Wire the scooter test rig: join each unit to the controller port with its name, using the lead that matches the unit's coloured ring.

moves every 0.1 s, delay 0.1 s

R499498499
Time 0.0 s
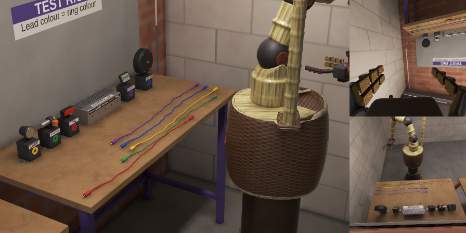C525 R655710821436507577423497436132e661609753

R496500500499499499500
R491502502498496498500
R485504505495493496500
R481506507493491494500
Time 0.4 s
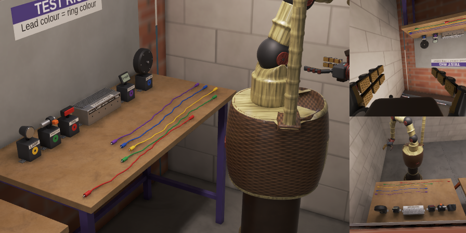C525 R653711821434510574425497434132e661608754

R477507508492489492500
R475509508491487491497
R476509507491486490500
R477509506492487489492
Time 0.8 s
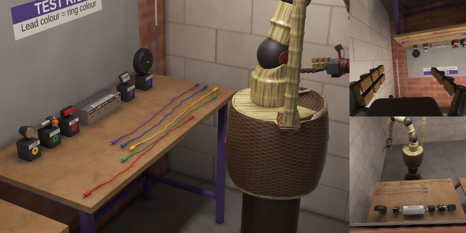C525 R643715825424526560437496422129e655604761

R479509505492487488500
R480508505492487487488
R483507506493488487500
R485507506494488486489
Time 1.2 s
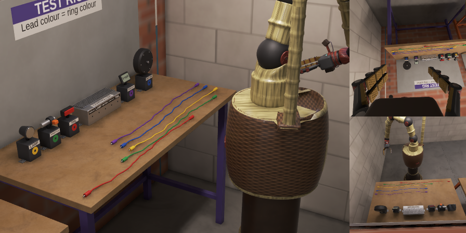C525 R635720828421546541452496412115e647599767

R486507506495488485500
R488505508496488485488
R490503509497489485500
R491502510497489485488
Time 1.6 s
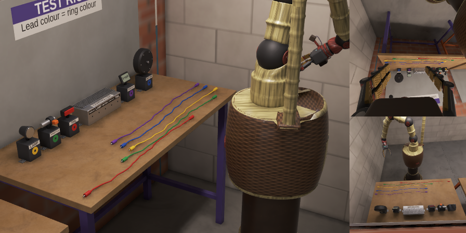C525 R630723832427564524467498405101e638594773

R491501511498489484500
R492499514500489484489
R493497516501490484500
R494495517502490484489
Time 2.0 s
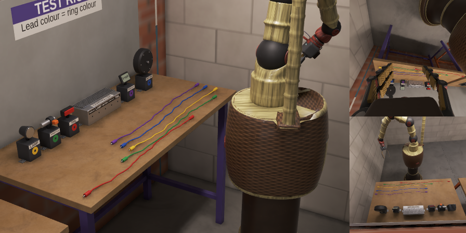C525 R626724837440579512483502401086e628589776

R493493519503490484500
R493490522504490484489
R492488525506490484500
R490486527507490484489
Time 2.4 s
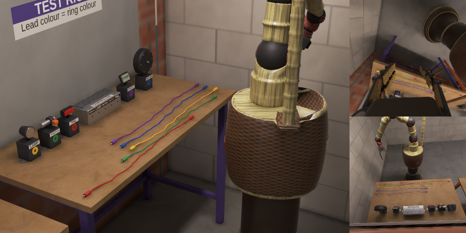C525 R624721846459591508499508400072e618584777

R488484528507490485500
R487481529508490486492
R485478531509490487500
R483476532510491487500
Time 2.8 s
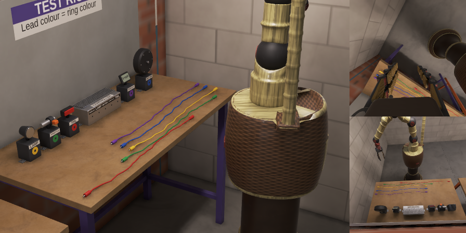C525 R619714859478597513516517403060e608579776

R480475532511491488500
R478473531512491489500
R475471531512490491500
R473469531512490491500
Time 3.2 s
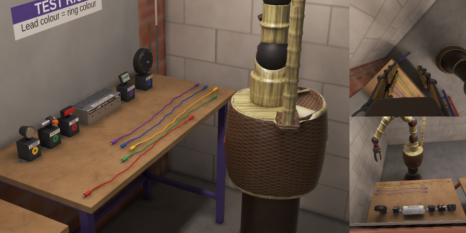C525 R610704873492596527533528410060e599576773

R472468529512491492500
R470467527513491493500
R468466525513491494500
R466466523512491495500
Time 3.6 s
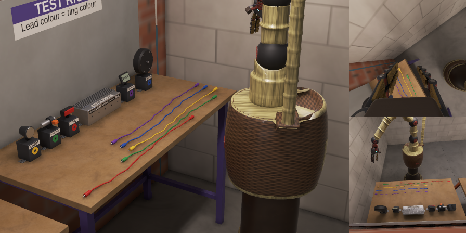C525 R597691886498591542548538421060e592572768

R467468520511492496500
R471472516510493497500
R478478511508494498500
R485483507506496499500
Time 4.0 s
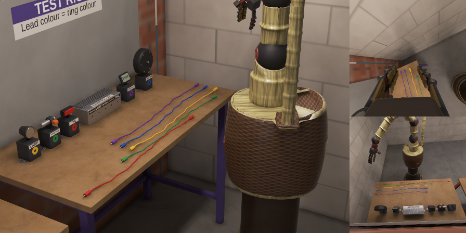C525 R584679894498583555559545433060e588570764

R492490503503498500500
hold
hold
hold
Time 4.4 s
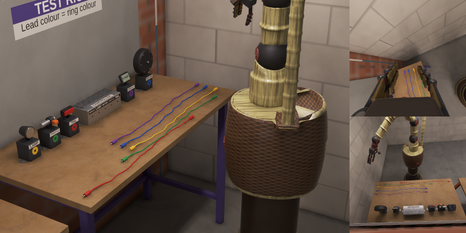C525 R580676896497581558561547437060e587570763

hold
hold
R501497497
R502497496
R502497497
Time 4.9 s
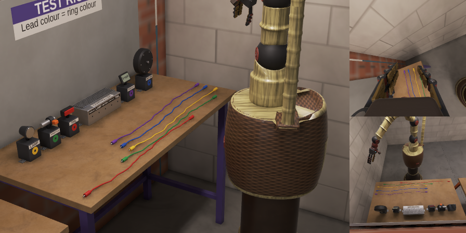C525 R580676895497581558561547437060e587570763

hold
hold
hold
B503498500
B510495500
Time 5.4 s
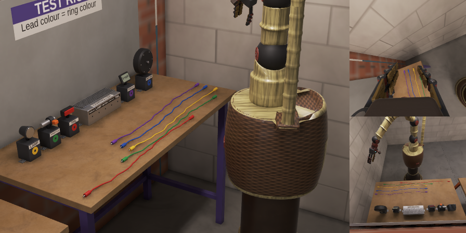C525 R581675895497581558561547437060e587569762

B520490500
B529486500
B536483500
B540481500
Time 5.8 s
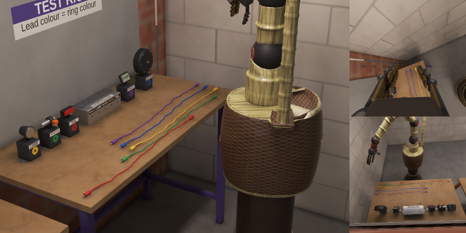C525 R575675899497581558561548437060e580570768

R499498498501500500500 B542479501
B541479501
B538481500
B532484500
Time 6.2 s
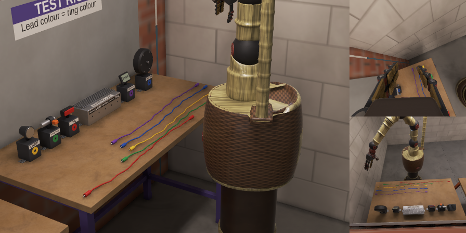C525 R557676911497581559561548437060e564569778

B525488500
B516493500
hold
hold
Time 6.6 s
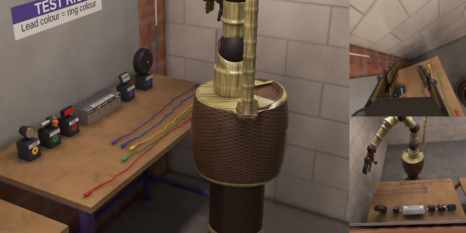C525 R547676918497581559561548437060e554569784

hold
hold
hold
hold
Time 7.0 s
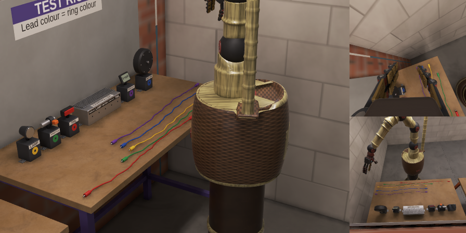C525 R549675917497581559561548437060e554569784

hold
hold
hold
hold
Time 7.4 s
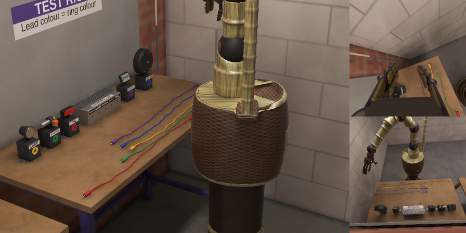C525 R547676918497581559561548437060e554569785

hold
R500500499
R500503499e500505502
R501507498e500510502
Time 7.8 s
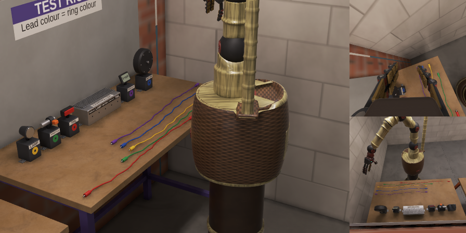C525 R548676917497581559561548437060e554569785

R502511498e500514502
R502514498e500518502
R501518499e500521502
R501523499e500523504
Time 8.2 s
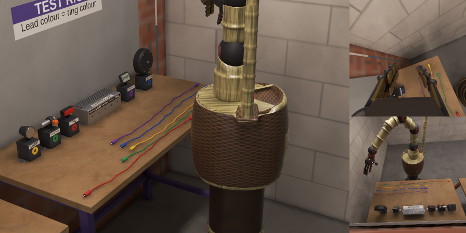C525 R548681917497581559561548437060e554575785

R501524499e500523504
R501523498e500523503
R501520498e500522502
R501518498e500521502
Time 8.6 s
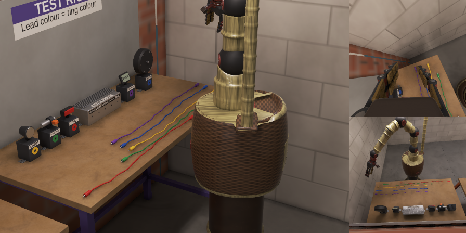C525 R548691917497581559561548437060e554584785

R501517499e500521502
R501518499e500522502
R501520499e500522503
R501520498e500521503
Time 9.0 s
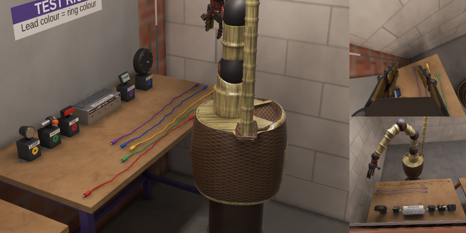C525 R548700917497581559561548437060e554593785

R501518498e500520502
R501517499e500520502
R501518499e500521502
R501518499e500521502
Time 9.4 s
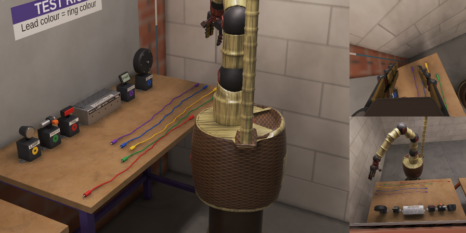C525 R548709917497581559561548437060e554601785

R501518498e500521502
R501517498e500520502
R501518498e500520502
R501518499e500520503
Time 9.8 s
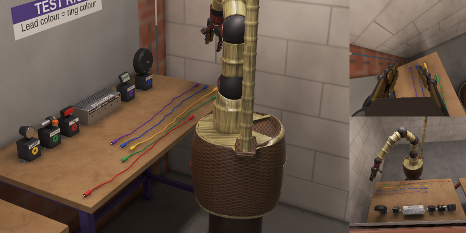C525 R548717917497581559561548437060e554610785

R501516499e500519502
R501515499e500519502
R501516499e500519502
R501517498e500519502
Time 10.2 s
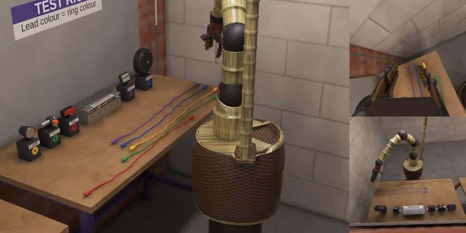C525 R548725917497581559561548437060e554617785

R501516499e500519502
R501516499e500519502
R500517499e500519502
R500517498e500519502
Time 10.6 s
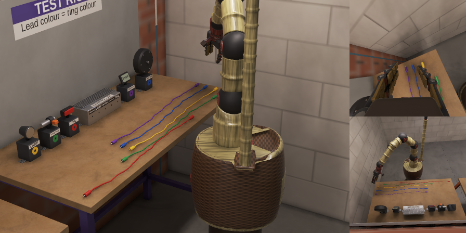C525 R548732917497581559561548437060e554625785

R501516498e500519502
R501516499e500519502
R501516499e500519502
R501516499e500519502
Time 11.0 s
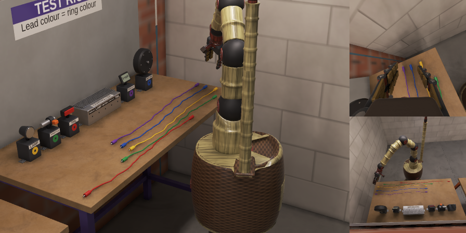C525 R548740917497581559561548437060e554633785

R501515499e500518502
R501513499e500517501
R501510499e500516500
R501505498e500512500
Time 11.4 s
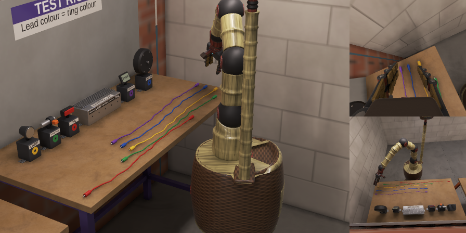C525 R548747917497581559561548437060e554640785

R501501498
hold
hold
hold
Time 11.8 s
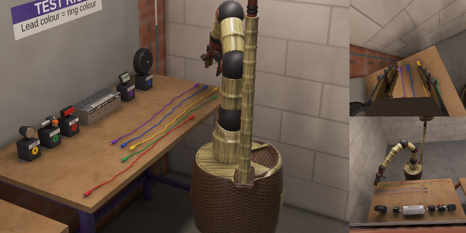C525 R548749917497581559561548437060e554643784

hold
R495502505502498499500
R490506511503496498500
R484510519506494497500
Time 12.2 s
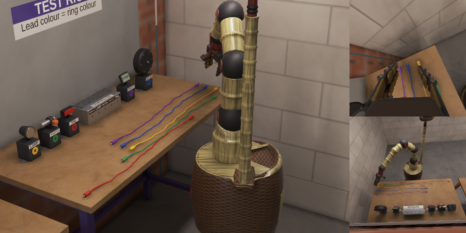C525 R547749918497580560562548438060e554643785

R479512525508492496492
R474514529507489495500
R472515530504487494484
R477513525497489493500
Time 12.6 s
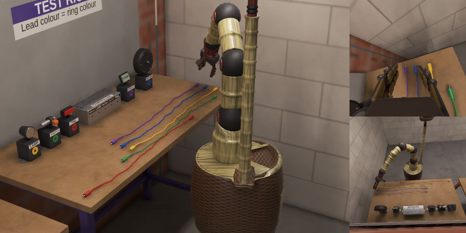C525 R538755928494575566571549450060e551648794

R484510517489492493481
R490506511485495494500
R493506507484497494491
R494505505483498494500
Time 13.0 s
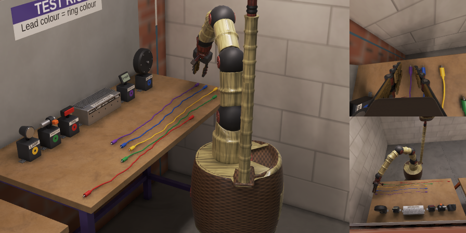C525 R530761937494584555582535454037e547654807

R495505505483498495500
R495506505483497495500
R496507504483498495500
R496506503485498496500
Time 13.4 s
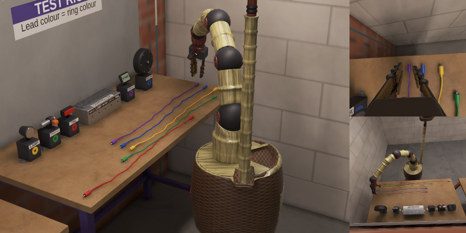C525 R528764939500595532585516451031e544661820

R497505502488498497500
R499504501491499497500
R500503500494499498500
R500501500
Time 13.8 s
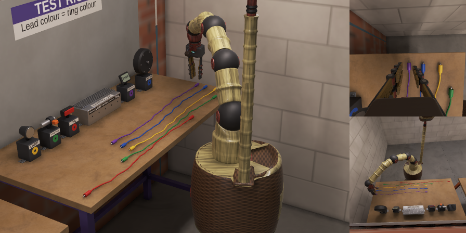C525 R526767941505599513587502451031e541671831

hold
R501498498500500500500
hold
hold
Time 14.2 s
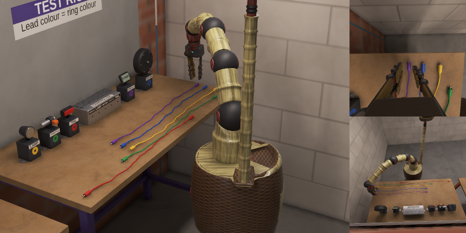C525 R526767941506599511587500452031e540673833

hold
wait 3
R501498499
R500498500
hold
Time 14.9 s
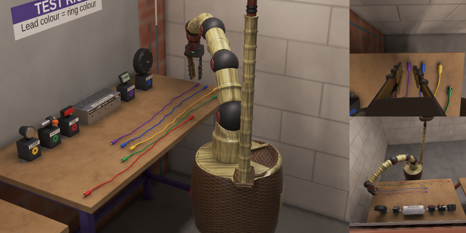C525 R526767941506599511588500452031e540673833

hold
hold
R500502495500501500500
R499507492
R499514490500502500500
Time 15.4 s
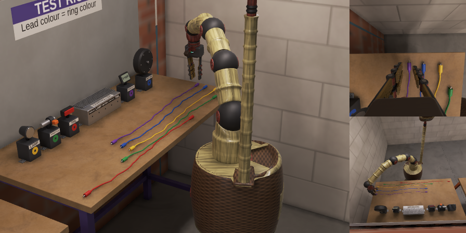C525 R526768941506599511587500451031e540673833

R499517491
R499516494500502500500
R499511497
R500507498
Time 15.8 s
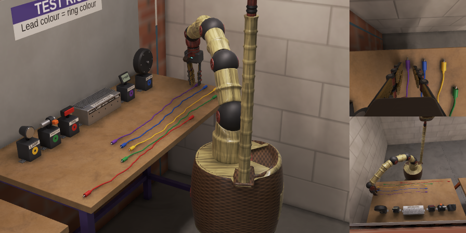C525 R525775938507599510586500449031e539673833

R501504498
hold
hold
R501500499500500500469
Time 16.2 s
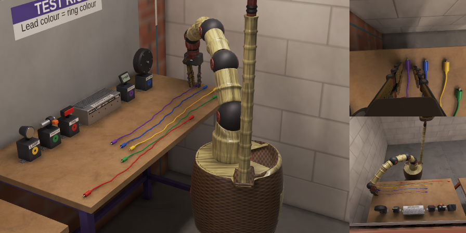C525 R525777938506599510586500449031e539674833

hold
hold
hold
hold
hold
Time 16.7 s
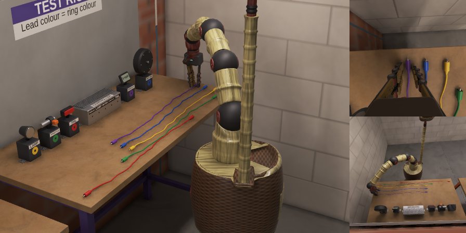C525 R525778938506599510586500449023e539674833

hold
hold
hold
hold
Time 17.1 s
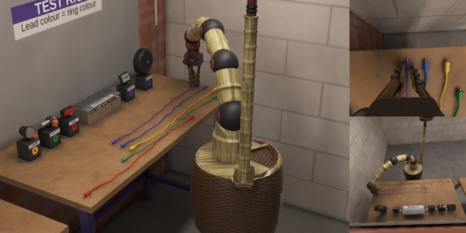C525 R525778938506599510586500448014e539674833

hold
hold
hold
hold
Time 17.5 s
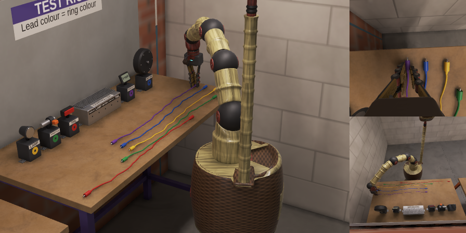C525 R525778938506599510586500449013e539674833

R500490498501499500500
R499481497502498501500
R495474494506495501500
R492474490510492502500
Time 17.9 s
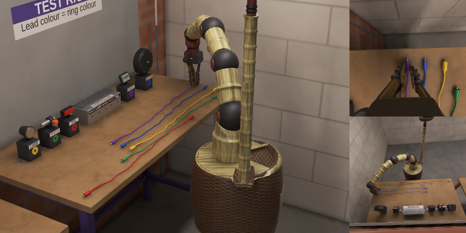C525 R524773938506599513587501450013e540672831

R488475487513490502500
R487477485514489503500
R486481485515488502500
R485484484515488502500
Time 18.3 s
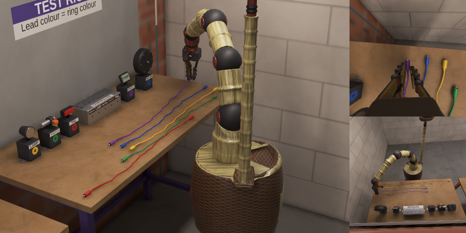C525 R519764932499595532593512465013e541660817

R483486483514488502500
R482487482514488502500
R482489481514488501500
R481490479514487500500
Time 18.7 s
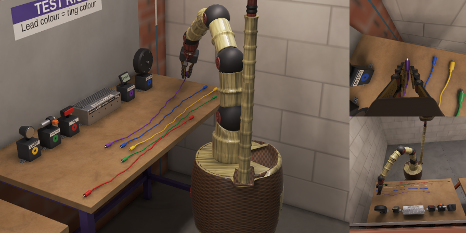C525 R512759926490586551597520486013e542651802

R478490477513486498500
R477491475511485497500
R475493474507484495500
R475495473504483493500
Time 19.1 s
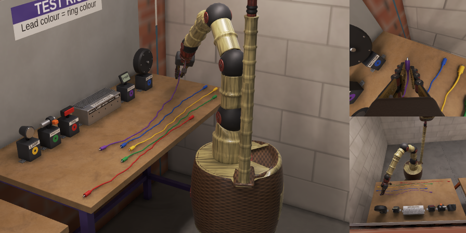C525 R502756916481576562598517509013e542647790

R473497472503483492500
R473499471502483491500
R473501471501483491500
R473502472501483491500
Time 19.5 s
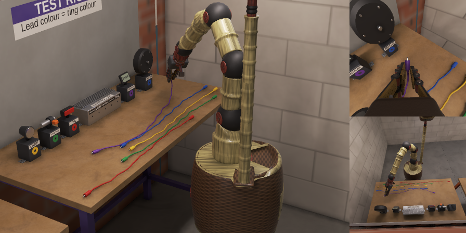C525 R491756904476576560594503534013e542645783

R475505472498484492500
R476507474495485491500
R477508477492485491500
R478509480490486491500
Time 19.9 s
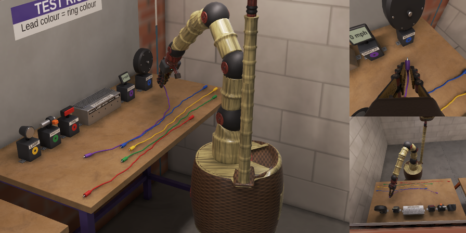C525 R480758893473582551584493554013e539644781

R479509482489487491500
R479511484489487491500
R478511489489487491500
R478512493488488491500
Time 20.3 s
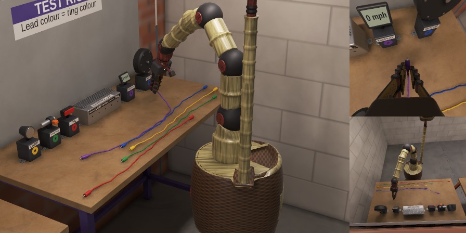C525 R471764887477592533570492571013e534645786

R476513499488488491500
R476513503488488492500
R477510506490489493500
R480506508492491495500
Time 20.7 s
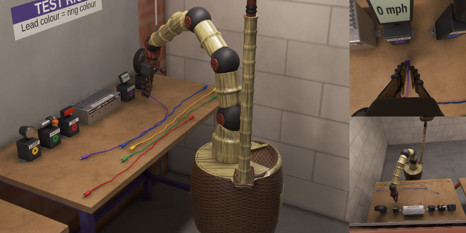C525 R460770887486598513556497583013e523652798

R483503508496495497500
R487501506498498499500
R493499503500499500500
hold
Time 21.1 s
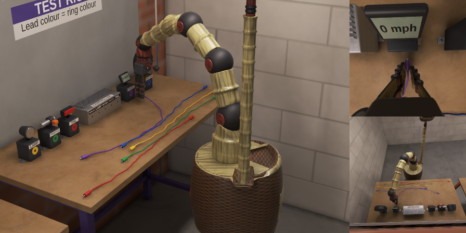C525 R453772890490599506550500587013e515660807

hold
R501497499
hold
hold
hold
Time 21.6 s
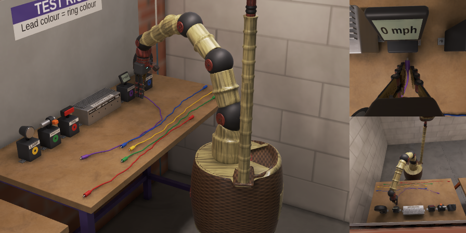C525 R453772890490599506549500587013e515660807

R498496497
R495493496
R493493497
R494494498
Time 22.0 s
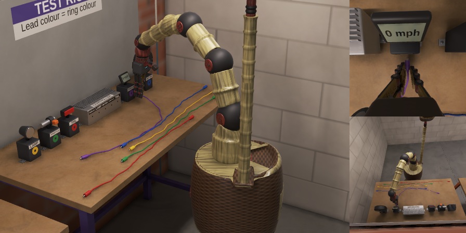C525 R451770890490599506549500587013e515660807

R495496500500499500500
R496497502
R496498502
R496498502
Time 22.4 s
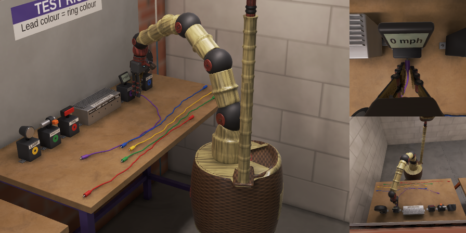C525 R449770890490599506549500587013e513660807

R495498502501500501500
R493498504
R491498505
R488499507502500502500
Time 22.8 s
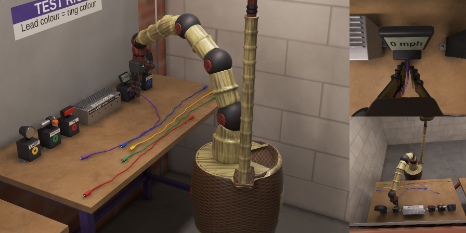C525 R448770891490599505549500587013e512662808

R487499508502501503500
R485498508503501504500
R486497508
hold
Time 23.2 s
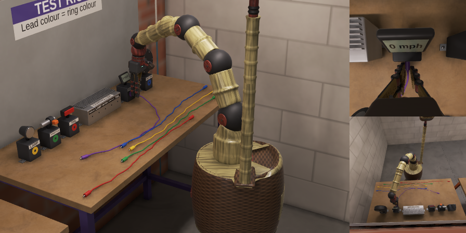C525 R448770891491599505549501587013e511664810

R491496505503500503500
R496496502502500502500
R497496501
R498495501
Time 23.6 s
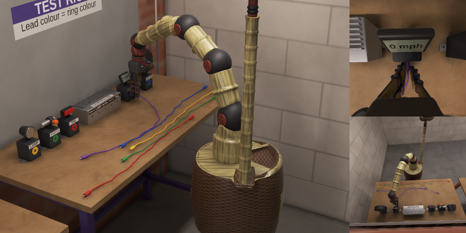C525 R448770891491599505549500587013e511663809

hold
hold
R497495501501500500500
R495495502500500499500
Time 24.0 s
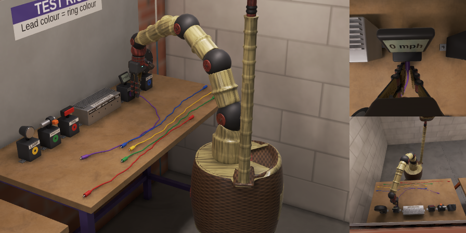C525 R448770891491599505549500587013e511662809

R492496504
R489496506
R486497508503500504500
R484497510504500505500
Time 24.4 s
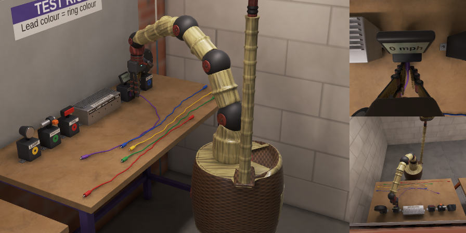C525 R447770891494600503549500587013e510664810

R486497508
hold
R493497504503500503500
R498496501502500502500
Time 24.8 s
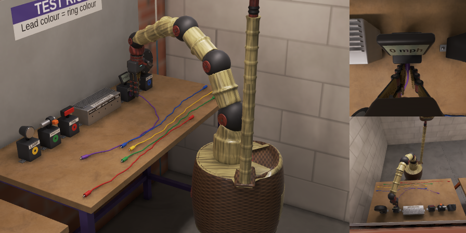C525 R447770891493600503549500587013e509665811

R500496500501500501500
R500496499
hold
hold
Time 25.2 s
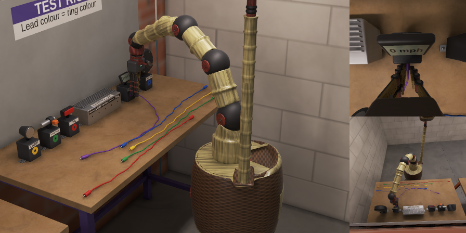C525 R447770891493600504549500587013e510664810

R500496499501500501513
hold
hold
hold
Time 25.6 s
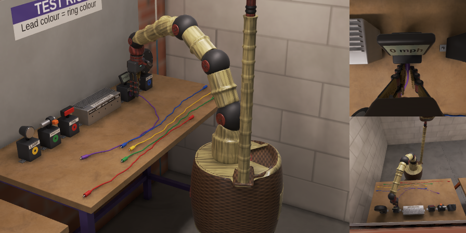C525 R447770891493600504549500587013e510663810

hold
hold
R501499499
hold
hold
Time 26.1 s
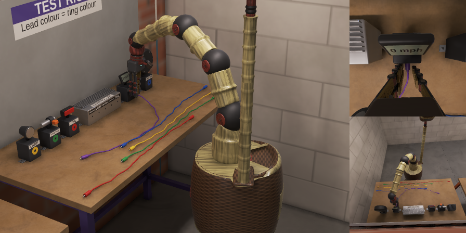C525 R447770892493600504549500587026e510663809

hold
R503489497
R506480494501499501500
R510471487504497502500
R512470477507495504500
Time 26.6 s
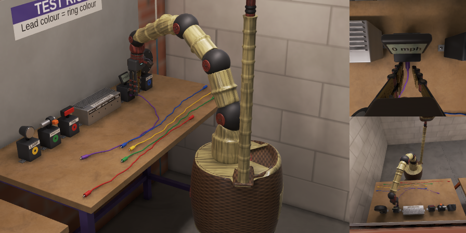C525 R447766891492600505549500587026e512661808

R508471467511493506500
R503477459512492508500
R496483456513492508500
R491487457513492508500
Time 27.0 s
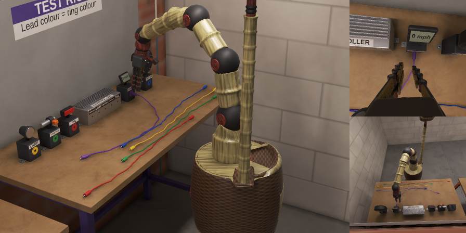C525 R450755878483597518541491591026e523647790

R488490457513491509500
R487491456512490509500
R485491454511489508500
R484492453510489508503
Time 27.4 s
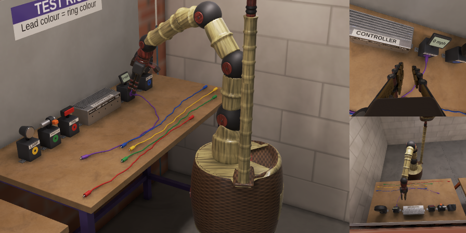C525 R446751860468589533531477592026e533640771

R483493451508488507503
R482494449506487505503
R481495448504487503503
R481496448502487501500
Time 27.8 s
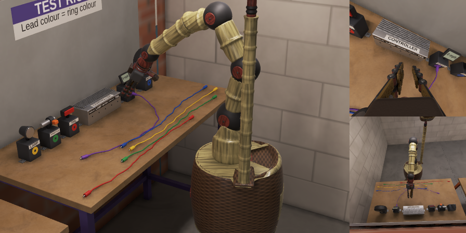C525 R438749840453580537518467593026e541638760

R481496448501487499500
R481497448500486498500
R481499448500486498500
R481499448500486499500
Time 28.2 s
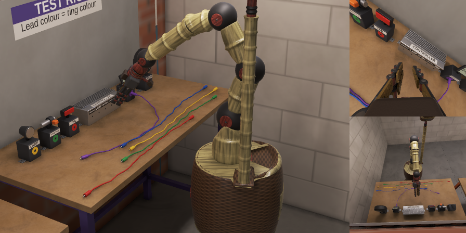C525 R430748818447579531500464593029e545637754

R481500448499486497500
R482501448497487495500
R482503450496487492500
R482504451495487489500
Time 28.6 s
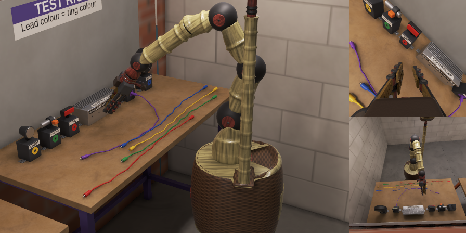C525 R423748796446582520481465592029e544637752

R483506453494487487500
R484508455493488487500
R486510456494489486500
R486511457495489485500
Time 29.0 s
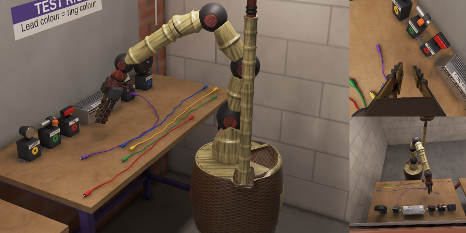C525 R415752776458591506460476588029e534638753

R486514457495489485500
R486517459495490486500
R488518463496491488500
R490517469498493490500
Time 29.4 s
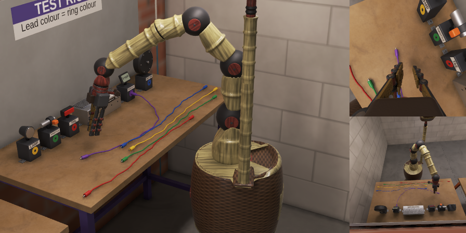C525 R409758758478598496444491582029e517641752

R494513478498495493500
R497510486499496496500
R499504494
hold
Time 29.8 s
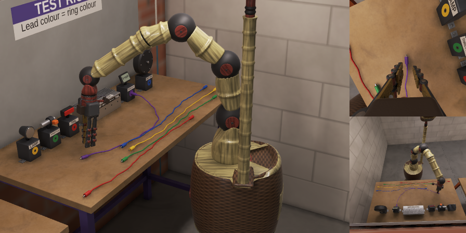C525 R406765748490599493436499577029e506646750

R501498501499500500500
hold
hold
hold
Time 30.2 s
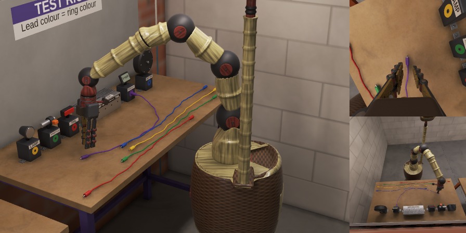C525 R405765747491599492436500577029e505647750

hold
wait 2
R501499502
R502499503
hold
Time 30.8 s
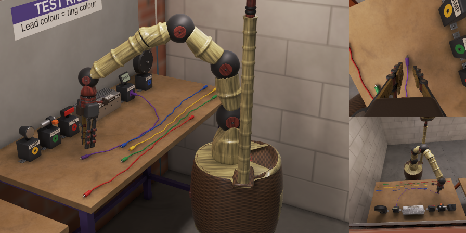C525 R405765747491599492436500577029e505647750

R501498501
hold
R501499500
R501504500
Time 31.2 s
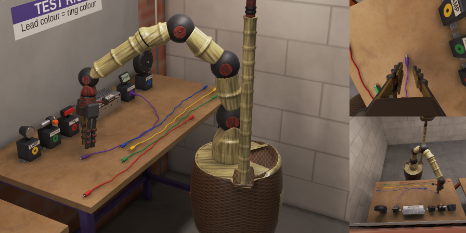C525 R405765747491599492436500577029e505647750

R500510499
R500517498
R500521498500501500500
R501519500
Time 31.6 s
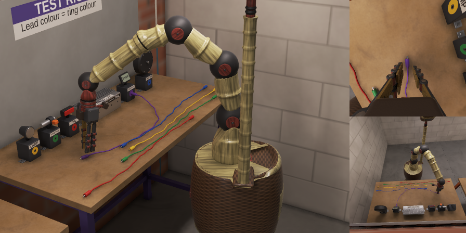C525 R405771747491599492436500577029e503648750

R501514501
R501508501
R502505500
hold
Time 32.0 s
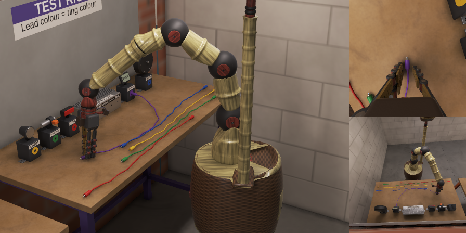C525 R405777747491599493437500577029e500651750

hold
R501499501500500500471
hold
hold
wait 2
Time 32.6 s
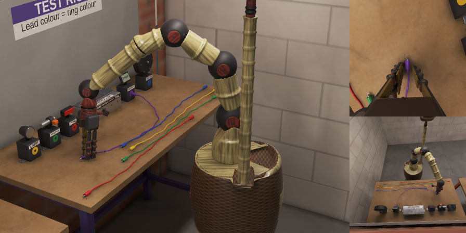C525 R405778746491599493437500577029e499651750

hold
hold
hold
hold
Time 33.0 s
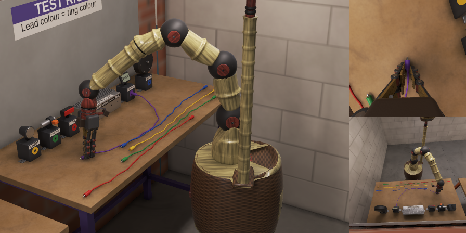C525 R405778746491599493437500577014e499651750

hold
hold
hold
hold
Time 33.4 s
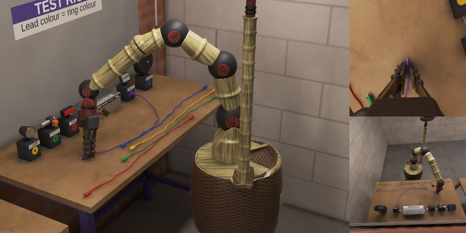C525 R405778746491599493437500577013e499651750

hold
R501489502500500501500
R502480504500501503500
R503474507500505507500
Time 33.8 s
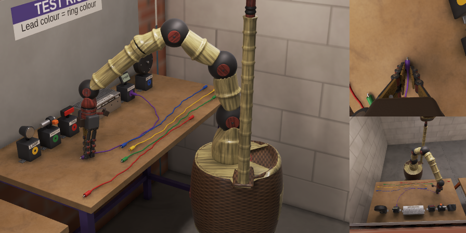C525 R405777747491599493437500577013e500650750

R505474511500508511500
R506475517501510514500
R507477521501510515500
R508481523501511516500
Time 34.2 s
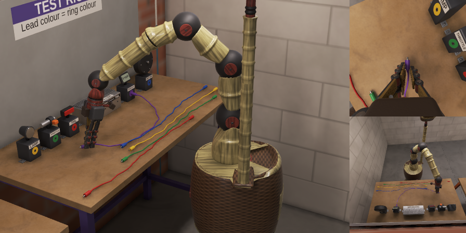C525 R406766751475597495445491583013e513644750

R509484524501512516500
R510486526501512516500e533496500
R510487528501512515500e530498500
R512489532500514513500
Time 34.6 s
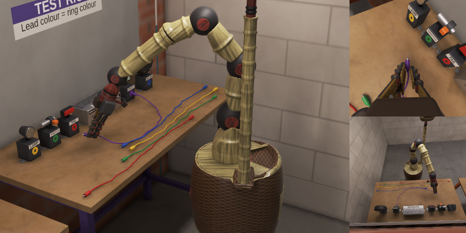C525 R410760761453588502464479591013e529640751

R513489536499516511500
R515493541497517507500
R517496543495518504500
R517499545494519502500
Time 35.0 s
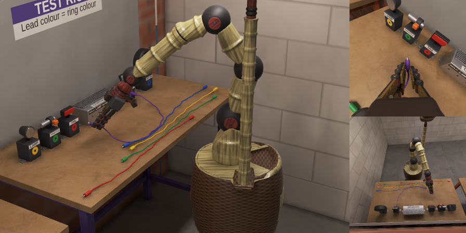C525 R415756775441580512488477597013e539639751

R518502545494518500500
R517505543494517497500
R515508540493517493500
R511510536492515489500
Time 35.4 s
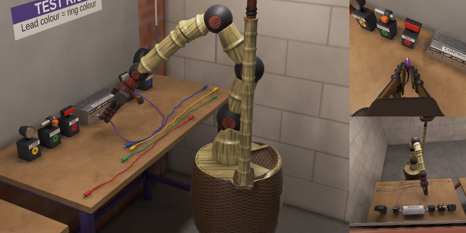C525 R421757793444581519513486598013e540639754

R508511532491514487500
R503513529491513486500
R497513526491512486500
R490514523491511486500
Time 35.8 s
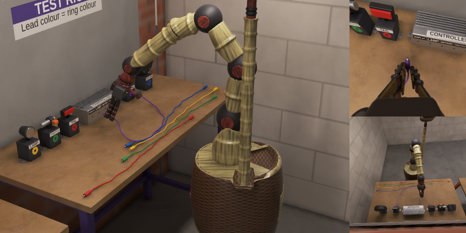C525 R424762807463591517532495595013e529641760

R485513521491510487500
R483511518492509488500
R483508515494508491500
R485504511497505495500
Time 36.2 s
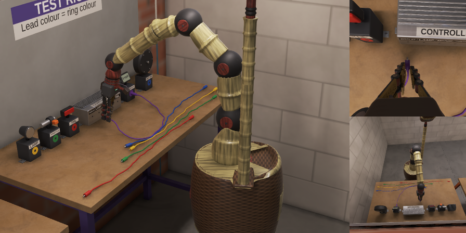C525 R418768816484598508545500589013e511648770

R488501507499502498500
R493498503
hold
hold
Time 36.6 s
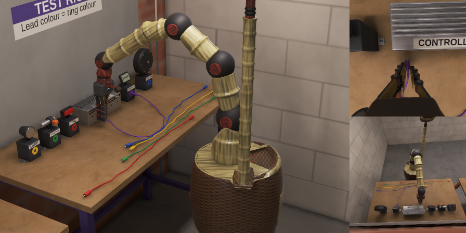C525 R413770820490599506549500587013e503652774

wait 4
R501498500
hold
R501498499
hold
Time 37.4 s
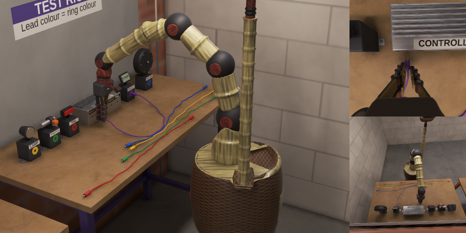C525 R413770820489599506549500587013e503652774

hold
hold
R495497500
R490496501
R490497502
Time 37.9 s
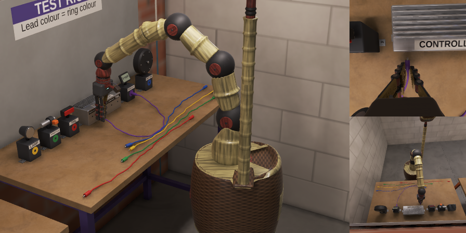C525 R411770820489599506549500587013e503652774

R494498502
R496498502500500501500
R496497503
R496497503501500501500
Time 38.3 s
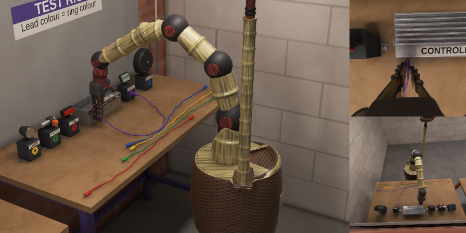C525 R408770821489599506549500587013e500654775

R494497503
R491498505501500502500
R488498507
R486498508502500504500
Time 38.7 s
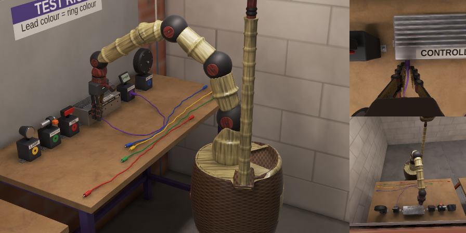C525 R407770822490599506549500587013e499655776

R484499509503500505500
hold
R489498507
R494498503501500503500
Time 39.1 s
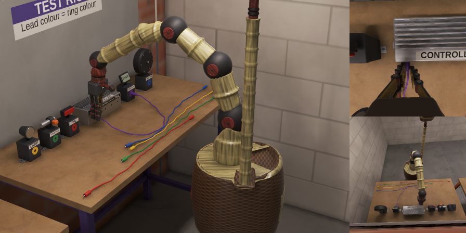C525 R406770822489599506549500587013e497656777

R500497500500500502500
R501497499500500501500
R502497499
R502497499
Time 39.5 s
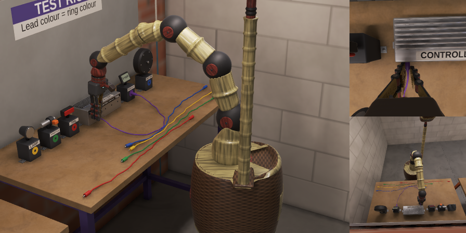C525 R406770822489599506549500587013e498655777

hold
hold
R502497499500500500513
hold
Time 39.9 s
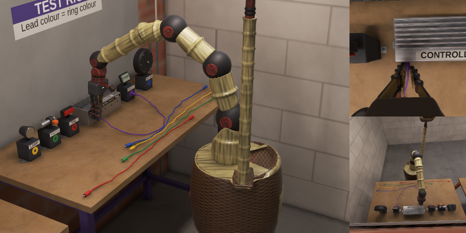C525 R406770822489599506549500587013e499655776

hold
hold
hold
hold
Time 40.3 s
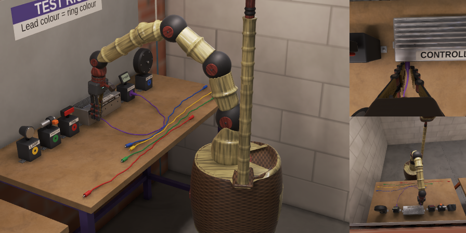C525 R406769822489599506549500587018e499654776

hold
hold
hold
hold
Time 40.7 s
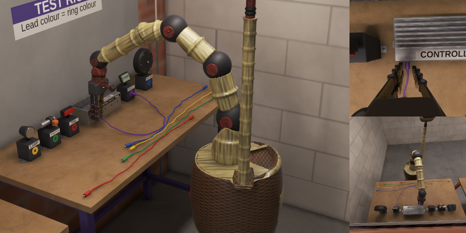C525 R406769822489599506549500587026e499654776

R503490497
R506482496501500501500
R510477494503497504500
R513478492505493507500
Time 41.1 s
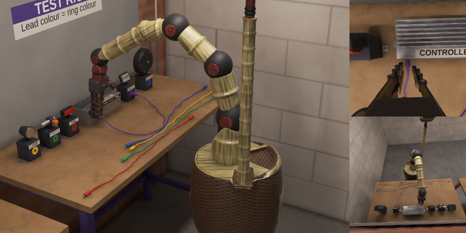C525 R408765821488599507549500587026e501653775

R514480490507491510500
R514483488509490512500
R515487487509490513500
R514488487510490512500
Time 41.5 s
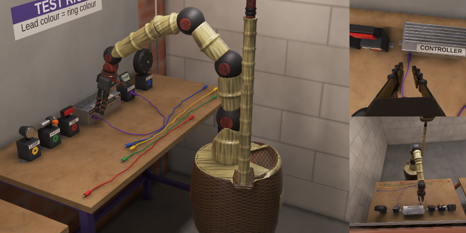C525 R413758817471595515537496593026e515645768

R514490486510490511500
R515493484510489511500
R516494482510488510500
R517495480511487507503
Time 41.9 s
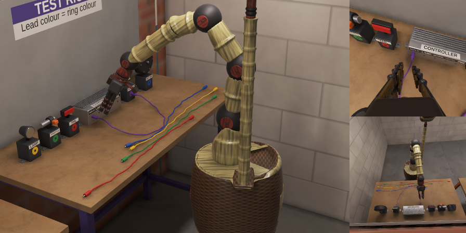C525 R419755811453585523524487596026e531640760

R518496477510486503500
R519498475509485500500
R519498475508484497500
R520499475508483495500
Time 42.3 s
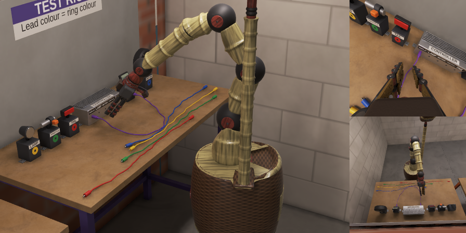C525 R427754801445580524504474596029e543639753

R520499475507483494500
R520500475505484493500
R518501476503485490500
R517502478501486488500
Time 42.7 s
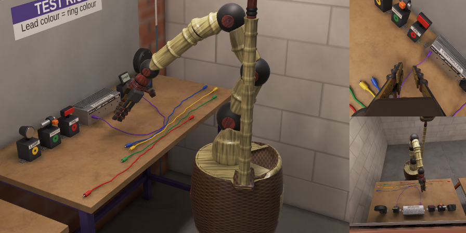C525 R435754790447582519479465591029e552637750

R515504481498487486500
R515505482496488485500
R513505483495488485500
R514506483495489486500
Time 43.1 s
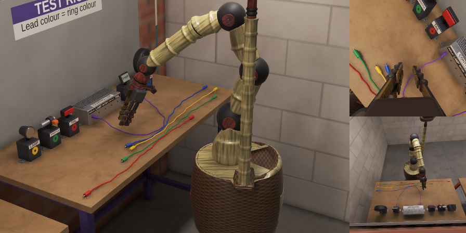C525 R441756782462592509456473586029e552636749

R514508484494489486500
R513510484494489486500
R511511487495490487500
R510512489496491489500
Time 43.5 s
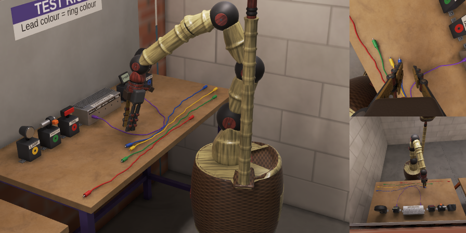C525 R446761775480598497438490578029e545636751

R508510492497493492500
R507507494498496495500
R504503497498498498500
hold
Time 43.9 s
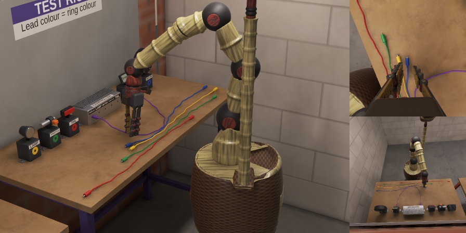C525 R449765772491599492431499573029e539637753

R501498501500500500500
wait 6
R501499501
hold
hold
R501499500
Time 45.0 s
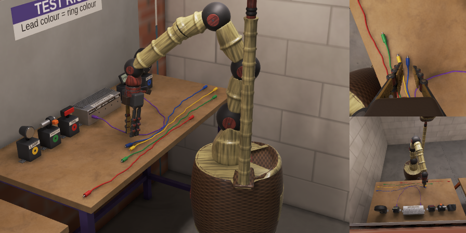C525 R449765772491599492431500573029e538637753

hold
R501500500500500500493
R500505501
R500511500
R499518500
R500521500500501500500
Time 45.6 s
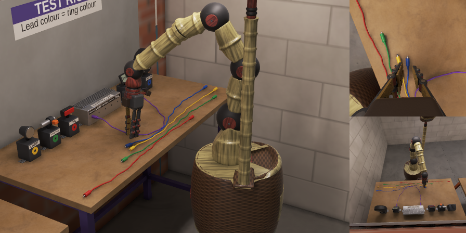C525 R449768772491599492431500573024e536638754

R500519500
R501514500
R501508500500500501500
R502504500
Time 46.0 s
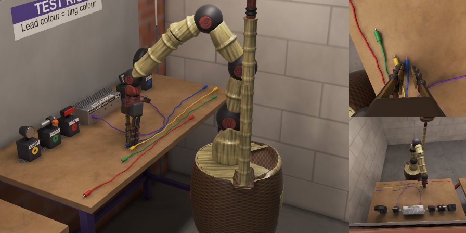C525 R448776772492599492432500573022e531640755

R501502500
hold
hold
R501501501500500500478
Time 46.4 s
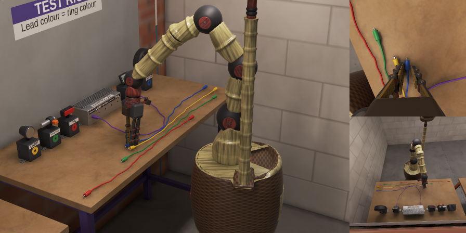C525 R448777772491599492432500573022e530640755

hold
hold
R502501500500500501500
hold
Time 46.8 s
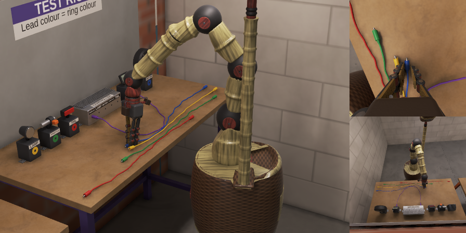C525 R448778772492599492432500573016e530640756

hold
hold
hold
hold
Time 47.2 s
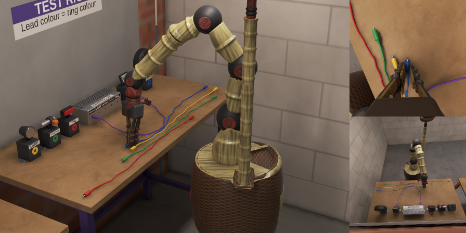C525 R449778772491599492432500573014e530640755

hold
hold
hold
R501490501
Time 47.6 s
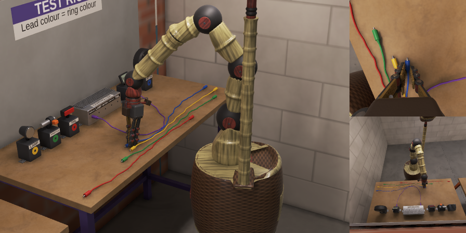C525 R449778772491599492432500573013e531640755

R500482503500502502500
R499475507502505506500
R499475510503508509500
R498475515505510511500
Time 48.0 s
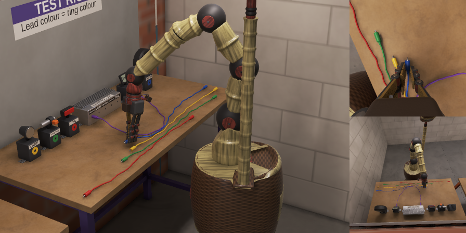C525 R448772773487599493434497575013e536638754

R498477518505511513500
R497481520506511514500
R497484522506512514500
R497486524505512513500
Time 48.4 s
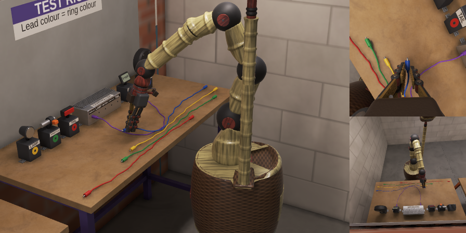C525 R447763780469595503449481584013e549636750

R497487526505512513500
R497489528504513513500
R497490529503514512500
R497492533501515509500
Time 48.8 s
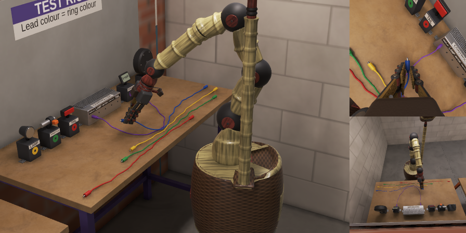C525 R445758790453587516470467589013e556637748

R496494536499517507500
R496497539497518506500
R496501539495517505500
R497503540494517504500
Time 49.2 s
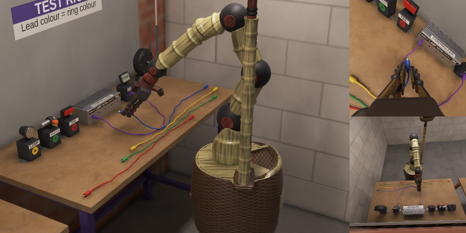C525 R443756805449582526495466594013e554637749

R497506539494517502500
R497508536492516499500
R496509532490515496500
R494510528489513493500
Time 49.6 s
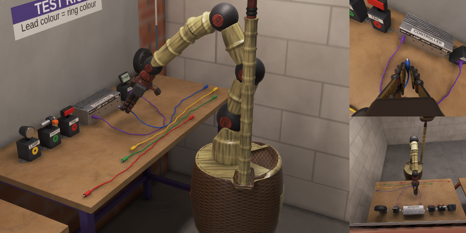C525 R441759820453583530519477595013e544638756

R492511524489512492500
R489511520489511491500
R487511518489511491500
R485510516489510490500
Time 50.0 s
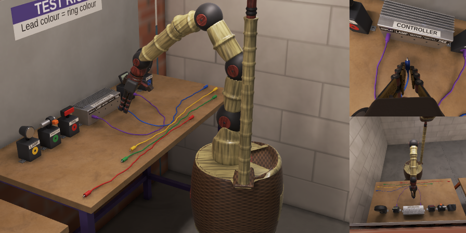C525 R437764831468592522534490594013e530641766

R484510514489510490500
R483508512491509491500
R483505511493507493500
R485502509496505496500
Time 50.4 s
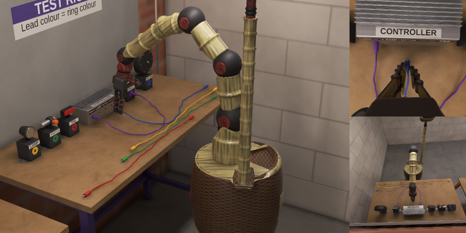C525 R430769837485598510546498589013e514648778

R488500507
R494499503500501500500
hold
hold
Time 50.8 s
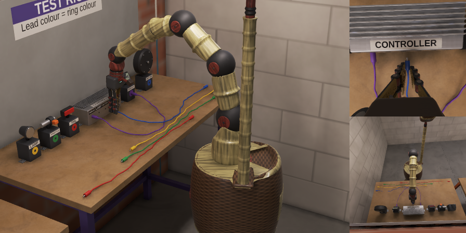C525 R425770841490599506550500586013e508652782

hold
R500498499
hold
hold
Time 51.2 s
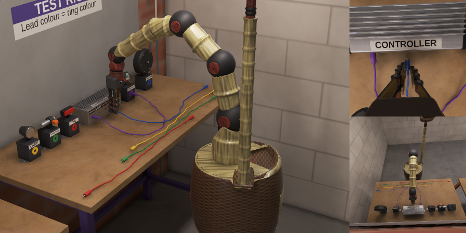C525 R425770841489599507551500586013e508652782

hold
R501498499499500500500
hold
R497498502500499500500
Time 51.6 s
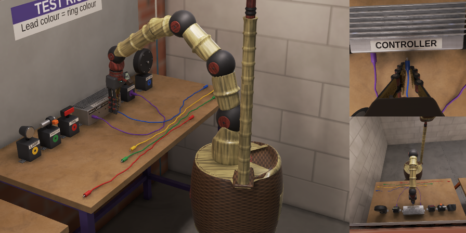C525 R424770841489599506551500586013e507652783

R493498504
R492497504
R494498503
R496497502
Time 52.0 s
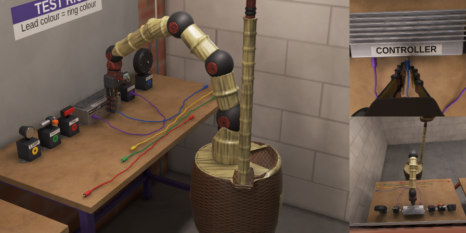C525 R421770843490599506550500587013e506653784

R496498501501500501500
R495498502
R494498503501500502500
R492498505
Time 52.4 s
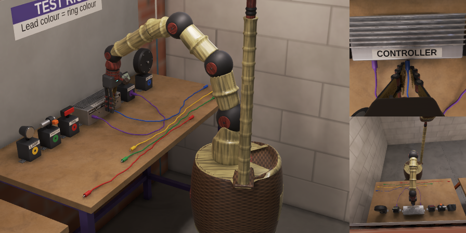C525 R420770843489599506550500587013e504654785

R489498507
R487499508502500503500
R486499509503500504500
R488499508
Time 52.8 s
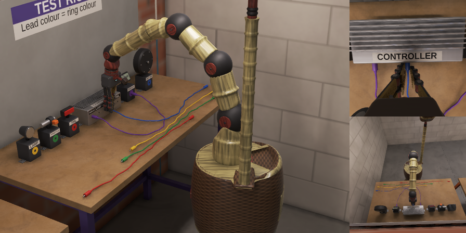C525 R419770844489599506549500587013e502656786

R489499507
R495499504502501503500
R500498500501501501500
R502498499500500501500
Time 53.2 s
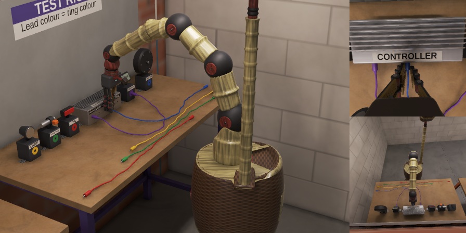C525 R419770844489599506550500587013e502656786

R503498499500500501500
hold
hold
R502498499500500500513
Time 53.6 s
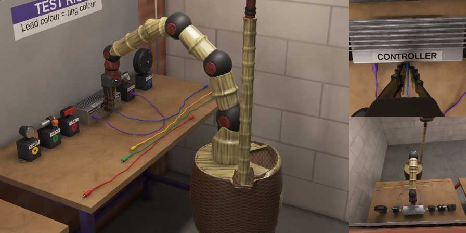C525 R419770844489599506550500587013e503655785

hold
hold
hold
hold
hold
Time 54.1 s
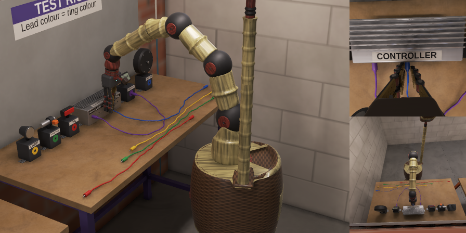C525 R419770844489599506549501587021e504654785

hold
hold
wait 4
R501497498
R501497497
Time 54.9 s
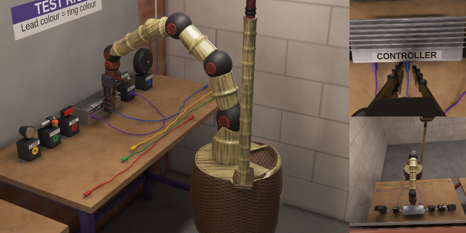C525 R419770844489599506550500587026e504654785

hold
hold
hold
R504490498
R508480497501501501500
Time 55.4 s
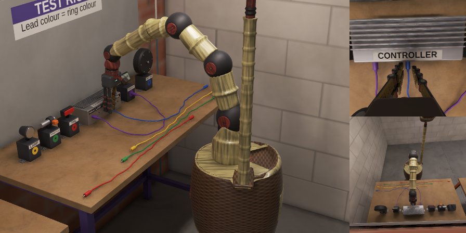C525 R419769843489599506550500587026e504654785

R517471497502504504500
R526470498504507506500
R535472505506510509500
R539477513507511511500
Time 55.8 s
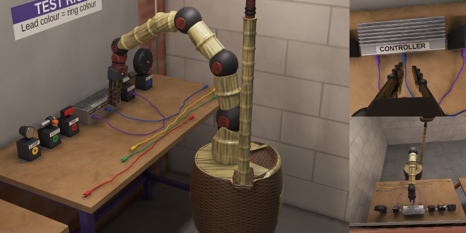C525 R427758843483598511555500583026e513647780

R540483519508512512500
R538487523509513512500
R536490526509513511500
R535491528509513510500
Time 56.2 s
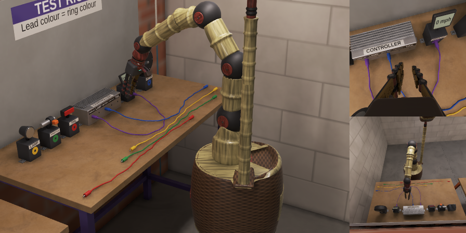C525 R443752852469591527569503572026e531640771

R536492529508514510500
R538493530508514509500
R539494532507515508500
R540494533505516508500
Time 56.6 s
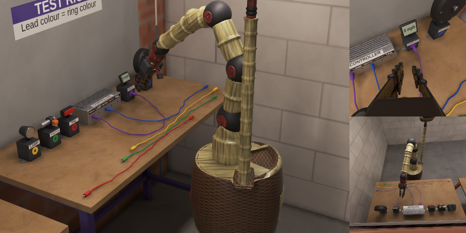C525 R459749865463582543582506557026e540639766

R541495534502517506500
R543495535500517505503
R543497536499517504500
R543497536499517504500
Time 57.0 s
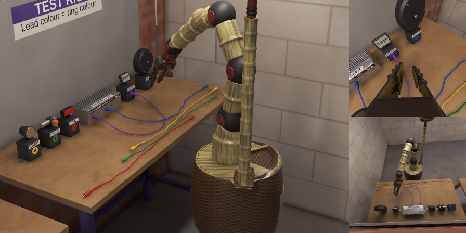C525 R476748879467578553592514537026e544639766

R543498536499517504500
R543498536498517504503
R543500535496517503500
R543501534493516501500
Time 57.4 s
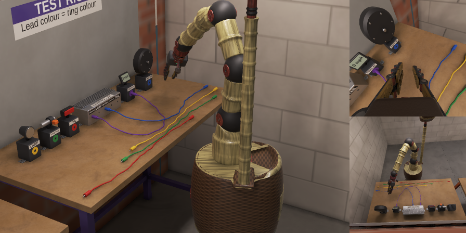C525 R493748895475578558597521513030e545640772

R541503533490516499500
R539505531489515498500
R537507529488515497500
R535508527486514497500
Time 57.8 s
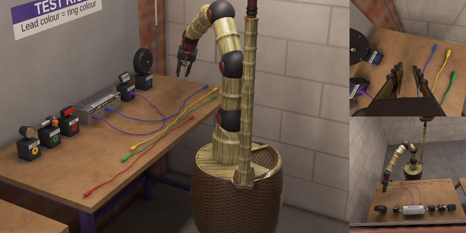C525 R509750908488586549597520489030e545642783

R533509526486513497500
R533511525486513497500
R533513525486512497500
R532515525486512497500
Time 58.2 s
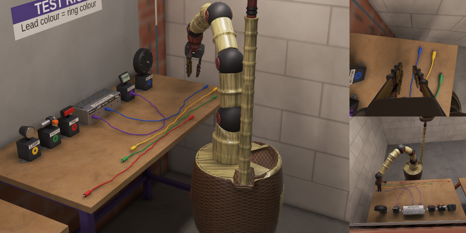C525 R523755920499595531594512467030e544648801

R529517522487511498500
R525517518490509498500
R518513512493506498500
R513509507496504499500
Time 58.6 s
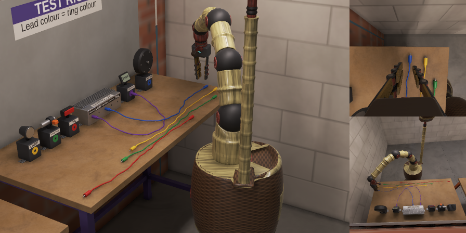C525 R535763929505599513588502453030e545660820

R506503503
hold
R500498499
hold
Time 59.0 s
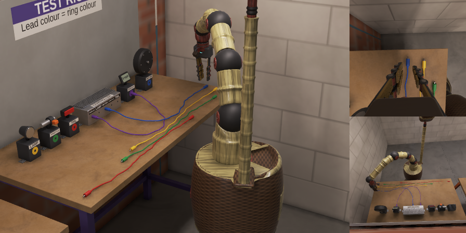C525 R537765931506599510587500450030e546663824

hold
hold
hold
R501504499500502500500
R501511499500503500500
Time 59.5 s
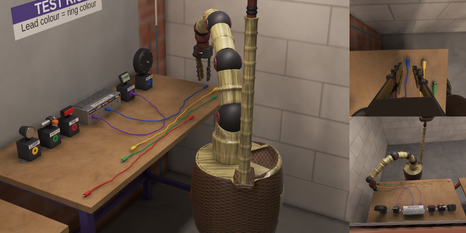C525 R537765931506599511587500450030e546664824

R501518499500504500500
R501520498500505500500
R500518498500504500500
R500514498
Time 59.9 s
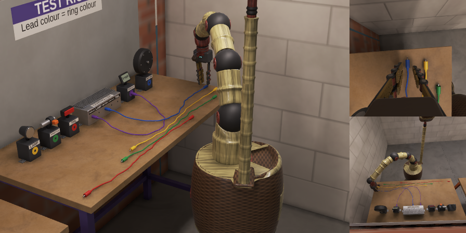C525 R537772931507599510584500445030e545666827

R501508499
R501504499
R501500499
hold
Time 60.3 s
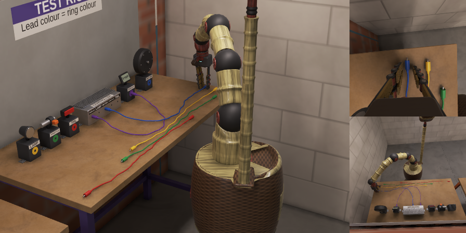C525 R537777931507599510583500444030e545668828

hold
R501499499500500500470
hold
hold
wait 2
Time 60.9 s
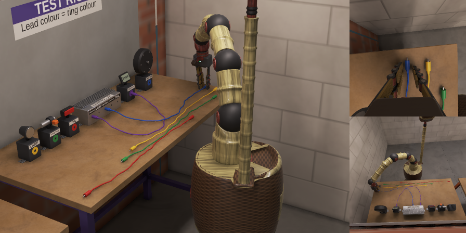C525 R537777931507599510583500444025e545668828

hold
hold
hold
hold
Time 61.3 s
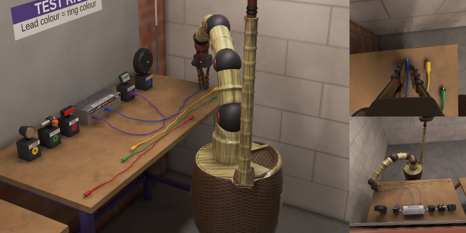C525 R537778931507599510583500444014e545668828

hold
hold
hold
R500489499501499500500
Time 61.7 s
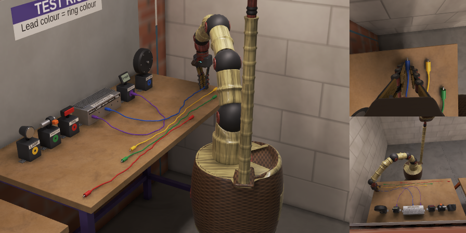C525 R537778931507599510583500444013e545668828

R499481499502498500500
R497476498506495501500
R495478497509491501500
R492479496512489501500
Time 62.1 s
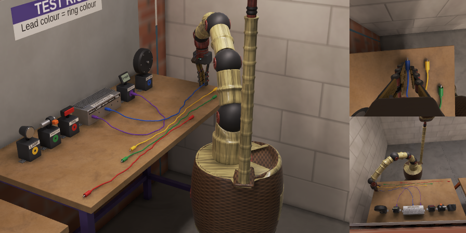C525 R536772931506599514585502447013e545664824

R490480496514488501500
R488482496515488501500
R487483496515488501500
R485485495515487500500
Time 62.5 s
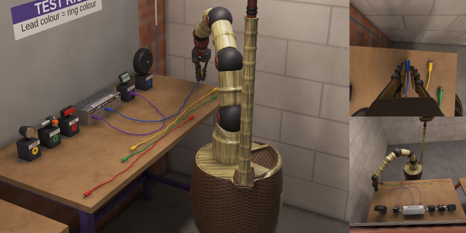C525 R532764930501594534592512464013e546655812

R484487494515487500500
R482489493514487499500
R482489493513486498500
R480490493512485496500
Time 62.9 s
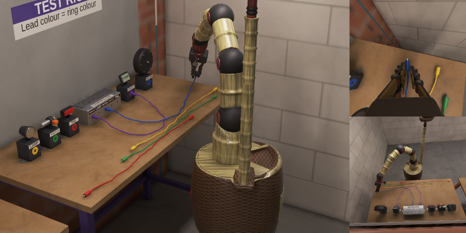C525 R525759928494585553597517485013e546650801

R478492492510485495500
R475493492507484494500
R475495491504483492500
R474498490503483491500
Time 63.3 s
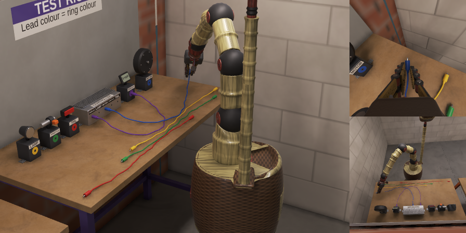C525 R515756925487577562599510509013e545648795

R474501490503483491500
R474503490502483491500
R475504491501484490500
R476505492498484490500
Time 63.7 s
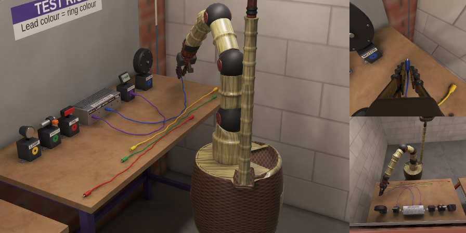C525 R504757921482577562594496533013e542648794

R478507493494484491500
R479507495491485492500
R481508497490486492500
R482508499489487492500
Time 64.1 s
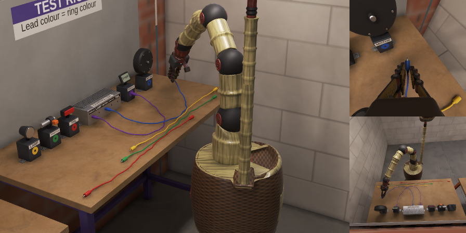C525 R494761919480583551583486554013e538650798

R483508500488487492500
R484508502487488492500
R484508504487488493500
R484507506487488494500
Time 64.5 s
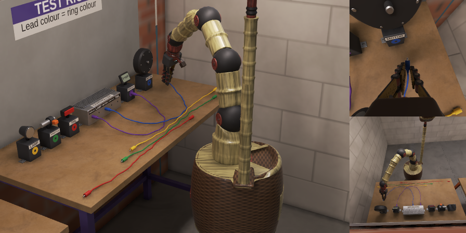C525 R486765919483593532569488571013e532655808

R483506506488488494500
R484505507489489495500
R485504507491491496500
R487502507495494498500
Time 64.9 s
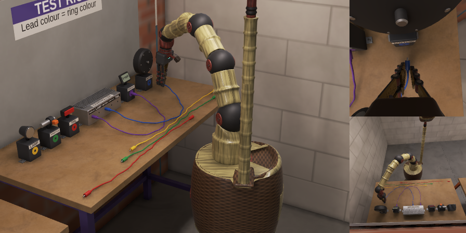C525 R479769922488599512555496584013e525666822

R489500505498497499500
R494498502
hold
hold
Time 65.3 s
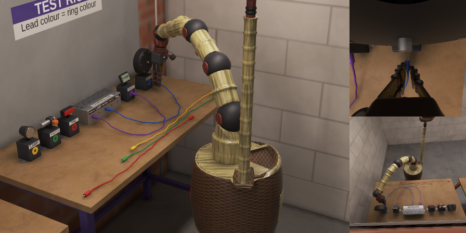C525 R474770925491599506550500587013e521673827

hold
hold
hold
hold
R497498501500499501500
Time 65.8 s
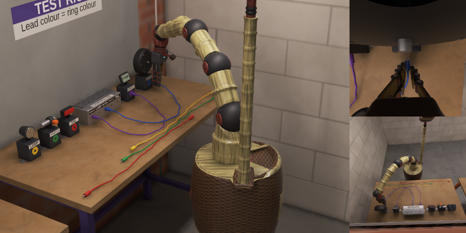C525 R474770925490599506550500587013e521673827

R493498504
R492498504501499501500
R494498502
R496497501
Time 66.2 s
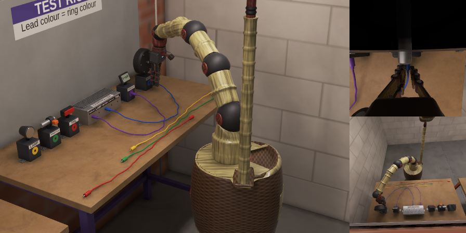C525 R471770927489599506549500587013e520675829

R496497502
R495498503
R494498504501500501500
R491498505
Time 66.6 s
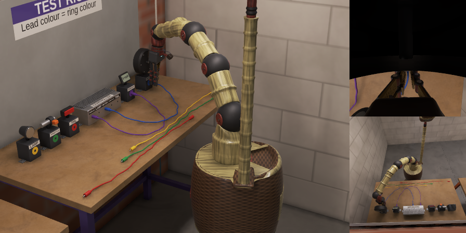C525 R470770927489599506549500587013e519676830

R489499507
R487499508502500503500
R488499508503500504500
R487499508
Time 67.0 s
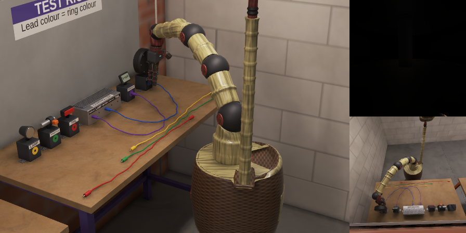C525 R468770928489599505548501587013e518679832

R489499507
R494499504503501503500
R499498501502501501500
R501498499501500500500
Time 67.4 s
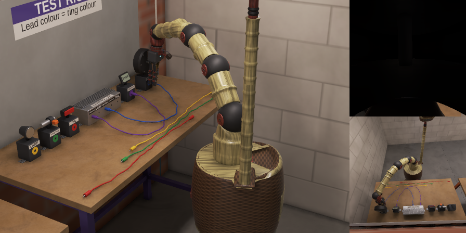C525 R468770928489599506549501587013e518679832

R501498499
hold
R501498499
hold
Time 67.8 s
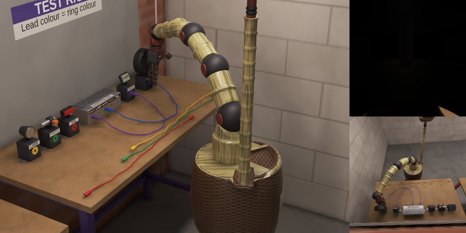C525 R468770928489599506548500587013e518678831

hold
R501498499500500500513
hold
hold
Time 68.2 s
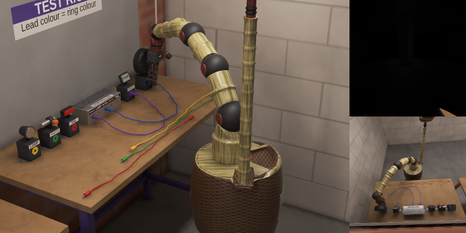C525 R468770928490599505548500587013e518678831

hold
hold
hold
hold
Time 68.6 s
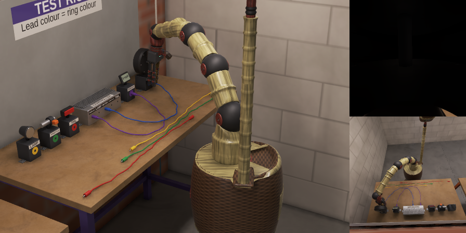C525 R469770928489599506548500587026e518677830

hold
R503490497
R506480494501500501500
R511471486505497502500
R515469476509494502500
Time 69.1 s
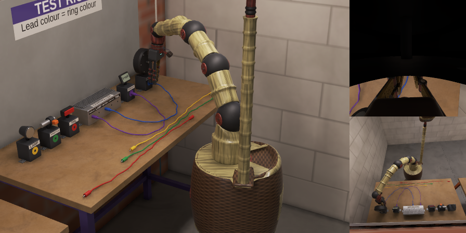C525 R470765927489599507548499588026e520675829

R513472466512492502500
R508477460514491503500
R503484456514491503500e516461447
R500487455515490503500e515466449
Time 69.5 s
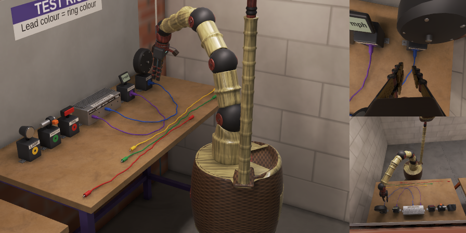C525 R474755913483596524538484591026e527656809

R497489454515490502500
R496491453514489502500
R494491452514489502500
R494492451513488501500
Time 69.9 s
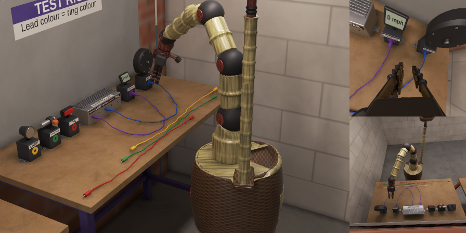C525 R473751893475588541525465590026e535643786

R493493448511487500500
R492494447509487500500
R492495446507486499500
R491495445505486497503
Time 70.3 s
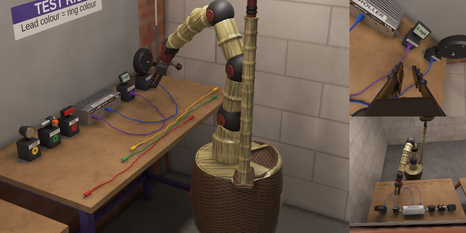C525 R470749872466580550509450586026e543638767

R491496445502485496500
R491497445501485495500
R491498445500485495500
R491498444500485495500
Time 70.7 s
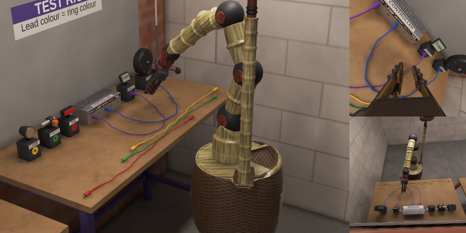C525 R466748849461580546488446583027e551636754

R491498445499484496500
R491499445498484495500
R490501446496485494500
R491503447494485492500
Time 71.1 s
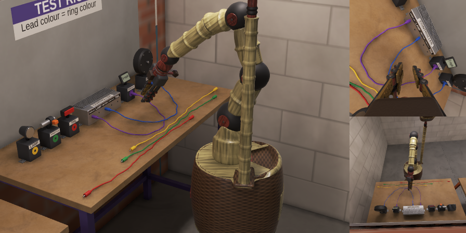C525 R462748825457583537466448578029e559635745

R492503449492485491500
R492505451490485490500
R492506453489486490500
R493507454489487489500
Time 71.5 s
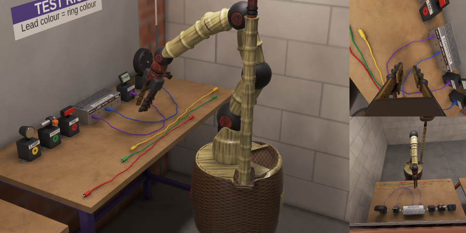C525 R459751804463591520444461573029e562634744

R493509454490487489500
R494511453490487488500
R493513453490487488500
R493515454491488489500
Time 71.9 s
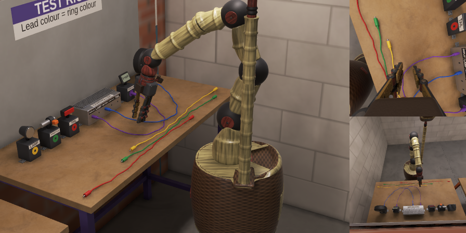C525 R456756785477597502427481565029e556634748

R494517458493489490500
R496517464494491492500
R496513473496493494500
R498509482497495496500
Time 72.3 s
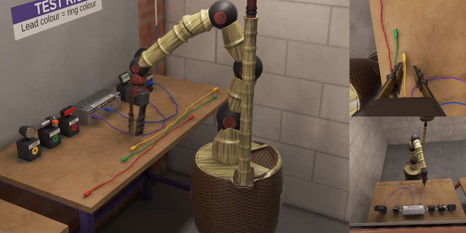C525 R454763768491599492416496554029e544635751

R499504491
hold
hold
R501499501
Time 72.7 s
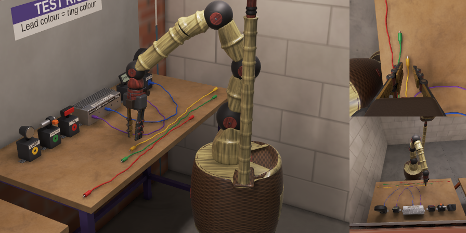C525 R453765764494599490414499552029e540635752

hold
hold
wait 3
R501498502
hold
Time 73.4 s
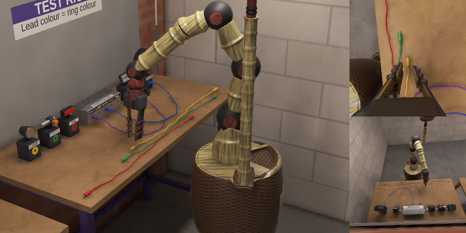C525 R453765764493599490414500552029e540635752

hold
hold
R501505500
R501512500
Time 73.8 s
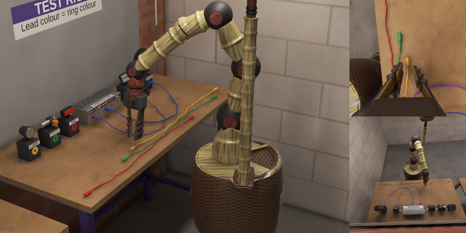C525 R453765765493599490415499552029e540635752

R500519500
R500521500500501500500
R501518500
R502513501
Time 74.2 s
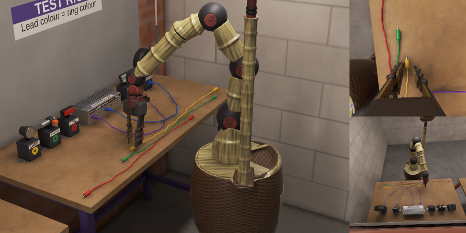C525 R453774765494599490415500553029e535637753

R502508501
R501505501
R501502500
hold
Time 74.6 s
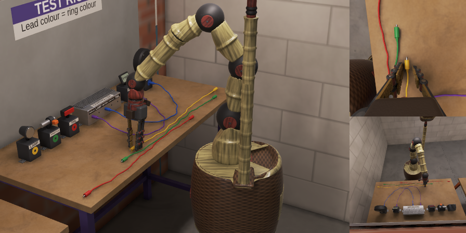C525 R453778765494599490415500553029e532638754

hold
R501499500499500500471
hold
hold
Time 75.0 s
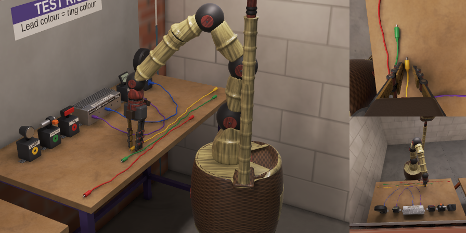C525 R453778765494599490415500553029e532638754

hold
hold
hold
R501499501
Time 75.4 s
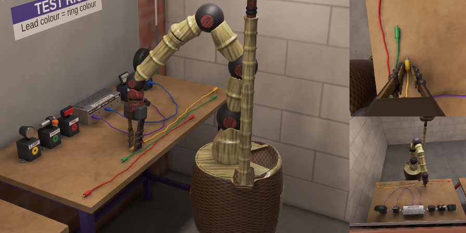C525 R453778765494599489415500553018e532638754

hold
hold
hold
hold
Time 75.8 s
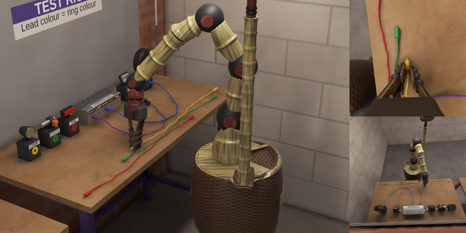C525 R453778765494599489415500553014e532638754

hold
hold
hold
R499490500501501501500
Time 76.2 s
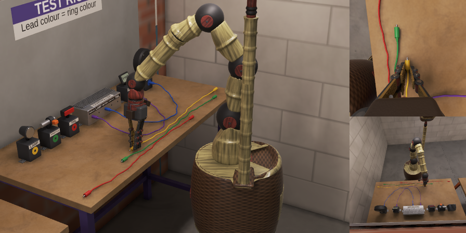C525 R453778765494599489415500553013e532638754

R497481499501502502500
R493473496501506505500
R487472494502509509500
R481474492503511512500
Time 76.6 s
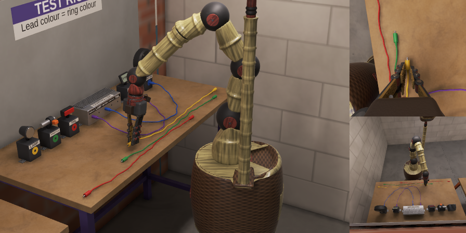C525 R450770763488599492419495558013e537637752

R477477489502513514500
R475481488500513515500
R475483488499513516500
R474486488498513516500
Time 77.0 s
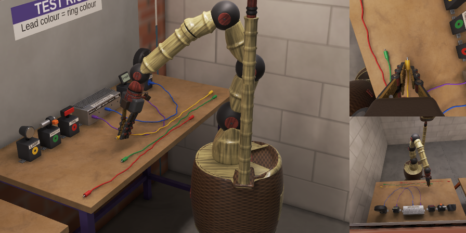C525 R440761759468595498433478571013e546635749

R473487487496513515500
R472489487494513514500
R471490486493513513500
R470492485491513511500
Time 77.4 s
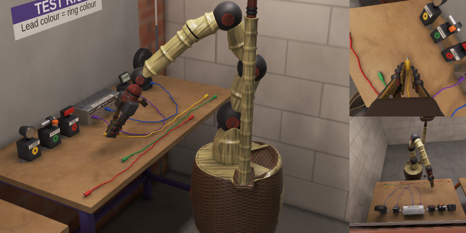C525 R428757753449586501454471584013e548635749

R468493484489514509500
R467495483488515506500
R466497483487515503500
R466500483486514501500
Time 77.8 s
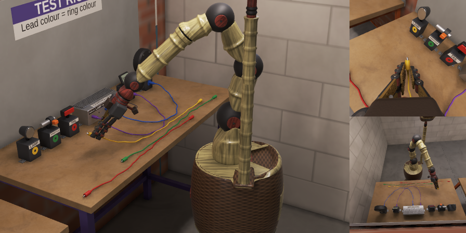C525 R414755746440580500475481595013e541636748

R466502483486514500500
R467503482487515498500
R467505483488515496500
R469506485490514493500
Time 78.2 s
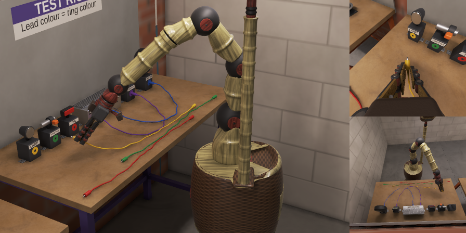C525 R400756738442581498496500600013e527639746

R470508486491514490500
R472508489493514488500
R472510492495513487500
R473511495497512487500
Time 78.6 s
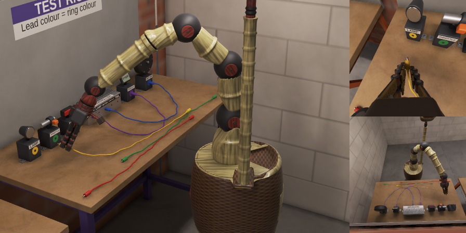C525 R386760732455589499518511598013e510644743

R473512499498513486500
R473512503499513486500
R473512508500513486500
R475511511501511488500
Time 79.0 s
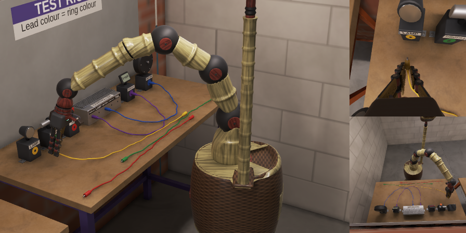C525 R374766732476597503538507592013e490655741

R477508512501510491500
R482504511500506495500
R487501509500503498500
R494499506
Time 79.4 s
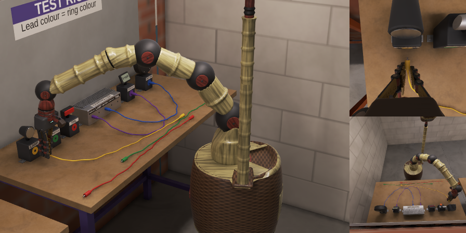C525 R365770736489599506549501587013e474667741

R498498503
hold
R501498501500500500500
hold
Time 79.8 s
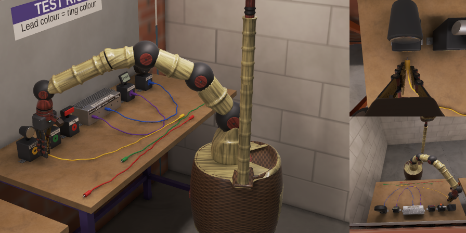C525 R364770737489599506549500587013e472669741

hold
hold
R497497503
R492496505500501500500
R492497505
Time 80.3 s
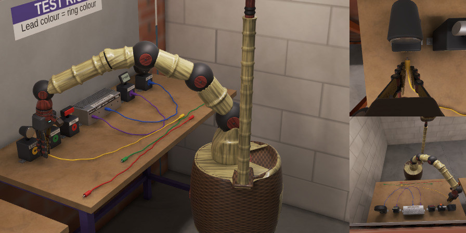C525 R363770738489599506549500587013e471670741

R494499504
R496498504
R497497504
R496497504
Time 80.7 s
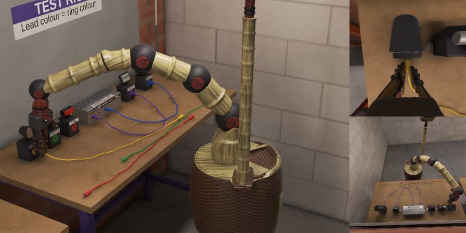C525 R360770739489599506550500587013e469673742

R494497505501500501500
R492497507501500502500
R489498508
R487498510501500504500
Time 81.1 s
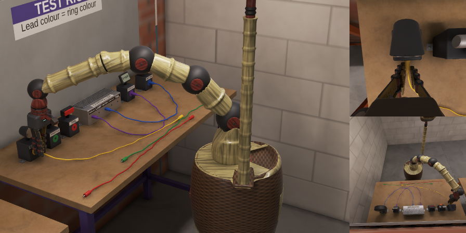C525 R359770740490599506550499587013e467675742

R486498510502500505500
hold
R488498508
R494498505501500503500
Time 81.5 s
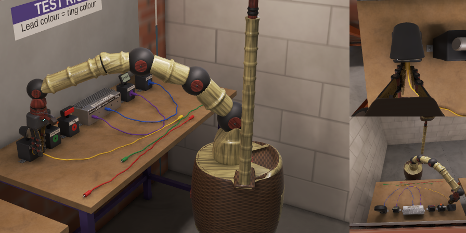C525 R358770740490599506550499587013e465677743

R500497502500500502500
R502497501500500501500
R502497501
hold
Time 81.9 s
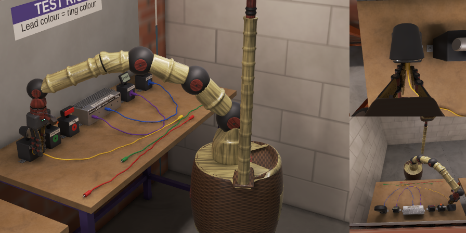C525 R358770740490599506550500587013e466675743

hold
R502497502500500501513
hold
hold
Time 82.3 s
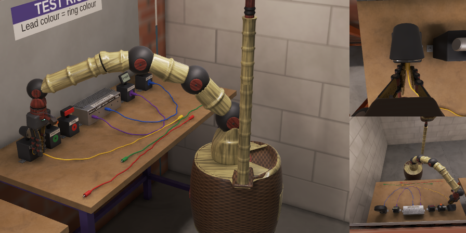C525 R358770740490599506550500587013e467675743

hold
R502498500
hold
hold
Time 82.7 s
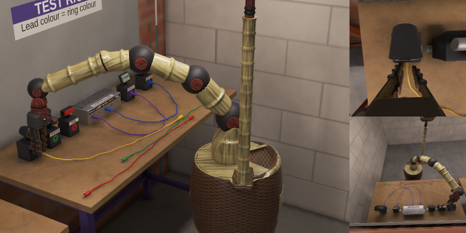C525 R358770740489599506550500587026e467674743

hold
R504490500
R508481498500501501500
R517472498499503504500
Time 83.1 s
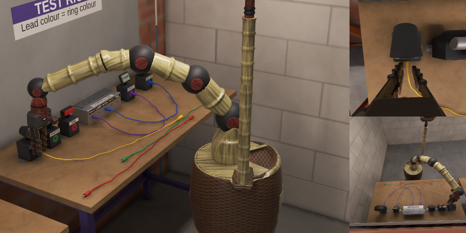C525 R358768740489599506550500587026e468673743

R527470499498505507500
R536471505497508511500
R541477512497509513500
R542483518496510514500
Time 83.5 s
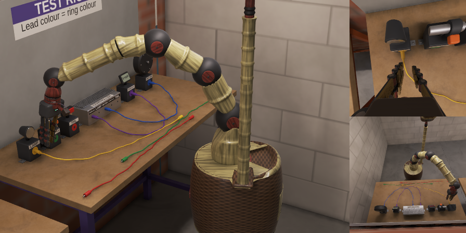C525 R370757741477597505557509582026e483659743

R540487522496510514500
R538490525495511513500
R538491525495511513500
R539492527496511512500
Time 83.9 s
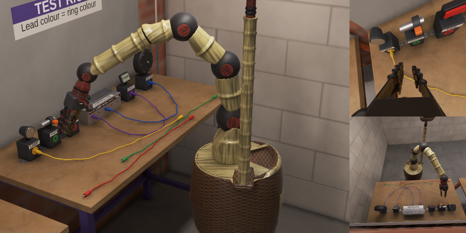C525 R386752750458591503565527571026e508644748

R541492528496512511500
R541493530496512510500
R542494531496513509500
R543495532496513506500
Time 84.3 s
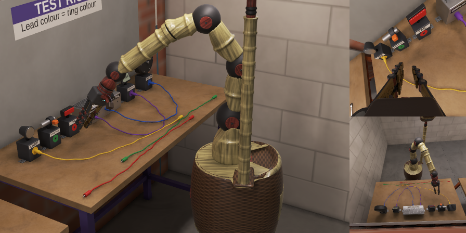C525 R403750762444583506570543557026e529638750

R543495532496514504503e535493499
R543496532496515501500e531494498
R543497533495515499500e529495497
R544497534495515498500
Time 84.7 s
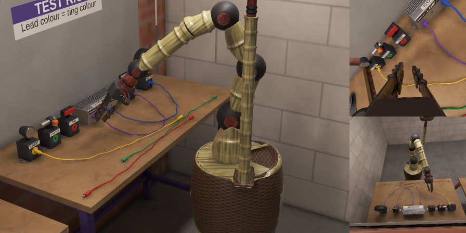C525 R421748775441580513577551539026e546635750

R544497534496515498500
R544498533497515498500
R544499533497515498500
R544499533497515497500
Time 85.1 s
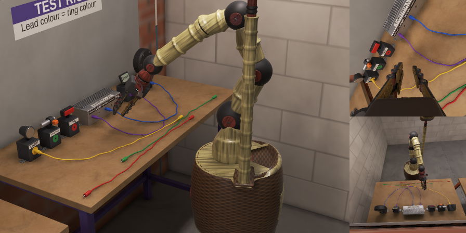C525 R439748789445581520584552518029e559635747

R543500533497515495500
R542501532496516492500
R541503532496515490500
R540504531496514489500
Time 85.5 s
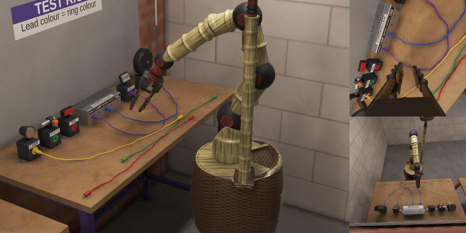C525 R457749802456586525589546496029e566635743

R540505529495514488500
R540505528495514487500
R539506528495514487500
R538509528494513487500
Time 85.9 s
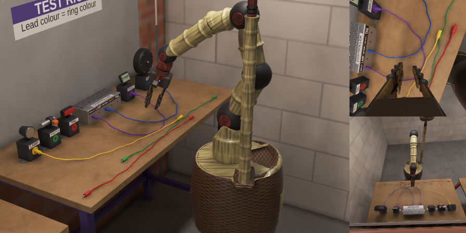C525 R473752813476594525592531476029e563634743

R539511528493513487500
R539514529493513488500
R539516528493512489500
R535517524494510490500
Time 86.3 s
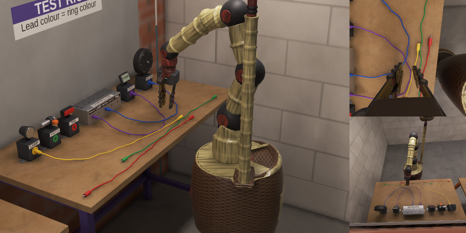C525 R489757825495598518589512457029e555633749

R530515520495509492500
R522512515497506495500
R515508510498504497500
R507504505
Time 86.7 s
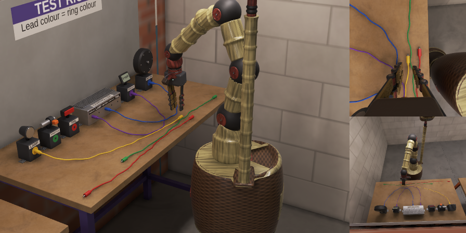C525 R500764833505599510585501447029e548634758

hold
R501498499501500499500
R501498499
hold
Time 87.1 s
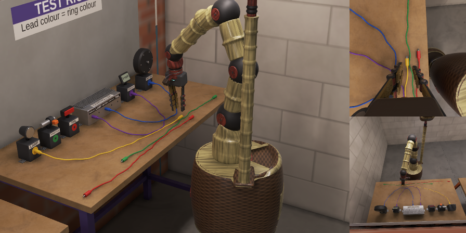C525 R501765834507599510584500445029e547635759

hold
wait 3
R501498498
hold
hold
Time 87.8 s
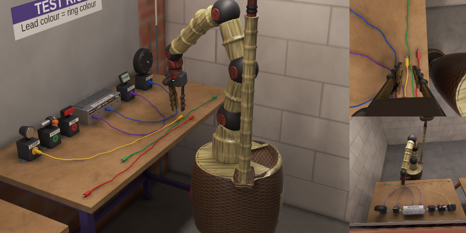C525 R501765834507599510584500446029e547635759

hold
R500505500500500500493
R500512500
R500519500
R500521500
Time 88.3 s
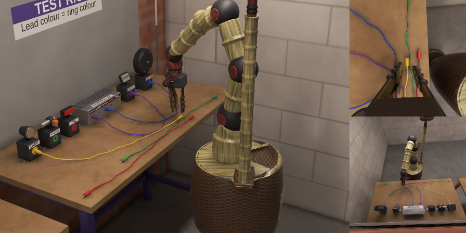C525 R501767834507599510584500446029e546635761

R500519500
R501514500
R501509499
R501505499
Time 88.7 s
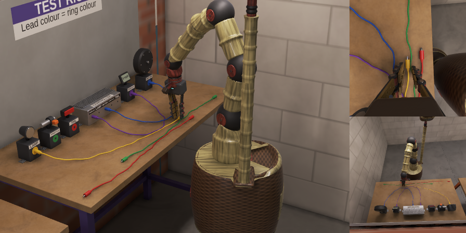C525 R501776834507599510584499446022e543637765

hold
R501500499
R501500499500500500478
hold
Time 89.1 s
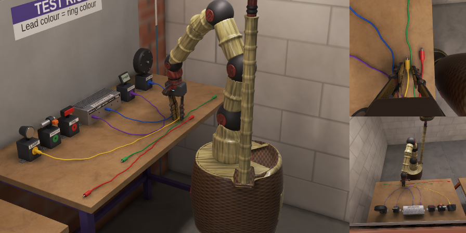C525 R501777834507599510584500446022e542637766

hold
hold
hold
hold
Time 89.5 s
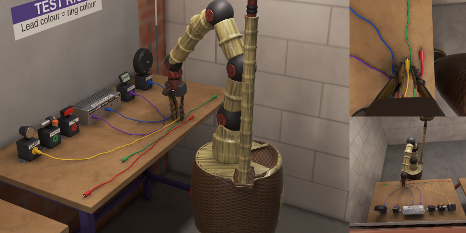C525 R501777834507599510584499446018e542637766

hold
hold
hold
hold
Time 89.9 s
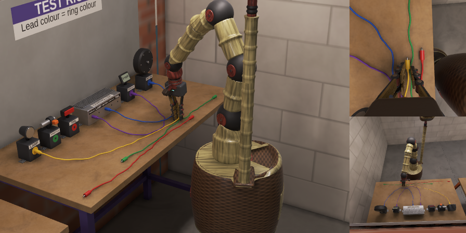C525 R501777834507599510584499446014e542638766

hold
hold
hold
hold
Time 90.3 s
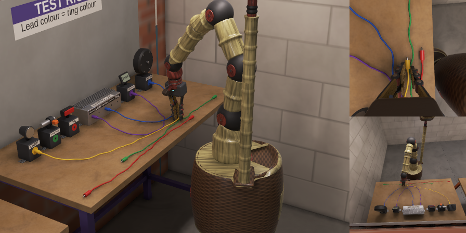C525 R501777834507599510584499446013e542638766

R499491499500499501500
R497482499501498502500
R494475498504495504500
R491474497507491506500
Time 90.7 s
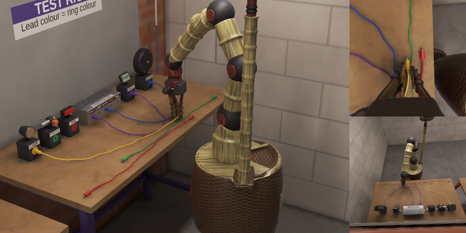C525 R500774834506599511585501447013e544637764

R485475497509488508500
R481477496510486509500
R478480496511486509500
R477483495511486509500
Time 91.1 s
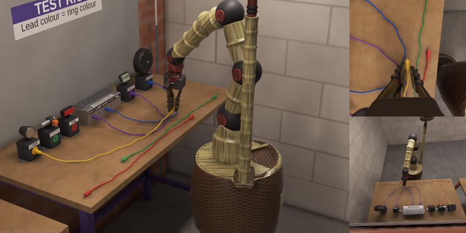C525 R494764833493597523591515462013e552634753

R476487495510486509500
R475488495510486509500
R474490495510485508500
R473490494510484507500
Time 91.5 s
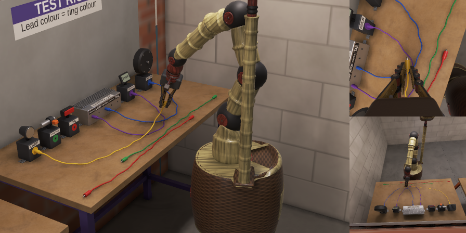C525 R484759831475591534594531485013e558635746

R471492493509483505500
R469493493509483503500
R466496493508482500500
R465498493507481497500
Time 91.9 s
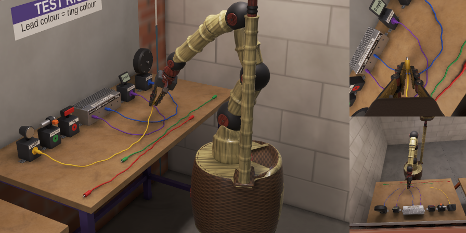C525 R471755828461583539592538512013e559635745

R466500492506482496500
R466501492506482496500
R466503491505482495500
R467505492504482494500
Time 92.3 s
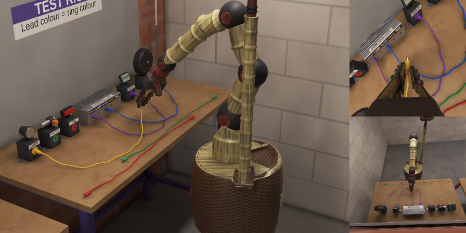C525 R456756825455582536587530539013e553635750

R469507494502483492500
R471508495501484489500
R472509496499485488500
R474510498497486487500
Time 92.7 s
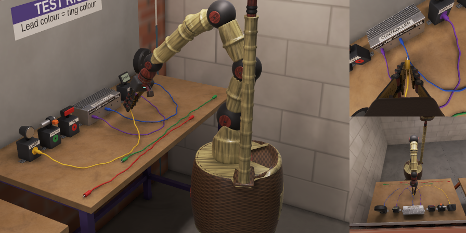C525 R443759823458586529578518561013e541636757

R476510502496486487500
R477510505496487486500
R478511507496488486500
R478510509496488487500
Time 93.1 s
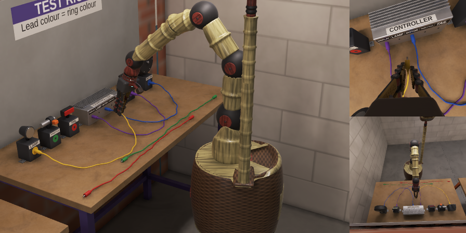C525 R432764823472594517566506575013e525639767

R479508510496489489500
R481506510496491491500
R484503509498494495500
R488501507499497498500
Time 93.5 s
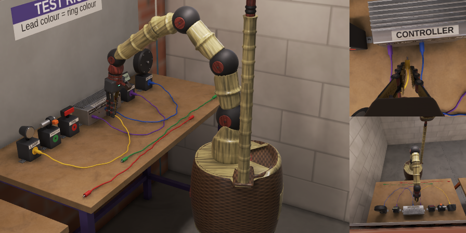C525 R422768827487599507554501584013e509647776

R494498503
R498498500
hold
hold
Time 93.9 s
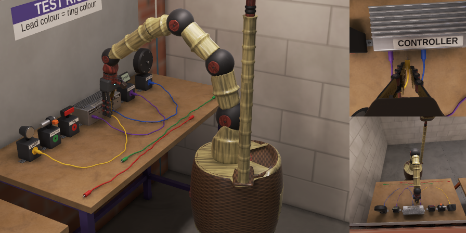C525 R419769829489599506552500586013e505649778

hold
hold
hold
R497498503500499499500
R493498505500499498500
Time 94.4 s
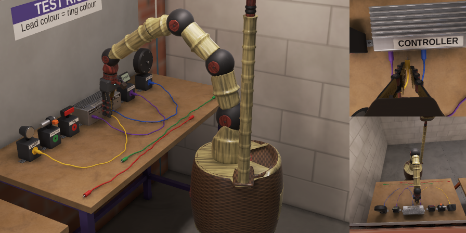C525 R418769829489599506552500586013e505649778

R491499505
R493499504
R496497503
R497497502
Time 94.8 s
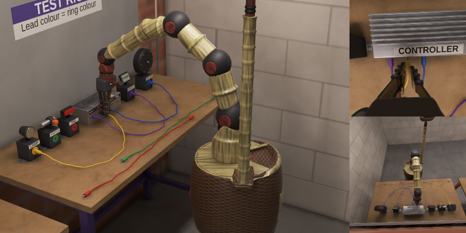C525 R415769832491599506551499586013e502651780

R496498502501500501500
R494498503501500502500
R492498505
R489498506
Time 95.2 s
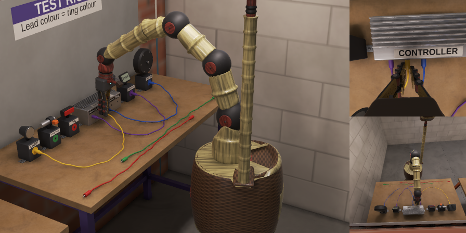C525 R414769832491599506551500586013e501652781

R487498508502500503500
R486499508503500504500
R488499507
R489499506
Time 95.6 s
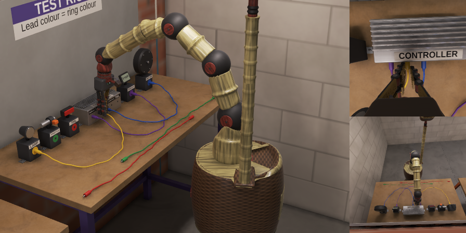C525 R413769833491599506551499586013e499654782

R494498503501500503500
R500498500501500502500
R502498499500500501500
R503498498
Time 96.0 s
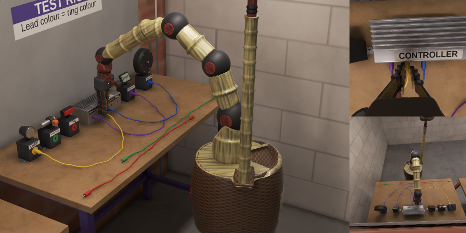C525 R413769833491599506551499586013e499653781

hold
hold
R502498498500500500513
hold
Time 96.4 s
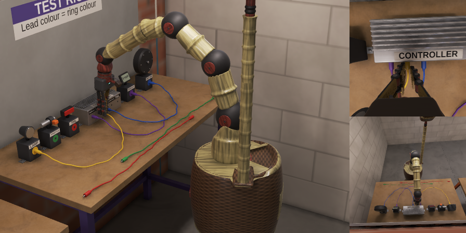C525 R413769833491599506551500586013e500653781

hold
hold
R501498499
hold
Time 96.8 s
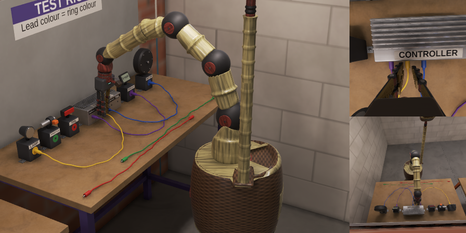C525 R413769833491599506551500586026e500652781

hold
hold
hold
R504489497
R507480495501499501500
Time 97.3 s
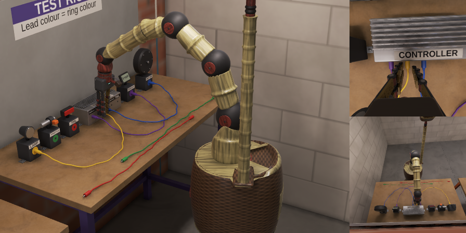C525 R413769833491599506551500586026e500652781

R511474491503496504500
R515475487505493507500
R517478482508490509500
R517481478509489511500
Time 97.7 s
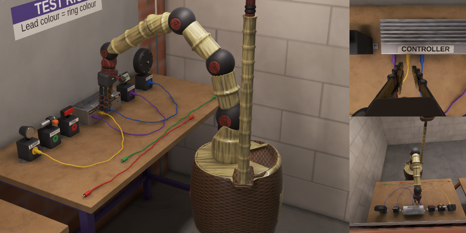C525 R417761830485598509546499589026e509646776

R515485475510488511500
R513488474510488511500
R512492472510487511500
R511493471510487510500
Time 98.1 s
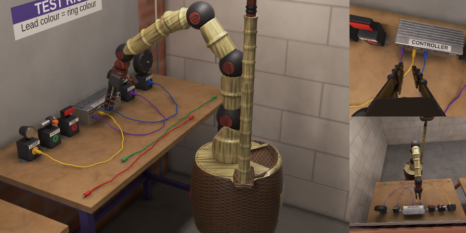C525 R423754820467592519531492595026e526638764

R511494470510487509500
R510495467509486508503
R511496465509484505500
R511496463508483502500
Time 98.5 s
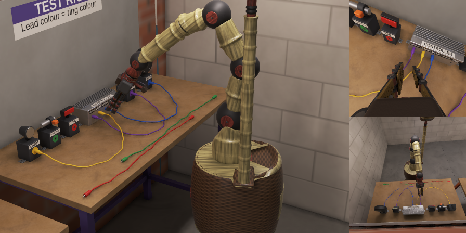C525 R427752807450583524514480597026e541636755

R511497461507483499500
R511498461506483497500
R511499461506482496500
R511499461505482496500
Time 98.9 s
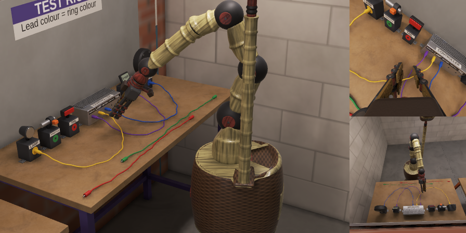C525 R432752791445581521490469595029e551635750

R512500461504482495500
R512501461503482493500
R510502463501483491500
R510503466500484488500
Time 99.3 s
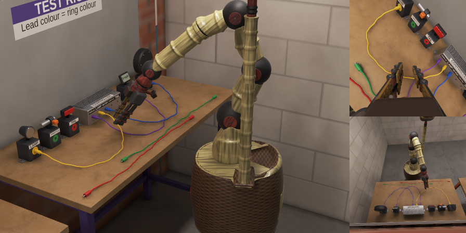C525 R437752775446583513464464586029e557634748

R509504469499485487500
R509505470498486486500
R509507471497486486500
R510509472496486485500
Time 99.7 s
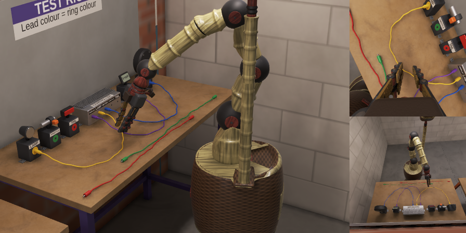C525 R440754761460591503441472576029e555633748

R510510472496487485500
R510512473497487485500
R509514475498488487500
R507514479498490490500
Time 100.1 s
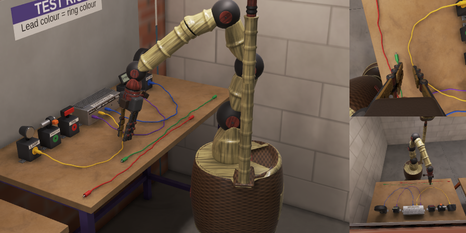C525 R444759749480598494423489563029e545633749

R507511484498493493500
R505508489498495495500
hold
hold
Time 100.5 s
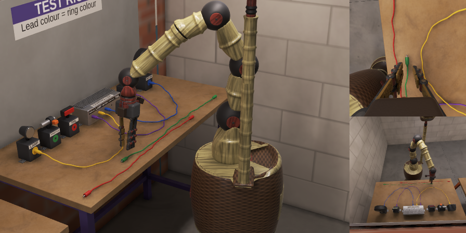C525 R447765741493599490416499554029e537635748

hold
hold
R501499500
hold
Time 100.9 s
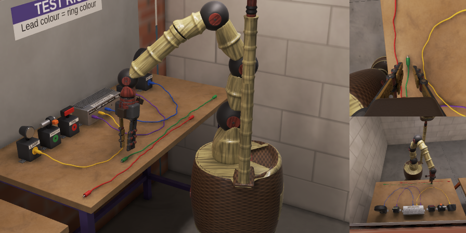C525 R447765741493599490415500553029e536635748

hold
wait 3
R502498502
hold
R501499502
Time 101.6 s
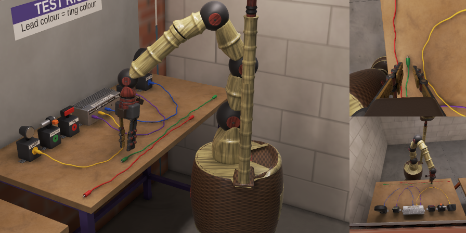C525 R447765741493599490415500553029e536635748

hold
hold
R500504500
R500511500
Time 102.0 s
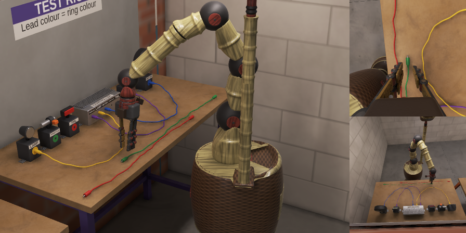C525 R447765741493599490415500553029e536635748

R500518500
R500520500
R501519500
R501514500
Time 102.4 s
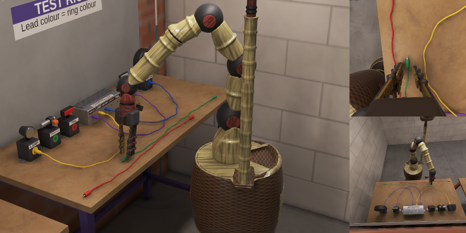C525 R446774741494599490415500553029e531637748

R501508501
R501504501
R501501501
hold
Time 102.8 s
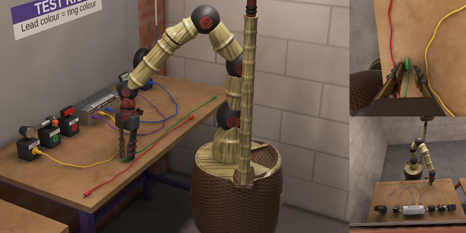C525 R446777741493599490415500553029e528638748

hold
R501499501500500500471
hold
hold
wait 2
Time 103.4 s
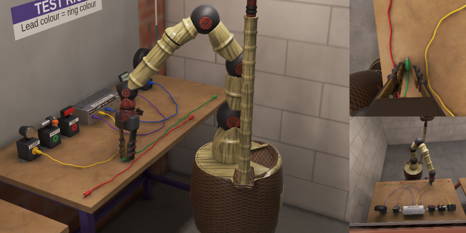C525 R446778741494599490415500553023e528638748

hold
hold
R501498500
hold
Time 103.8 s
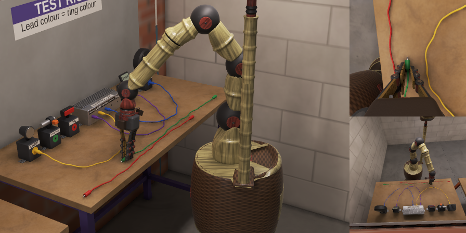C525 R446778741494599490415500553014e528638748

hold
hold
hold
hold
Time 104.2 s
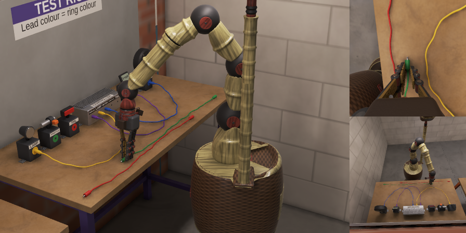C525 R446778741494599490415500553013e528638748

hold
R501490501500501501500
R499482501500502502500
R496476502500505505500
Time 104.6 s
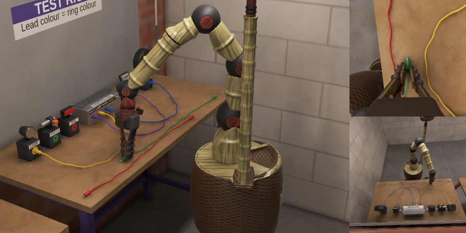C525 R446775741493599490416499554013e529638748

R494477503500509508500
R490477504500511511500
R487478504500512513500
R484480504500512514500
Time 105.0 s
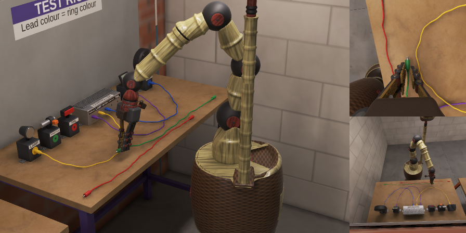C525 R442766742479597492424489565013e538635748

R482483505499513514500
R481485506498513514500
R480487507498513514500
R478488507497514513500
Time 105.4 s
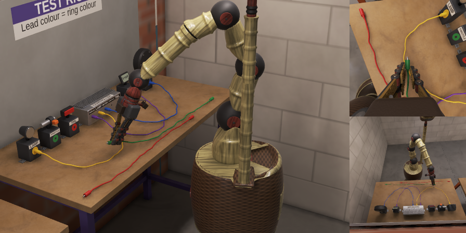C525 R434760744459591496441477578013e546634748

R477490507495514511500
R475492507493515508500
R474494508492516506500
R473495508492516504500
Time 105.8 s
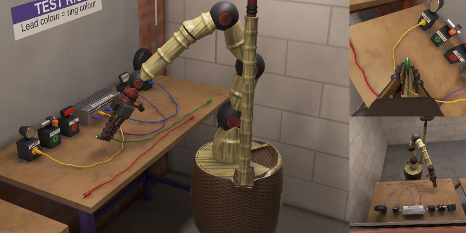C525 R424757747446584499463477590013e545635748

R473497508491516502500
R473499509491516501500
R473502509491516501500
R474505509491516499500
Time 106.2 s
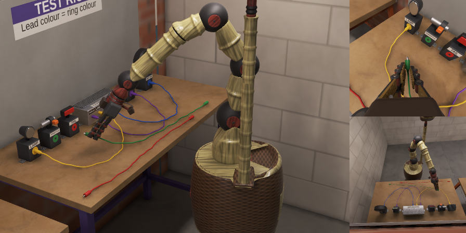C525 R411757750445583502486489598013e535636748

R475506509491516497500
R477507509492515495500
R479508508493514492500
R480509508494514490500
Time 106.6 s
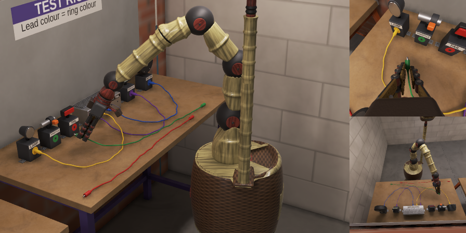C525 R401760753451587503508501600013e523639749

R481509509495514489500
R482509510496513488500
R483509510497513488500
R482509511497513488500
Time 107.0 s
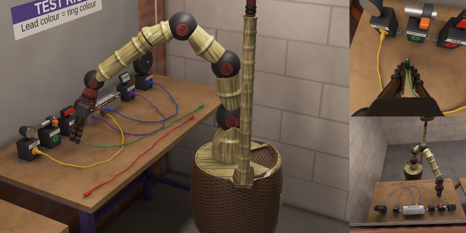C525 R392765757467594505528505596013e507644750

R481508512498512488500
R482507512498511489500
R484505511499510491500
R486502510500507495500
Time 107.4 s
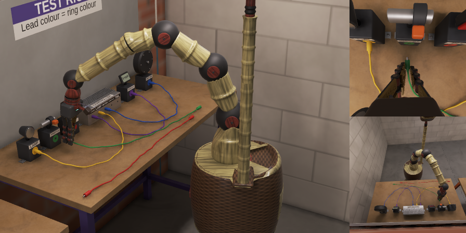C525 R384769761486599506545501589013e491653752

R489500508500503498500
R494499505
hold
R501498501
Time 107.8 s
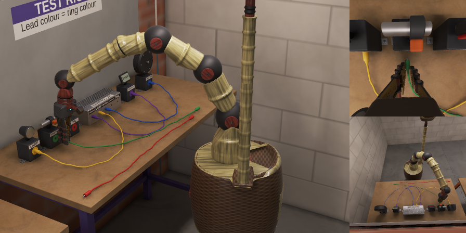C525 R379770764489599506549500587013e483658753

hold
hold
hold
hold
R497498504
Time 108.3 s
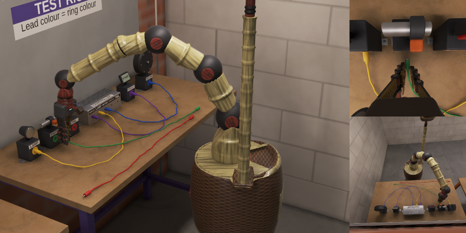C525 R379770764489599506549500587013e484658753

R493498506
R492499506
R494498505500501501500
R496497504
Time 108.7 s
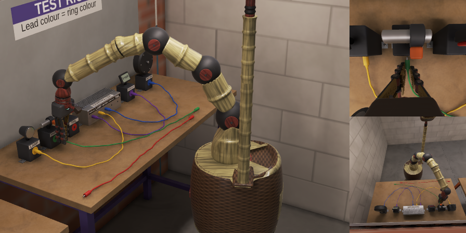C525 R377770765490599506549500587013e481660754

R496497504
R496498504
R494498505501500501500
R492498506501500502500
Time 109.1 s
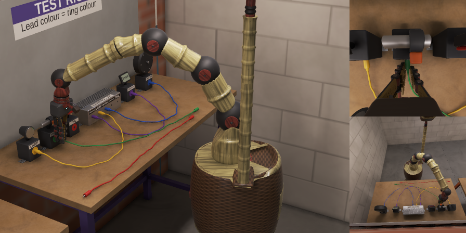C525 R375770766489599506549500587013e480661754

R490499507
R489499508501500503500
R488499508502500504500
R487499509
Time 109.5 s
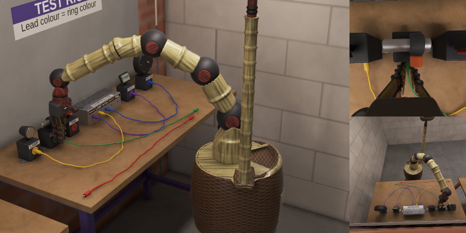C525 R374770767490599507549500587013e478663755

R488499508
R494499505501500503500
R500498501500500502500
R502498500
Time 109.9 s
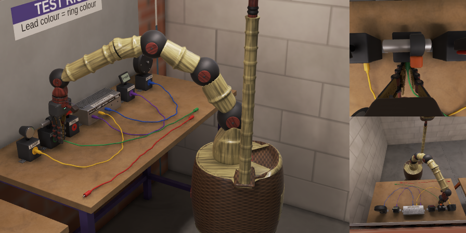C525 R374770767490599506549500587013e477664755

R503498500500500501500
hold
hold
R502498501500500500513
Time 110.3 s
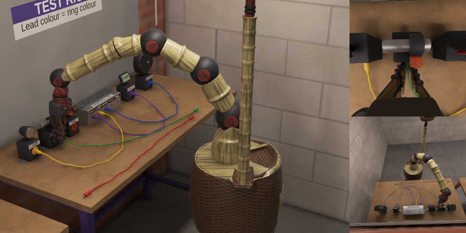C525 R374770767489599506549500587013e479662755

hold
hold
hold
R502498500
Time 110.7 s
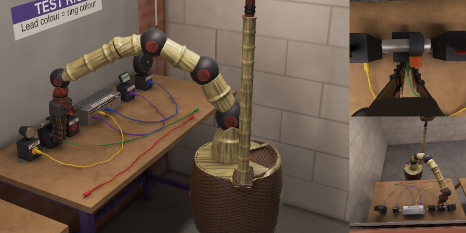C525 R374770767489599506549500587021e479662755

hold
hold
hold
R504489499
R508480498500501501500
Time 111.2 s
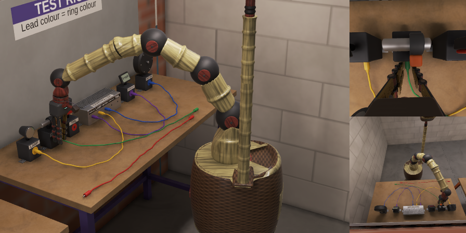C525 R374769767489599506549500587026e480662755

R518471498500504504500
R529471500499506508500
R539472506499508512500
R544477513499510513500
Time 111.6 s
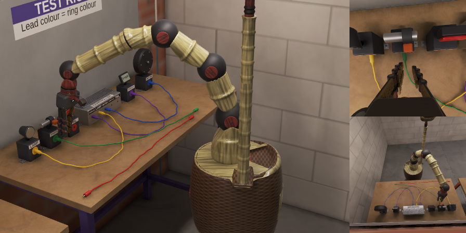C525 R382759766481598506554505584026e490653754

R545483519498511514500
R543488523498512514500
R543491525499512513500
R543491527499512513500
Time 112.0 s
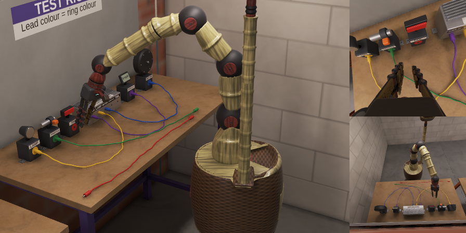C525 R401752775462592509565520574026e516640754

R544492528499513512500
R544492529499513511500
R545494530499514509500
R545495532498515507500
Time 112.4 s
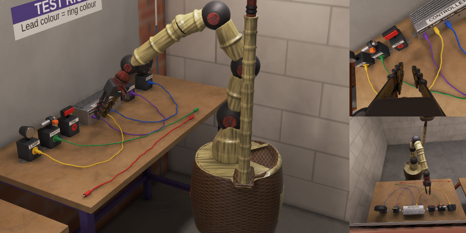C525 R419750786448584516572533561026e538636753

R546496532498515505500
R547495532497515503503
R547496533497516500500
R547497533497517499500
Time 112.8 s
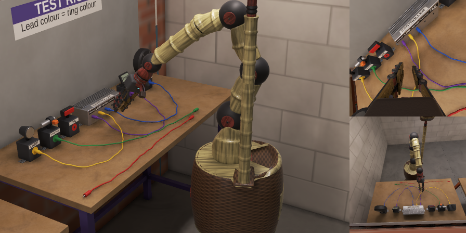C525 R438748800446581524581542542026e554634749

R547498533497517499500
R548498533497516499500
R548498534497516498500
R547499534497517497500
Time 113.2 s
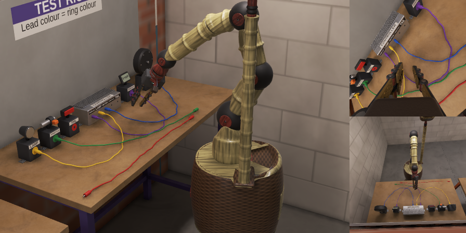C525 R458748813452582531588543520029e563635743

R546501533497517495500
R546503532496516493500
R546504531494516491500
R545504530493516490500
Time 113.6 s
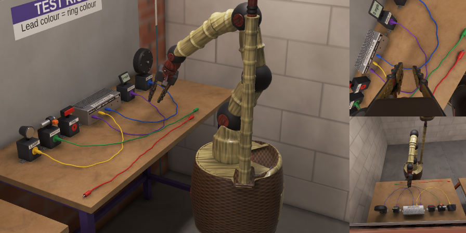C525 R477749826466587536592538497029e565634740

R543505529492515490500
R543507529492515489500
R543509528491514489500
R542511528490514490500
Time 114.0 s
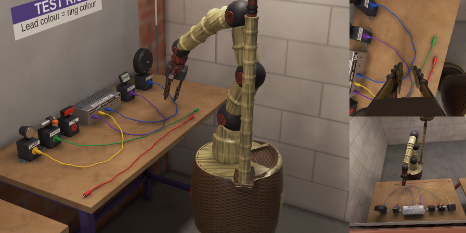C525 R495752838485594530593524473029e559633744

R543514528490513490500
R542517527490513491500
R538518524492511493500
R532517520493509494500
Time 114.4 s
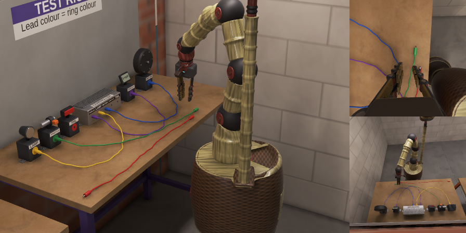C525 R512759849500599517588508454029e551634757

R523513514495507496500
R515509509497505497500
R508504504
hold
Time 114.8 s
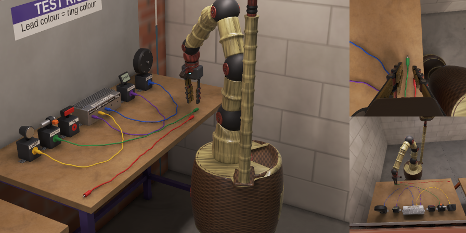C525 R520765855506599510584500446029e548636769

hold
hold
hold
hold
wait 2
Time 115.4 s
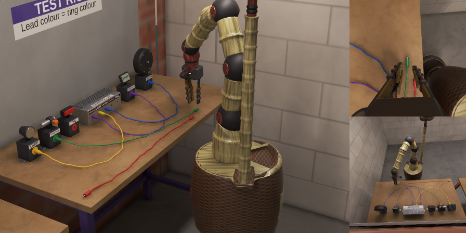C525 R521765855507599510584500446029e547636769

hold
R501498498
R500498497
hold
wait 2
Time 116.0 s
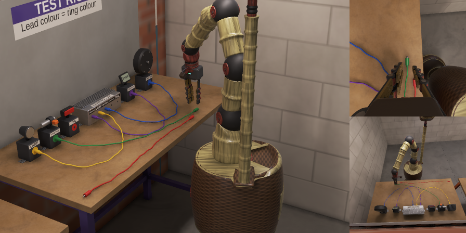C525 R520765855507599510584500446029e547636769

R501504499
R501511499500501500500
R500519499500502500500
R500521500500503500500
R500518499
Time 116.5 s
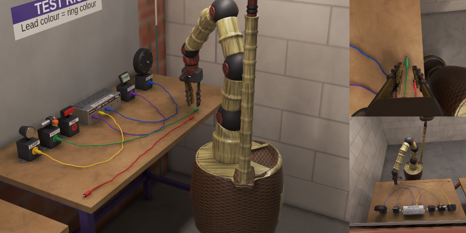C525 R520770855507599510583500445029e546637772

R501513499
R501509498
R501505499
hold
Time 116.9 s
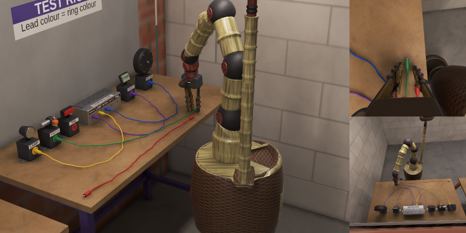C525 R520777855507599510582499443029e545639776

hold
R501498499501500501471
hold
R501499499500500500500
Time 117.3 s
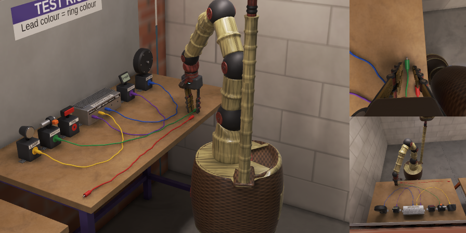C525 R520777855507599510582500443029e545639776

hold
R500499499
hold
hold
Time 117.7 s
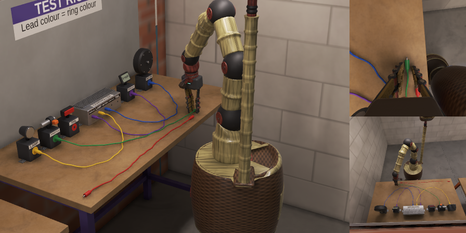C525 R520778855507599510582500443020e544639776

hold
hold
hold
hold
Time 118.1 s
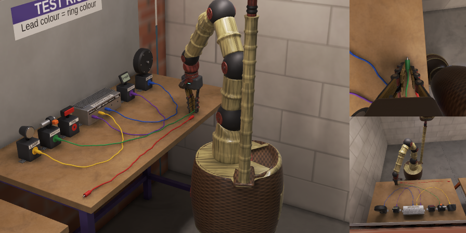C525 R520778855507599510582500443014e544639776

hold
hold
hold
R500489499501499500500
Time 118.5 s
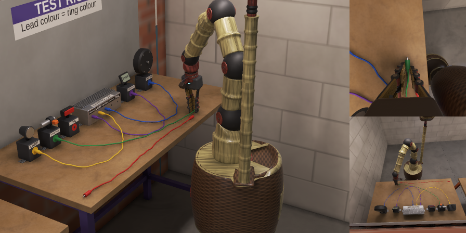C525 R520778855507599510582500443013e544639776

R497480499502498501500
R493474498505494502500
R488473497508490504500
R483474496510487505500
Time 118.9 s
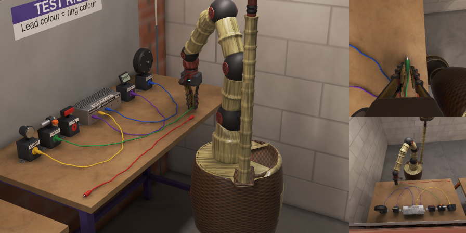C525 R519771855505599514585503447013e546637771

R479477496512486506500
R476481496513486506500
R475484495513486506500
R473486495512486506500
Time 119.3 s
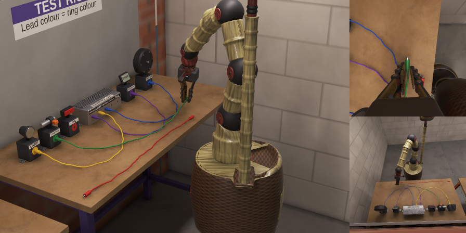C525 R510762854494595530592517466013e551634757

R473488495512485506500
R472489495512484505500
R470490494511484504500
R467491494510483502500
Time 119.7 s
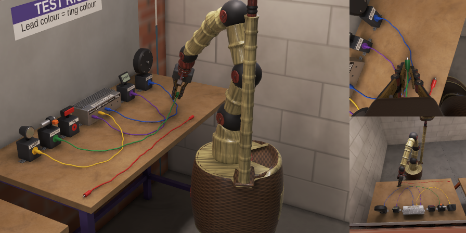C525 R498757852479587544596528491013e555635749

R465494493508482500500
R464496493506481498500
R464498493505481496500
R463500493505481495500
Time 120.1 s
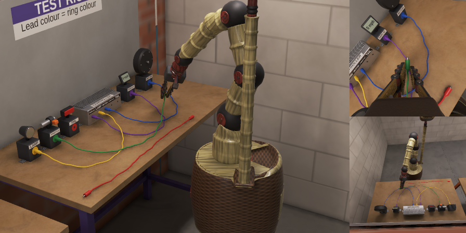C525 R484755849467582547594527518013e555635749

R463502492505481495500
R463504491504481494500
R464505492503482493500
R466507493500483491500
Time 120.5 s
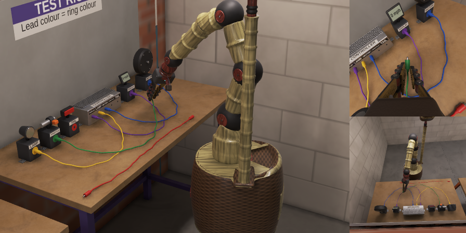C525 R468756846462582544588517545013e550635755

R468509495497483490500
R470510496495484489500
R472510498494485488500
R474510501494486488500
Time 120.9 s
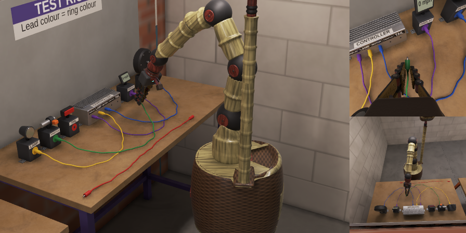C525 R454760844466588532576506565013e539637764

R475511503493487488500
R476511506492487488500
R476511508492487488500
R477510510493488490500
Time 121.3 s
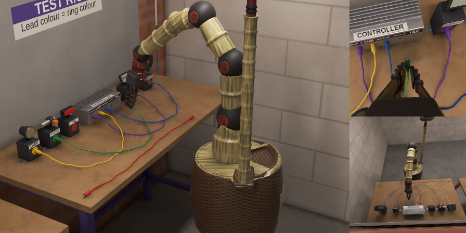C525 R443765845478596517562500578013e524642776

R479507510495490492500
R483503509497494495500
R487500507
R494499503500499500500
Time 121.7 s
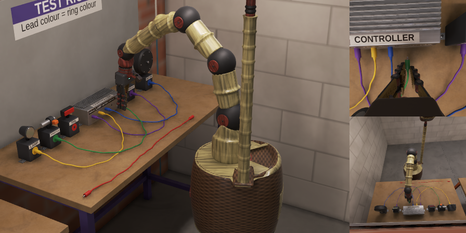C525 R433769850489599506550500586013e511649786

hold
hold
hold
hold
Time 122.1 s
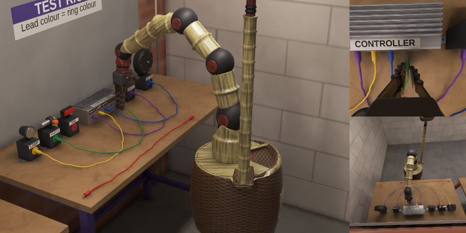C525 R431769851489599506549500587013e509650787

hold
R500498499
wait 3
R497498502501500501500
R492498505
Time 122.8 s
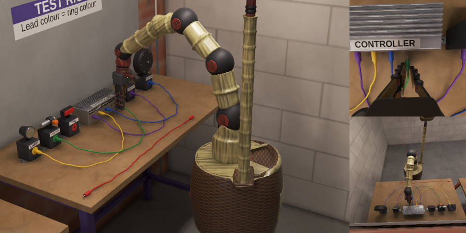C525 R431769851489599506550500587013e509650787

R492498505501499501500
R494498503
R495497502
R496497502
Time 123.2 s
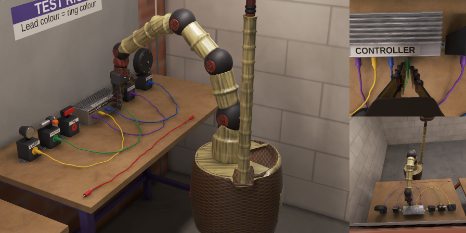C525 R428769853488599507549500587013e508652789

R495498502501500501500
R494498503
R492498504
R489498506501500502500
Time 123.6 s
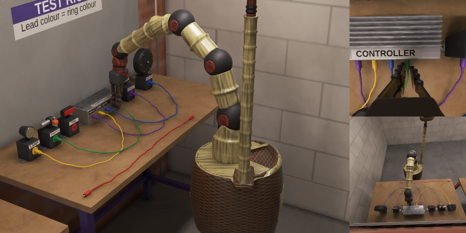C525 R426769854488599507549500587013e506653789

R488498506502500503500
R488498507503500505500
R487498507
R488498507
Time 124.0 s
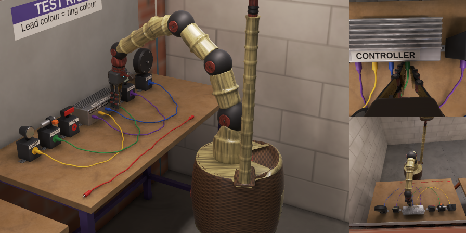C525 R425770854488599507549500587013e504654791

R494498503502500503500
R499497500501500501500
R501497499
R502497499500500501500
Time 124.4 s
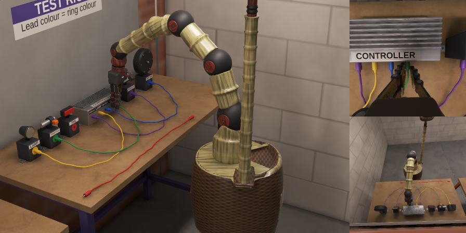C525 R425770854489599507549499587013e505654790

hold
hold
R501497498501500500513
hold
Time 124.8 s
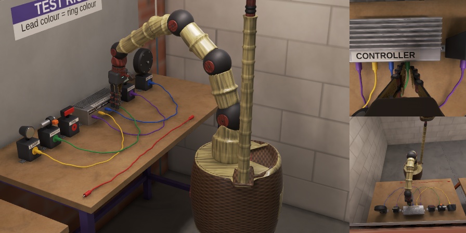C525 R425770854488599507549500587013e506653790

hold
hold
hold
hold
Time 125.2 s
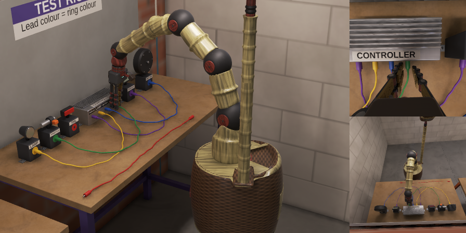C525 R426769854488599507549499587026e506653789

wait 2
R504490498
R507481496500501501500
R512475493502504504500
R517475491505508507500
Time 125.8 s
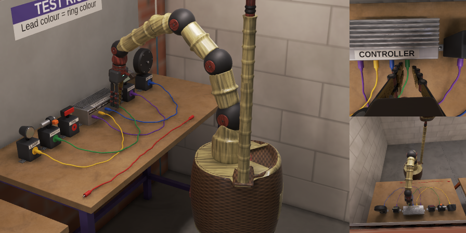C525 R427766854488599507550500587026e508651788

R522478490507511510500
R524481490507512512500
R526486490507512513500
R526488491507513513500
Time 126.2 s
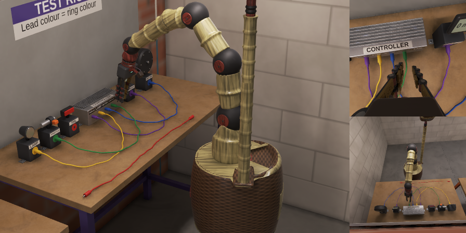C525 R435757850476595518561500579026e522642777

R527491492506513513500
R528493493505513513500
R530494493504514512500
R531495492502515511503
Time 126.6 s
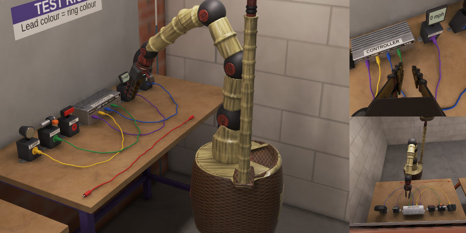C525 R446754847463587532575507566026e537637766

R533495492500516510500
R536497493497517509500
R536497494495517507500
R536498493493517506500
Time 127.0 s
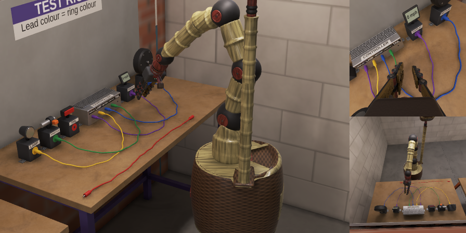C525 R460752844458581542586520547027e548635756

R537498493493518505500
R537499493492518504500
R537500494492517503500
R536501494491517501500
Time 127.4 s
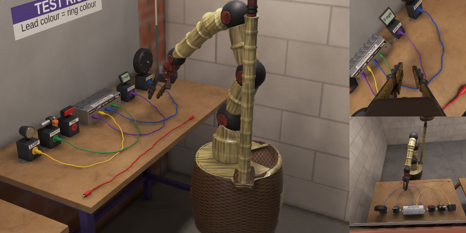C525 R475752841462582544593531522029e556634747

R534501494490517499500
R533502494489516496500
R531504494488515494500
R530505495488515493500
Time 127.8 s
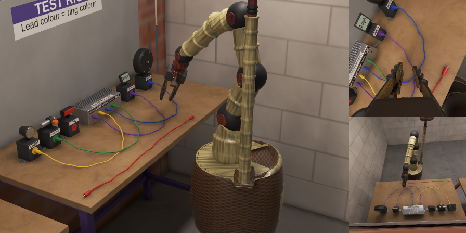C525 R489753839473587540595532495029e560634743

R528506495488514492500
R528508495488514491500
R529511495488514491500
R528512495488514492500
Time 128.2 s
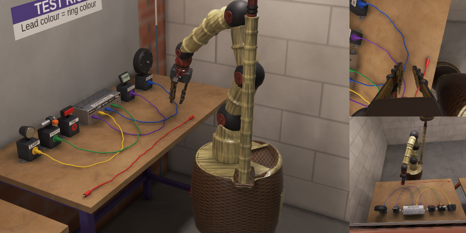C525 R501757836489595528593520470029e558633745

R525513494490512493500
R521512495492510493500
R517511496494508495500
R512509497496506497500
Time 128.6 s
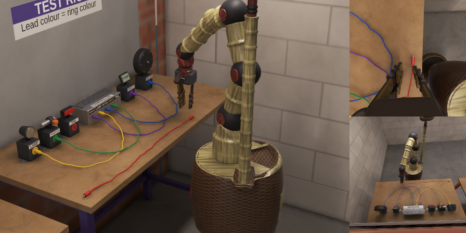C525 R511762834503599514588505452029e553633752

R507504498
hold
hold
hold
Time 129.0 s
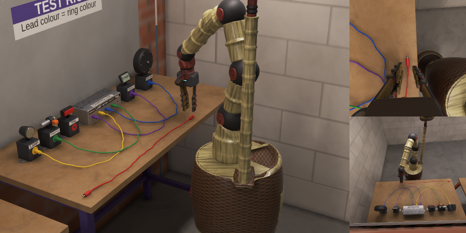C525 R514765834506599510585500447029e552634755

hold
hold
hold
R500505499
R500512499
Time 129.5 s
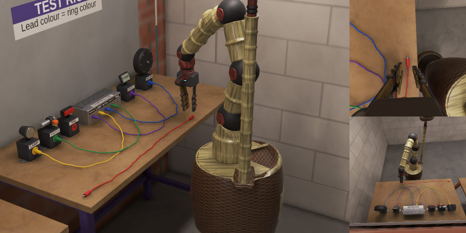C525 R514765834506599511585500447029e552634755

R501519499
R501520500500501500500
R501518499
R501514499
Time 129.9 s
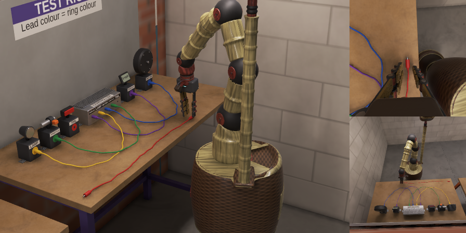C525 R514774834506599510585500447029e549635759

R501509499
R501505499
hold
hold
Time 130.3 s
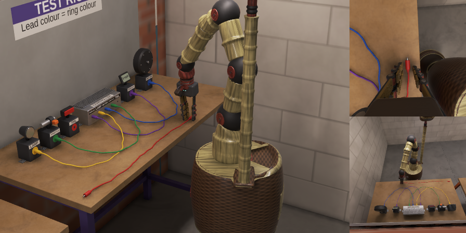C525 R514778834506599510585500447029e548636762

hold
R501499499500500500471
hold
hold
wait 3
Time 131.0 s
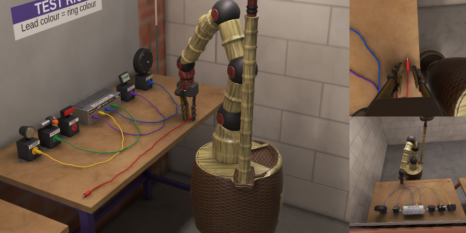C525 R514778834506599510585500447024e548636762

hold
hold
hold
hold
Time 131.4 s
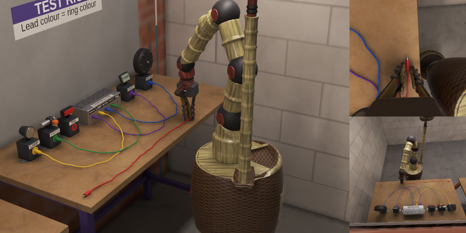C525 R514778834506599510585500447014e548636762

hold
hold
hold
hold
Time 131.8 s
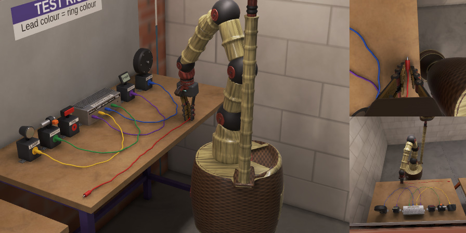C525 R514778834506599510585500447013e548636762

R500490500501499500500
R498481501501498501500
R494475501504494503500
R491474502507490504500
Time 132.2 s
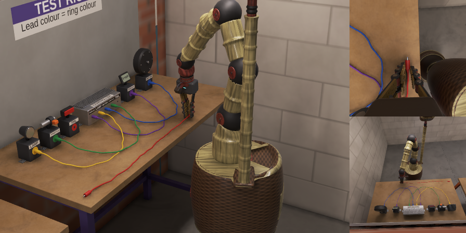C525 R513773834505599512586502449013e549635760

R486475504510488506500
R482477506511487507500
R479481507512486507500
R478483508512486507500
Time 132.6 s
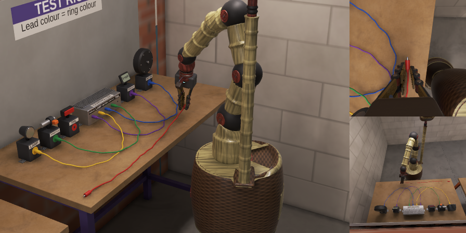C525 R507763836494596526593515466013e555634749

R477486508512485507500
R477488508512485507500
R476489508512485506500
R474491508512485504500
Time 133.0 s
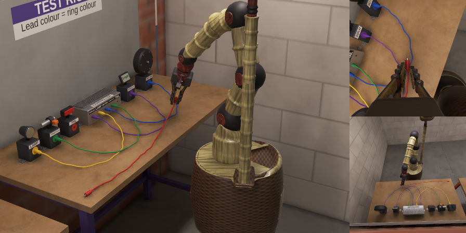C525 R497758840478589539596528490013e559634744

R471492509511484501500
R470494510509483499500
R469496510508482497500
R468498510507482496500
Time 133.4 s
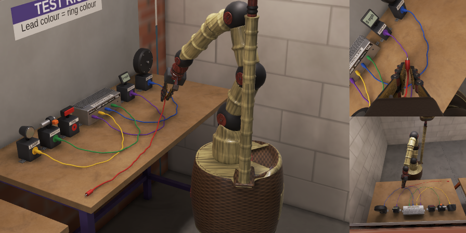C525 R484756844467583546595528517013e558635746

R468501510507482495500
R469502510507482494500
R470504509505483493500
R470506509503483492500
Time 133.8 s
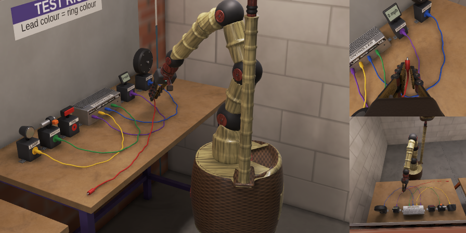C525 R470757848463582544588516544013e551635754

R471508509501483491500
R473509508498484490500
R476509508496486488500
R478509508494486488500
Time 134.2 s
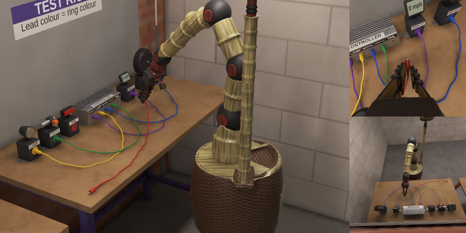C525 R458761852466587535577504563013e540637765

R479510509493486488500
R479510509492487489500
R480510510492488488500
R480509510492488489500
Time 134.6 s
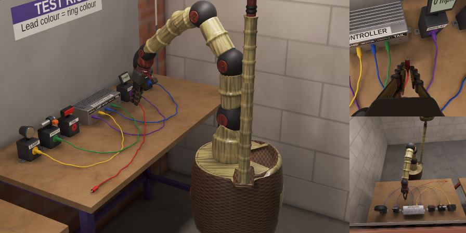C525 R449766856477595520564499577013e527641778

R480507510493489491500
R482505509494490493500
R485502509496494495500
R488501507498497498500
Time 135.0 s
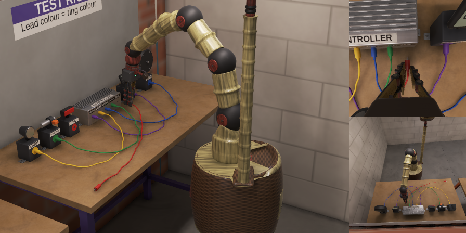C525 R440769860489599507551500586013e514649790

R493499504500499500500
R498498500
hold
hold
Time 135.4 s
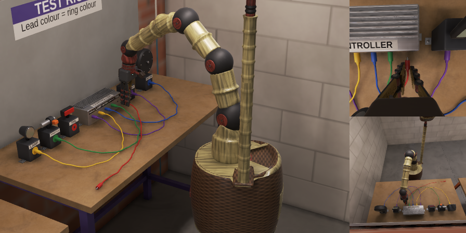C525 R437770862489599506549500587013e511652793

hold
hold
hold
hold
R497498501
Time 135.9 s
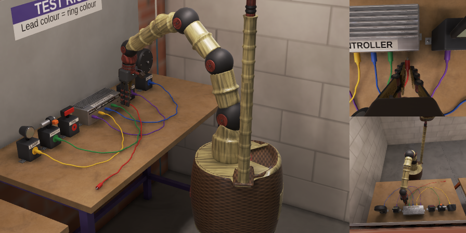C525 R437770862489599506550500587013e511652793

R493498504501499501500
R492498504
R494497503
R496497502
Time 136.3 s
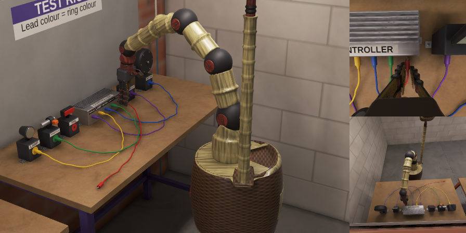C525 R434770864489599506549500587013e509653794

R496498502
R495498503501500501500
R494498503
R492498505
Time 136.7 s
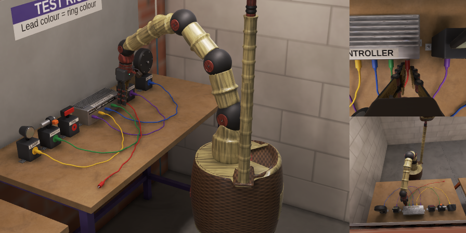C525 R433770865489599506549500587013e508654795

R489498507501500502500
R487499508502500503500
R488499508503500504500
R488499508
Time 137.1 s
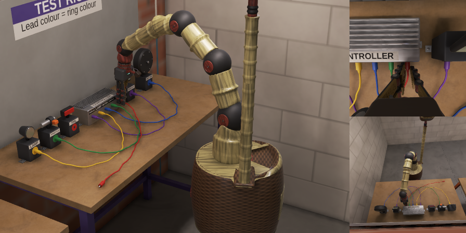C525 R432770865489599506549500587013e506655796

R489499507
R494499504502500503500
R500498501501500501500
R502498499
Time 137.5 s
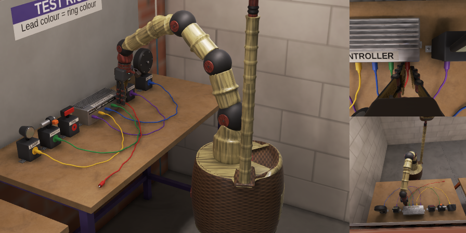C525 R432770865489599506549500587013e506655796

R502498499
R502498499500500500500
R502498499500500500500
hold
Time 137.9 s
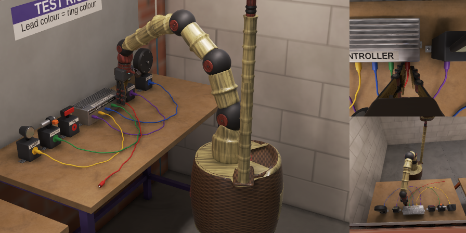C525 R432770865489599506548500588013e507654795

hold
R502498499500500500513
hold
hold
hold
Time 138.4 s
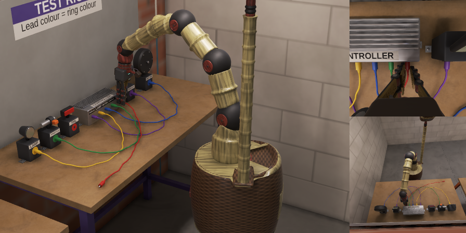C525 R432770865488599506548500588013e508654795

hold
hold
hold
hold
hold
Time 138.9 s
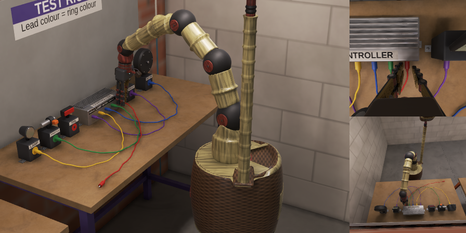C525 R432770865488599506548500588026e508654795

hold
R503489497
R506480493
R511471485503497502500
R515470475506493504500
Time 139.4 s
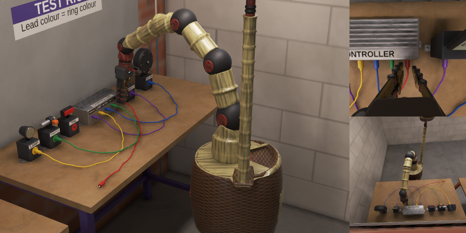C525 R433766865488599506548500588026e510652793

R515472464509490506500
R511477455511489508500
R505484451511488508500
R501487450511487508500
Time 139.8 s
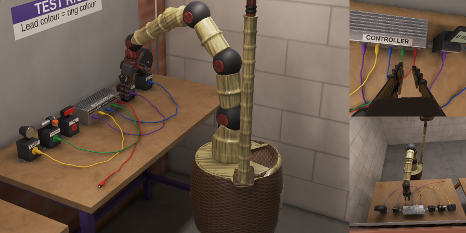C525 R438755851478596517537492592026e523641777

R499490450510487508500
R498491449509487508500
R497492448509486508500
R497493448508485507500
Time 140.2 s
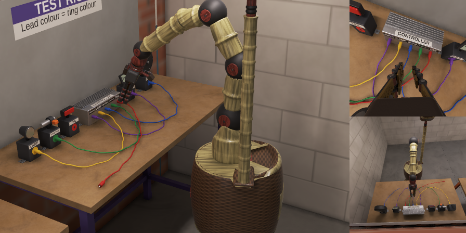C525 R438751830463589526521481596026e538635761

R496494447507484506500
R495494446505484504500
R495495445504484502500
R495496444503483500503
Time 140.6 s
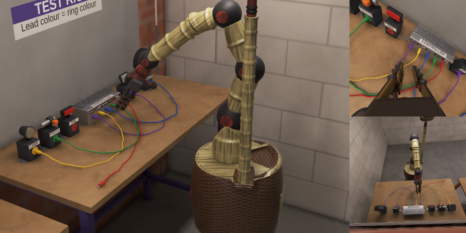C525 R436749807450582527502470596026e550634751

R495497444502483499500
R495497444501483499500
R495498444501483499500
R495498444502482498500
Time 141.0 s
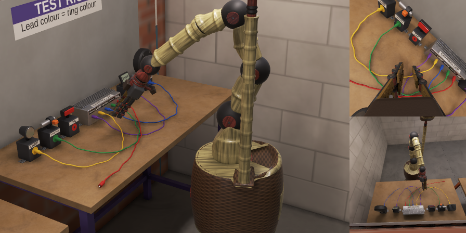C525 R434748784445581518480466592026e556634748

R495499444502482498500
R495500444501483497500
R496501444499483495500
R496502445499483492500
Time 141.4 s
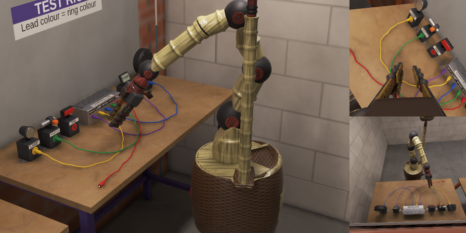C525 R432748760444582508457463582029e558634748

R496504447499483490500
R496505449499484489500
R496506450498485488500
R497507451499485487500
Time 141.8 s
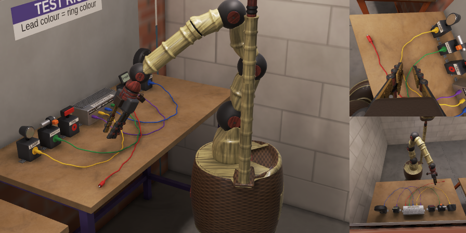C525 R431750738455589496435470570029e550633748

R497509452499485486500
R497511452500486486500
R497514452500486486500
R497516453501487487500
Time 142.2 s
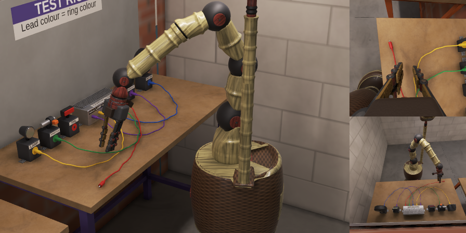C525 R429755717474596489417484554029e535635744

R498517458501488489500
R498517465500490491500
R499513475500493494500
R500509484500496496500
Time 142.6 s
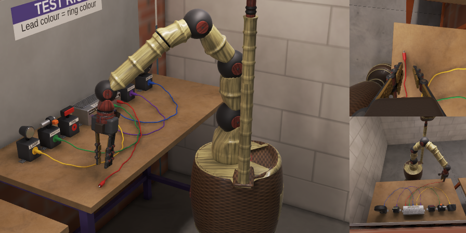C525 R428762699492599489408497539029e519639736

R501503492
hold
R501498501
hold
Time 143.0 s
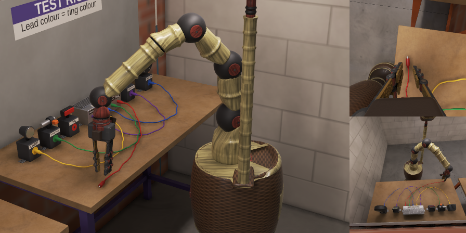C525 R428765694496599489406500535029e515641733

hold
hold
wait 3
R501498502
hold
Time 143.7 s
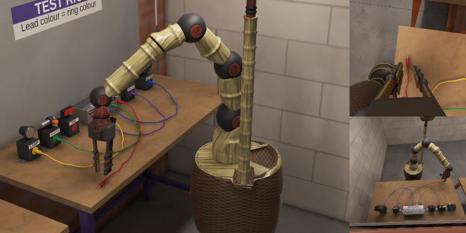C525 R428765695496599489406500535029e515641733

R501498502
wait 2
R501504501
R501511500500499500500
R501518500
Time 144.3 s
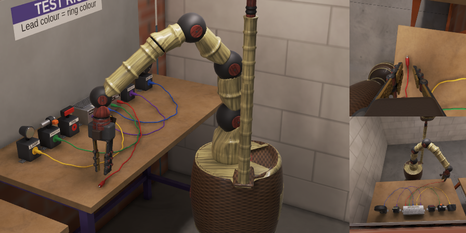C525 R427766695496599489406500535029e514642733

R500521500500499501500
R501519500
R502514500
R502508501
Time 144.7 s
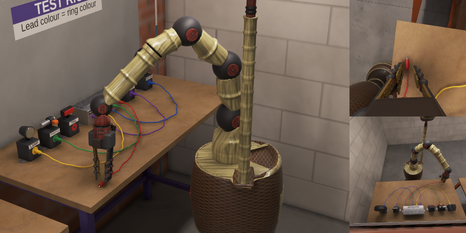C525 R427775695496599489406500534029e510644732

R502504501
R501501501
hold
hold
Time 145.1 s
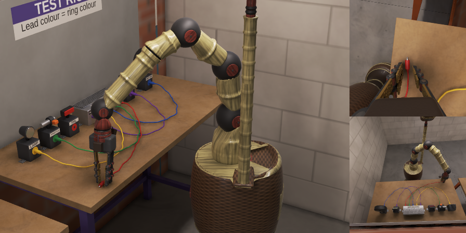C525 R427778695496599489406500534029e509645731

R501498501500500500471
hold
hold
hold
hold
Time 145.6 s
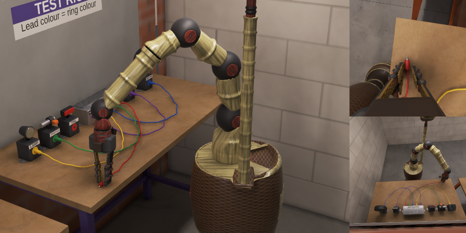C525 R427778695496599489406500534019e509645731

hold
hold
hold
hold
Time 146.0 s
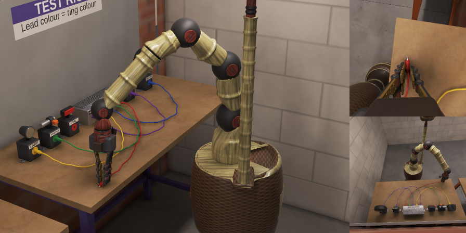C525 R427778695496599489406500534014e509645731

hold
hold
hold
R500490502499501501500
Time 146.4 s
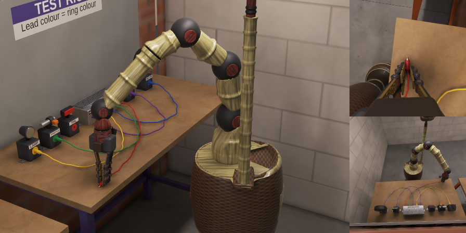C525 R427778695496599489406500534013e509645731

R500481504499502502500
R499474510498506505500
R498473515498510508500
R497474521497512511500
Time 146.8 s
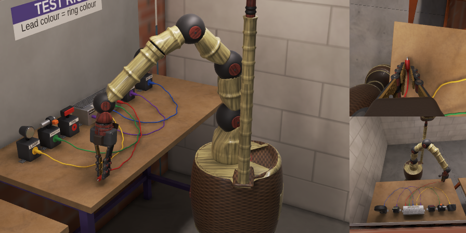C525 R427770697490599487408496540013e514642734

R496476525496513512500
R495480527496514513500
R494483528496514514500
R495486528497514513500
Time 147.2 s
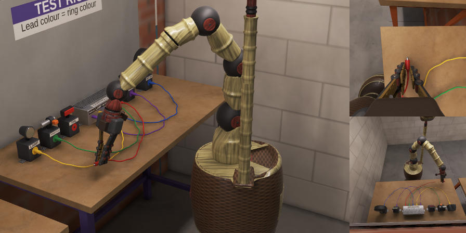C525 R424761707470594485420483557013e527637740

R495487529496514513500
R494489531496515512500
R494490533496515511500
R495491534496516509500
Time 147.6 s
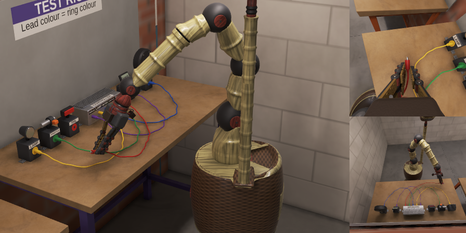C525 R422757720451586488437475574013e538635744

R495492536495517508500
R494494538494518505500
R494495540494518502500
R493497541493519500500
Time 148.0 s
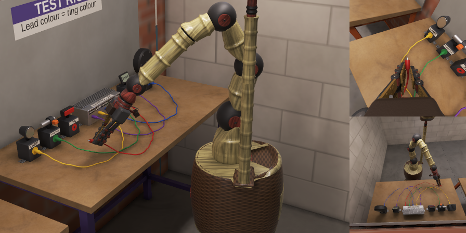C525 R419754735441580494460477589013e543635747

R493499542493519500500
R494501542493518500500
R495502541494518500500
R495504540494518498500
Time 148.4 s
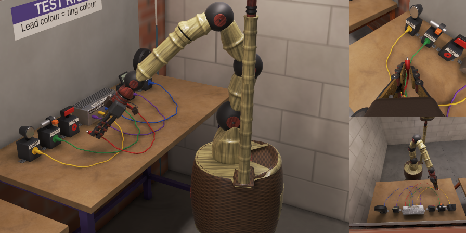C525 R416755751440580501485487598013e541636748

R495506539494518495500
R494507537494517492500
R494507535494516490500
R493508532495515489500
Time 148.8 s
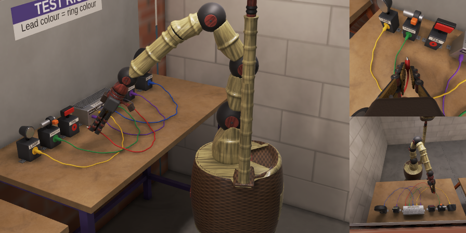C525 R413758767449585508509496600013e534637751

R492510530495514488500
R490511527495514487500
R487511526495514487500
R484512524495514487500
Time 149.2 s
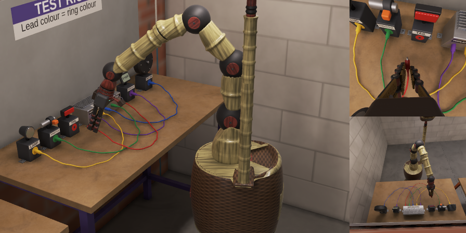C525 R408763779467594509529501596013e520640755

R482512523495513488500
R481511519496511489500
R481507516497510491500
R483504512498507495500
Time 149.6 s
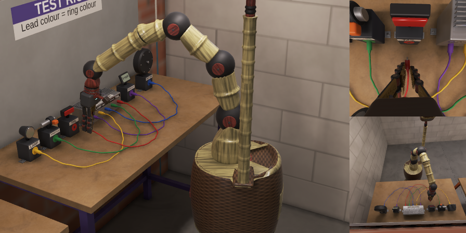C525 R400768788487599507546500589013e501648761

R487501509
R494499505
hold
R501498500500500500500
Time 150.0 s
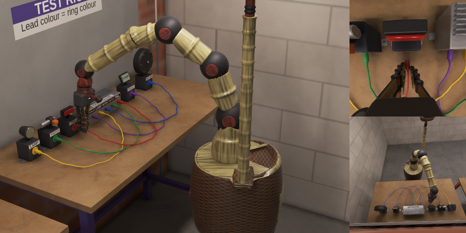C525 R395769791490599506550500587013e494652764

hold
R500499500
hold
hold
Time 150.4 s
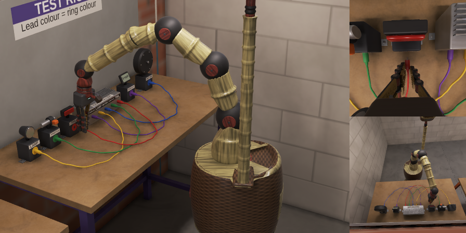C525 R395769791490599506550500587013e493652764

hold
hold
hold
R501499499
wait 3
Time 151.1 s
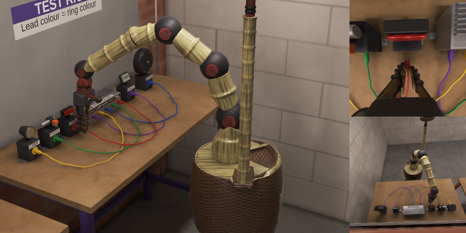C525 R395769791490599506550500587013e493652764

R497498503
R493499505
R492499505
R494498504501500501500
R496497504
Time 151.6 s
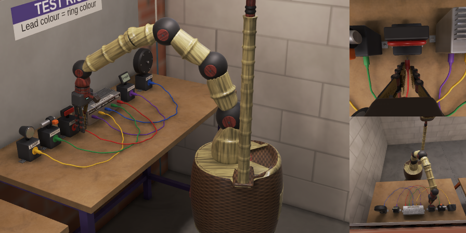C525 R393770792490599506550500587013e491654765

R497497503
R496498503500500501500
R494499504
R491499505
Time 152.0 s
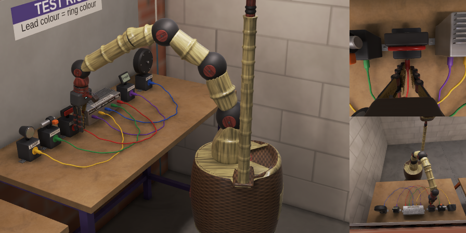C525 R391769793490599507550500586013e490655765

R489499507501500502500
R486499508502500504500
R486499509
R487499508
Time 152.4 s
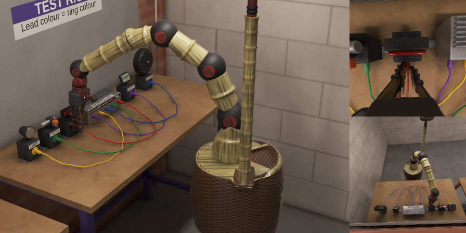C525 R390770794490599507550499586013e488657766

R488498507
R494498504501500504500
R500498500500500503500
R502497499500500502500
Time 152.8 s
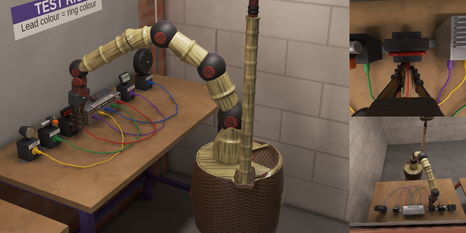C525 R390770794490599506550499586013e487657766

R502497499500500501500
hold
hold
R502497500500500500513
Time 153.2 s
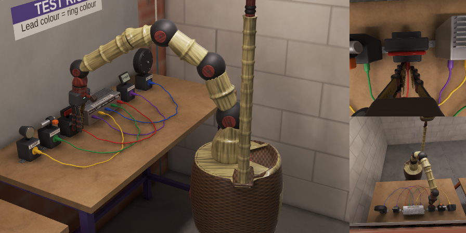C525 R390770794489599506551500586013e489656766

hold
R502497499
hold
hold
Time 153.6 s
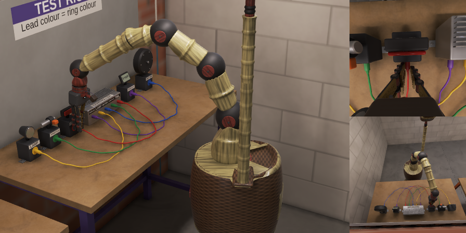C525 R390769794490599506551500586017e489655765

hold
hold
hold
hold
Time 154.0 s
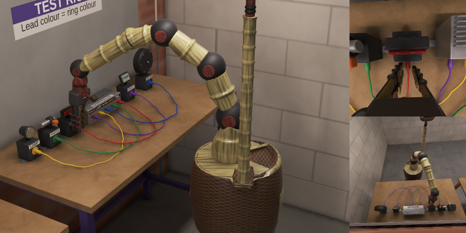C525 R390769794490599506550500586026e489655765

R505490499
R509481496500500501500
R516471493501500504500
R523466490502500507500
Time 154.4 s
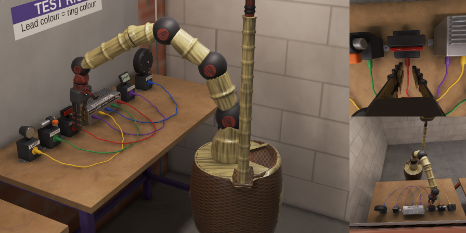C525 R392765793488599506550500586026e492653765

R531462487502499511500
R535462486502499514520
R536462487503500515500
R536462488503500515540
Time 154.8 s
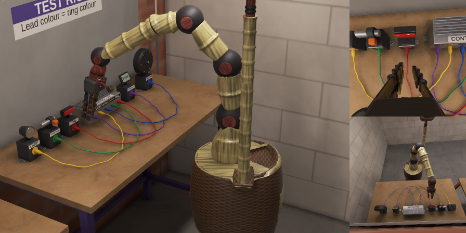C525 R405750787471595510549506587026e514641759

R536462489503500515540
R537463490503499514540
R534467491502499512540
R528472493501500510540
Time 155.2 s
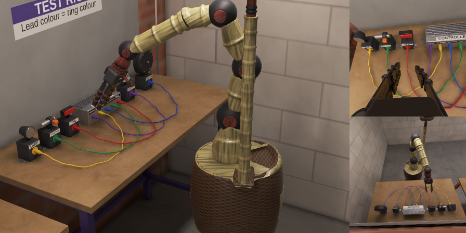C525 R420734783451586514546513588050e544633751

R520479495501500506538
R513486497501500503500
R507492499
hold
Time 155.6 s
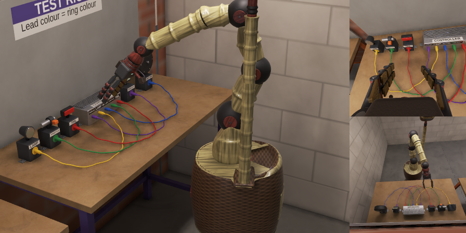C525 R428727780443581515545515588086e561632747

R502499501500500500500
hold
hold
hold
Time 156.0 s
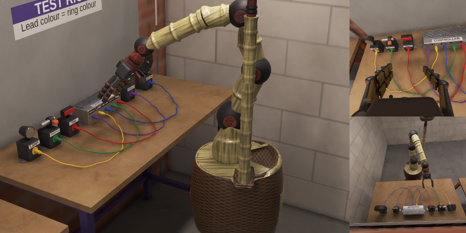C525 R428727780443581515545515588092e562632747

R501498500
hold
hold
hold
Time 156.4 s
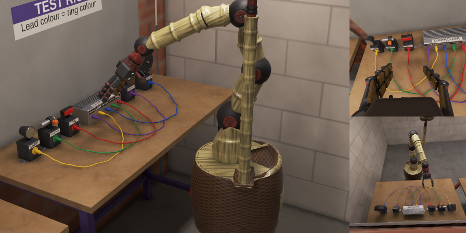C525 R428726780443581515545515588092e562632747

hold
hold
hold
hold
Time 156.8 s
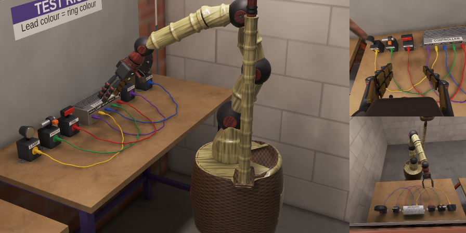C525 R428726780443581515545515588092e562632747

done
